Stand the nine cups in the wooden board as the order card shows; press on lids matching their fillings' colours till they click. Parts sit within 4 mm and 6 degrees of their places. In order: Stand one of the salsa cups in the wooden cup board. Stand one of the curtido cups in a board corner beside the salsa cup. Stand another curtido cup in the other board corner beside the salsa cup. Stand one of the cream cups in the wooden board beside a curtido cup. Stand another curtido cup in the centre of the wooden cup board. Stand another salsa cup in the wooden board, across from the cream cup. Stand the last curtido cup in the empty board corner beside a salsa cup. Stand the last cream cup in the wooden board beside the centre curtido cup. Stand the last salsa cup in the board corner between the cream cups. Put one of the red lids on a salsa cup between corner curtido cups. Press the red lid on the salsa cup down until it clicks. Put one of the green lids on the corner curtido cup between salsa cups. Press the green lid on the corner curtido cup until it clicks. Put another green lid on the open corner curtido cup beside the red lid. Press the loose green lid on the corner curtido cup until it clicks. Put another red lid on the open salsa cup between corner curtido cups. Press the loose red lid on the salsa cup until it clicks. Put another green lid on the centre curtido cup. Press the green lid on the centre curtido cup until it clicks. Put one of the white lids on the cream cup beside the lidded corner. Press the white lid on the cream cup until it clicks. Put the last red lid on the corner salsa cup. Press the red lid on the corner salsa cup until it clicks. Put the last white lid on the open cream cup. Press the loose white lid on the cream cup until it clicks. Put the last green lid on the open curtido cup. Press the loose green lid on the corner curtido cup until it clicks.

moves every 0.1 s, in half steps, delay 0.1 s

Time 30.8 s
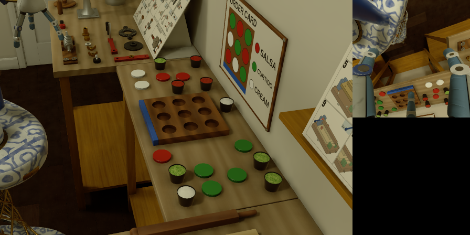C535 R390652581500600500555500583142t500418647i571541647m429541647e360578506

hold
B502501503
B506502511
B511505522
B517508533
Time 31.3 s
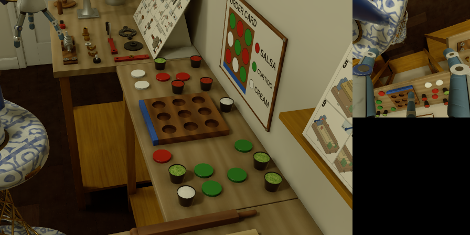C535 R390652581500600500554500584142t500418647i571541647m429541647e361578506

B523511544
B528513554
B532515562
B535517569
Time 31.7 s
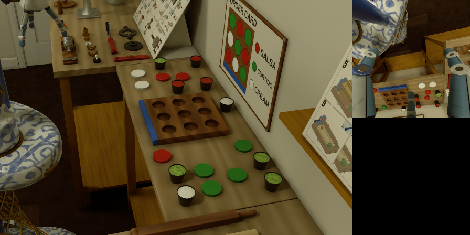C535 R391652585500600500542500591142t500418647i571541647m429541647e372578506

B538519575
B540520579
B541521581
B541521582
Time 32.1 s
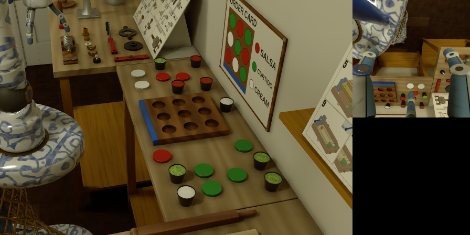C535 R392652592500600500521500598142t500418647i571541647m429541647e390578510

B541521581
B541521579
B539519575
B536518570
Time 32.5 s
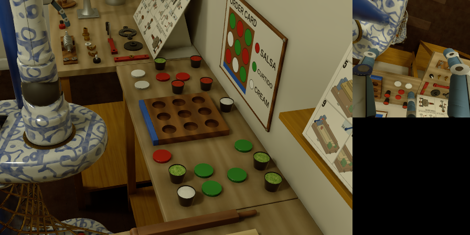C535 R392652599500600500498500600142t500418647i571541647m429541647e408578519

B531516563
B527514554
B523510545
B518508535
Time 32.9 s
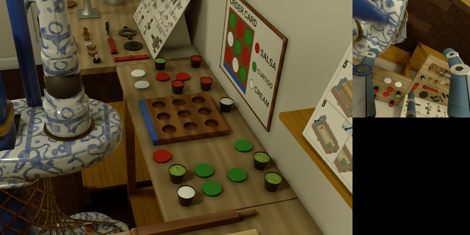C535 R390652604500600500480501598142t500418647i571541647m429541647e421578529

B513505524
B507503512
hold
hold
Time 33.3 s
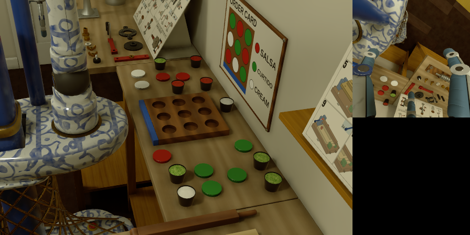C535 R389652605500600500474500597142t500418647i571541647m429541647e426578534

hold
hold
R504500501500502500500
R516506499500512500500t500506500i495497500m505497500
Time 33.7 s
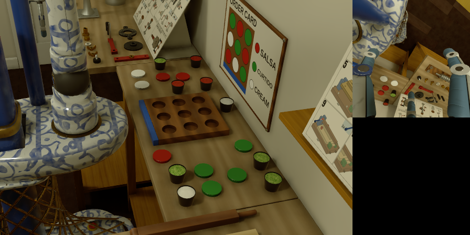C535 R389652605500600500474500597142t500418647i571541647m429541647e426578533

R535512499500522500500t500512500i490494500m510494500
R559522500500532500500i490494500m510494500
R579528502500538500500t500509499i491495499m509495499
R592534500500540500500t500506500i491495500m509495500
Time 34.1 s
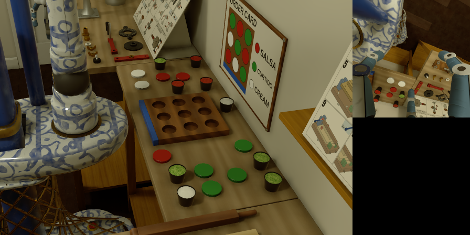C535 R398655605500600500492500600125t500429647i561535647m439535647e427578531

R596536499500538500500t500506500i490495500m510495500
R598536499500538498500t500506500i490494500m510494500
R600534502500540498500t500507500i490494500m510494500
R600534502500540498500t500507500i490494500m510494500
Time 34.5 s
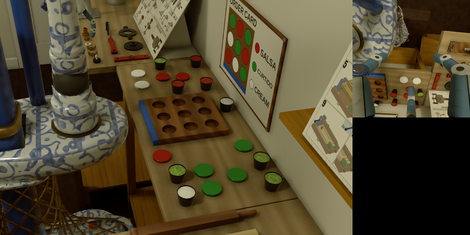C535 R421664605500600499524501597100t500438647i548528647m452528647e429578528

R600534500500540498500t500508500i490494500m510494500
R600536500500540498500t500508500i490494500m510494500
R598536501500540498500t500509500i495497500m505497500
R598536501500540498500t500509500i496497500m504497500
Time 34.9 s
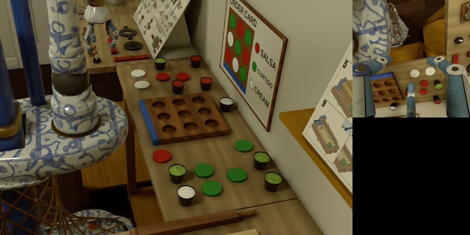C535 R442671605499600500551501586077t500448647i538522647m462522647e429578531

R600534500500540498500t500509500i496498500m504498500
R600536500500540498500t500503500i499499500m501499500
R600536502500538498500t500508499i488493497m512493497
R600536502500538498500t500502500i499499500m501499500
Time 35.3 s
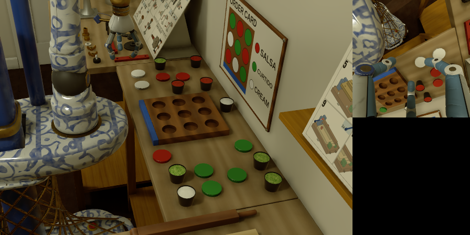C535 R462679605499600499573501568066t500456647i534520647m466520647e431578540

R600536502500540498500t500505500
R598538501500540498500e521514569
R599538504500540498500e524520572
R597538503500538498500m499501500e531524571
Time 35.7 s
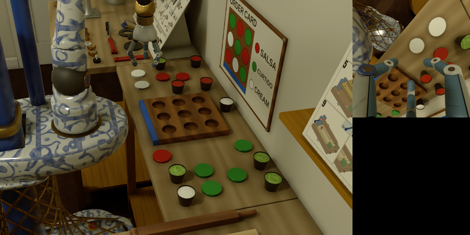C535 R481686605499600499588501547062t500460647i534519647m466519647e435580551

R598538501500540498500e539530569
R593538502500540498500
R587536501502538498500
R567528501502534498500
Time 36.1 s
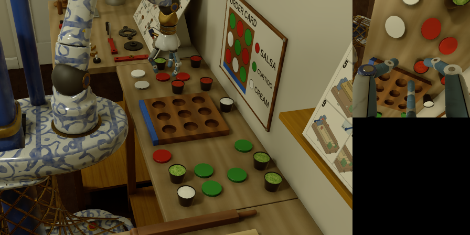C535 R501694605499600499598501520063t500460647i534519647m466520647e443586565

R547520501500528498500
R522510502500516498500
R508504502
hold
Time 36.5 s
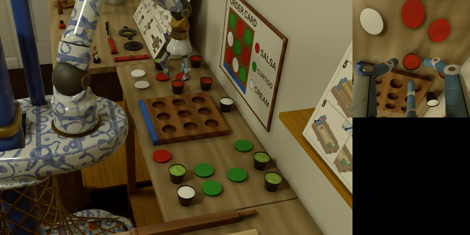C535 R509698605500600500600500503063t500460647i534519647m466520647e449591572

hold
R500516500
R502534498
R504546499
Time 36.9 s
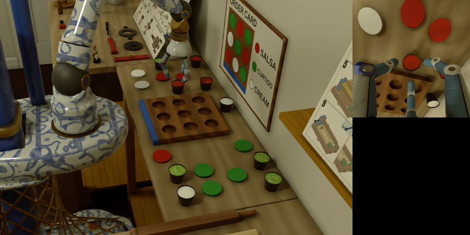C535 R509700605500600500600500503063t500460647i534519647m466520647e449591572

R502544502t500503500i497499500m503499500
R500534500t500508500i492496500m508496500
R500520500t500501500i498499500m502499500
Rt500505499i493496498m507496498
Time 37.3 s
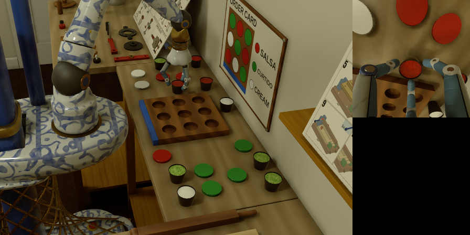C535 R510708605500600500600500503053t500466647i529517647m470517647e452595576

R498502500t500503500i497498500m503498500
Rt500505500i496498500m504497500
R500500500t500499501i501501501m500500501
R500498500t500502499i496498499m503498499
R503486496t500505498i492495497m508496497
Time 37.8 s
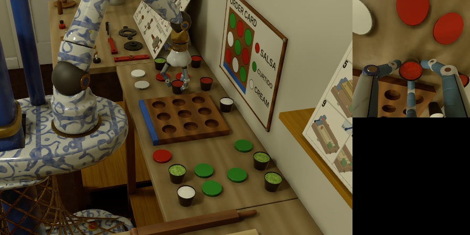C535 R509709605500600500600500503049t500467647i528516647m472516647e452595576

R509470487t500506498m508495497
R522458464t500507498i492495497m508495497
R535454438
R547456420
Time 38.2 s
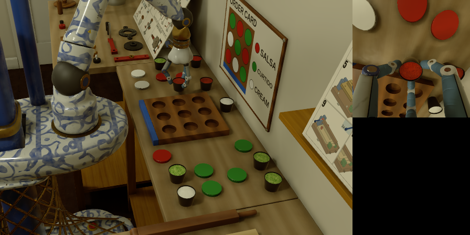C535 R511704601500600500600500504046t500468646i526515646m474515646e452593573

R552460413e513488468
R555468409
R553474411
R553480411
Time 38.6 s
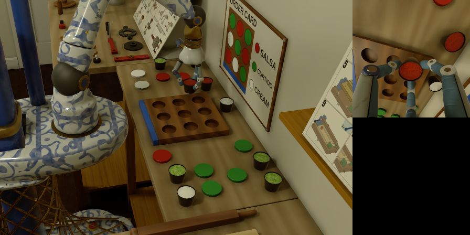C535 R522695584500600501600500504046t500468646i526515646m474515646e455590565

R552486415
R540496433
R528500453
R513500476
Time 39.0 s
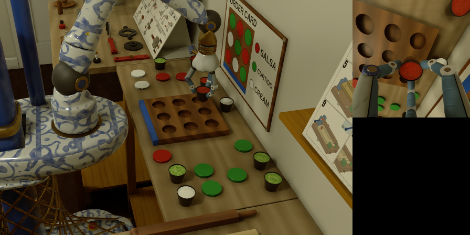C535 R532693565500600501600500504046t500468646i526515646m474515646e462590560

hold
hold
R500500502
R500504500
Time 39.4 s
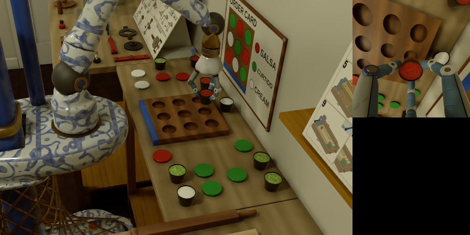C535 R533693564500600500600500503046t500468646i526515646m474515646e462590560

R500522502
R499540504
R500548502
R500548500
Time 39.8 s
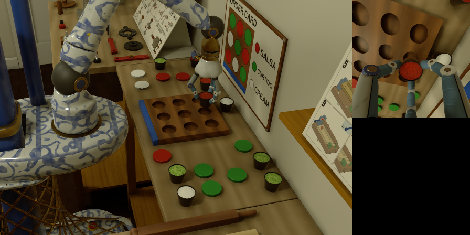C535 R533698564500600500600500504046t500468646i526515646m474515646e465593561

R500536500
R500526502t500505499i494497499m506497499
R500516500t500502500i498499500m502499500
R500510498t500499500i501500500m499500500
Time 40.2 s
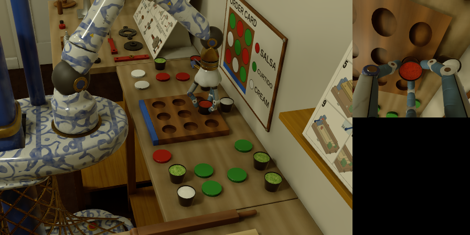C535 R533706564500600500600500504046t500468646i526515646m473515646e468595563

R500504500t500498500i501500500m499500500
Rt500498500i502501500m498501500
Rt500498500i502501500m498501500
hold
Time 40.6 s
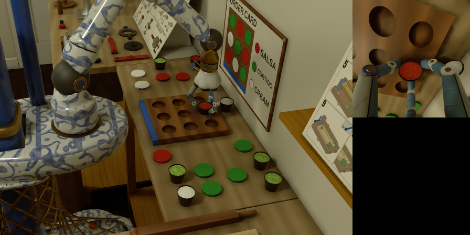C535 R533707564500600500600500504051t500466646i528516647m471516646e468595563

R500496498i503502500m498501500
R500480498t500499500m498501500
R503464495m498501500
R513456474t500499500
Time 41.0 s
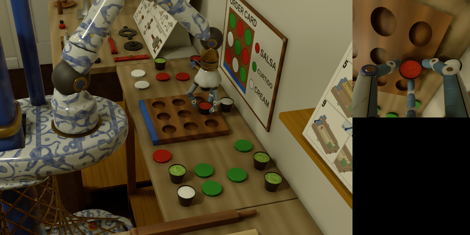C535 R534704564500600500600500503055t500464646i531518647m470517646e467594562

R527456448500498500500t500497500i502501500m497502500
R540466422500496500500t500496500i503502500m497502500
R549478406500494500500t500497500e534510474
R553486398
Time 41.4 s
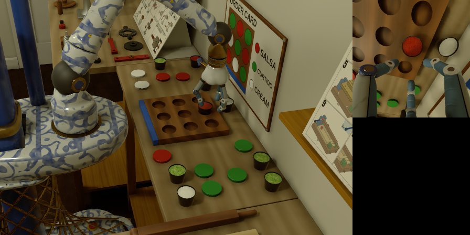C535 R540696552500600501600500505061t500461646i533519647m467519646e468593557

R555492397498496500500
R553496396498494500500
R555500397
R554502395500496498500
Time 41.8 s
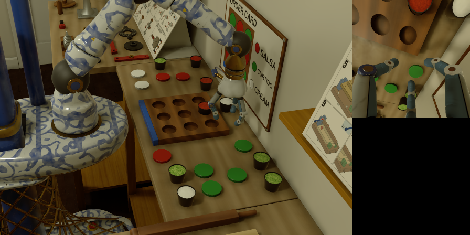C535 R551694530499600500600501509063t500461646i534520647m466520646e478597550

R553502396498496498500
R553502398498494498500
R555504397
R556506395500496500500
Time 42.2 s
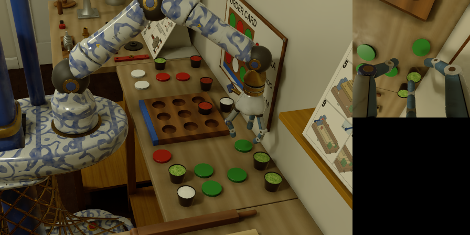C535 R562695508500600500599500513063t500461646i534520647m466520646e489605540

R553508396500496500500
R553508400498494498500
R551506406
R542504425498496498500
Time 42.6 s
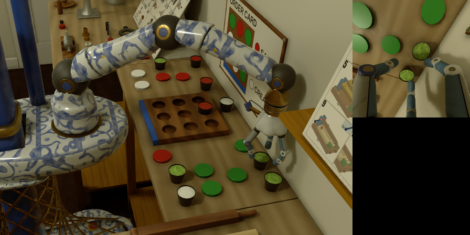C535 R574697485499600500599501516063t500461646i534520647m466520646e502625520

R529504447500496498500
R515502475
R505500493
hold
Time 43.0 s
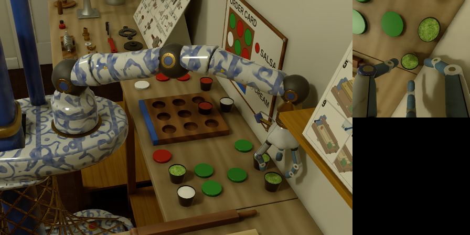C535 R578698477500600501598500518063t500461646i534520647m466520646e504634511

hold
R498516498
R496536497
R498546498
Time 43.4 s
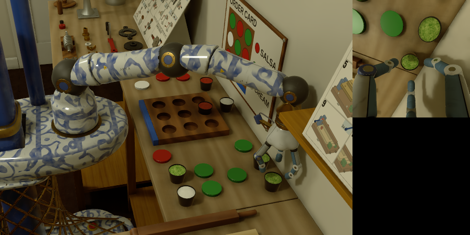C535 R578701477500600500598500518063t500461646i534520647m466520646e504634512

R498546498t500503500i498499500m502499500
R498536498t500508500i493496500m507496500
R500522500t500501500i498499500m502499500
R500508500t500504499i493496498m506496498
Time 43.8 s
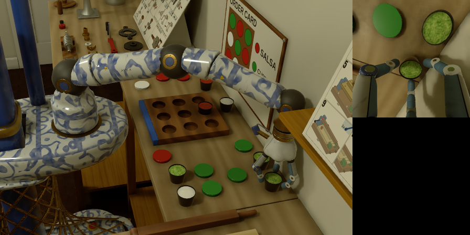C535 R578709477500600500598500518053t500466646i530517647m470517647e505636512

R500502500t500503500i497498500m502499500
Ri496498500m504498500
Rt500504501i497498501
R500496500t500498500i501501500m503498500
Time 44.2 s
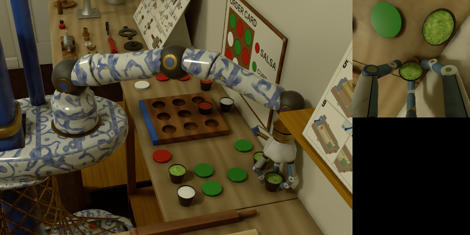C535 R578709477500600500598500518048t500468647i527516647m472516646e505636512

R498482502t500503499i497498499m503498499
R495464507t500506498i492495497m507496498e495480515
R484446527t500508498
R473436552t500508498i492495497m507496498
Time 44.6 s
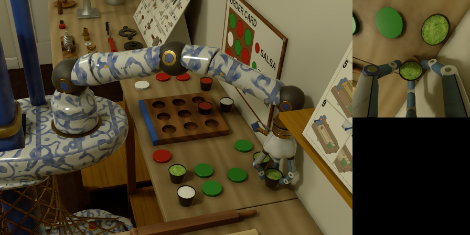C535 R577704478500600500598500518047t500468646i527516646m473515646e505634514

R459442571t500507498
R451458584
R445472591i493494498
R445482593
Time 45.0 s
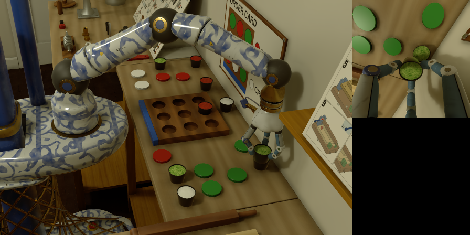C535 R568694493501600500598499518046t500469646i526516646m474515646e498616527

R444488595
R446492595
R446496595
R445500593e447462549
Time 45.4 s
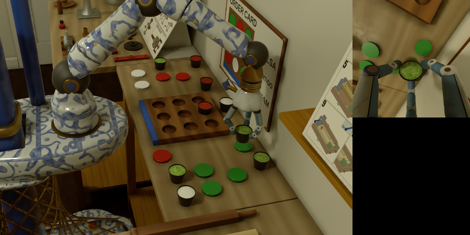C535 R557691513501600500598499518046t500469646i527515646m474515646e486602539

R445502593e448466547
R446502595
R449504592
R450506586
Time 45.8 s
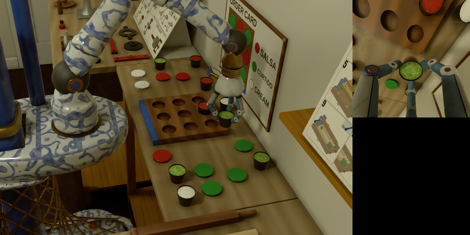C535 R545692535501600500598499518046t500469646i527515646m474515646e472593550

R460504567
R473502545
R487502522
hold
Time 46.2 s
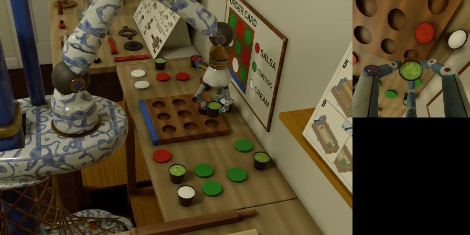C535 R538693545500600500598500518046t500469646i527515646m474515646e467591553

hold
R500498500m506495497
R500502500
R500520500
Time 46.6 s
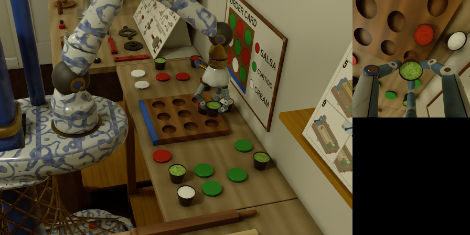C535 R538693546500600500598500518046t500468646i527515646m474515646e467591553

R500540500
R500548500
R500546500
R500536500
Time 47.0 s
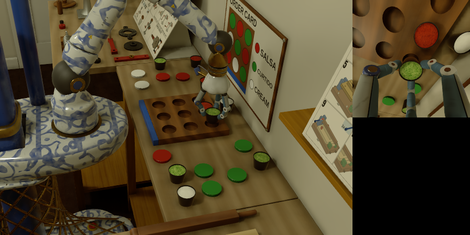C535 R538701546500600500598500518046t500468646i527515646m474515646e470593554

R500524500t500505499i494496498m504497499
R500516500t500502500i498499500m501499500
R498510500t500499500i501500500m499500500
Rt500499500i501501500m499501500
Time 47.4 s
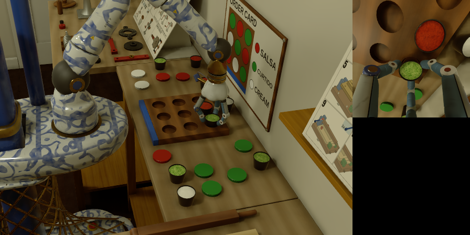C535 R538706546500600500598500518047t500468647i527516647m473516646e473595555

R500502500t500498500i502501500m499501500
Rt500497500i502501500m498501500
Ri503501500m498501500
Ri503501500m498501500
R500496498t500499500m498501500
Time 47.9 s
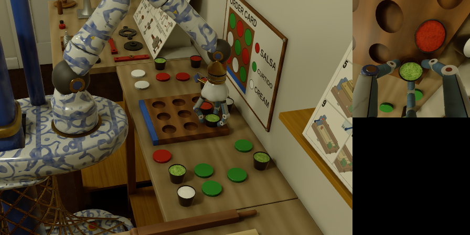C535 R538707546500600500598500518052t500465647i529517647m471517646e473595555

R500480498
R503462495i501501500
R517446477500498500500
R533442456500494500500t500498500i502501500m497502501
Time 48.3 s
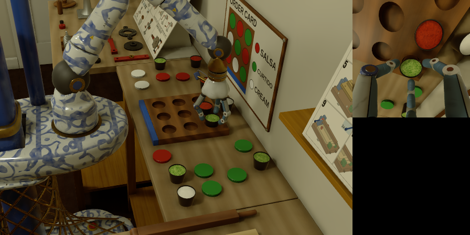C535 R539703545500600500598500518056t500464647i531518647m469518646e472594554

R548454432500492500500t500497500i503502500e523510478
R559472418500492500500t500497500
R564490413500492500500m498501500
R565502409500492500500
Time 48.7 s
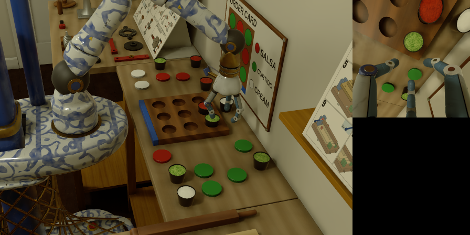C535 R548693533500600500597500523061t500461647i534519647m467519647e476595549

R565510409500492500500
R565514411498490498500
R562516415498490498500
R557514418498492498500
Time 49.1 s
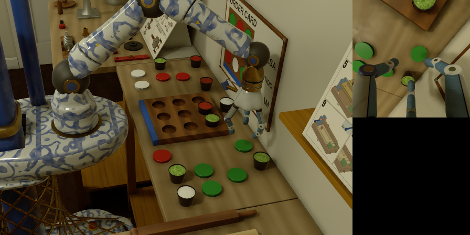C535 R561695514499600500596501529063t500461647i534520647m466520647e489605540

R546512436500492498500
R533508456500494498500
R516502479
hold
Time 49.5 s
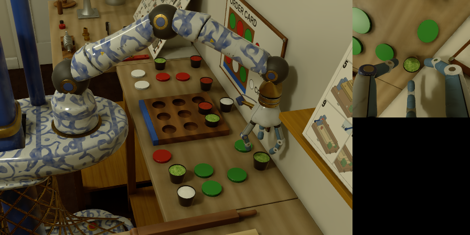C535 R571697499500600501594500534063t500461647i534520647m466520647e498617529

R500500500
hold
R500504500
R504516503
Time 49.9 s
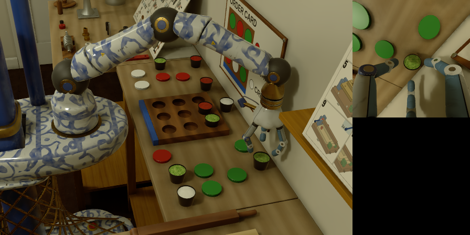C535 R572698499500600500594500534063t500461647i534520647m466520647e498616529

R507534504
R508546502
R504548501t500503500i498498500m503498500
R500534500t500509500i493496500m508496500
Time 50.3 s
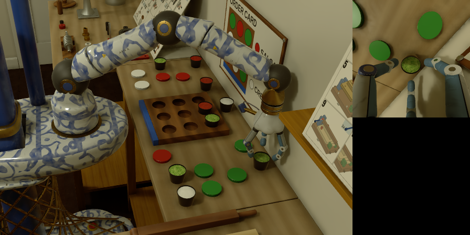C535 R573704499500600500594500534063t500461647i534520647m466520647e500619529

R500520500t500502500i498499500m502499500
R500508500t500505498i493496498m507496498
Rt500504500i497498500m503498500
R500500500i496498500m504497500
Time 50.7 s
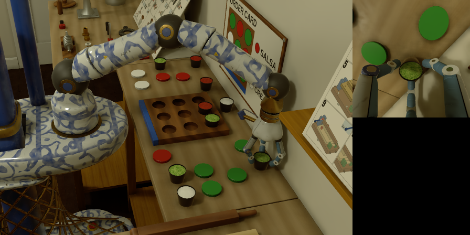C535 R573709499500600500594500534053t500466647i530517646m470517647e501621529

Rt500499501i501501501m499500501
R500496500t500501499i496498499m504498499
R500482502t500505498i492495497m508495497
R495462507e491482515
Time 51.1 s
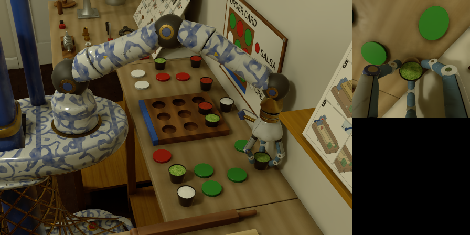C535 R573709499500600500594500534049t500467647i528516647m472516647e501621529

R482446531t500507498i492495497m509495497e478462530
R468440557i492496498
R458448577m508496498
R452460588
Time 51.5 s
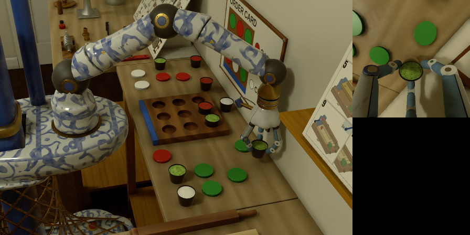C535 R569698508501600500594499534046t500469646i527515646m474515646e494610537

R449474594
R446480595
R446486597
R446490597
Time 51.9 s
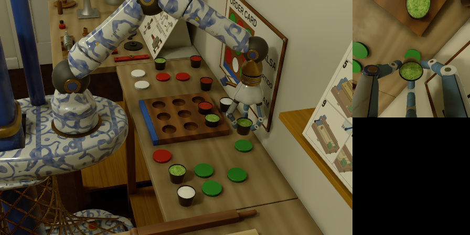C535 R559693525501600500594499534046t500469646i527515646m474515646e485602545

R446496597
R446498597
R446498597e454480538
R446500597
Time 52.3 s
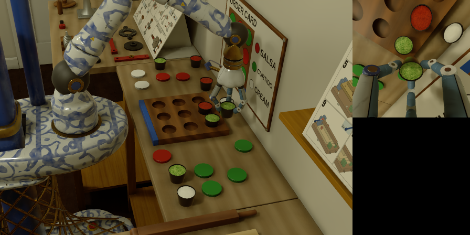C535 R547692548501600500594499534046t500469646i527515646m474515646e471594554

R448502598
R448504596
R449504594
R450504588
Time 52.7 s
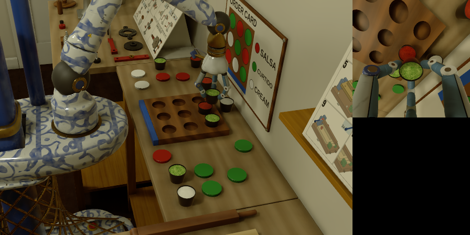C535 R537692566501600500594499534046t500469646i527515646m474515646e465591559

R460504569
R474502550
R487502524
hold
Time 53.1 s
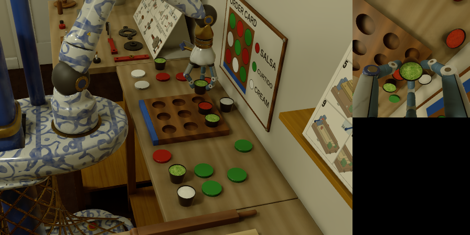C535 R529693581501600500594500534046t500469646i527515646m474515646e459590563

R500500500
hold
R500502500
R500520500
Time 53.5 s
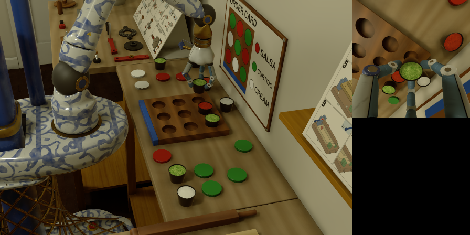C535 R528693582500600500594500534046t500469646i527515646m474515646e459591563

R500538500
R500548500
R500546498
R500536500
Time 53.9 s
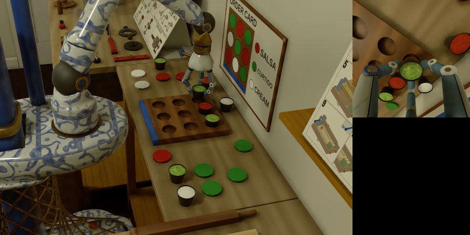C535 R528702582500600500594500534046t500469646i527515646m474515646e463593566

R500526500t500504499i494497498m506496498
R500516500t500501500i498499500m502499500
R500510500t500499500i501500500m499500500
R500504500t500499500i501501500m499501500
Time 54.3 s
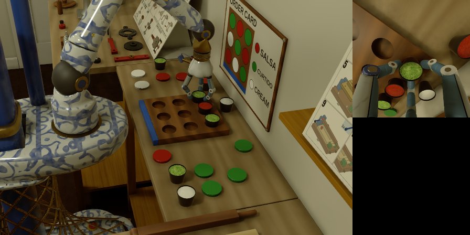C535 R528707582500600500594500534047t500468646i527516646m473515647e464595567

Rt500498500i502501500m498501500
Rt500498500i502501500m498501500
Rt500497500i502502500m498502500
Rt500498500i502501500m497502500
R500496500i502501500
R502480498t500499500
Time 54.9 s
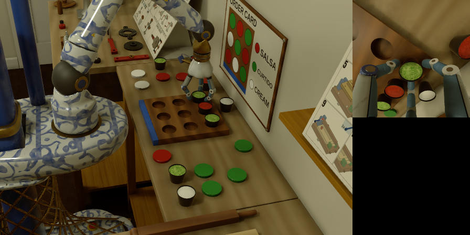C535 R528707582500600500594500534054t500464646i530517646m470517647e464595567

R507462497e487490495
R530450492501502496500e493492493
R556452485504506493500e506500491
R580470477504508489500
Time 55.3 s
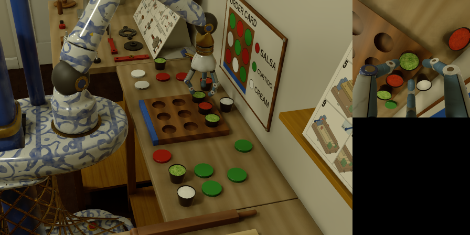C535 R533699581502600501594498533056t500464646i531518646m469518647e463593566

R591490475505508487500
R578504479505508487500
R556508485503508486500
R528506493
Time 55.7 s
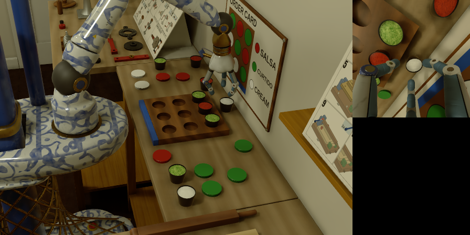C535 R549697576510599503596489527057t500464646i531518646m469518647e470597565

hold
R500500500
hold
R500500500t500499500i501501500m499501500
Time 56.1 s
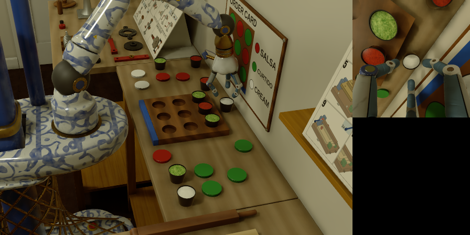C535 R552697576513599503596486526057t500464646i531518646m469518647e471598565

R504506501
R508512502
R510522502
R508530502
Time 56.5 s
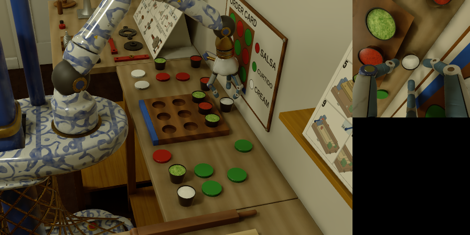C535 R553699576513599503595486526059t500463647i532519646m468519647e472599565

R504538499502500500500
R502538498m501499500
R500530500t500504499i495497499m505497499
R500520500t500502500i498499500m502499500
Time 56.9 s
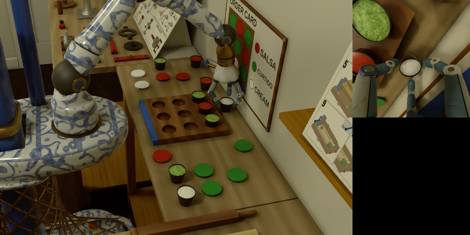C535 R554707576513599504596486526058t500463646i532519646m468519647e475602566

Rt500504500i496498500m504497500
R500502500t500504500i497498500m504498500
Rt500504500i496498500
Rt500504500i496498500m504498500
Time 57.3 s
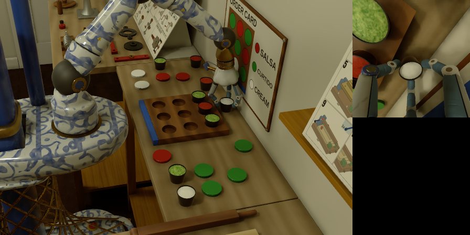C535 R554709576513599504596486526048t500468646i528516647m473516647e476603566

Rt500502500i497498499m503498499
Rt500505499i493496498m507495498
R500496500t500505498i492495497m509495497
R496482499t500506498m508495497
R490464498
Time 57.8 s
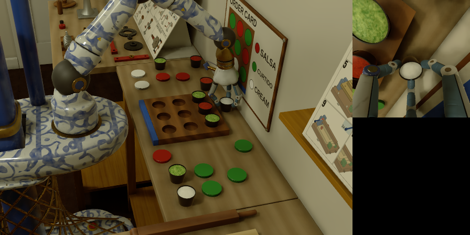C535 R554708576513599504596486526046t500468646i527516646m474515647e476603566

R467446500
R445438501
R422442503i493496498
R406452500
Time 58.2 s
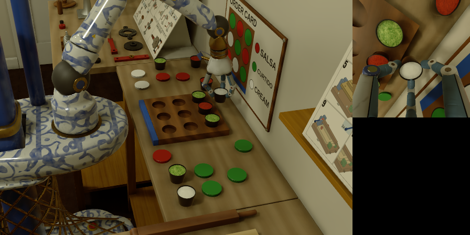C535 R545697576514599504595486526046t500468646i527516646m474515646e468596564

R398466500
R396476500
R398490502
R404502501
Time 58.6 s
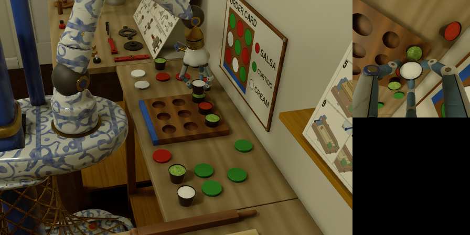C535 R525690577514599504595485526046t500468646i527515646m474515646e452585556

R424510501
R449514500
R473510501
hold
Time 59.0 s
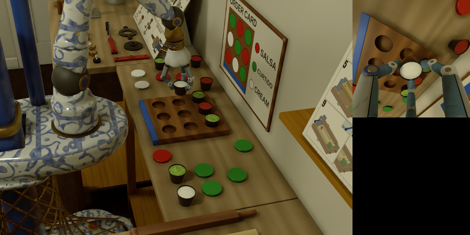C535 R510693577514599504595486526046t500468646i527515646m474515646e442581549

hold
hold
R502520500
R502542500
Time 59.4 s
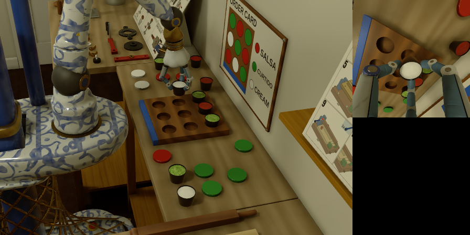C535 R510693577513599504595486526046t500468646i527515646m474515646e442581549

R502550500e521512537
R500546498e520512533
R498536500e516510524
R498526500t500504499i495497499m505497499
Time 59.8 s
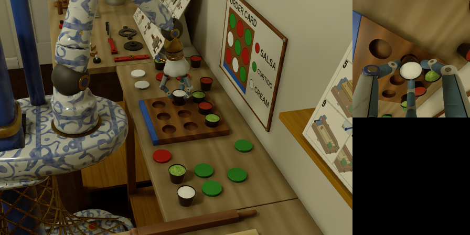C535 R510703577513599504595486526046t500468646i527515646m474515646e446583555

R500514500t500501500i498499500m502499500
R500510498t500499500i501500500m499500500
Rt500499500i501501500m499501500
Rt500498500i502501500m498501500
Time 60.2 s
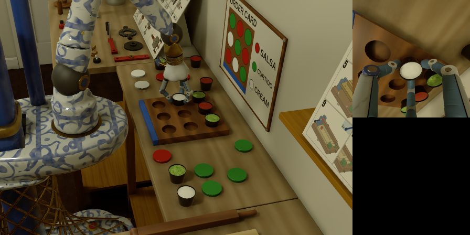C535 R510706577513599504595486526048t500467647i528516647m473515647e448584558

Rt500497500i502501500m498501500
Rm498501500
Ri502501500m497502500
R500496500
R500484502
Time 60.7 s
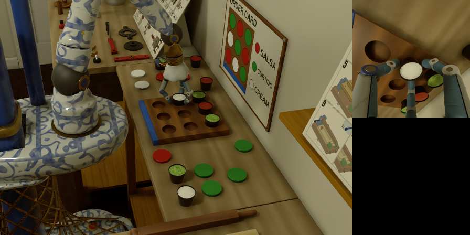C535 R510706577513599504595486526054t500464647i530517647m471517647e449585558

R499470506500498500500
R494456519500490502500
R488448538498480502500t500497500i502501500m498501500
R484454562498470502500i503502500m497502500
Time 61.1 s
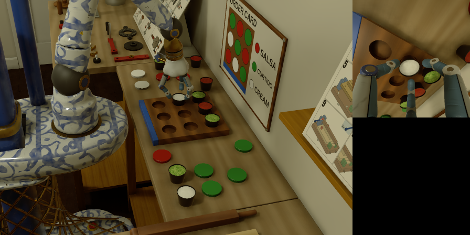C535 R509699580513599505594487531056t500464647i531518647m469518647e444582554

R480466580497466504500t500497500
R476482589495464503500
R475490593495464503500
R475496593497462504500
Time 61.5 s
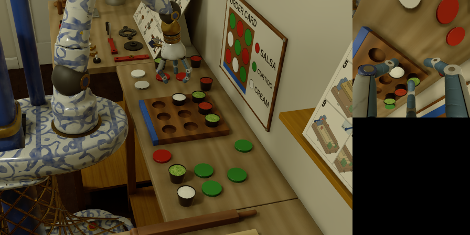C535 R506693594510599504586489550062t500461647i534519647m466520647e443583556

R476500591497462504500
R476504591497462504500
R475506593497464504500e506526552
R475508593497464504500e505528554
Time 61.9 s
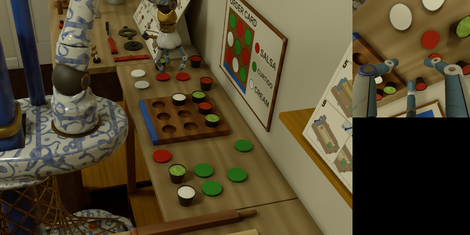C535 R500693616506600503567494574063t500461647i534520647m466520647e445588568

R473510593499462504500e508530553
R474510591499462504500
R476510589498464502500
R478510587498464502500
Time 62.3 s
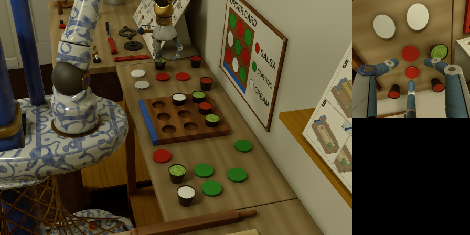C535 R495695635503600502545497589063t500461647i534520647m466520647e447595580

R480510580497464504500
R484506560499468504500
R490504541500474502500
R494500519500484500500
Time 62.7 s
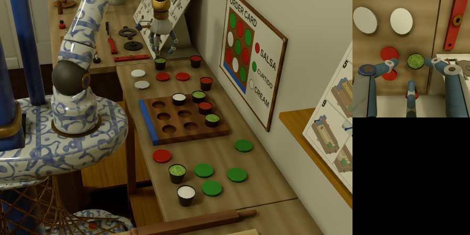C535 R491697650500600500521500598063t500461647i534520647m466520647e450603588

R499500506
hold
hold
R502518498
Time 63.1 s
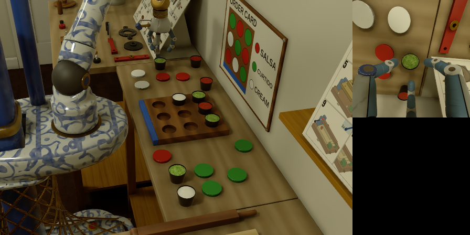C535 R491697652500600500517500599063t500461647i534520647m466520647e450603588

R503536496
R503546496
R502546498t500503500i498499500m503498500
R500536498t500508500i493496500m508496500
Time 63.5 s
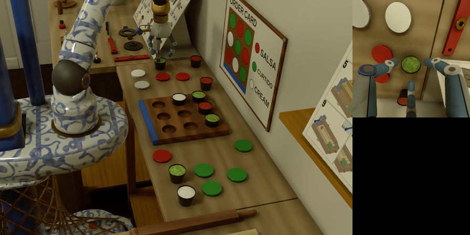C535 R491703651500600500517500599063t500461647i534520647m466520647e451605590

R500522500t500502500i498499500m503498500
R500508500t500505499i493496498m507496498
Rt500503500i497498500m503498500
Rt500505500i496498500m504497500
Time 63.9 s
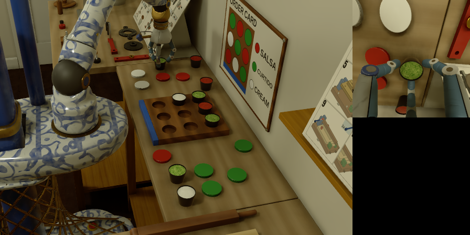C535 R491709651500600500517500599050t500466646i529517646m472516646e452607591

Rt500499501i501501501m499500501
R500496500t500502499i496498499m504498499
R501482496t500506498i492495497m508495497
R503466484
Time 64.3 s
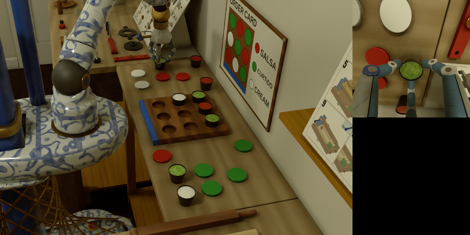C535 R491708651500600500517500599048t500467647i528516646m473515647e452607591

R511456455500496500500t500507498i492495497m508495497
R518456428500492500500
R525460407500490500500
R526470399500488500500
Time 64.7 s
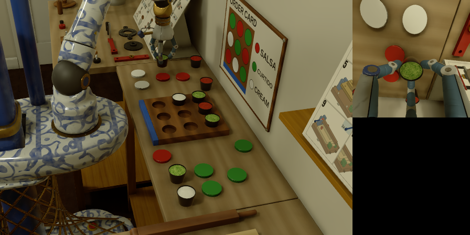C535 R494700640500600501513499599046t500468646i527516646m474515646e451600584

R529476394500488502500e496460438
R529482394498488502500
R529484394498488500500
R529488394498488500500
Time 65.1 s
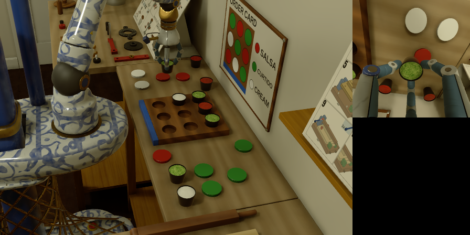C535 R499695618500600501504499600046t500468646i527516646m474515646e450591570

R527490393498488500500
R530492392498486500500
R530492392498486500500
R530494392498488500500
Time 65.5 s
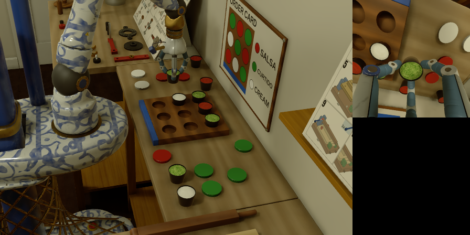C535 R505693596500600501495499600046t500468646i527516646m474515646e450585558

R527496393498488500500
R527498393498488500500
R527500397498488500500
R526502403498488500500
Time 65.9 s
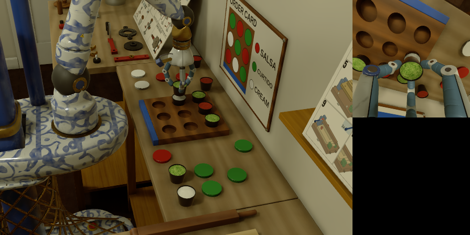C535 R512693571500600501485499599046t500468646i527516646m474515646e449582547

R522502423498488500500
R515502446498492500500
R507500473498496500500
hold
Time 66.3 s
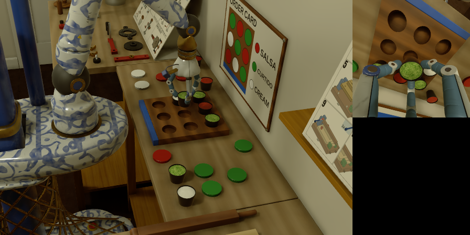C535 R515693559500600501479499598046t500468646i527516646m474515646e450582544

hold
R500500502
R500504502
R500520502
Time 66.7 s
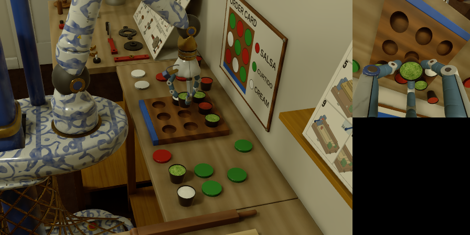C535 R515693558500600500479500598046t500468646i527516646m474515646e450582544

R499540504
R501548504
R502546502
R500536500e521510518
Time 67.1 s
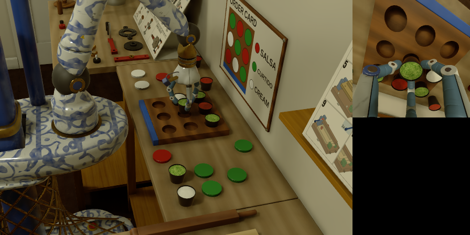C535 R515701559500600500478500598046t500468646i527516646m474515646e454584546

R498526500t500505499i494497499m506497499
R498516500t500502500i498499500m502499500
R500510498t500499500i501500500m499500500
Rt500498500i501500500m499500500
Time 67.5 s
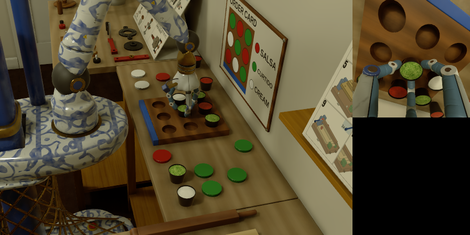C535 R515706559500600500479500598047t500468647i527516646m474515647e458585549

Rt500498500i502501500m498501500
Rt500497500i502501500m498501500
Ri502501500m498501500
Rm497502500
R500496500t500499500i502501500
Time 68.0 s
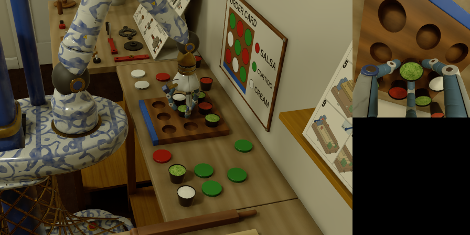C535 R515707559500600500479500598052t500465647i530517646m471516647e458585549

R500482502
R503464507m499501500
R509446526500498500500m499501500
R516440550500496500500t500497500i502501500m497502500
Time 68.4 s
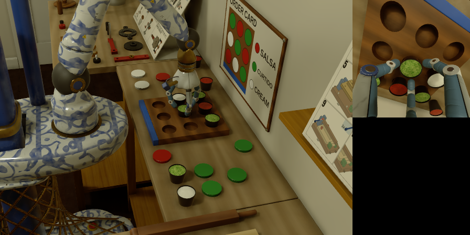C535 R515703560501600500478500598056t500464647i531518646m469518647e456584548

R525454576500494502500i503502500m497502500
R533474592500492502500t500497500
R537492601502492500500i502501500
R536500603502494500500
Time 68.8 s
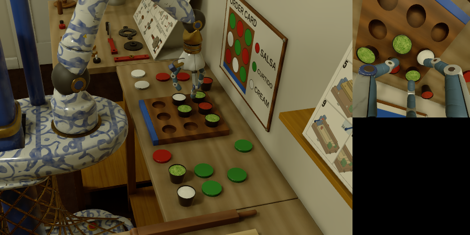C535 R521693577500600499474500597062t500461647i534520646m466519647e458587554

R536508603502494500500
R536514603500494498500
R535516599500494498500e533546560
R532514594502492498500e531548557
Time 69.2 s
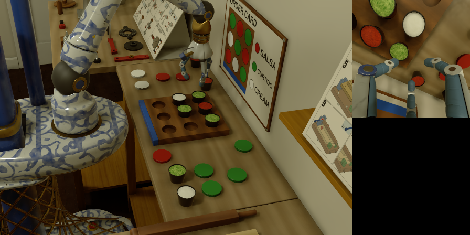C535 R528695595499600499470500595063t500461647i534520646m466520647e465593563

R526512575502494498500
R519508549502496498500
R509504524
hold
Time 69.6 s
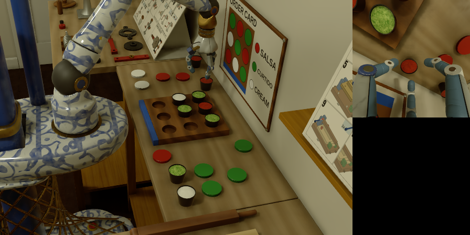C535 R534697612500600500466500594063t500461647i534520646m466520647e470602573

hold
hold
R508504500500484500500
R514512501500470500500
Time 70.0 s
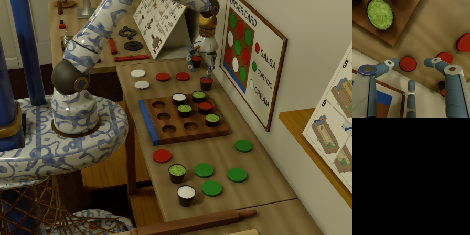C535 R534698612500600500465500594063t500461647i534520646m466520647e471602573

R515522499500466500500
R513530498500470500500
R508538500500482500500
R504542501t500503500i498499500m502498500
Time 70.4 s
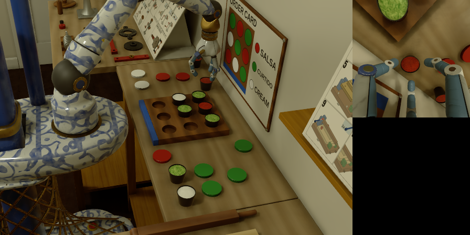C535 R537703612499600500445500583063t500461647i534520646m466520647e475606573

R500532500t500508500i493496500m507496500
R498520500500500498500t500502500i499499500m502499500
Rt500504499i494496499m506497499
R500502500t500502500i499499500m502499500
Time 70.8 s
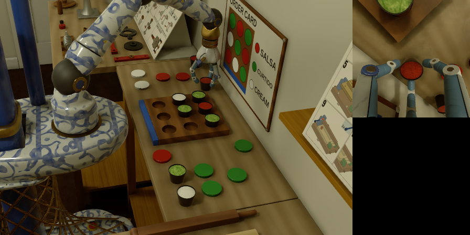C535 R537709612500600500444500583053t500466647i530518646m470517647e476608574

Rt500505500i496498500m504497500
Ri497498500m504498500
R498496498t500504500i496498500
R497482493t500502499i498499499
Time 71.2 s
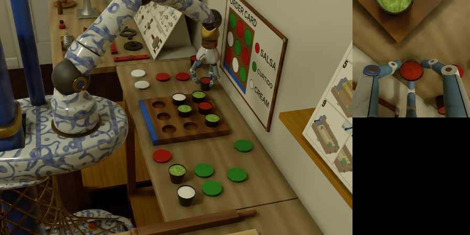C535 R537709612500600500444500583048t500469647i528516646m473516647e476608574

R497464485t500505498i494497498m507496497
R491448455t500506498i492495497m509494497
R484444425500504500500
R478448404500506502500
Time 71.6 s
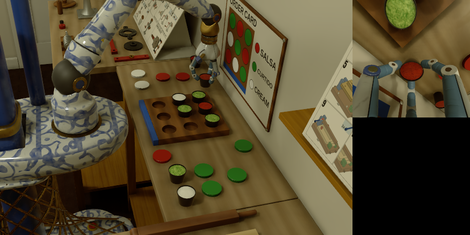C535 R535700604501600500445500583046t500469646i528515646m474515646e472600567

R476458397500506502500i492496498m507496498
R475466393500506502500
R475470389498506500500
R475476389498508500500e458466453
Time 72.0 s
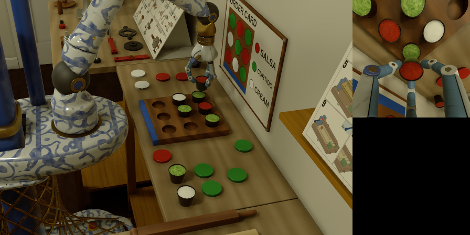C535 R530693585500600501448499585046t500469646i527515646m474515646e466591557

R475482389500508502500
R473486389500506502500
R474492385498506502500
R475500389498506502500
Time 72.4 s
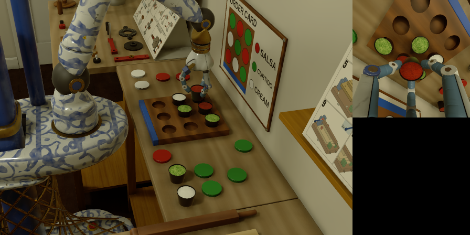C535 R524689558500600501453499588046t500469646i527515646m474515646e456584544

R478510398498508502500
R483518423498506500500
R488522449498506500500
R495514476
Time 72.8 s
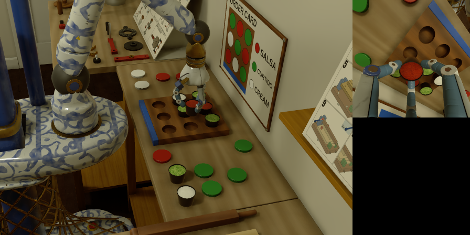C535 R520692542501600500457500590046t500469646i527515646m474515646e453582539

R498506491
R500500500
hold
hold
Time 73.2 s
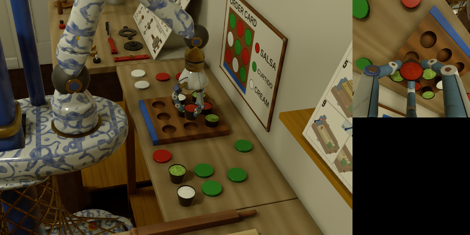C535 R520693541500600500457500590046t500469646i527515646m474515646e454582539

hold
R500520500
R500542500m507495497
R502550500
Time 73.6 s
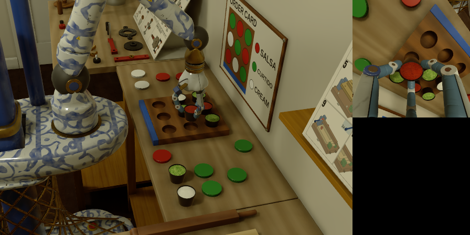C535 R520696541500600500457500590046t500469646i527515646m474515646e455583540

R500546500
R498536500
R500524500t500505499i495497499m505497499
R500514500t500502500i498499500m502499500
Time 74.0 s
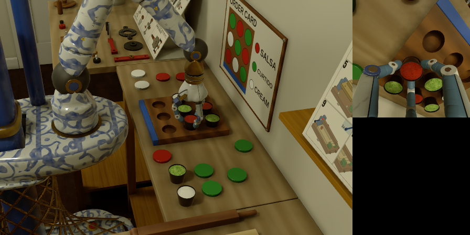C535 R520705541500600500457500591046t500469646i527515646m474515646e461585541

R500510500t500499500i501500500m499500500
Ri501501500m499500500
Rt500498500i502501500m498501500
Rt500497500i502501500m498501500
Rt500497500i502501500m497502500
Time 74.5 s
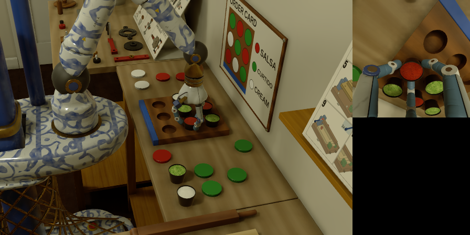C535 R520707541500600500457500590050t500467647i529517647m471516647e462586542

Rt500497500
R500496500i501501500
R498480498i501501500m499501500
R498462491m499501500
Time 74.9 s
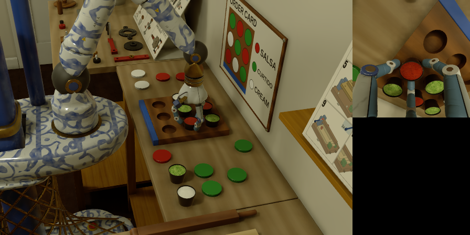C535 R520705541500600500457500591055t500464647i531518647m469517647e461585541

R494446468500506500500
R489442441500512500500t500497500i502501500m498502500
R485454411500518500500i503502500m497502500
R482474394500520502500t500497500
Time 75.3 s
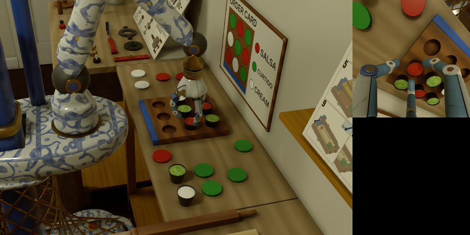C535 R518695532501600500463500593058t500463647i532518647m468519647e455583538

R484492389500522502500
R482502386500522502500
R480510386500522500500
R482514388500522500500e524508480
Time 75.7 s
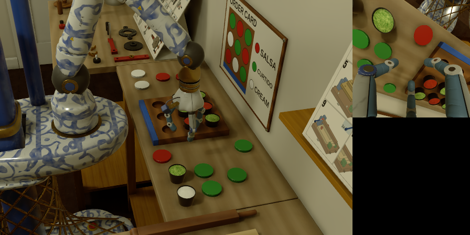C535 R514694509500600501478499597063t500461647i534520647m466520647e453582532

R483514391498522500500e530512482
R484514397498522502500
R486512418498520502500
R489508443498516500500
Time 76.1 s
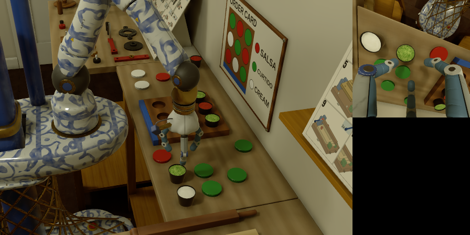C535 R510697485499600501495499600063t500461647i534520647m466520647e460585526

R494504470498510500500
hold
hold
hold
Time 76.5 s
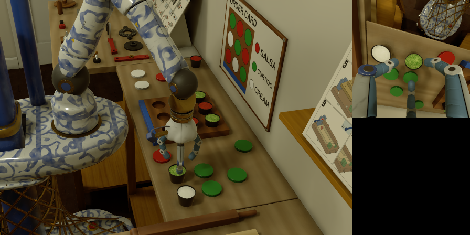C535 R509698481500600500500500600063t500461647i534520647m466520647e461585524

R499504504
R497512505
R496522507
R497530505
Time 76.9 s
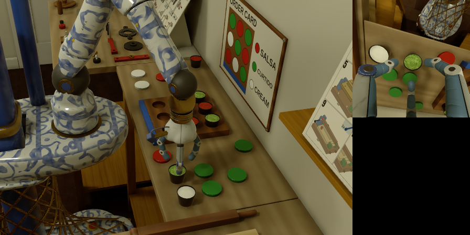C535 R509700482500600500499500600063t500461647i534520647m466520647e462586525

R497538504
R498540502t500503500i498499500m503498500
R500532502t500508500i493496500m507496500
R500520500t500501500i498499500m502499500
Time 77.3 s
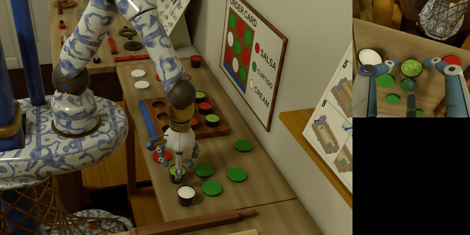C535 R509707483499600500499500600061t500462647i534519647m467519647e466588524

R500508500t500505499i493496499m506496499
R500502500t500504500i497498500m503498500
Ri496497500m504497500
Rt500504500i496498500m503498500
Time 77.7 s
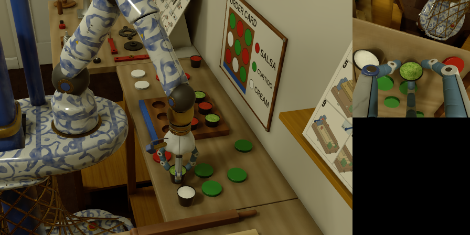C535 R509709483500600500499500600048t500468646i528516646m472516646e467588523

R500498502t500501499i496498499m503498499
R499486504t500505498i492495497m507496497
R498472512i492495497m508496497
R495464536500496500500t500507498i491495497m509496497
R492460560500494500500m508496498
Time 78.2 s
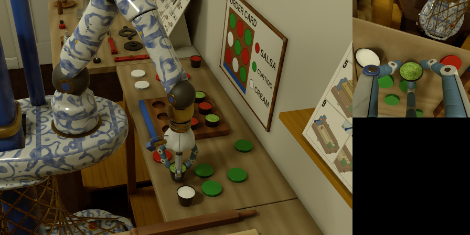C535 R508706484500600500499500600046t500468646i527515646m474515646e465587524

R488460581500492500500
R488464591500490500500
R487472595500488500500
R486476599502488500500
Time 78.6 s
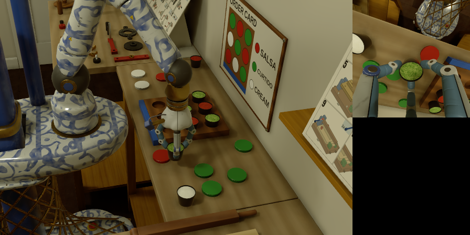C535 R507698499500600500494500600045t500469646i526515646m474515646e453582530

R486478599502488502500
R486482599502488502500
R487488595502490500500
R488492589502490500500
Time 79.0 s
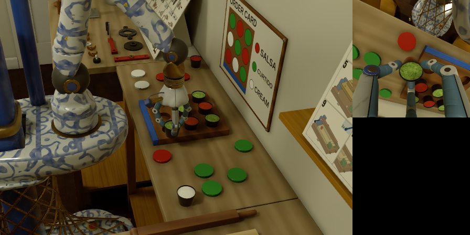C535 R504694520500600499485501599045t500469646i526515646m474515646e442579532

R492496570502490500500
R494500548502492500500
R495502524502496500500
R498500508
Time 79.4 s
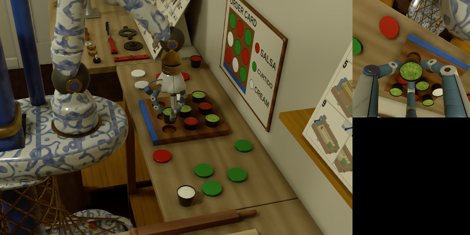C535 R502693536500600500478500598045t500469646i526516646m474515646e439579533

hold
hold
R500520500
R500542500
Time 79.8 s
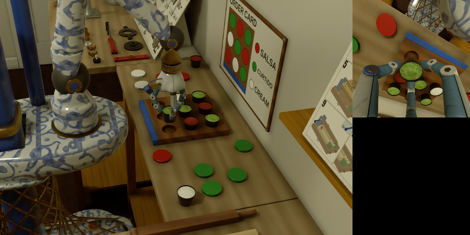C535 R502693536500600500478500598045t500469646i526516646m474515646e439579533

R500552500
R500546500i492494497
R498536500
R500524500t500505499i494496498m506497498
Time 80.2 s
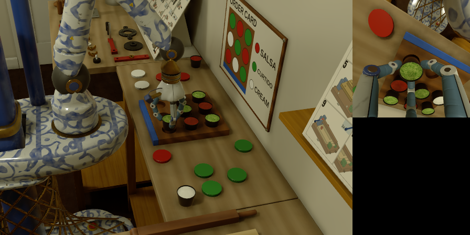C535 R502702536500600500478500598045t500469646i526515646m474515646e446580536

R500516500t500502500i498499500m502499500
R500510500t500499500i500501500m499500500
Rt500499500i501501500m499501500
Rt500498500i501501500m498501500
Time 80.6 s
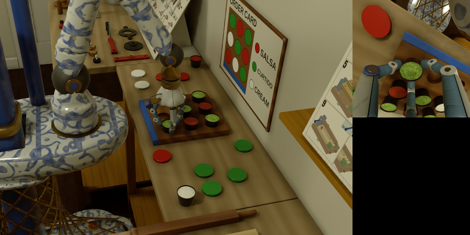C535 R502707536500600500478500598048t500468646i528516647m473516647e450581537

Rt500498500i502501500m498501500
Rt500497500i503502500m497502500
Rm497502500
R500498500
R500484498t500499500
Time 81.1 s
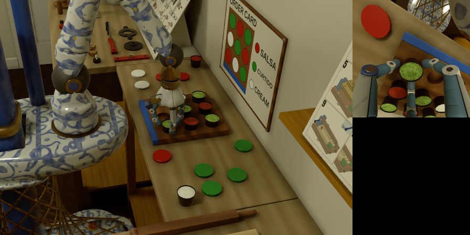C535 R502707536500600500478500598055t500464647i530518647m470517647e450581537

R502464492i501500500
R504448472
R509442447t500497500i503501500m497501500
R514450421i503502500m497502500
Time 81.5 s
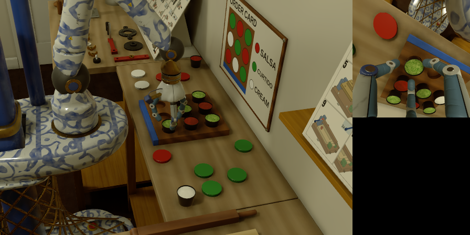C535 R502699532500600500478500598056t500464647i531518647m469518647e445580535

R518462408t500497500
R518478400
R519488396
R519494396
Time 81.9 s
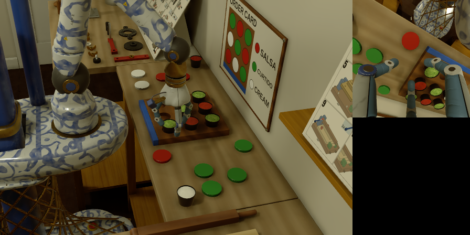C535 R506692510500600501478499598063t500461647i534520647m466520647e445580531

R519500396e549512491
R519504396e555516489
R518508398
R519512396
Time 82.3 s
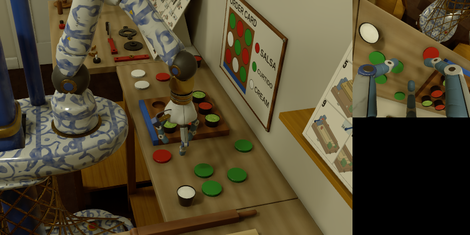C535 R510692491499600501478499598063t500461647i534520647m466520647e453582529

R518514398
R517518404
R516520409
R512518429
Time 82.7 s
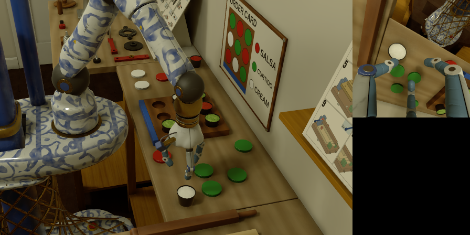C535 R513695470499600501478499598063t500461647i534520647m466520647e465588521

R509514453
R505506476
hold
hold
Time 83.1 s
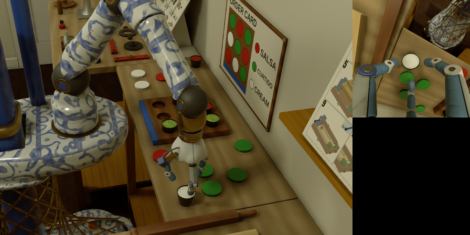C535 R514698461500600501478499598063t500461647i534520647m466520647e471592515

hold
hold
R500518498
R500536498
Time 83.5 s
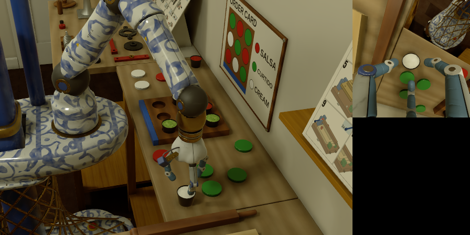C535 R515698461500600500478500598063t500461647i534520647m466520647e471592515

R500546498
R500546500t500503500i498498500m502498500
R500536500t500508500i493496500m507496500
R500522500t500501500i498499500m502499500
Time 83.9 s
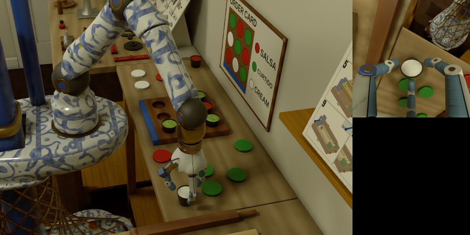C535 R515707461500600501478499598061t500462647i533519647m467519647e475595513

R500508500t500505499i493496498m507496498
Rt500503500i497498500m503498500
Ri496498500m504498500
Rt500504501i500500501m500500501
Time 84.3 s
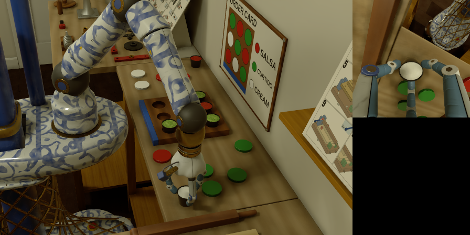C535 R515709461500600500478500598049t500467646i528516646m472516646e476596512

R500496500t500501499i498499499m502499499
R499484506t500504499i494496498m507496498e495492513
R497468516t500505498i491495497m509495497
R491456543500508500500t500507498
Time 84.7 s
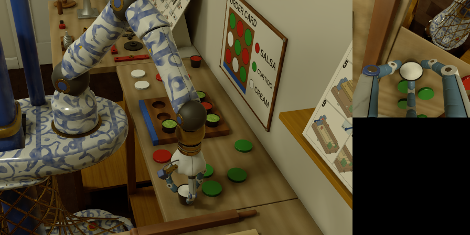C535 R515707462500600500478500598047t500468646i527515646m473515646e475595513

R484454570500518500500
R481460594500526500500
R480470602500530500500
R479478606502530500500
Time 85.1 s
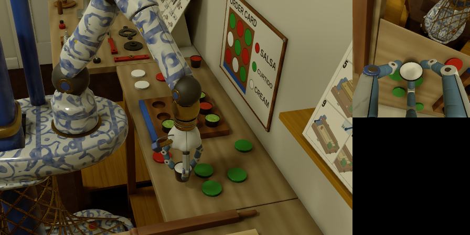C535 R511698480501600499494501600046t500469646i527515646m474515646e463586525

R478482608502532502500
R478486610502532502500
R478488608502532500500
R478490608502532500500
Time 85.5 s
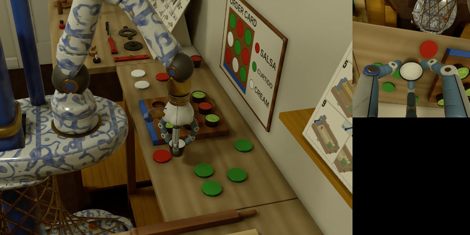C535 R507695499500600499514501599046t500469646i527515646m474515646e453582530

R478490610502532500500
R480492610502532502500
R478494608504530503500
R478496610504532501500
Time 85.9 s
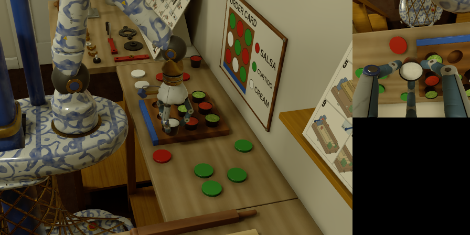C535 R503693522500600499537501593046t500469646i527515646m474515646e441579532

R478498610502532500500
R479500606502532500500
R482502598502530500500
R484502578502528500500
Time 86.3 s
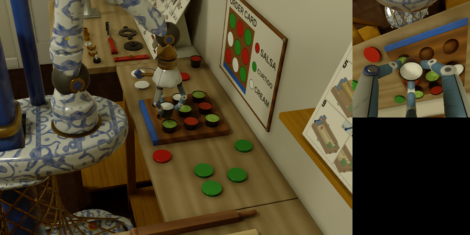C535 R499693544500600500557500582046t500469646i527515646m474515646e437578533

R489502557502522500500
R494500529504514501500
hold
hold
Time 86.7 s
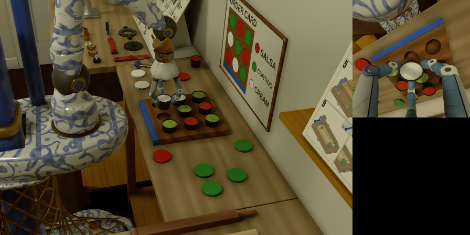C535 R497693554500600501568499574046t500469646i527515646m474515646e437578535

R500500500
R502504500
R500520500
R500540500
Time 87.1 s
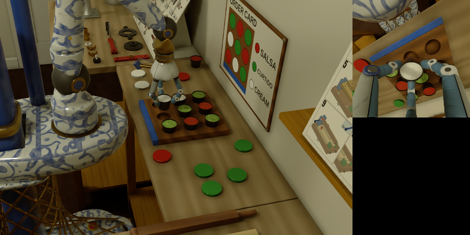C535 R497694554500600501567499574046t500469646i527515646m474515646e437578535

R500548500
R500546498
R500536498
R500526500t500504499i494497498m506497498
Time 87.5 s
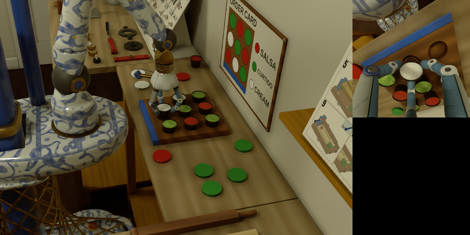C535 R497704554500600501567499574046t500469646i527515646m474515646e443580540

R500514500t500501500i498499500m502499500
R500508500t500499500i501500500m499500500e505502513
R500504500t500499500i501501500m499501500e502502511
Rt500498500i502501500m498501500
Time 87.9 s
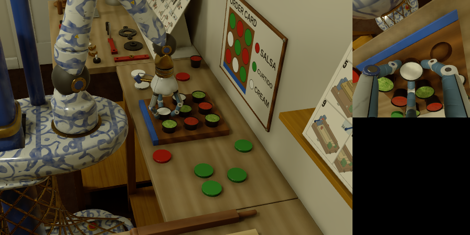C535 R497706554500600501567499574048t500468646i528516646m473516646e446580542

Rt500498500m498501500
Rt500497500i502501500m498501500
R500496500i502501500m497501500
R500482500i502501500m498501500
R501464504498498500500t500499500m498501500
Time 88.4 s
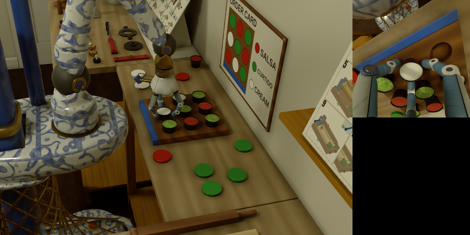C535 R497707554500600501567499574053t500465646i530517646m470517646e446580543

R507456526500490500500i501501500
R516458554500480500500t500497500i503502500m497502500
R522468582500470500500t500497500i503502500m497502500
R527478601500464500500t500497500
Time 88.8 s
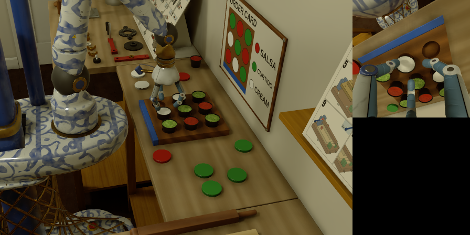C535 R499698561500600500560499580058t500463646i532519646m468518646e443580542

R531486610500462500500
R531490612500462500500
R531494610500464500500
R531498612502464500500
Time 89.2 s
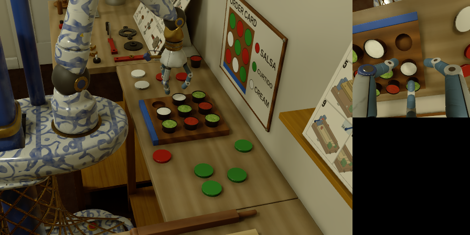C535 R505695581500600500539500592062t500461646i534520646m466520646e448582550

R531502612502462500500
R531502610502462498500
R531502610502464498500
R533502611502464498500
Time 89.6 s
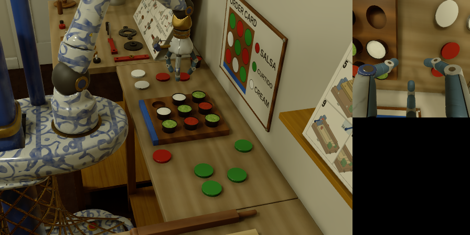C535 R511695605499600499513501599063t500461646i534520646m466520646e456589563

R533504611502462498500
R531506610502462498500e536562564
R531506610502462498500e536570566
R531506610500464498500
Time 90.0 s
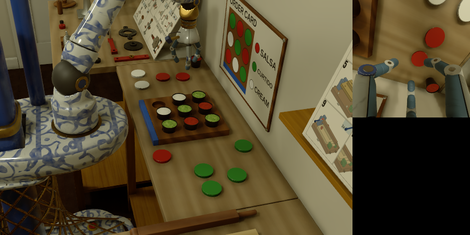C535 R518696628500600500486500599063t500461646i534520646m466520646e465600576

R531506608500464498500
R531508602502464498500
R524506582502468500500
R520504555502472500500
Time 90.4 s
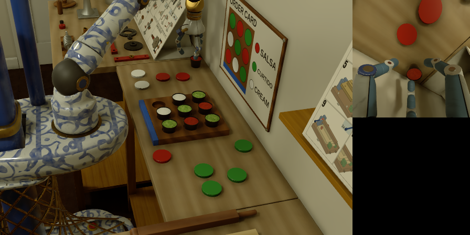C535 R524697650500600499461501592063t500461646i534520646m466520646e473620589

R511504529502484498500
hold
R502498500
hold
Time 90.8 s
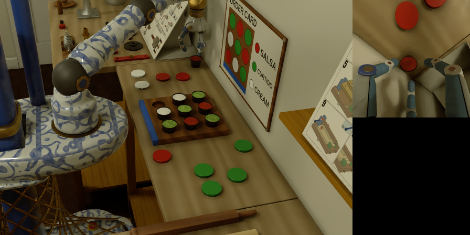C535 R526698658500600500450500586063t500461646i534520646m466520646e476633594

R502500500500500500500
hold
hold
R504504499500494500500
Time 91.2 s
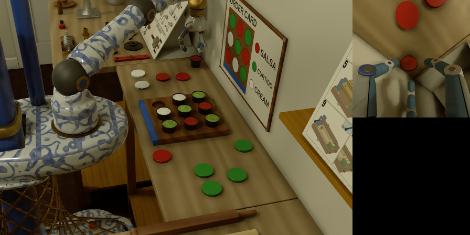C535 R527698658500600500450500586063t500461646i534520646m466520646e476633594

R508512500500490500500
R510522502500488500500
R509532504500490500500
R506538501500492500500
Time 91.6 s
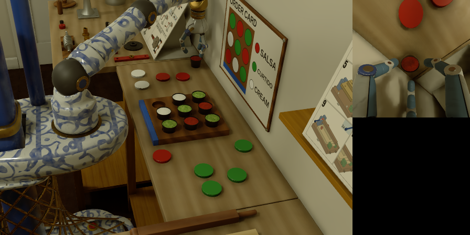C535 R528700658500600500445500583063t500461646i534520646m466520646e477636595

R502540500t500503500i498499500m502499500
R500532500t500508500i493496500m507496500
R500520500t500501500i498499500m502499500
R500508500t500504499i494496499m506496499
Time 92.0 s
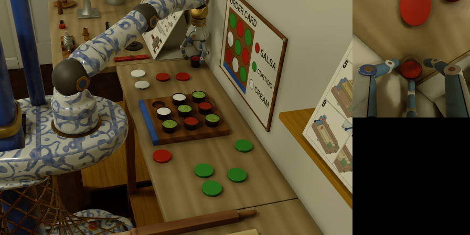C535 R529708658500600500442500581058t500463647i532519646m468519646e478639595

Rt500503500i498499500m502499500
Ri496498500m504498500
Rt500504501i497498501m504498501
R500498500t500500501i500500501m501500500
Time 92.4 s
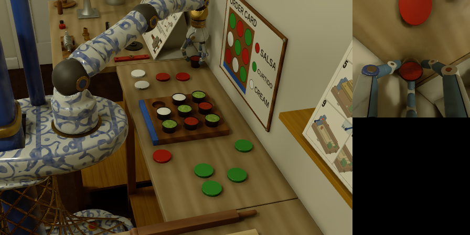C535 R529709658500600500442500581049t500467646i528516646m472516646e478639595

R499486496t500503499i496497499m504497499
R496472489500502500500t500506497i492495496m508495496
R488458469500512500500m508495497
R478454447500522500500t500508498i491495497m509495497
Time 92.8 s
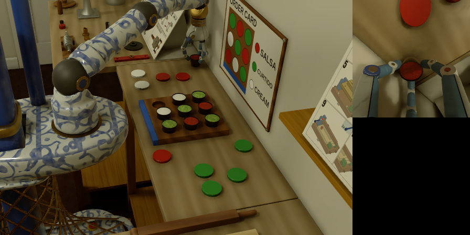C535 R528706657500600500442500582047t500468647i527515647m473515646e477636594

R468460424500532500500
R464468415500538500500
R461476409500540502500
R461480409500538502500
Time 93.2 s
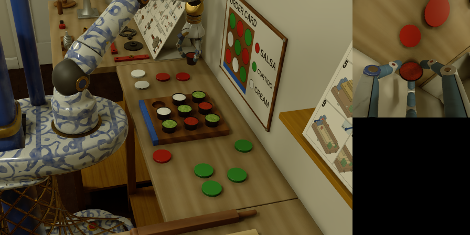C535 R523698644501600501461500592045t500469646i526515646m473515646e471613584

R462484407498538502500
R464486407498540502500
R463490409498540502500e454446454
R462490407498540502500
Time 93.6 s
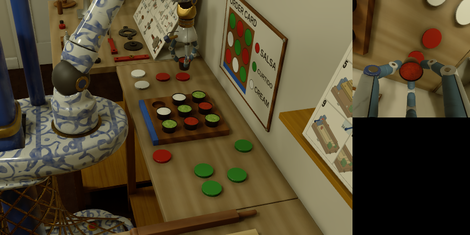C535 R514695625500600501488499599045t500469646i526515646m473515646e462597572

R461492409498540502500
R464494407498540502500
R464494407498538502500
R462496407500538502500
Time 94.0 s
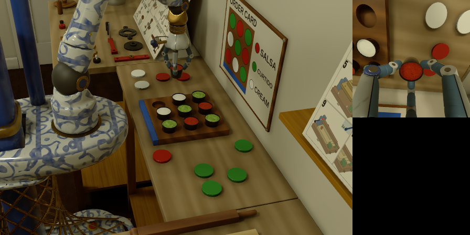C535 R506693606501600501517499599045t500469646i526515646m473515646e452587561

R462498407500540502500
R463498409498540502500
R464500413498538502500
R467502420498538502500
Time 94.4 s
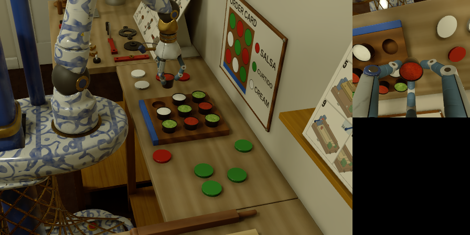C535 R498693586500600501544499590045t500469646i526515646m473515646e444581549

R475502440498534502500
R484500458498528502500
R492500478498516502500
R498500491500506502500
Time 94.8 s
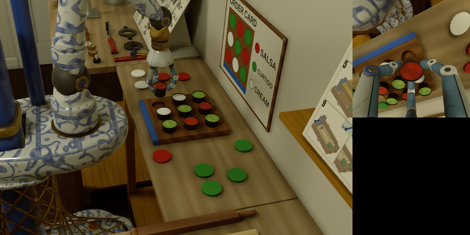C535 R492693573500600500564500576045t500469646i526515646m473515646e438579541

R500500500
hold
R500502500
R500520500
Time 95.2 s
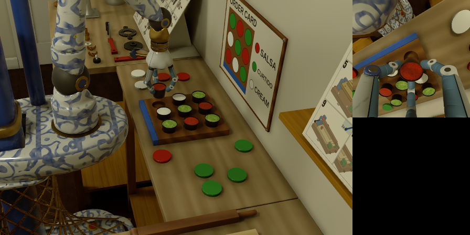C535 R492693572499600500566500575045t500469646i526515646m473515646e438579540

R500540500
R500548500
R500546500
R500536500
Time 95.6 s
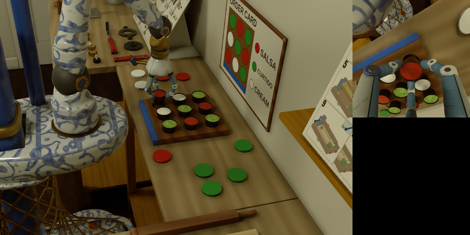C535 R492701572499600500566501575045t500469646i526515646m473515646e442580544

R500526500t500505498i493496498m506496498
R500514500t500502500i498499500m502499500
R500508498t500499500i501500500m499500500
R500504498t500499500i501501500m499501500
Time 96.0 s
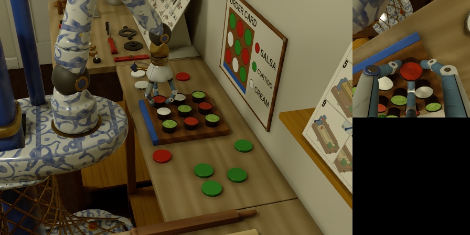C535 R492706572499600500566500575047t500469647i527516647m473516646e445581548

Rt500498500i502501500m498501500
Rt500497500i502501500m498501500
Rt500496500i503502500m497502500
Rm498501500
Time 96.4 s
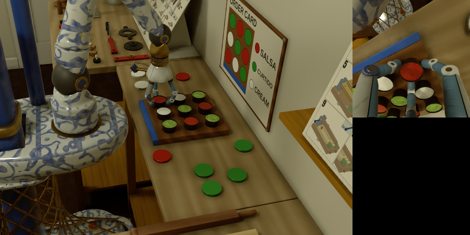C535 R492707572499600500566500575053t500466647i530517647m470517646e446581548

R500496502
R500482502
R501466506m499501500
R508452522
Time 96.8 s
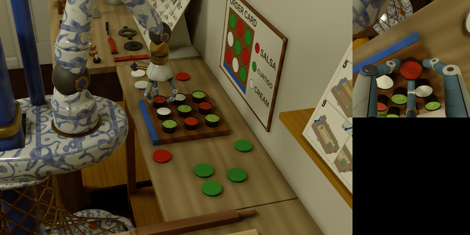C535 R492704572499600500566500575056t500464647i531518647m469518646e445581548

R518448544t500497500i502501500m497502500
R527458571t500495500i504502500m496502500
R531474588m496502500
R536492597
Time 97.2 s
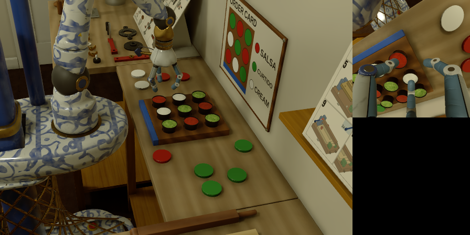C535 R496695583499600500566500575062t500461647i533519647m466520646e443580547

R535502599
R536508597e531534569
R535512599
R536516597
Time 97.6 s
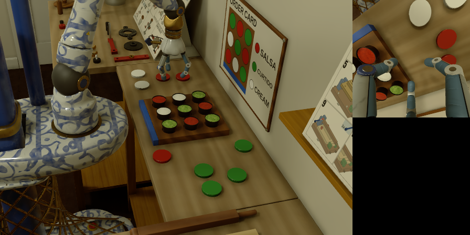C535 R505696606499600499566501575065t500459647i535520647m465520646e452588564

R536518597
R534518593
R532516586
R525512566
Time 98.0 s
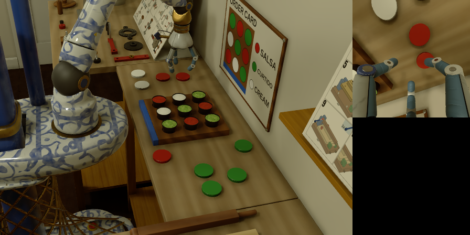C535 R512699626499600499566501575066t500459647i535520647m465520646e459599577

R518508544
R510502522
R505500507500500498500
hold
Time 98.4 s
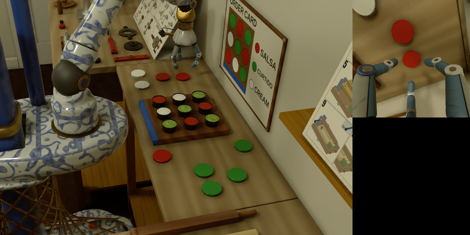C535 R514700632499600500566501575066t500459647i535520647m465520646e461603581

hold
R500522500
R502544500
R502558502
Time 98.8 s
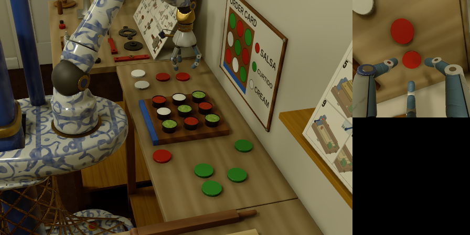C535 R514703632500600499566501575066t500459647i535520647m465520646e461603582

R500558500502500498500i499500500
R500546500t500504499i495497499m505497499
R500528500t500501500i499500500m501499500
R500512500500500500500t500504499i496498499m504498499
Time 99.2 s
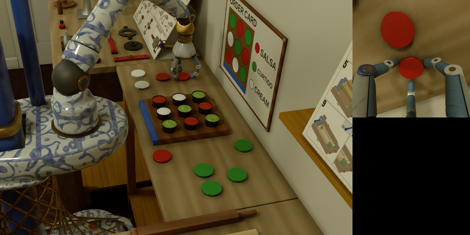C535 R515714632500600500566500575062t500461646i533519646m466519646e464607584

Rt500499501i502501501m499501501
hold
Ri503501501m498501501
Rt500502500i499499500m501499500
R500502500t500505500i496497500m504498500
R500500500
R500500500500498500500t500505500m504498500
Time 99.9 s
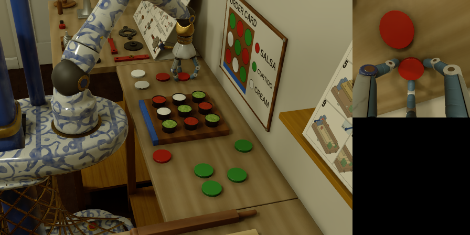C535 R515714632500600500567500575056t500464647i531518647m469518646e464608585

Rt500502499i497499499
Rt500504498i495497498m505497498
hold
R500498498t500505499i494496498m506496498
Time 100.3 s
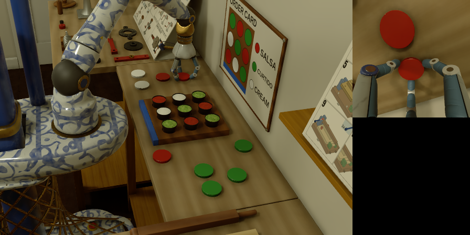C535 R515715632500600500566500575054t500465646i530518646m470518646e464608585

R501484494i494496499
R505470485
R512458460500498500500
R518454432500496500500
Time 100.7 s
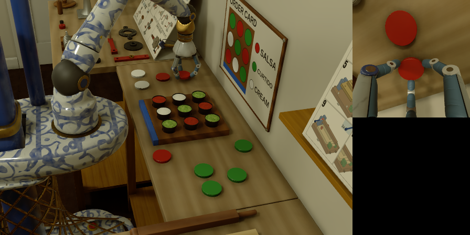C535 R515711630500600500566500575053t500465646i530517646m470517646e464606583

R524454413500494500500
R525456405500492500500
R526460399498490500500
R527464395498490502500
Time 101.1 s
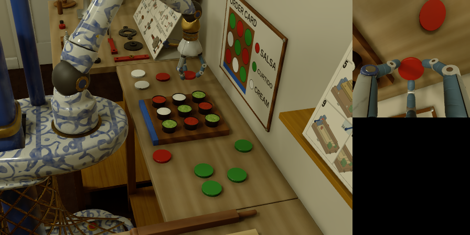C535 R521700609501600501561499579053t500465646i530517646m470517646e463595569

R529468398498492502500
R531470396500492500500e495476454
R529474396500492500500
R527478395498492500500
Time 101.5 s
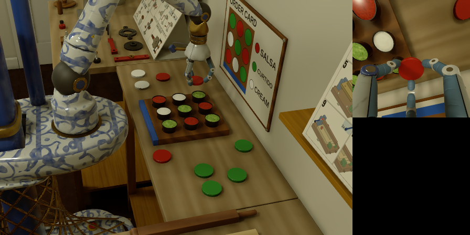C535 R527694587500600501556499583053t500465646i530517646m470517646e462590558

R529484398498492500500
R527488404498492500500
R522492421498492500500
R515498446498494500500
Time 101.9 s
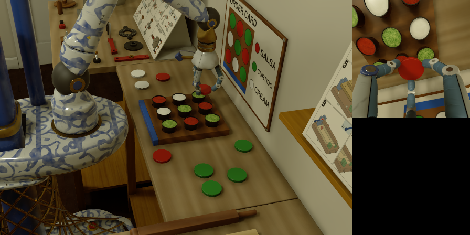C535 R532691567501600501551499586053t500465646i530517646m470517646e463588550

R507502473
hold
hold
Rm506498499
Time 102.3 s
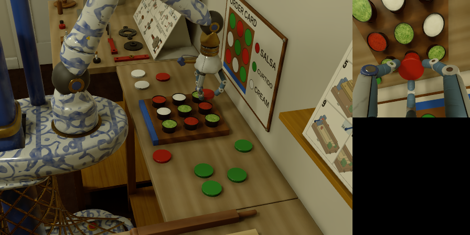C535 R533691564501600500550499587053t500465646i530517646m470517646e463588549

R500502500
R500518502
R501538504
R501546504
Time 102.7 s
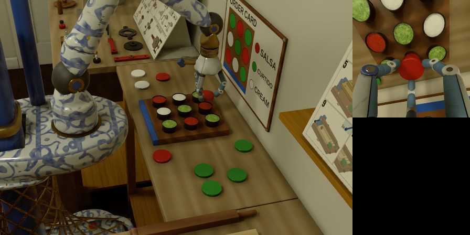C535 R533694564501600500550500587053t500465646i530517647m470518646e464588550

R502544502
R500534500
R500524500
R500514500
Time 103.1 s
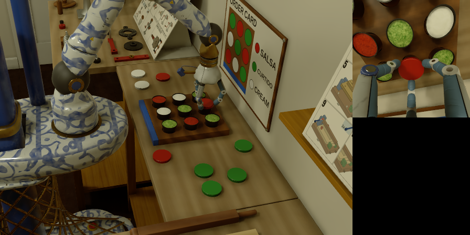C535 R533703564500600500550500587053t500465646i530517647m470518646e468591552

R500508500
R500504500i494496498m505496499
hold
hold
R500500500500498500500t500502499i497498499m503498499
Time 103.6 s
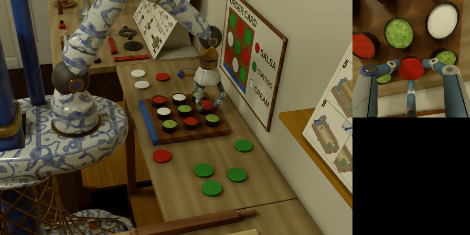C535 R533704564501600500550500587053t500465646i530517646m470517646e469592552

Rt500501500i500500501m500501500
Rt500499500i501501500
R500500500500498500500t500498500i502501500m499501500
Rt500498500i502501500m498501500
R500498500500498500500t500498500i502501500m498501500
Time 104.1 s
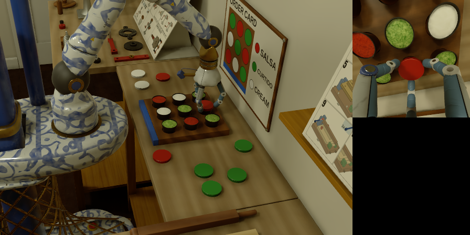C535 R533704564501600500548500588057t500463646i532518647m469518646e469592552

R500494500i502501500m498501500
R500490500t500499500
R500484500t500499500
R500482498t500502500i497498500m502498500
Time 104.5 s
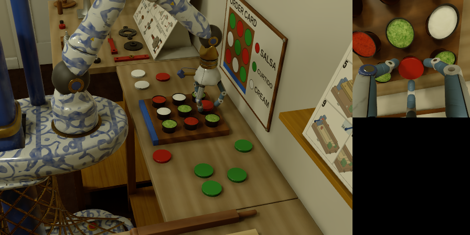C535 R533703564501600500548500588061t500462646i533519647m467519646e468591551

R500486498500500502500t500508500i492496500m507496500
R500494500t500512500i490494500m510494500
Rt500512500i489494500m510494500
Rt500502499i497498499m503498499
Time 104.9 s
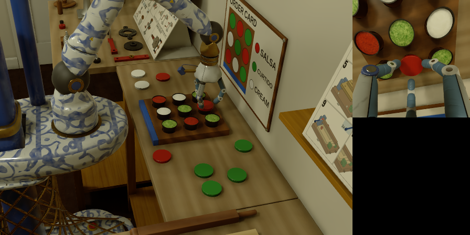C535 R533700564500600500548500588048t500468646i528516647m472516646e468591551

R500502500t500504499i493496498m506496498
R500506500t500503500i497498500m503498500
R500510500t500503500i497498500m503498500
R500514498t500503499i496498499m503498499
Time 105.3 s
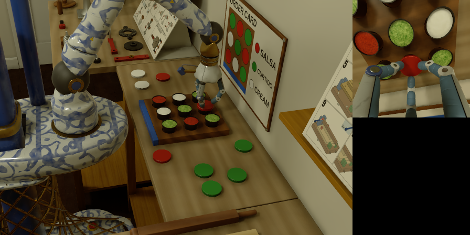C535 R533701564500600500548500588033t500475646i521512646m479512645e468591551

R500516498t500499500i500500501m499501500
R500520500t500503500i496498499m503498499
R500520500t500503500i496497499m503498500
hold
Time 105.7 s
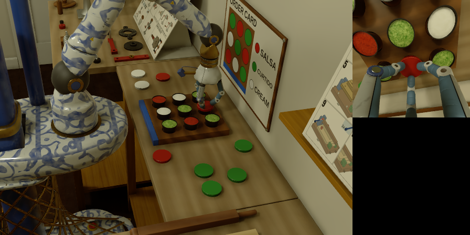C535 R533702564500600500548500588029t500477645i519511645m480511645e469591552

hold
hold
R502500502
R502482498t500500501i502501501m500499501
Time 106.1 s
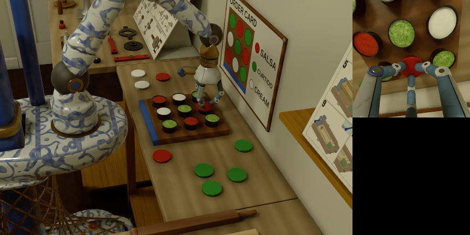C535 R533702564500600499548501588025t500478645i515509644m482511645e469591552

R507466477t500497501i506504502m496502501
R512458451t500495501i507505502m495503501
R521470425t500490501i511507502m490506501
R527484405t500486501i513508501m487507501
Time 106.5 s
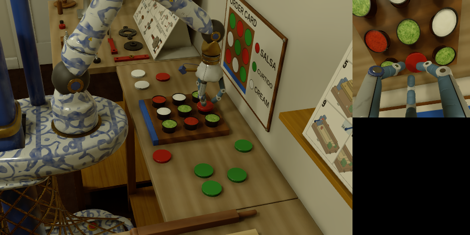C535 R534697559500600500548500588030t500476646i519511646m480511646e467590549

R527496393t500485500i514508500m487508500
R528502391t500490500e524508474
R529506394m495503500
R529508396i502501500
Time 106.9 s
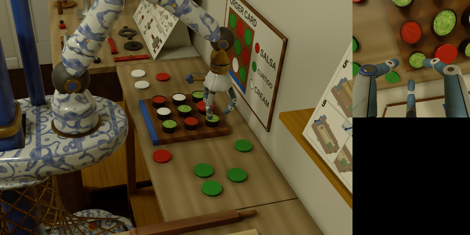C535 R541695536499600501548500588063t500460647i534520646m466520646e472591540

R529512394
R529512394
R529512396
R529512396
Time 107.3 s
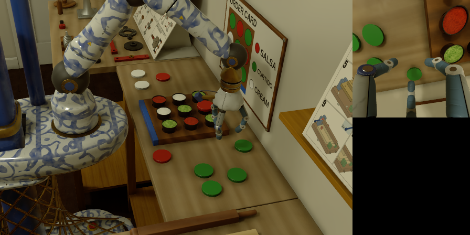C535 R547697513499600501548500588065t500459647i535521646m465520647e479596532

R527512397
R525512405
R519510424498500498500
R515506448
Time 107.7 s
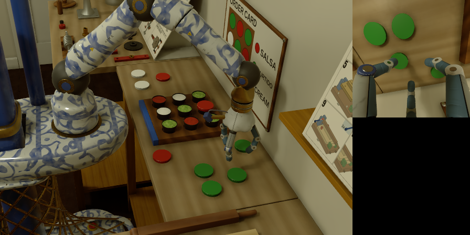C535 R551700495499600501548500588065t500459647i535521646m465520647e485601524

R507502473
hold
hold
hold
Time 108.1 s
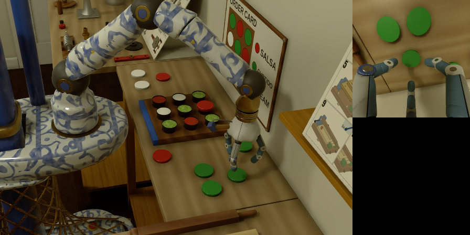C535 R553701488500600500548500588065t500459647i535521646m465520647e487603521

R500522500
R500544500
R500560500
R498558500t500501500
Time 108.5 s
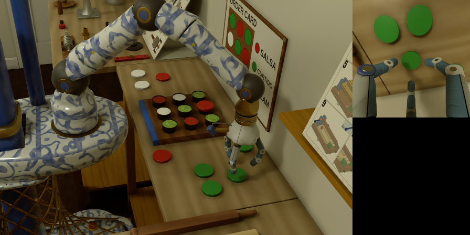C535 R553707488500600500548500588065t500459647i535521646m465520647e489606520

R498544500t500504499i495497499m505497499
R500526500t500501500i499499500m501500500
R500512500
hold
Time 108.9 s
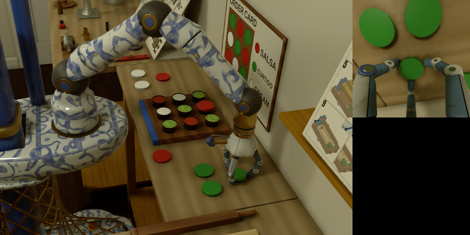C535 R553715488500600500548500588060t500462646i533519646m467519646e491609519

hold
Rt500504501i497498501m504498501
R500500502500498500500t500504500
Rt500505500
R500502500t500501500i499499500m501499500
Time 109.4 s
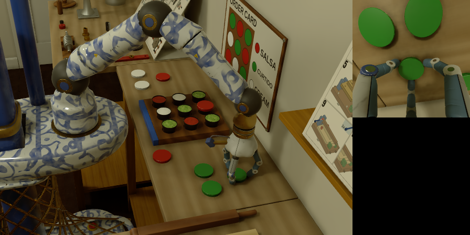C535 R553714488500600500547500588056t500464647i532518647m469518647e491608519

Rt500504499i495498499m505497498
Rt500505499i494497498m506496498
R500500500i493496498m507496498
R499486504t500505499m506497499e498494512
R495470513
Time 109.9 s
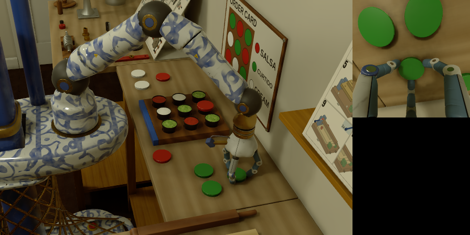C535 R553715488500600500547500588054t500465647i531518646m470517646e491609519

R488454540i494497499
R481448565500498500500
R476446589500496500500
R474450599500494500500
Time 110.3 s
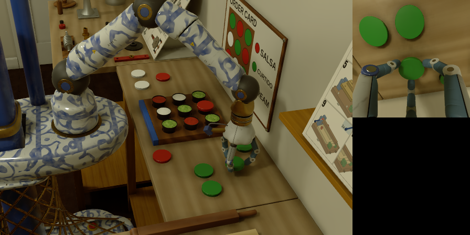C535 R550705498501600500546500589054t500466647i531518646m470517647e484600527

R474456601502494502500
R473460603502494502500
R471464606
R471468606500494500500
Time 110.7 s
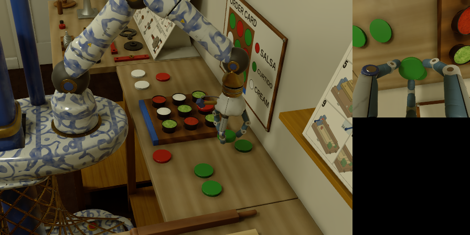C535 R546697516500600500543500590053t500466647i531518646m470517647e477594534

R471476604500494500500
R474482599502494500500
R478490581502496502500
R485498556502496502500
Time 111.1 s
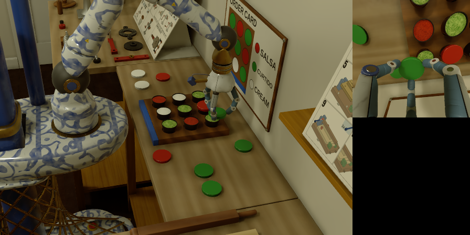C535 R539691540501600500539500592053t500466647i531518646m470517647e467588542

R492502529
hold
hold
hold
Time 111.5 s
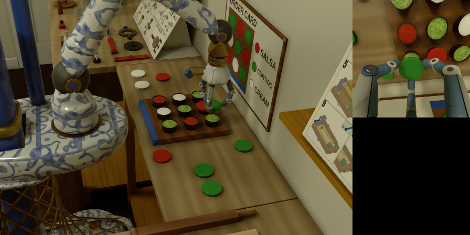C535 R538691546500600500538500593053t500466647i531518646m470517647e467588543

R502518500
R502538500
R502548500
R502544500e518514512
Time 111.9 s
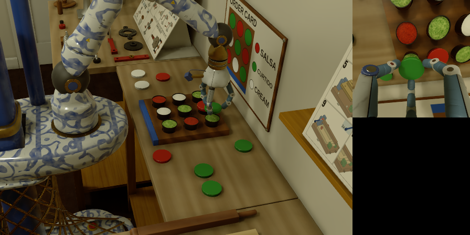C535 R538696546500600500538500593053t500466647i531518646m470517647e470590543

R500534498
R500524500
R500514500
R500510500
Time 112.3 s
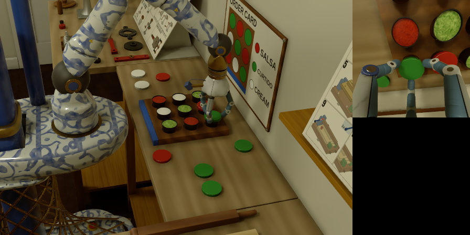C535 R538703546500600500538500593053t500466647i531518646m470517647e472592545

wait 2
R500500500
hold
Rt500503499i495498499m505498499
Rt500501500i498499500m502499500
R500500500500498500500t500499500i501500500m499500500
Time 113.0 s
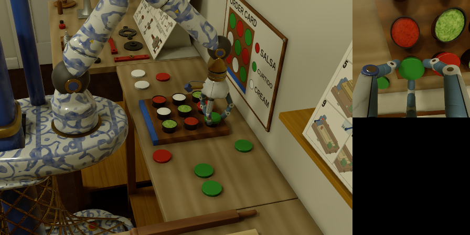C535 R538704546500600500538500593054t500466647i531518646m470517647e473592545

Rt500499500i501501500m499501500
R500500500500498500500t500498500i502501500m498501500
R500500500500498500500t500497500i502501500m498501500
R500498500t500497500i503501500m497502500
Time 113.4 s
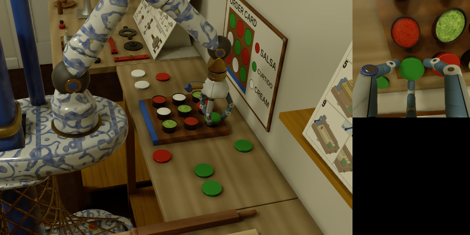C535 R538704546500600500536500593058t500463647i533519647m468518647e473592545

R500494500i501501500
R500490500
R500484500
R500482500t500503500i498499500m503498500
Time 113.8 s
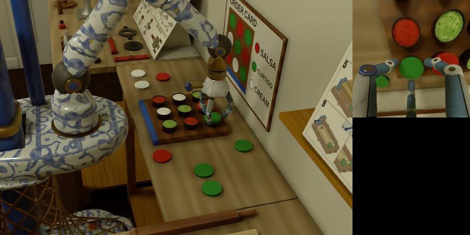C535 R538702546500600500536500593062t500461647i534520647m466520647e472592545

R500486502t500509500i493496500m508495500
Rt500512500i490494500m511493500
R500498500t500512500i490494500m511493500
Rt500506500i494496500m505497500
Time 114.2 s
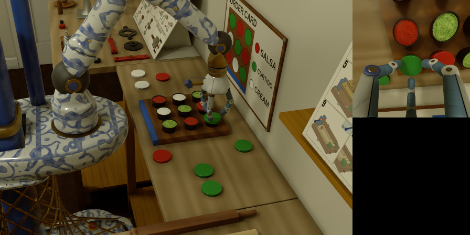C535 R538700546500600500536500593045t500470647i527516647m474515647e471591544

R500502500t500504500i496497500m504498500
R500506500t500502499i498499499m503498499
R500510500t500505498i494497498m507496497
R500514500t500501499i499499499m502499499
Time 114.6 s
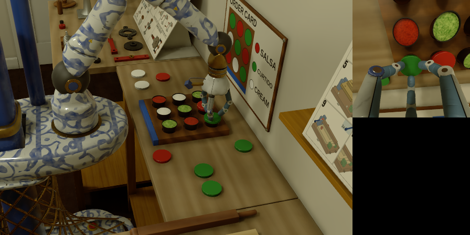C535 R538701546500600500536500593033t500476646i522513646m479512647e471591544

R498516500t500503499i495497499m505497498
R500518500
R500518500t500503500
hold
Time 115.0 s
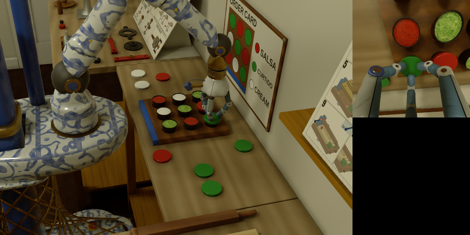C535 R538702546500600500536500593025t500478645i519511645m484509645e472592545

hold
hold
R501506504
R502494502t500500501i501500501m499501501
R504484499500510500500t500497501i504502501m495503501
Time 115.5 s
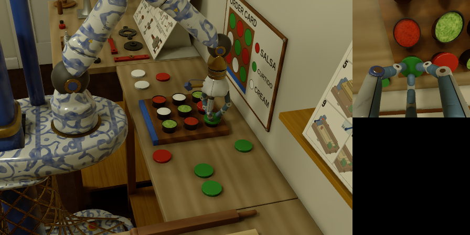C535 R538702546500600500536500593022t500479645i517510645m485508644e472592545

R510474490500522500500t500494501i505503501m493504502
R523476476500532500500t500489501i510506501m489507501
R538486463502536500500t500486501i513507501m486508501
R548496453500538500500t500485501i514508501m486508501
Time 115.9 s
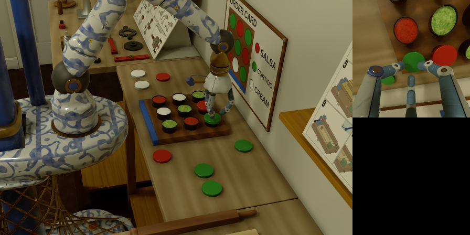C535 R541698544500600500549500587034t500474646i522512646m479512646e472592544

R554502445500538500500t500489500
R554506444500538498500
R554508444500538498500
R551510451500540498500
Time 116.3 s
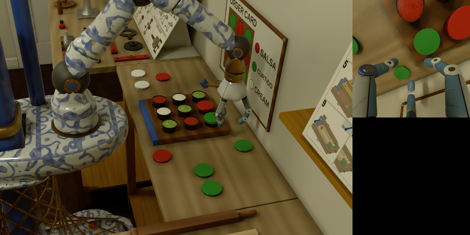C535 R551698533500600500571500571064t500459647i535520647m466520647e480597542

R543510458500538500500
R533508468500534500500
R521506478500528500500
R511504488498516498500
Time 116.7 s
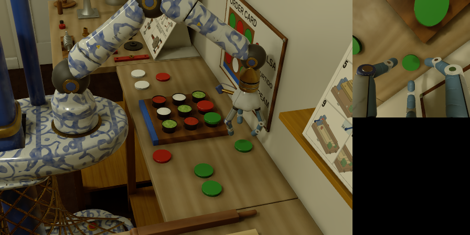C535 R561700523499600501588500547065t500459647i535520647m465520647e489605540

hold
hold
R504522501500500500500
R508544502
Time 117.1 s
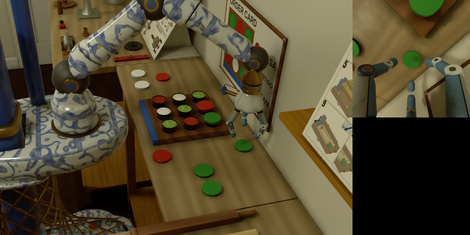C535 R562701522500600500590500543065t500459647i535520647m465520647e489605540

R506558501e523528507
R502558502i499500500m501499500
R500544502t500504500i495497499m505497499
R500528500t500502500i499499500m501500500
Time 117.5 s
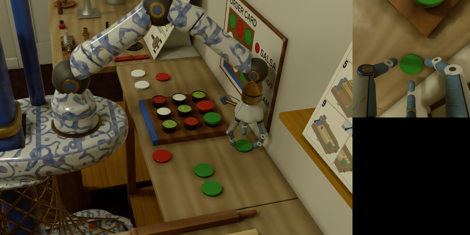C535 R563711522500600500590500543065t500459647i535520647m465520647e493610541

R500512500
Rm498501500
Ri502501500m497502500
hold
Rt500502500i498499500m502499500
R500502500t500505500i496498500m503498500
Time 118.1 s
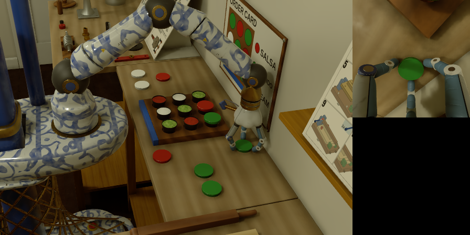C535 R563715522500600500590500543061t500461646i533519646m466519646e494611541

R500500500500498500500
Rt500505500m504498500
Rt500501500i499499500m501499500
Rt500504499i495497499m505497499
hold
R500498500t500505499i494496499m506497499
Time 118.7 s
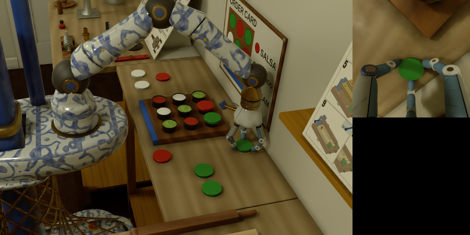C535 R563715522500600500590500543055t500465647i530518646m469518646e494611541

R498484502
R494464509
R482446531500498500500
R466440556500496500500
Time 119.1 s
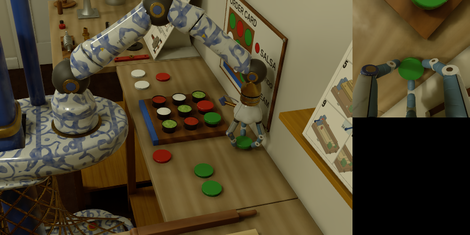C535 R561708525500600500590500544054t500465647i530517647m470518646e491607542

R454444575500494500500
R451454584500494500500
R448462587500492502500
R445468591500492502500
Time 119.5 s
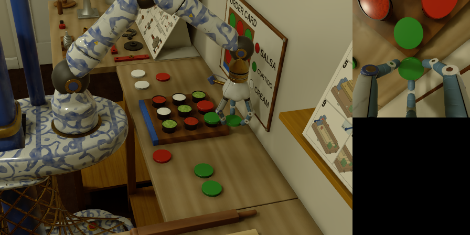C535 R553699540501600500588499547054t500465647i530517647m470518646e482599547

R445472591502492502500
R445476593502494502500
R445480593500494502500
R445484593500492502500e456484528
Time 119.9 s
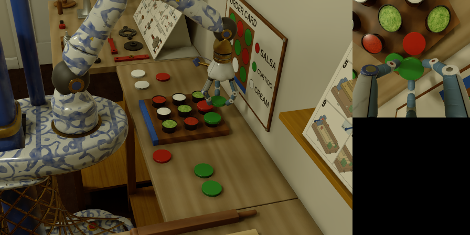C535 R540693561500600500585500552054t500465647i530517647m470518646e468591553

R447488591502492502500e462488527
R450492586502494500500
R460498565500494500500
R471500545500494500500
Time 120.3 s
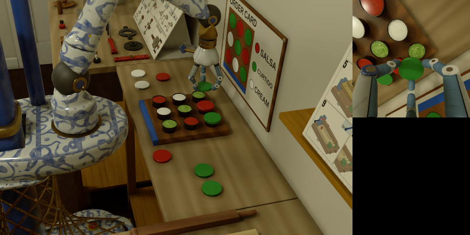C535 R531691577500600500583500556054t500465647i530517647m470518646e462590557

R487500524
R496500507
R500500500502500502500
hold
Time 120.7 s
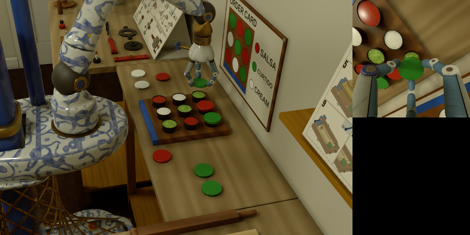C535 R528691582500600500582500558054t500465647i530517647m470518646e460589559

hold
R500520502
R502540502
R502548502
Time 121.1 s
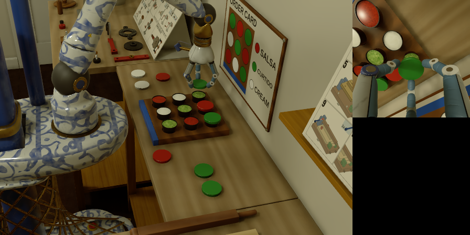C535 R528694582500600500582500558054t500465647i530517647m470518646e461590559

R500544500
R500532500
R500522500
R500514500
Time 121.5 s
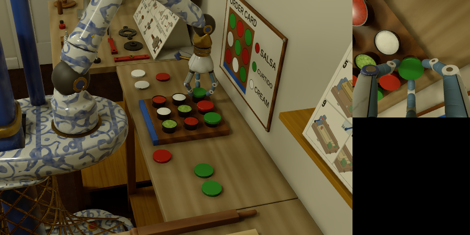C535 R528702582499600500582500558054t500465647i530517647m470518646e464592562

R500510500
hold
hold
hold
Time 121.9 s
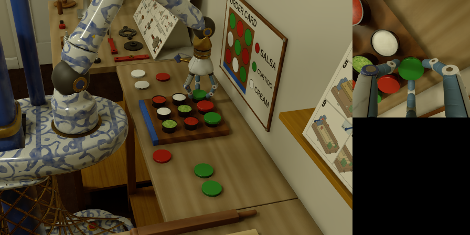C535 R528704582500600500582500558054t500465647i530517647m470518646e465593562

Rt500502499i497498499m502498499
R500500500498498500500t500499500i499500500m501500500
Ri501501500m499501500
R500500500500498500500t500498500i502501500m499501500
Rt500498500i502501500m498501500
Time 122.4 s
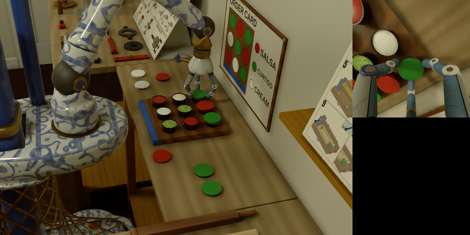C535 R528704582500600500581500559057t500463647i531518647m469518647e465593562

R500498498500498500500t500497500i503501500m498501500
R498494500t500498500i502501500m498501500
R500490500
R500484500
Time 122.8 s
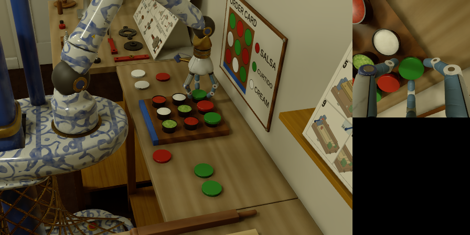C535 R528703582500600500580500559061t500461647i533519647m467519647e465593562

R500482500t500503500i497499500m502498500
R500486500t500508500i492496500m507496500
Rt500512500i489494500m510494500
R502498498t500512500i490494500m510494500
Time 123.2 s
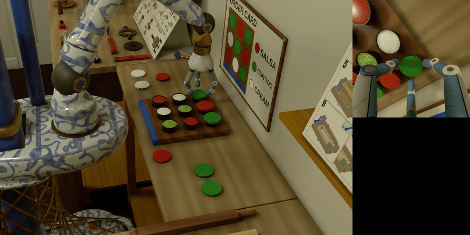C535 R528700582500600500581500559053t500465647i529517647m470517647e464592561

Rt500503499i497498499m503498499
R500502500t500505499i494496498m506496498
R500506500t500503500i497498500m503498500
R500510500t500503500i497498500m503498500
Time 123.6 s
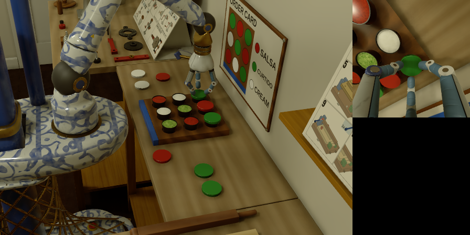C535 R528701582500600500581500559035t500474646i522513646m478512645e464592561

R500514500t500503499i496498499m504498499
R500516500t500499500i500500501m500501500
R500520500t500503499i496498499m504498499
R500520500t500504499i496498499
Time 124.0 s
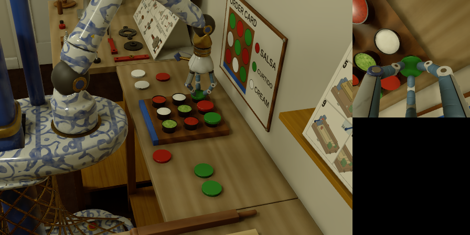C535 R528702582500600500580500559030t500476645i519511645m480511645e465593562

hold
hold
Rt500503500
R502514502
R502498502t500501501i501500501m499500501
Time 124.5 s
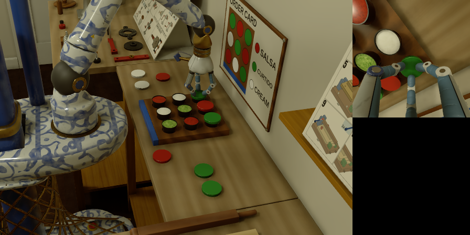C535 R528702582500600499581501559025t500477645i516510644m483510645e465593562

R500480498t500497501i505503501m496502501
R491466476502504498500t500495501i508504502m493504502
R478460449502510498500m495503501
R469470422500514500500t500492501i509505501m492504501
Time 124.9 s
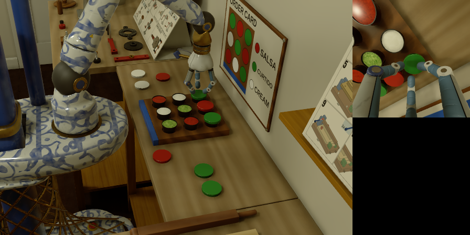C535 R526697577500600500582500557036t500474646i522513646m478513646e461589557

R462484405500516500500t500488501i511506501m489506501
R457496398500516500500t500487500i512507500m488507500
R458502396500516502500
R458506396498518502500
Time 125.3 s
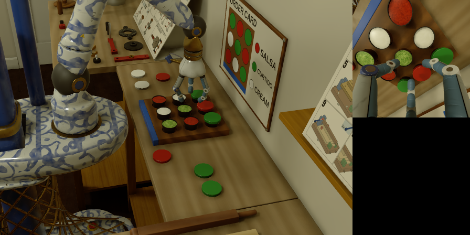C535 R519695559501600501588499548059t500462647i532519647m468518647e454584549

R458510396498518502500t500498500
R458510396498518500500
R460512396498516500500
R459512398500516502500
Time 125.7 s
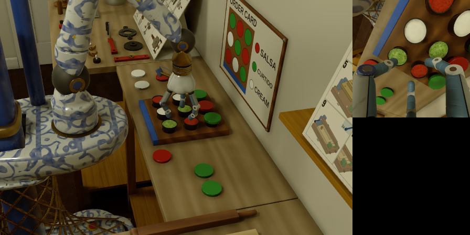C535 R508697535501600500594499535066t500459646i535521646m465520646e447580538

R459514398500518502500
R459514400498518502500
R462512405498516502500
R470508425498514502500
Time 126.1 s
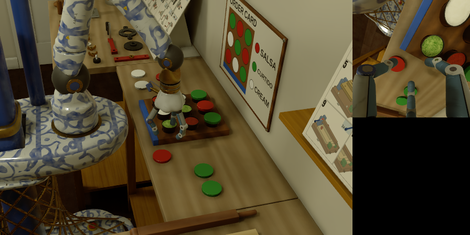C535 R501700517500600501597499525066t500459646i535521646m465520646e445580534

R480506449498512500500
R491502474498508500500
hold
R500500498
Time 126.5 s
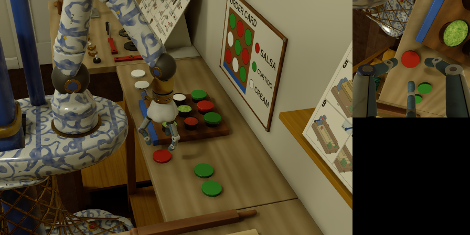C535 R497700507500600500598499518066t500459646i535521646m465520646e445579531

hold
R500504500
R502522500
R500544498
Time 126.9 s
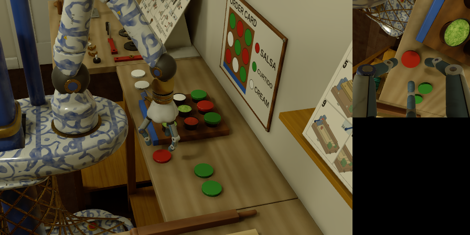C535 R497701507500600500598500518066t500459646i535521646m465520646e445580532

R500558498e562518516
R500558498
R500544498t500504499i495497499m505497499
R500526500t500501500i499499500m501499500
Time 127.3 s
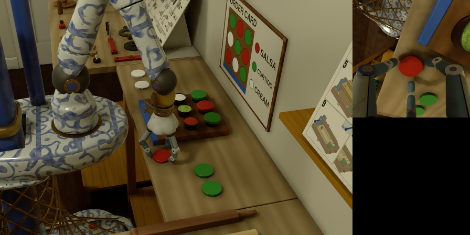C535 R497713507500600500598500518066t500459646i535521646m465520646e457583534

R498510500t500503500i496498500m504498500
Rt500500501i501501501m499501501
R500504502t500499501
hold
Rt500502501i499499501m502499501
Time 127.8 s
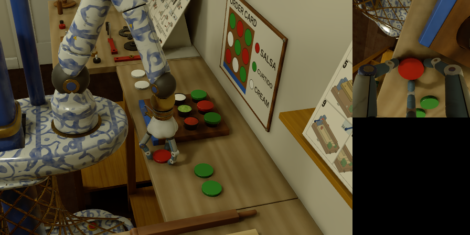C535 R497714507500600500598500518061t500461646i533520646m467519646e460584534

R500502502t500505500i497498500m504498500
R500500502500498500500i496498500
Rt500505500i496497500m505497500
Rt500502499m502499499
Rt500505499i494496499m505497499
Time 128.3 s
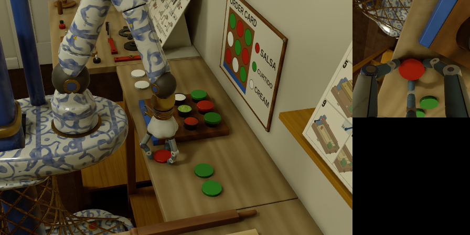C535 R497714507500600500598500519056t500465647i531519646m469518647e459584534

hold
R500498500t500505499m506497499
R502486502
R506468509
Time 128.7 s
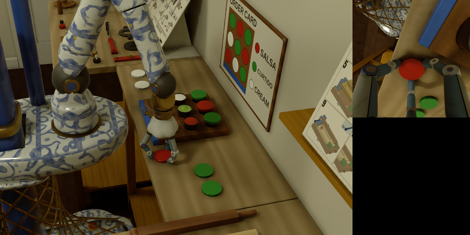C535 R497714507500600500598500519054t500466647i531518647m470518646e458584534

R517452528500504500500
R529442547500510500500
R540440563500514500500
R547444571500516500500
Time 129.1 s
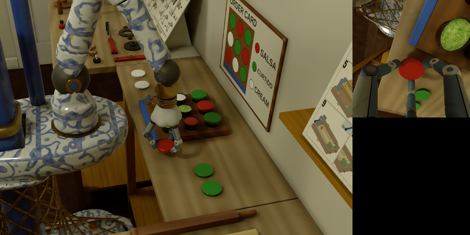C535 R501704514500600500599500514054t500466647i531518647m470518647e449581536

R550450575502516500500
R552456578502516500500
R551464580500516500500
R548474575500516500500
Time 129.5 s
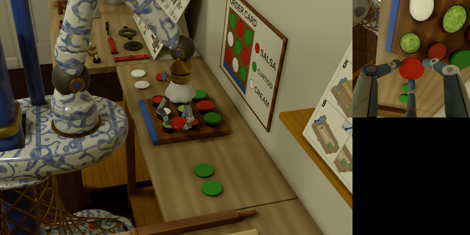C535 R512693530500600499600500502054t500466647i531518647m470518647e449581540

R539486561502516500500
R526496542502512500500
R514500521i494497498m505496498
R505500507500502498500
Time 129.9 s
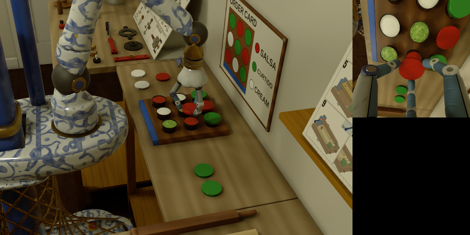C535 R520691541499600499600500492054t500466647i531518647m470518647e452583545

hold
hold
R501520496
R501540494
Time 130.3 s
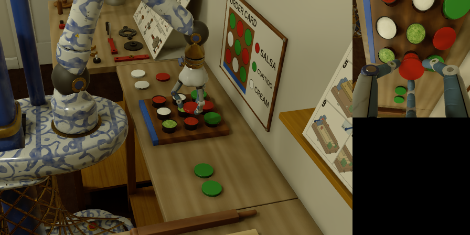C535 R520691541500600499600500492053t500466647i530518646m470517646e453583545

R501548496
R500544498
R498536498
R500524500
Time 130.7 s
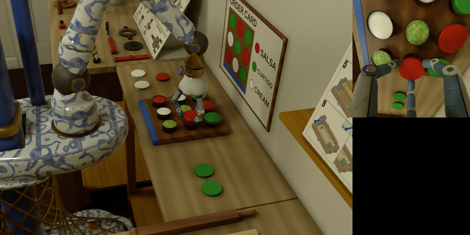C535 R520700541500600499600500492053t500466647i530518646m470517646e457585547

R500516500
R500510500
R500504500
Ri495496499m505497499
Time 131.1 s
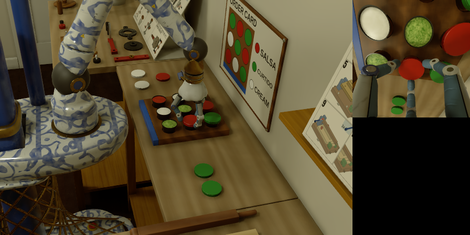C535 R520704541500600499600500492053t500466647i530518646m470517646e460586548

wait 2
Rt500502499i497498499m503498499
Rt500499500i499500500m501500500
R500500500500498500500i501501500m499500500
Rt500499500i501501500m498501500
R500500500500498500500t500498500i502501500m498501500
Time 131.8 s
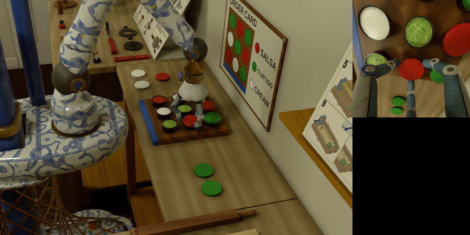C535 R520704541500600499600500493056t500464647i531519646m469517646e460586548

R500498500500498500500t500497500i502501500m498501500
R500494500
R500490500m499501500
R502484500i501500500m499501500
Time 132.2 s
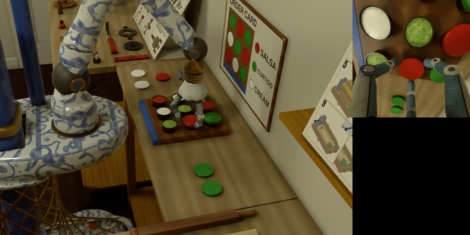C535 R520703541500600499600500494061t500461647i533520646m467519646e460586548

R502482500502500500500t500503500i498498500m502499500
R502486498t500509500i493495500m507496500
Rt500512500i490494500m510494500
R500498500t500512500i490494500m510494500
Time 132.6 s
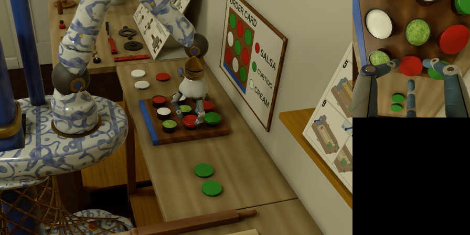C535 R520700541500600500600500494052t500466647i530517647m470517646e458585547

Rt500502499i497498499m503499499
R500502500t500505498i494497498m506497498
R500506500t500503500i497498500m503498500
R500512500t500503500i497498500m503498500
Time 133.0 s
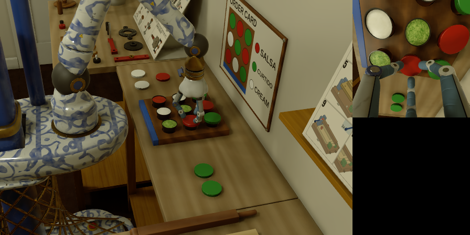C535 R520700541500600500600500494036t500474646i522513645m478513645e458585547

R500514500t500503499i497498499m503498499
R500516500t500499501i501501501m499501501
R500518500t500502499i497499499m503499499
R502518500t500503500i496498499m504498499
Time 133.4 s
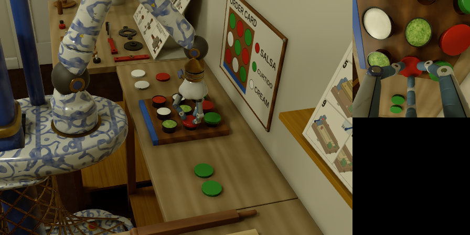C535 R520702541500600500600500494030t500477645i520512645m480512645e459585548

hold
hold
hold
R502502500i499499500m501499500
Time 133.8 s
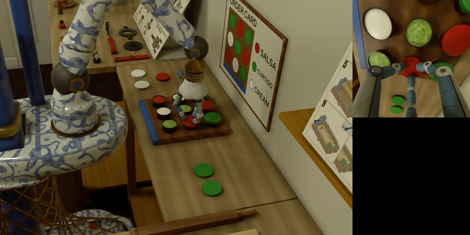C535 R520702541499600500600501494025t500478645i517510644m483510644e460586548

R503488496t500500501i501500501m499500501
R505478483500494498500t500497501i505503502m495503502
R507472463500490498500t500494501i507504502m493504502
R511482435498488498500t500489501i511506501m489506501
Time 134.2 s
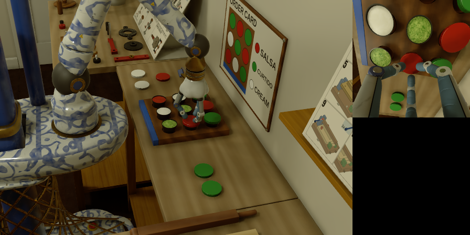C535 R521699538500600500600500497028t500477646i519511645m481511645e458585546

R515490415498484500500t500486501i513508501m487507501e516504483
R517498404500484500500t500486500i513507500m487507500
R520504402500484500500t500491500
R518506400498484500500m495503500
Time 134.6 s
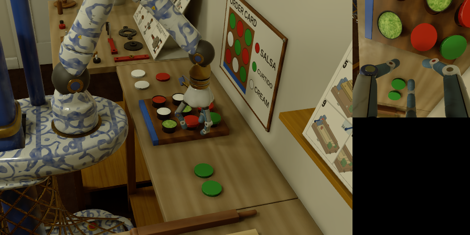C535 R524698521500600501600500507059t500462647i532519647m468518646e461585542

R518508400498484500500i502501500
R517510404498484500500
R516510411500484500500
R511508433500484500500
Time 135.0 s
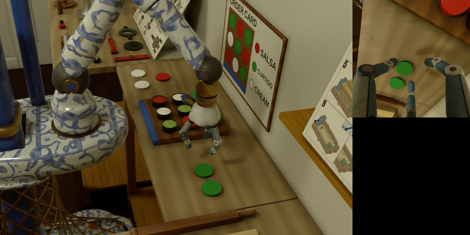C535 R528700498499600501598500521065t500459646i535520646m465520646e471590533

R507506453498488498500
R505502476
R502500492498498500500
hold
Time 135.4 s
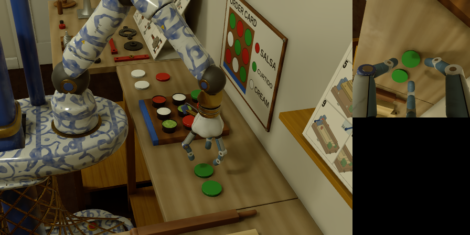C535 R529701492500600500597500526065t500459646i535520646m465520646e473591530

hold
R500522500
R500546500
R500560500
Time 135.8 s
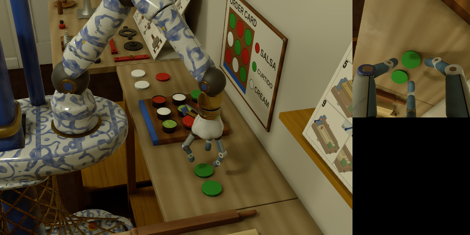C535 R529704492500600500596500526065t500459646i535520646m465520646e474592530

R500558500
R500544500t500504499i495497499m505497499
R500526500t500501500i499500500m501500500
R498512500t500503500i496498500m504498500
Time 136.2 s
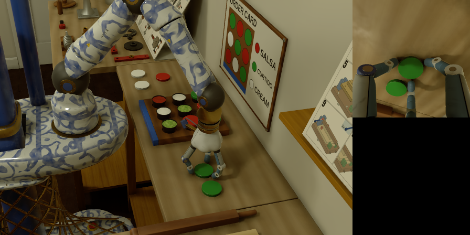C535 R529715492500600500597500526060t500461646i533519646m467519646e481597528

Rt500499501i501501501m499501501
Ri502501501
Rm498501501
R500504500t500502500i499499500m501499500
R500502500t500505500i496498500m504498500
R500500500500498500500
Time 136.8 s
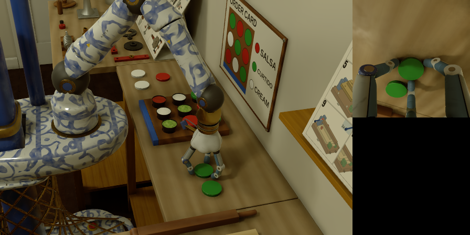C535 R529714492500600500597500526060t500462647i533519646m467519646e480597528

Rm504498500
Rt500501500i499499500m501499500
Rt500504499i495496499m505497499
hold
R500498500t500505499i494496499m506496499
R499486504
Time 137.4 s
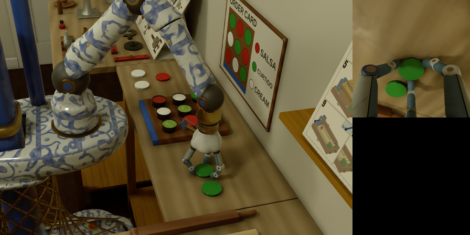C535 R529714492500600500596500527054t500466647i531518646m470518646e480597528

R497472514
R490460539500496500500e470476529
R485454566500494500500
R483454586500492500500
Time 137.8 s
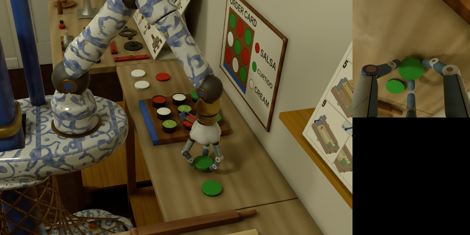C535 R527707499500600500596500529054t500466647i530517647m470517647e474592533

R479456594500490500500
R478460600502488500500
R478464602502490502500
R477468604502490502500
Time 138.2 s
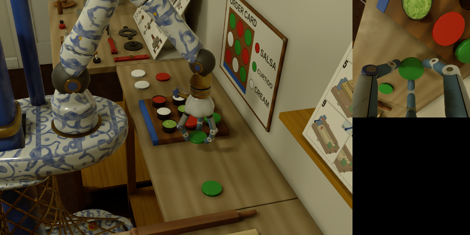C535 R523699517501600500593499535054t500466647i530517647m470517647e464586538

R479470604500490500500
R477474606500488500500
R477478604502488502500
R480482602502488502500
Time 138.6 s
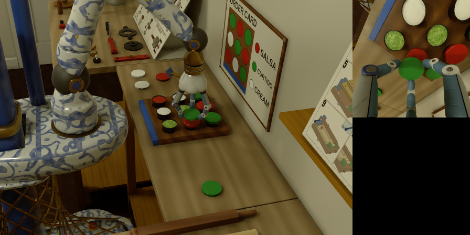C535 R518693542500600499590500544054t500466647i530517647m470517647e452582542

R481488596502490500500
R483494576502492500500
R487498553502492500500
R495500527m506498498
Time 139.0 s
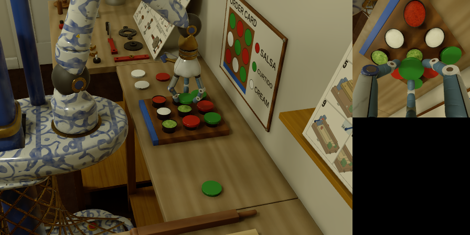C535 R515691557500600500587500549054t500466647i530517647m470517647e449582544

hold
hold
hold
hold
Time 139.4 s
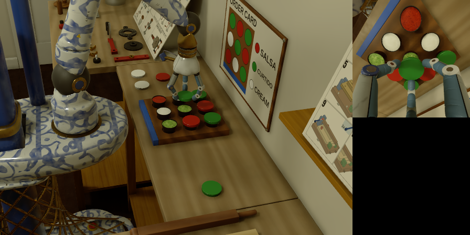C535 R515691559500600500587500550053t500466647i531518647m470518646e449582545

R500520498
R500540498
R500548498
R500544498
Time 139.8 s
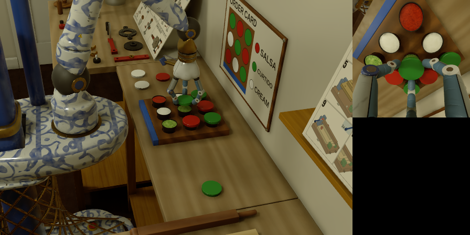C535 R515698559500600500587500550053t500466647i531517647m470518646e453583547

R500534500
R500524500
R500514500i493497498m504496499
R500508500
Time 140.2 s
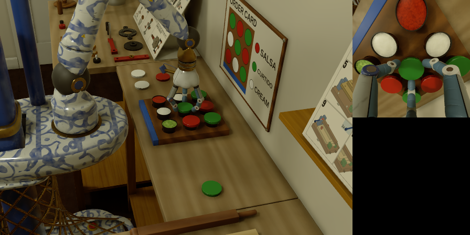C535 R515704559500600500587500550053t500466647i531518647m470518646e456585549

R500504500
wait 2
Rt500502499i497498499m503499499
R500500500500498500500t500499500i500499500m501500500
Ri501500500m499500500
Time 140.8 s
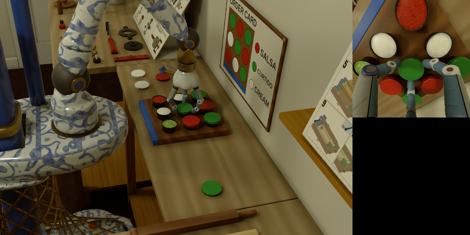C535 R515704559500600500586500550054t500465647i530518646m469517646e456585549

R500500500500498500500t500498500i501501500m499501500
R500500500500498500500t500498500i502502500m498501500
Rt500497500i502502500m497502500
R500494500500498500500t500497500i502501500
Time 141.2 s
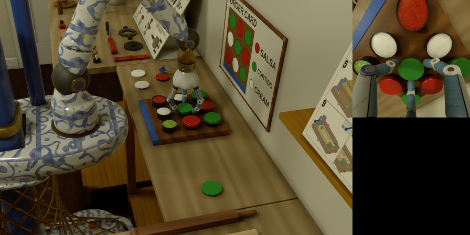C535 R515704559500600500586500552058t500463647i532519647m468518646e456585549

R500490500m499501500
R502484500
R502482500t500503500i498498500m502499500
R500486500t500509500i493495500m507496500
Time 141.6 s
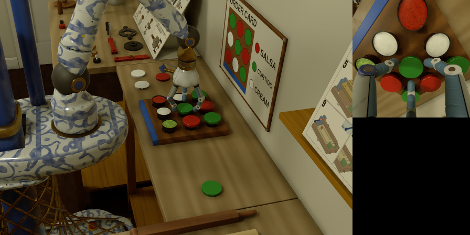C535 R515702559500600500585500552062t500461647i533520647m466519646e455584549

R500492500t500512500i490494500m510494500
R500498500t500512500i490494500m510494500
Rt500502500i498499500m502499500
R500504500t500505498i494497498m506497498
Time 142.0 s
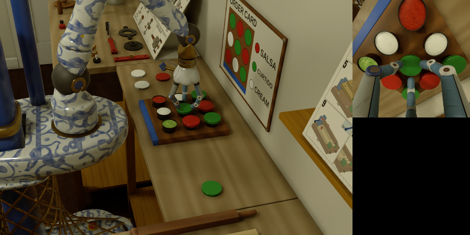C535 R515700559500600500585500552039t500473647i524514647m475514647e454584548

R500506500t500503500i497498500m503498500
R500510500t500503499i496498499m504498499
R500514500t500503500i496498499m504498499
R500516500t500499500i501501500m499501500
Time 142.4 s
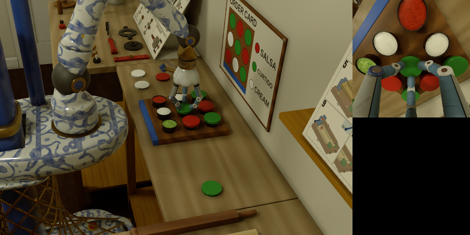C535 R515702559500600500585500552033t500476646i521512646m479512646e455584548

R500520500t500503500i497498500m503498500e509508514
Ri496498499m503498499
R500518500t500503500
hold
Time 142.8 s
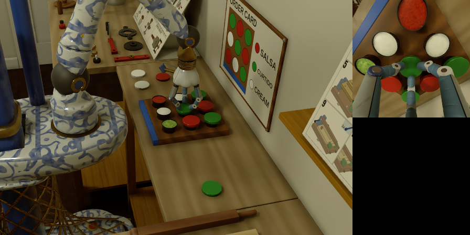C535 R515702559500600500585500552029t500477645i519511645m481511645e455584550

R502518500
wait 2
R504514501
R504500501t500500501i501500501m499500501
R501482506500500498500t500497502i504502502m497501502
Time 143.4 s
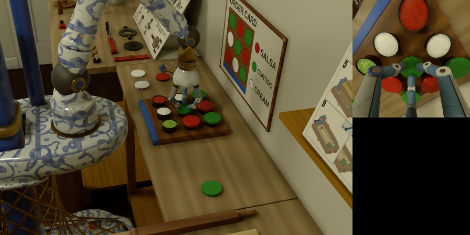C535 R514702559499600500585501552024t500478645i516510644m483510644e456585550

R489468522t500495501i507503502m494503502
R473460542t500494501i507503502m494503502
R458470565t500491500i510505501m491505501
R449484584t500487501i512507501m488507501
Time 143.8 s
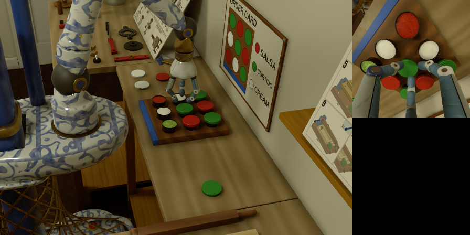C535 R511696565500600500585500552036t500473646i522513646m477513646e451583548

R443494593t500487500i512507500m488507500
R442498595
R445504593
R445506591
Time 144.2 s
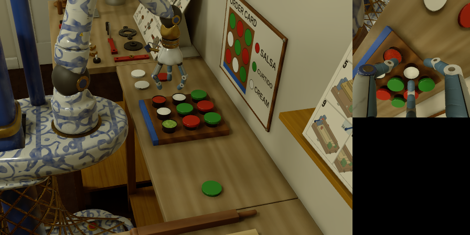C535 R500695584501600499585500552064t500460646i534520647m466520647e445582550

R443508593
R443510593
R445512591
R445510593
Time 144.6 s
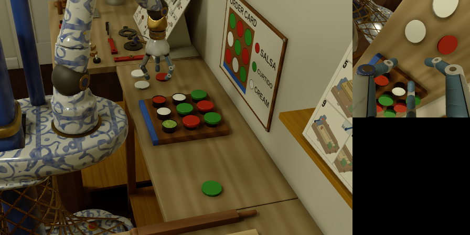C535 R488697604501600499585500552066t500459646i535520646m465520646e443583557

R443510591
R443512591e485518552
R445512589e484522552
R449510582e487522546
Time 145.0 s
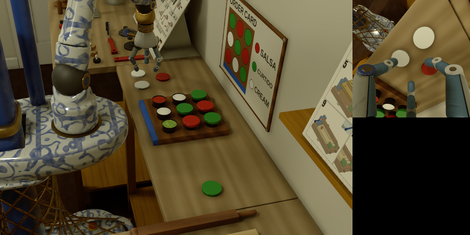C535 R475700625501600499585500552066t500459646i535520646m464520646e440588570

R461506564e491518535
R473504545e493512525
R485502524e496506511
Re500502502
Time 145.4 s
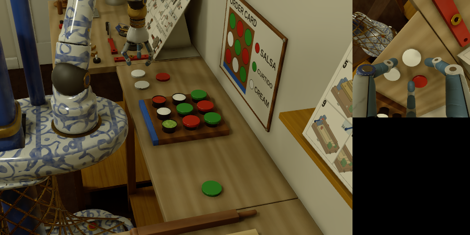C535 R469701635501600499585500552066t500459646i535520646m464520646e439591576

hold
hold
R502522498
R503544496
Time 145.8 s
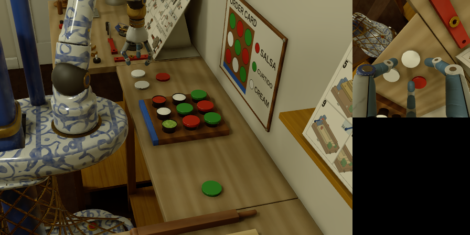C535 R469701636501600500585500552066t500459646i535520646m464520646e439591576

R500558498
R500558498502500502500t500501500i499500500m501499500
R500544498t500503500i496498500m504498500
R500528500t500501500i499500500m501500500
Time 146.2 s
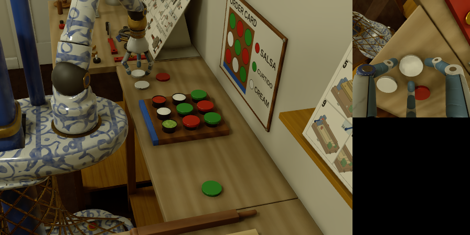C535 R469713635499600500585501552065t500459646i535520646m465520646e441595581

Rt500503500i496498500m504498500
Rt500499500i501501500m499501500
R500504500500500500500
Rt500499500m500501501
Rt500502500i499499500m502499501
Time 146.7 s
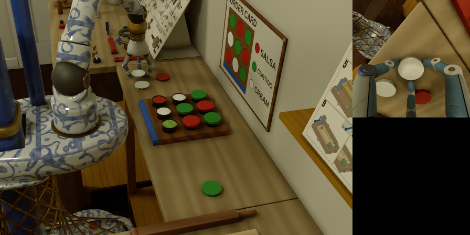C535 R469715635500600500585500552062t500461646i533519646m466519646e442596582

Rt500504501i497498501m503498501
R500502500500498500500m504498501
Rt500505500i496498500
R500502500i496497500m505498500
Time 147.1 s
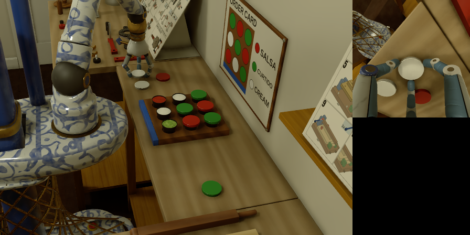C535 R469714635500600500585500553058t500463647i531519647m468518647e441596582

Rt500504499i496497499m504498499
Rt500505498i494496498m506497498
R500500500t500505499
R501484496i494496499m506497499
R506464489i494496499
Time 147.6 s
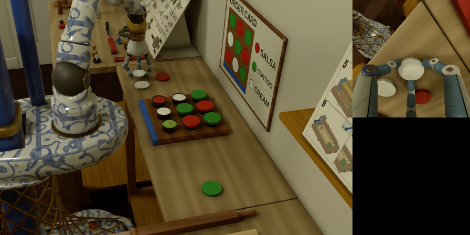C535 R469714635500600500585500553054t500466646i530518646m469518646e441596582

R523446468
R540440445
R551444427500498500500
R559452418500496500500
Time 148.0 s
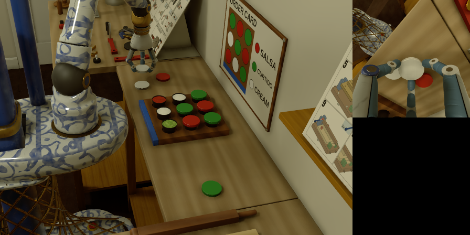C535 R476702625500600501585499553053t500466647i530517647m469518647e442588570

R562462413
R563468411498498500500
R563472411498498500500
R565476411498498500500i493497498
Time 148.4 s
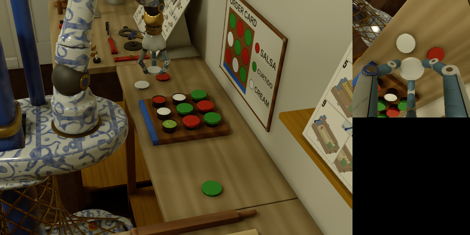C535 R489695606500600501584499555053t500466647i530517647m469518647e444584558

R565480409498498500500
R565484411498496500500
R562490413
R560494416498498500500
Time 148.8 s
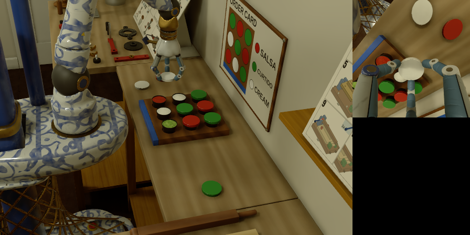C535 R502691588500600501582500557053t500466647i530518647m469518647e446582551

R548498432
R534500454
R516500479498498498500
R505500493
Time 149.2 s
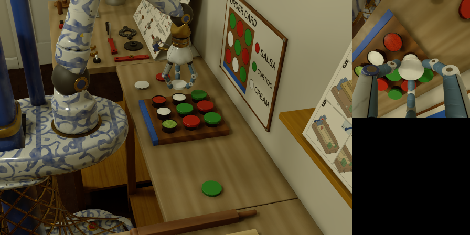C535 R510691577500600500582500558053t500466647i530518647m469518647e448582549

hold
hold
R500520500
R500540500e516510524
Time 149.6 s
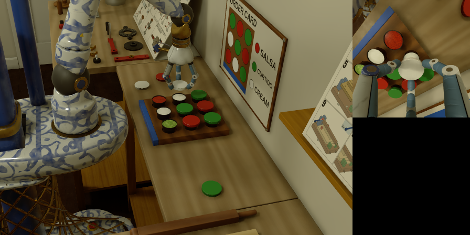C535 R510692577501600500581499558053t500466647i530518647m469518647e448582549

R500548502
R500542502
R500534500
R500524500
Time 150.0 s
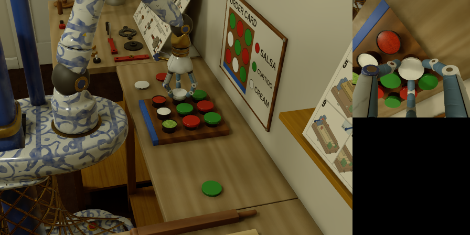C535 R510701577501600500582500558053t500466647i530518647m469518647e452584554

R500514500
R500510500
hold
R500502500
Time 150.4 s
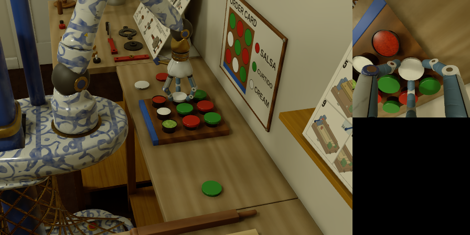C535 R510704577501600500582500558053t500466647i529518646m469517647e454585555

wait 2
Rt500502499i497498499m503499499
Rt500500501i499500500m501500500
R500500500500498500500t500499500i501500500m499500500
Rt500498500i501501500m498501500
R500500500500498500500t500498499i502501500m498501500
Rt500497500i503501500m497502500
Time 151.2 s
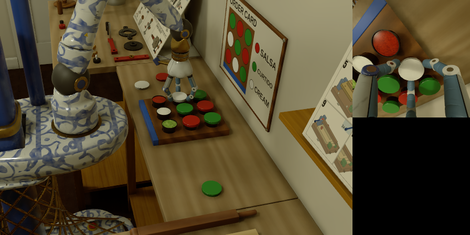C535 R510704577501600500581499559056t500465647i531519647m468518647e454585555

R500494500500498500500t500497500i503501500
R500488500m499501500
R500484498
R502482498500500502500t500503500i498498500m503499500
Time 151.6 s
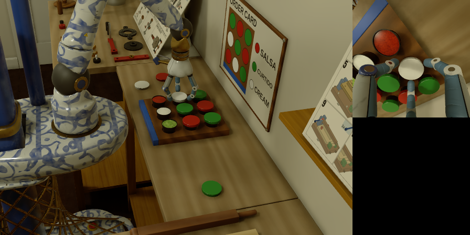C535 R510703577501600500580499559062t500461647i533520647m465520647e453585555

R502486500t500509500i492495500m508496500
R502492500t500512500i490494500m511494500
Rt500512500i489494500m511494500
R500500500t500502499i497499499m503498499
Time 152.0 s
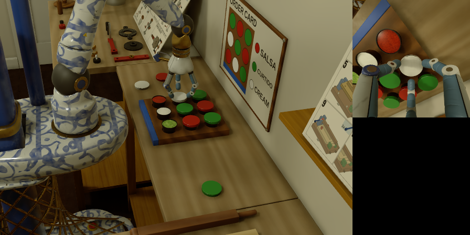C535 R510700577500600500580500559045t500470647i527515647m473516647e453585554

R500504500t500505498i494496498m506496498
R500506500t500503500i497498500m503498500
R500510500t500504499i497498499m504498499
R500514500t500503500i496498499m504498499
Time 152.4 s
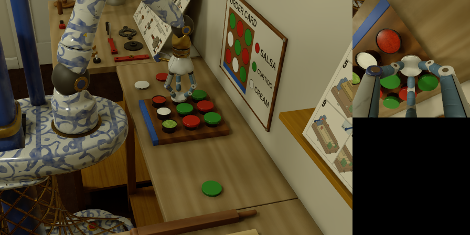C535 R510701577500600500580500559032t500476646i521512646m479512646e453585554

R500516500t500499500i501500500m500501500
R500520500t500502500i497498500m503498500
R500520500t500503500i496498500m504498500
Rt500503500
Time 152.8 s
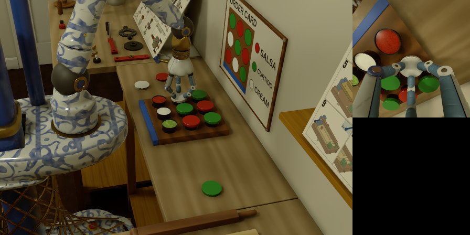C535 R510702577500600500580500559030t500477645i520511645m480511645e454585555

hold
hold
R502500502i499499500m501499500
R499482506t500501500i501500500m499500500
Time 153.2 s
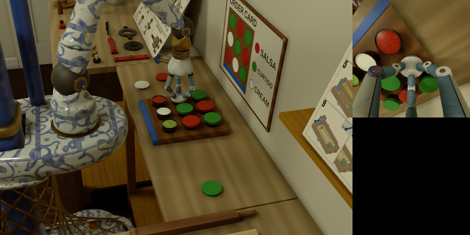C535 R510702577500600500580500559026t500478645i517510645m483510645e454585555

R493464523t500497501i505502501m496502501
R485456544t500495502i506503502m494503502
R477472573t500490502i510506502m490506502
R473490595t500486501i513508501m487507501
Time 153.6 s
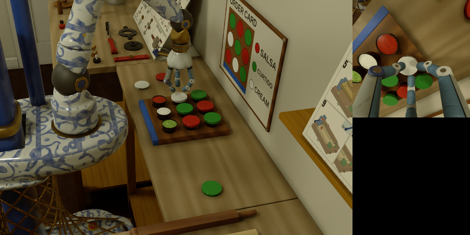C535 R508696583500600500580500559032t500475646i521512646m480512646e450584555

R469502604t500485500i514508500m486508500
R467510606
R467514604
R467516602
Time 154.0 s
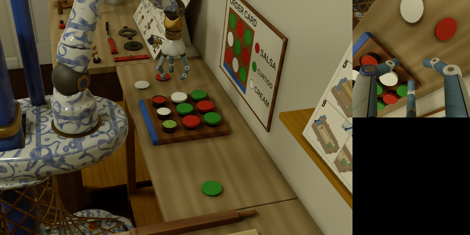C535 R502696605500600499580501559064t500460647i534520647m466520647e450588565

R470518600e497528556
R471516594e495528556
R477512573e496524542
R484508550
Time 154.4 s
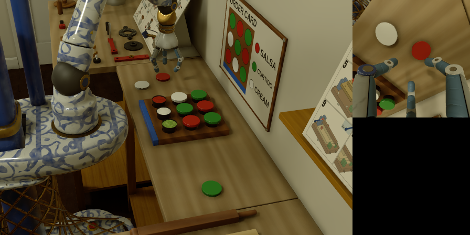C535 R496700625500600499580501559066t500459647i536520646m464521646e450593576

R491504525
R498500510502500500500
hold
R500500498
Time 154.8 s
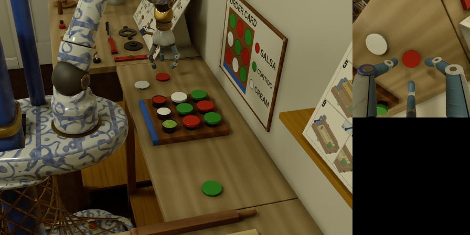C535 R494701630500600499580500559066t500459647i536520646m464521646e449595578

R500504498
R500522498
R500544498
R502558500
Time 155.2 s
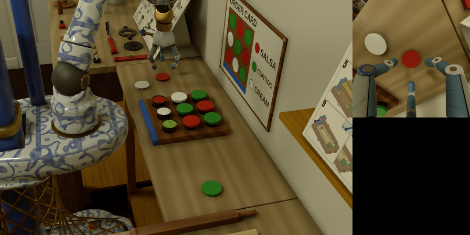C535 R494702630500600500580500559066t500459647i536520646m464521646e450595578

R502558500t500501500i499499500m501499500
R500544500t500504499i496498499m504497499
R498526500t500501500i499499500m501499500
R500512500
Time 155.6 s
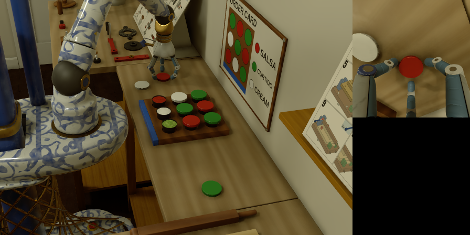C535 R495714630500600500580501559064t500460647i535520646m465520646e453600582

R500504498
Ri501501501m499501501
hold
Rt500502500i498500501m501500501
R500502500t500505500i496498500m504498500
R500502500500498500500
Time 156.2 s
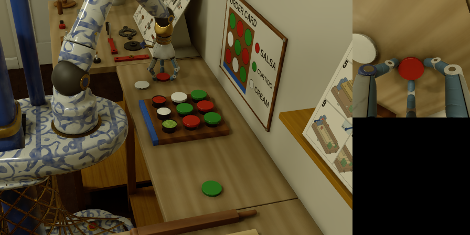C535 R495715630500600500580500559061t500461647i534519646m467519646e453600583

Rt500505500i495498500m504498500
Rt500501500i499500500m501500500
Rt500504499i495497499m504498499
Rm505497499
R500498498t500505499i494496499m506496499
R499486494
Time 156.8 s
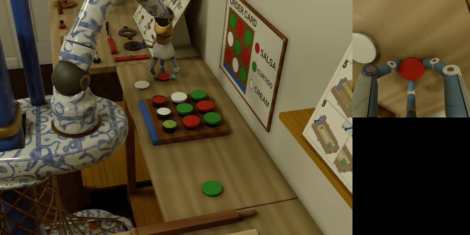C535 R495715630500600500580500560055t500466646i531518646m469518646e453600582

R499470485m505497499
R498454461
R499448433
R497448412
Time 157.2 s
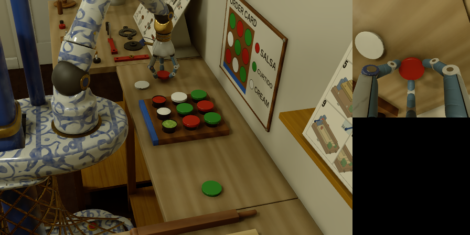C535 R494709626500600500580500560054t500466646i531518647m470517646e451596578

R497452402
R496456397
R497460393
R495464393
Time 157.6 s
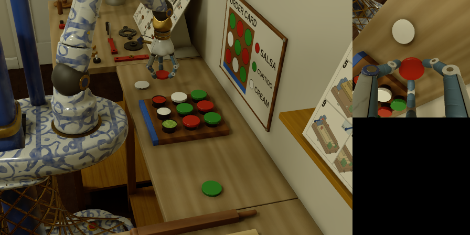C535 R493698604500600501580499560054t500466646i531518647m470517646e445584558

R495468391
R495476393
R498482398
R498492418
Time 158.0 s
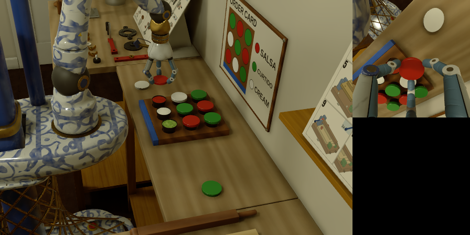C535 R492692582500600501580499560054t500466646i531518647m470517646e438579543

R499498443
R500500471
hold
hold
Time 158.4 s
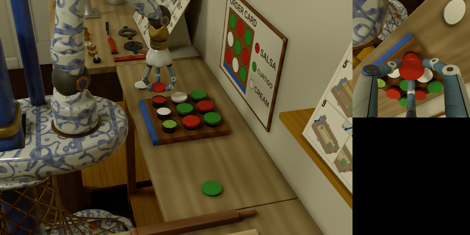C535 R492691572500600501580500560054t500466646i531518647m470517646e436578539

hold
R502520500
R502538498
R502546498
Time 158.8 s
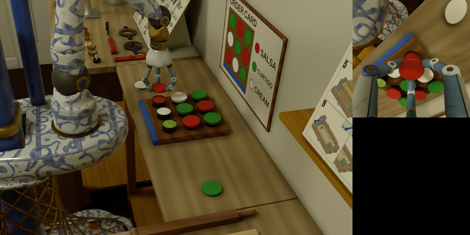C535 R492693572500600500580500560054t500466646i531518647m470517646e437579540

R500544500
R500534500
R500524500
R500514500
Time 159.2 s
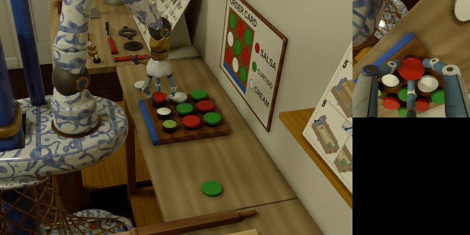C535 R492702572500600500580500560054t500466646i531518647m470517646e443580546

R500510500i494497498m506498499
hold
hold
hold
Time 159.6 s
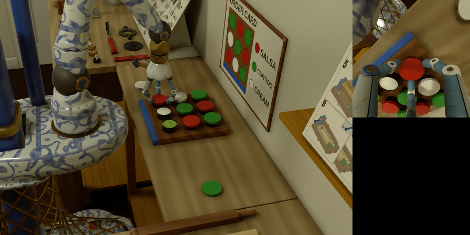C535 R492704572500600500580500560054t500466647i531518646m470518646e443581547

Rt500502499i497498499m503499499
R500500500500498500500t500499500i500500501m500499500
Ri501500500m499500500
Rt500498500i501501500m498501500
R500500500500498500500t500498500i502501500m498502500
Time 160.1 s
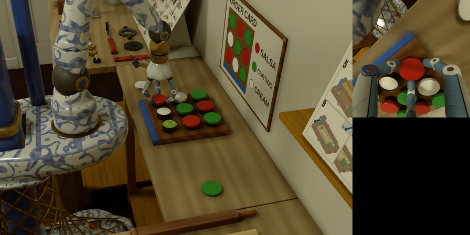C535 R492704572500600500579500561056t500465647i532518647m469518646e443581547

Rt500497500i502502500m497502500
R500496500t500497500i502501500m498501500
R500490500i501500500
R500484500
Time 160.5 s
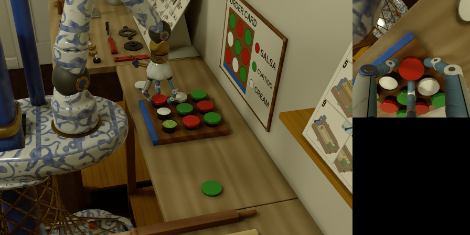C535 R492703572500600500579500562062t500462647i534520647m466519647e443581547

R502482500t500503500i497499500m502499500
R502486500t500509500i492496500m507496500
R502492500t500512500i489494500m510494500
Rt500512500i489494500m510494500
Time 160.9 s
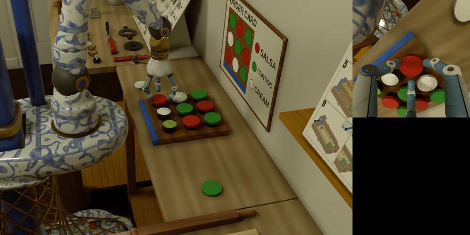C535 R492700572500600500579500561049t500469647i528517647m471516647e442580544

R500500500t500502499i498498499m502499499
R500504500t500505499i494496498m506497498
R500506500t500502500i497498500m503498500
R500510500t500503500i497498500m503498500
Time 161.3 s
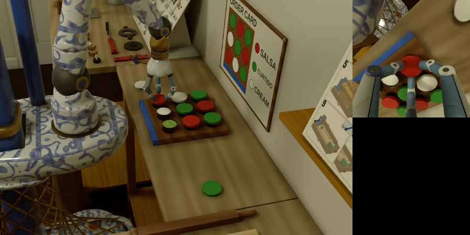C535 R492701572500600500579500562036t500474646i523513646m477513645e442580545

R500514500t500503499i496498499m504498499
R500516500t500501501i499500501m501499501
R500520500t500502499i497498499m503499499
Rt500503500i496498499m503498499
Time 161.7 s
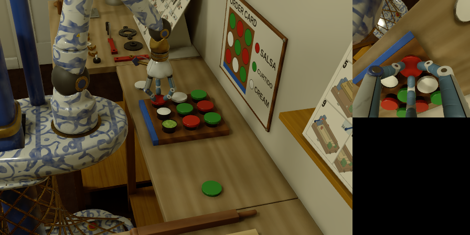C535 R492702572500600500579500562031t500476646i520512646m480512646e443580546

hold
hold
hold
R502502502
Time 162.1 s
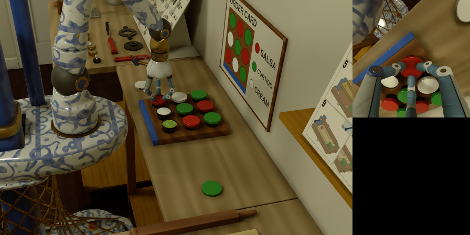C535 R492702572499600500579501562027t500478645i517511645m482511644e443580546

R501488504t500500501i501500501m499500501
R493476523t500497501i505502502m496502502
R481472543t500494501i507503502m494503502
R468482569t500489501i511506501m490506501
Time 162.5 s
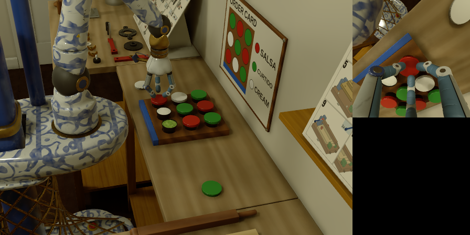C535 R491699575500600500579500562029t500477646i519511646m480511646e441580545

R460494590t500486501i513508501m487508501
R456502599t500486500i513508500m487508500
R453508601m491505500e498510551
R456510599e497512556
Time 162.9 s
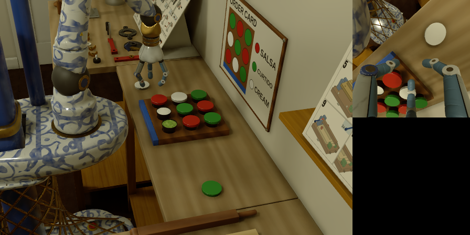C535 R483698593500600499579500561060t500462647i532519647m467519647e440581549

R457512593
R467510573
R478508549
R489504524
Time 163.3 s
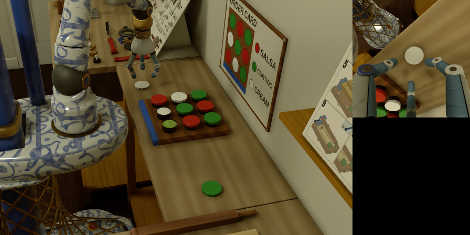C535 R475700611500600499579500561066t500459646i536521646m464520646e440583560

hold
hold
hold
R500522500
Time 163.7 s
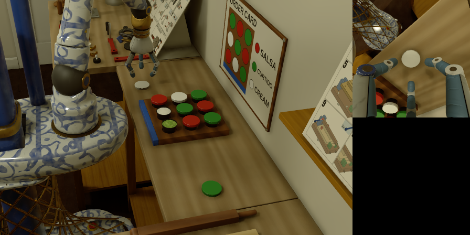C535 R475701613500600500579500561066t500459646i536521646m464520646e440584562

R500546498
R500560498
R500558500t500502500i499499500m501499500
R500544500t500503499i496497499m504498499
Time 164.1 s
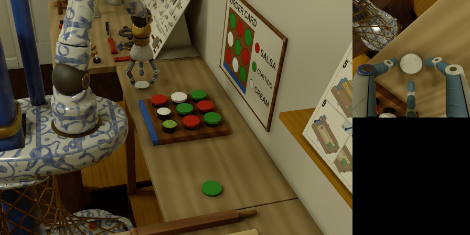C535 R474710613500600500579500562066t500459646i536521646m464520646e442587567

R500526500t500501500i499499500m501499500
R500510498t500503500i496498500m504498500
R498504498t500499501i501501501m499501501
hold
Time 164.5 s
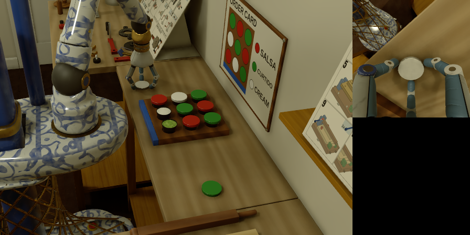C535 R475714613500600500579500561061t500461646i534519646m467519646e444589571

hold
R500502500t500502500i498499500m501499500
R500500500500498500500t500505500i496498500m503498500
hold
Rt500505500i496498500m504498500
Rt500501500i499499500m501499500
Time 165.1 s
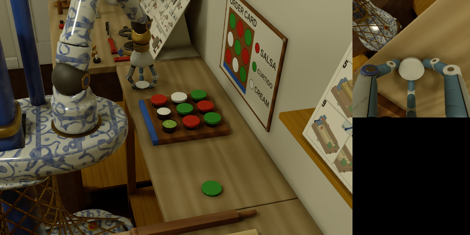C535 R474714612500600500578500562055t500465647i531518647m469518646e444589570

Rt500503499i496497499m504498499
R500498500t500504499i494496499m505497499
R503486495t500505499m506497499
R507468485
R516454458500506500500
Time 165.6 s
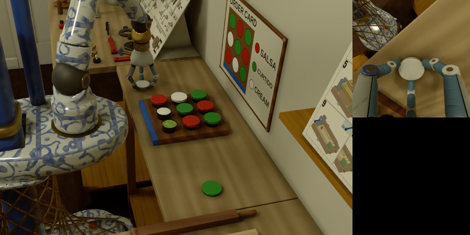C535 R475713612500600500578500562054t500466646i530517647m470518646e443588569

R526448430500512500500i494497498
R535448409500516502500
R538452402500520502500
R541458398498522500500
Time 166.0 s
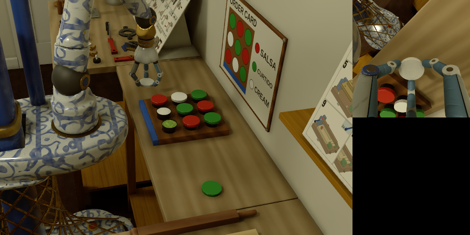C535 R480702597500600501583500555053t500466646i530517646m470518646e441582556

R541462396498520500500
R542466394498520500500
R542470392498522500500
R542476394498522500500
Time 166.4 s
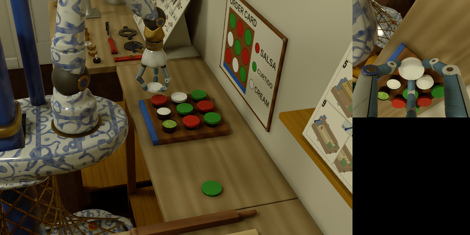C535 R489694575500600501591500542053t500466646i530517646m470518646e437579542

R538482400498520502500
R533492419498518502500
R524498444498516500500
R514500470
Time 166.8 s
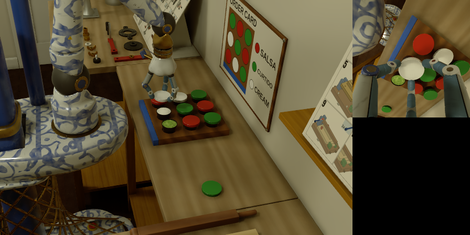C535 R496691557499600501596500529053t500466646i530517646m470518646e435578535

R504500489
hold
R500500500498500500500
hold
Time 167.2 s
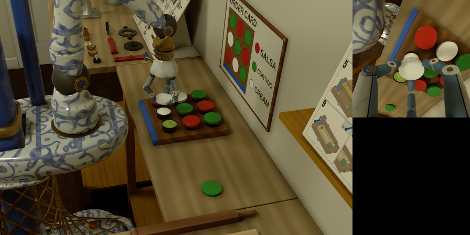C535 R497691554500600501596500526053t500466646i530517646m470518646e436578534

hold
R502520500
R502540498
R500548498
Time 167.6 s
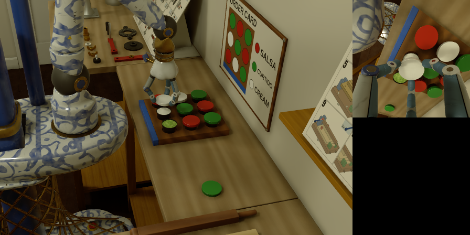C535 R497695554500600500596500526053t500466646i530518646m470518646e438578537

R498544500
R500534500
R500524500
R500514500
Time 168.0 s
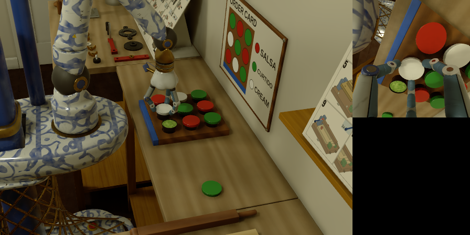C535 R497702554499600500596500526053t500466646i530517646m470518646e443579541

R500508500
R500504500
hold
Ri495498499m505496498
hold
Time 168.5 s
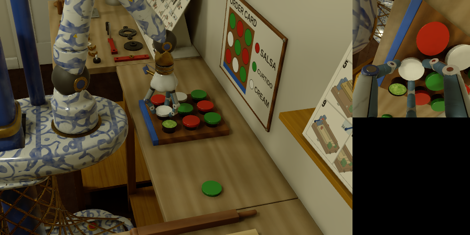C535 R497704554500600500596500526053t500466647i530517646m469518646e444580542

Rt500503499i496499499m504497499
Rt500501500i499499500m501500500
R500502500500498500500t500499500i501500500m500501500
Rt500499500i501500500m499501500
R500500500500498500500t500498500i502501500m498501500
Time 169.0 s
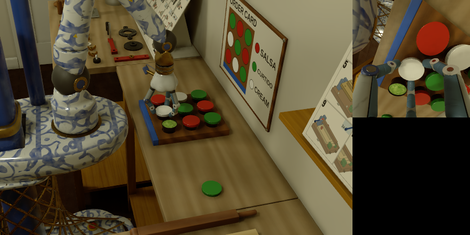C535 R497704554500600500596500527055t500465647i531518646m469518646e444580543

Rt500497500i502501500m498502500
R500498500500498500500i502501500m498502500
R500494500t500497500m499501500
R500488500
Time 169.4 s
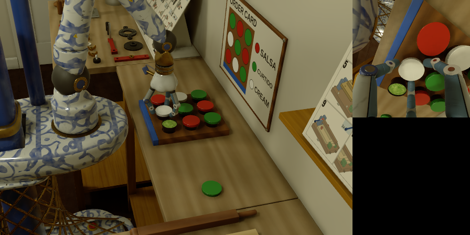C535 R497704554500600500596500528060t500463647i533519646m467519646e444580542

R502484498
R502482498t500503500i498499500m502499500
R502486500t500509500i493496500m507496500
Rt500512500i490494500m510494500
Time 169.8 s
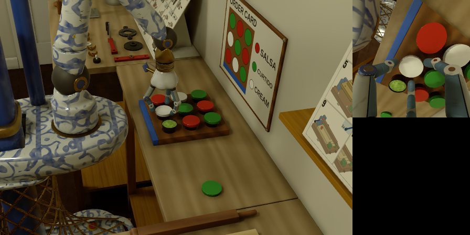C535 R497701554500600500596500528060t500462647i533519646m467519646e442579540

Rt500512500i490494500m510494500
Rt500505500i495497500m508495500
R500502500t500505500i496498500m504498500
R500506500t500501500i499499500m500499500
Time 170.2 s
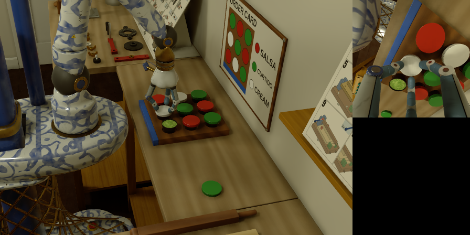C535 R497700554500600500596500528037t500474647i523513646m477514646e442579540

R500510500t500505498i494497498m504498498
R500514500t500501500i498499500m501499500
R500516500t500503499i497499499m503499499
R500520500t500504499i496498499m504498499
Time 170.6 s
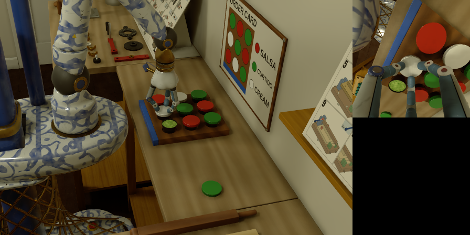C535 R497702554500600500596500528031t500477646i520512646m480512645e443579541

hold
hold
R502518500i498498500
hold
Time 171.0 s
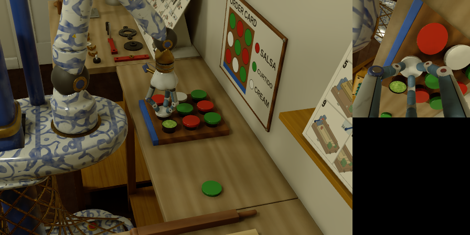C535 R497702554499600500596501528027t500478645i518511645m482511644e444580542

R504514501
R502500500t500501501i501500501m499500501
R505484497t500497501i504501501m496502501
R513470478t500494501i506503502m493503502
R519462455t500495501m495503502
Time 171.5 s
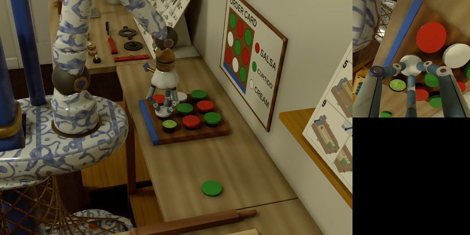C535 R497700553499600500596501528029t500477646i519511645m481511645e442580541

R532470431t500492500i508505501m492504501
R540482412t500488500i511506500m489506500
R546494403t500487500i512507500m488507500
R544500401e540510512
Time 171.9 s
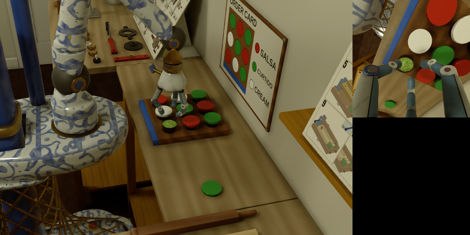C535 R504695538499600501596500528051t500466646i529516647m471516646e442579537

R544504401
R546506403t500498500
R546510401
R546510401
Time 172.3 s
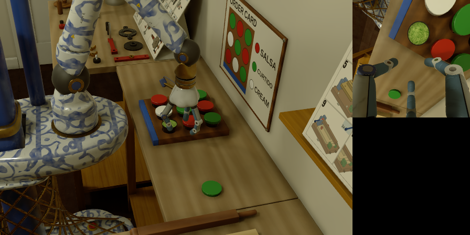C535 R513696517499600501596501528065t500459646i535520647m465520646e452582539

R544510403
R544512403
R544512403
R544512403
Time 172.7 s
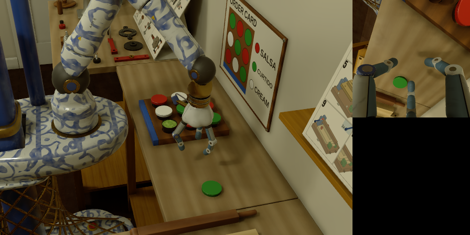C535 R524698494499600501596501528066t500459646i535520647m465520646e470589533

R544512405498500498500
R540510414
R532508431
R524504454
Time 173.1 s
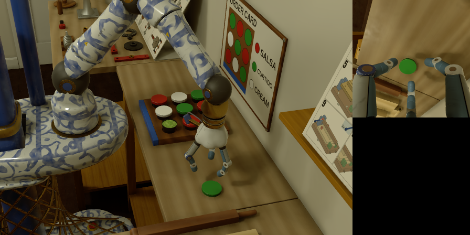C535 R531700478499600501596500528066t500459646i535520647m465520646e479596527

R513502476
R504500493
hold
hold
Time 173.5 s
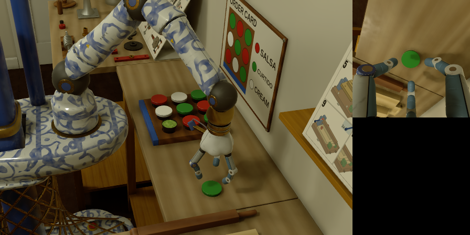C535 R533701473500600501596500528066t500459646i535520647m465520646e482599523

R500522500
R500544498e520518500
R500558498
R500558500i499500500
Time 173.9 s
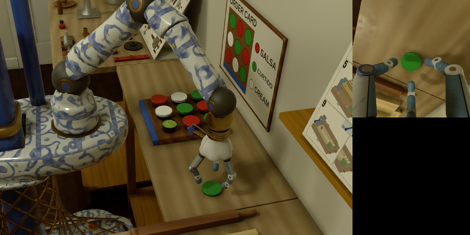C535 R533707473500600501596500528066t500459646i535520647m465520646e484601523

R500544500t500504499i495497499m505497499
R500528500t500502500i499499500m501499500
Rt500503499i496498499m504498499
Rt500499501i501501501m499501501
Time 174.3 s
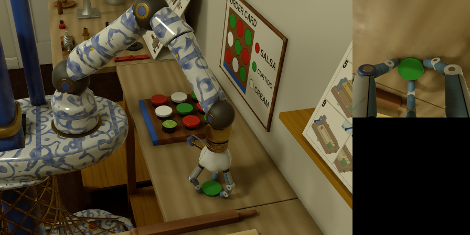C535 R533715473500600500596500528060t500461646i533519646m467519646e488604521

R500504500i502501501m498501501
hold
Rt500501501i499499501m501499501
Rt500504500i496498500m504498500
R500502500500498500500t500505500
Rt500506500
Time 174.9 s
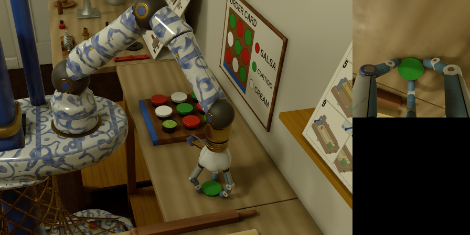C535 R533714473500600500596500528058t500463647i532518647m468519646e488604521

Rt500502499
Rt500504499i494496499m505497499
hold
R500498502t500505499m506497499
R497484504
R494464511
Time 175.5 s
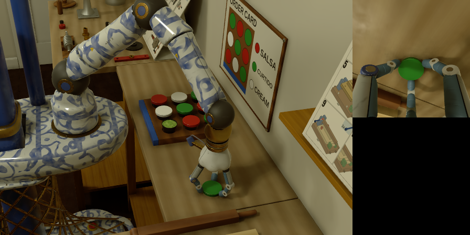C535 R533714473500600500596500529054t500465646i530517647m470517646e488604521

R483446535i494496498
R470440559
R460446580500502500500
R454454589
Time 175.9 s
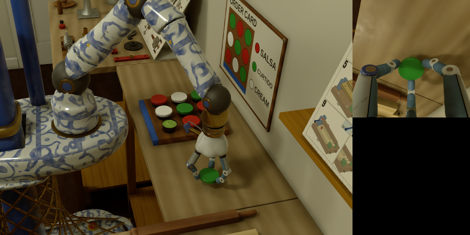C535 R529703482501600500596499529053t500465646i530517646m470517646e477594529

R452462596
R450466596
R450472598502502502500e422464531
R450476598
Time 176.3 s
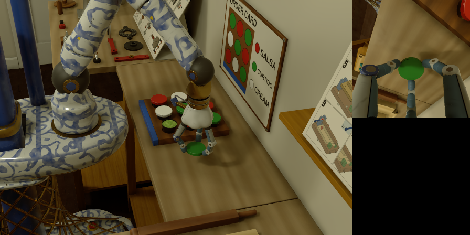C535 R520696499501600500596499528053t500465646i530517646m470518646e464586535

R449480600
R449484600
R450488598
R453494593502502502500
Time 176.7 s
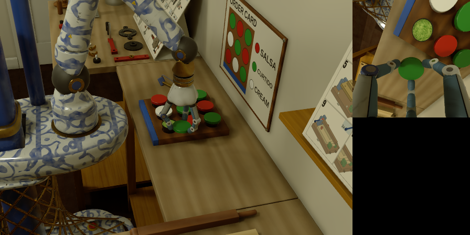C535 R510692520501600500596499527053t500465646i530517646m470518646e447580537

R463498572
R476500550
R487500526
hold
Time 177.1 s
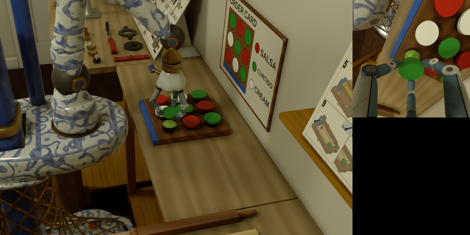C535 R502691535500600500596500526053t500465646i530517646m470518646e438578534

hold
hold
R502520498
R502540498
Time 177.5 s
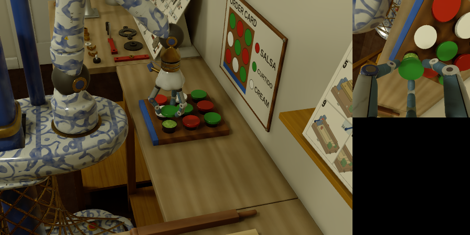C535 R502692536500600500596500527053t500465646i530517646m470518646e439578534

R502548498
R500542498
R498534498
R500524500
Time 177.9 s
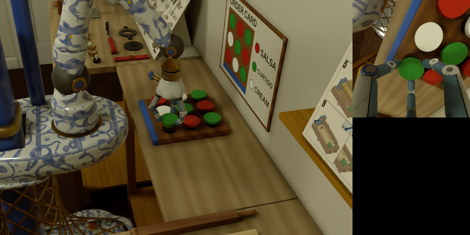C535 R502701536500600500596500527053t500465646i530517646m470518646e446580539

R500514500
R500508500
R500504500
hold
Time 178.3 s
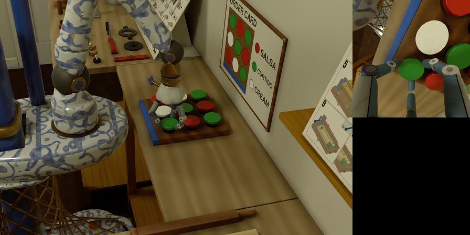C535 R502704536500600500596500527053t500465646i530517646m470517646e448580541

hold
Rt500502499i497499499m503498499
Rt500501500i500500501m501500500
R500502500500498500500t500499500i501500500m499501500
Rt500498500i501501500m498501500
R500500500500498500500t500498500i502501500m498501500
R500498500500498500500t500497500i502501500m498501500
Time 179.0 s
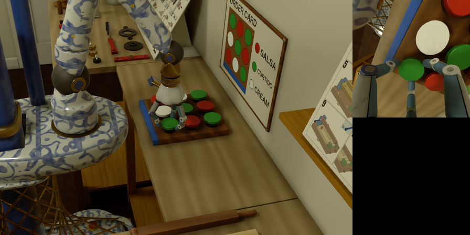C535 R502704536500600500596500527057t500463646i531518647m469518646e448581541

R500494500t500498500i502501500m498501500
R500490500
R500484500
R500482500t500503500i497498500m502499500
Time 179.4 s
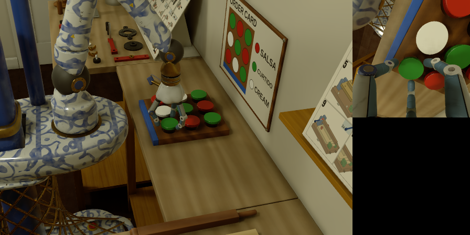C535 R502703536500600500596500528061t500461646i533519647m467519646e447580540

R502486500t500508500i492495500m507496500
R502492500t500512500i490494500m510494500
Rt500512500i490494500m510494500
R500500500t500502499i497498499m503498499
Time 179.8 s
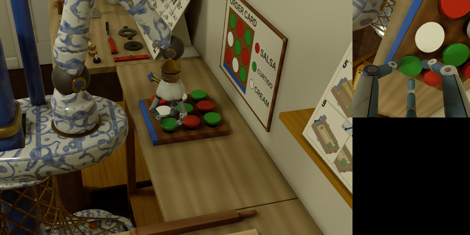C535 R502700536500600500596500528045t500470647i526515647m473515647e445580539

R498504500t500504499i493496498m506496498
R498506500t500503500i497498500m503498500
R500510500t500503500i497498500m503498500
R500514500t500503499i497498499m504498499
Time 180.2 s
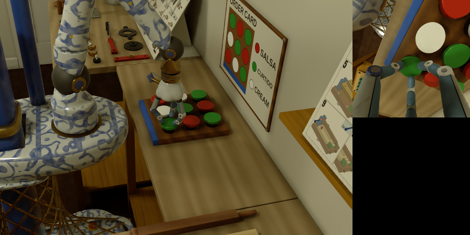C535 R502701536500600500596500528032t500475646i520512646m479512646e445580539

R500516500t500499500i500500501m500501500
R500522500t500503500i496498499m504498499
Rt500503500i496498499
hold
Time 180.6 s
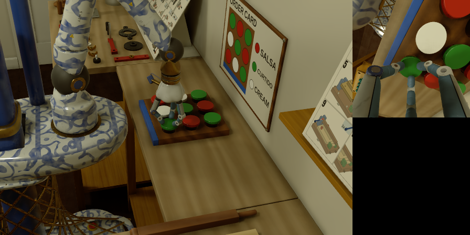C535 R502702536500600500596500528029t500476645i519511645m481511645e447580540

Rt500503500
hold
hold
R502506500
R502492500
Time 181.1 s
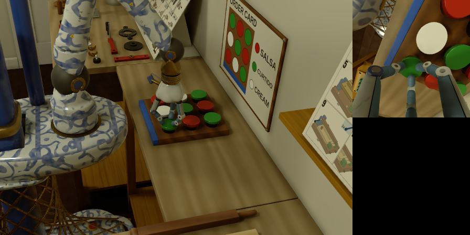C535 R502702536499600500596501528026t500477645i516510644m482510644e447580540

R498470502
R489446504
R478432506t500486505i512507505m488507505
R472428509t500459507i537521508m464521507
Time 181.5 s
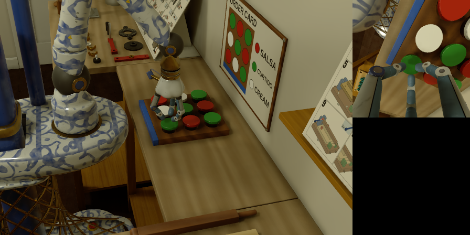C535 R501696536500600500596500528023t500479645i515509644m483510645e441579536

R465426511t500447502i551529502m450529502
R461428513t500453496i545526497m456525497
R459438512e440508443
R461450513m489506496e451510451
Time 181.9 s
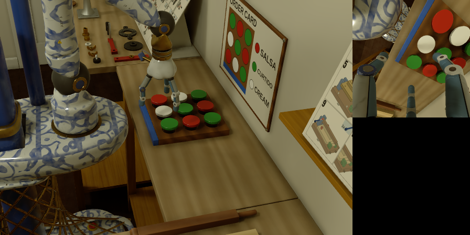C535 R494681539501600500596499528123t500429650i559534650m440535650e425578523

R467470512e466510467
R474486509
R485496505
hold
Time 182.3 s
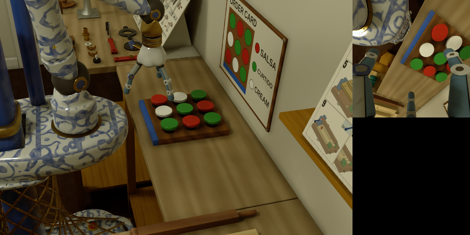C535 R487674541501600500596499528142t500418646i571541647m429541647e416580515

hold
hold
hold
hold
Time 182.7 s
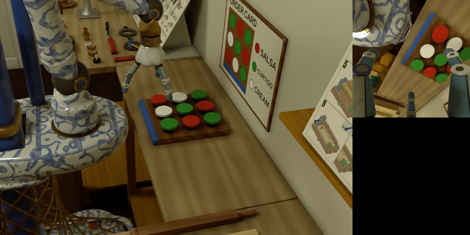C535 R486674541500600500596500528142t500418646i571541647m429541646e416580515

hold
hold
hold
hold
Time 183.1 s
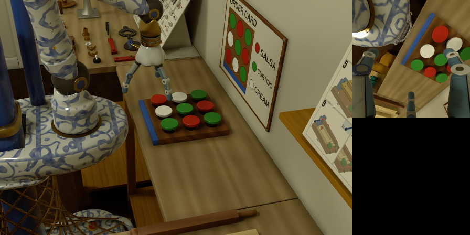C535 R486674541500600500596500528142t500418646i571541647m429541646e416580515

hold
hold
hold
hold
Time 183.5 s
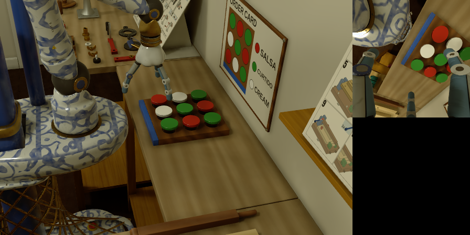C535 R486674541500600500596500528142t500418646i571541647m429541646e416580515

done
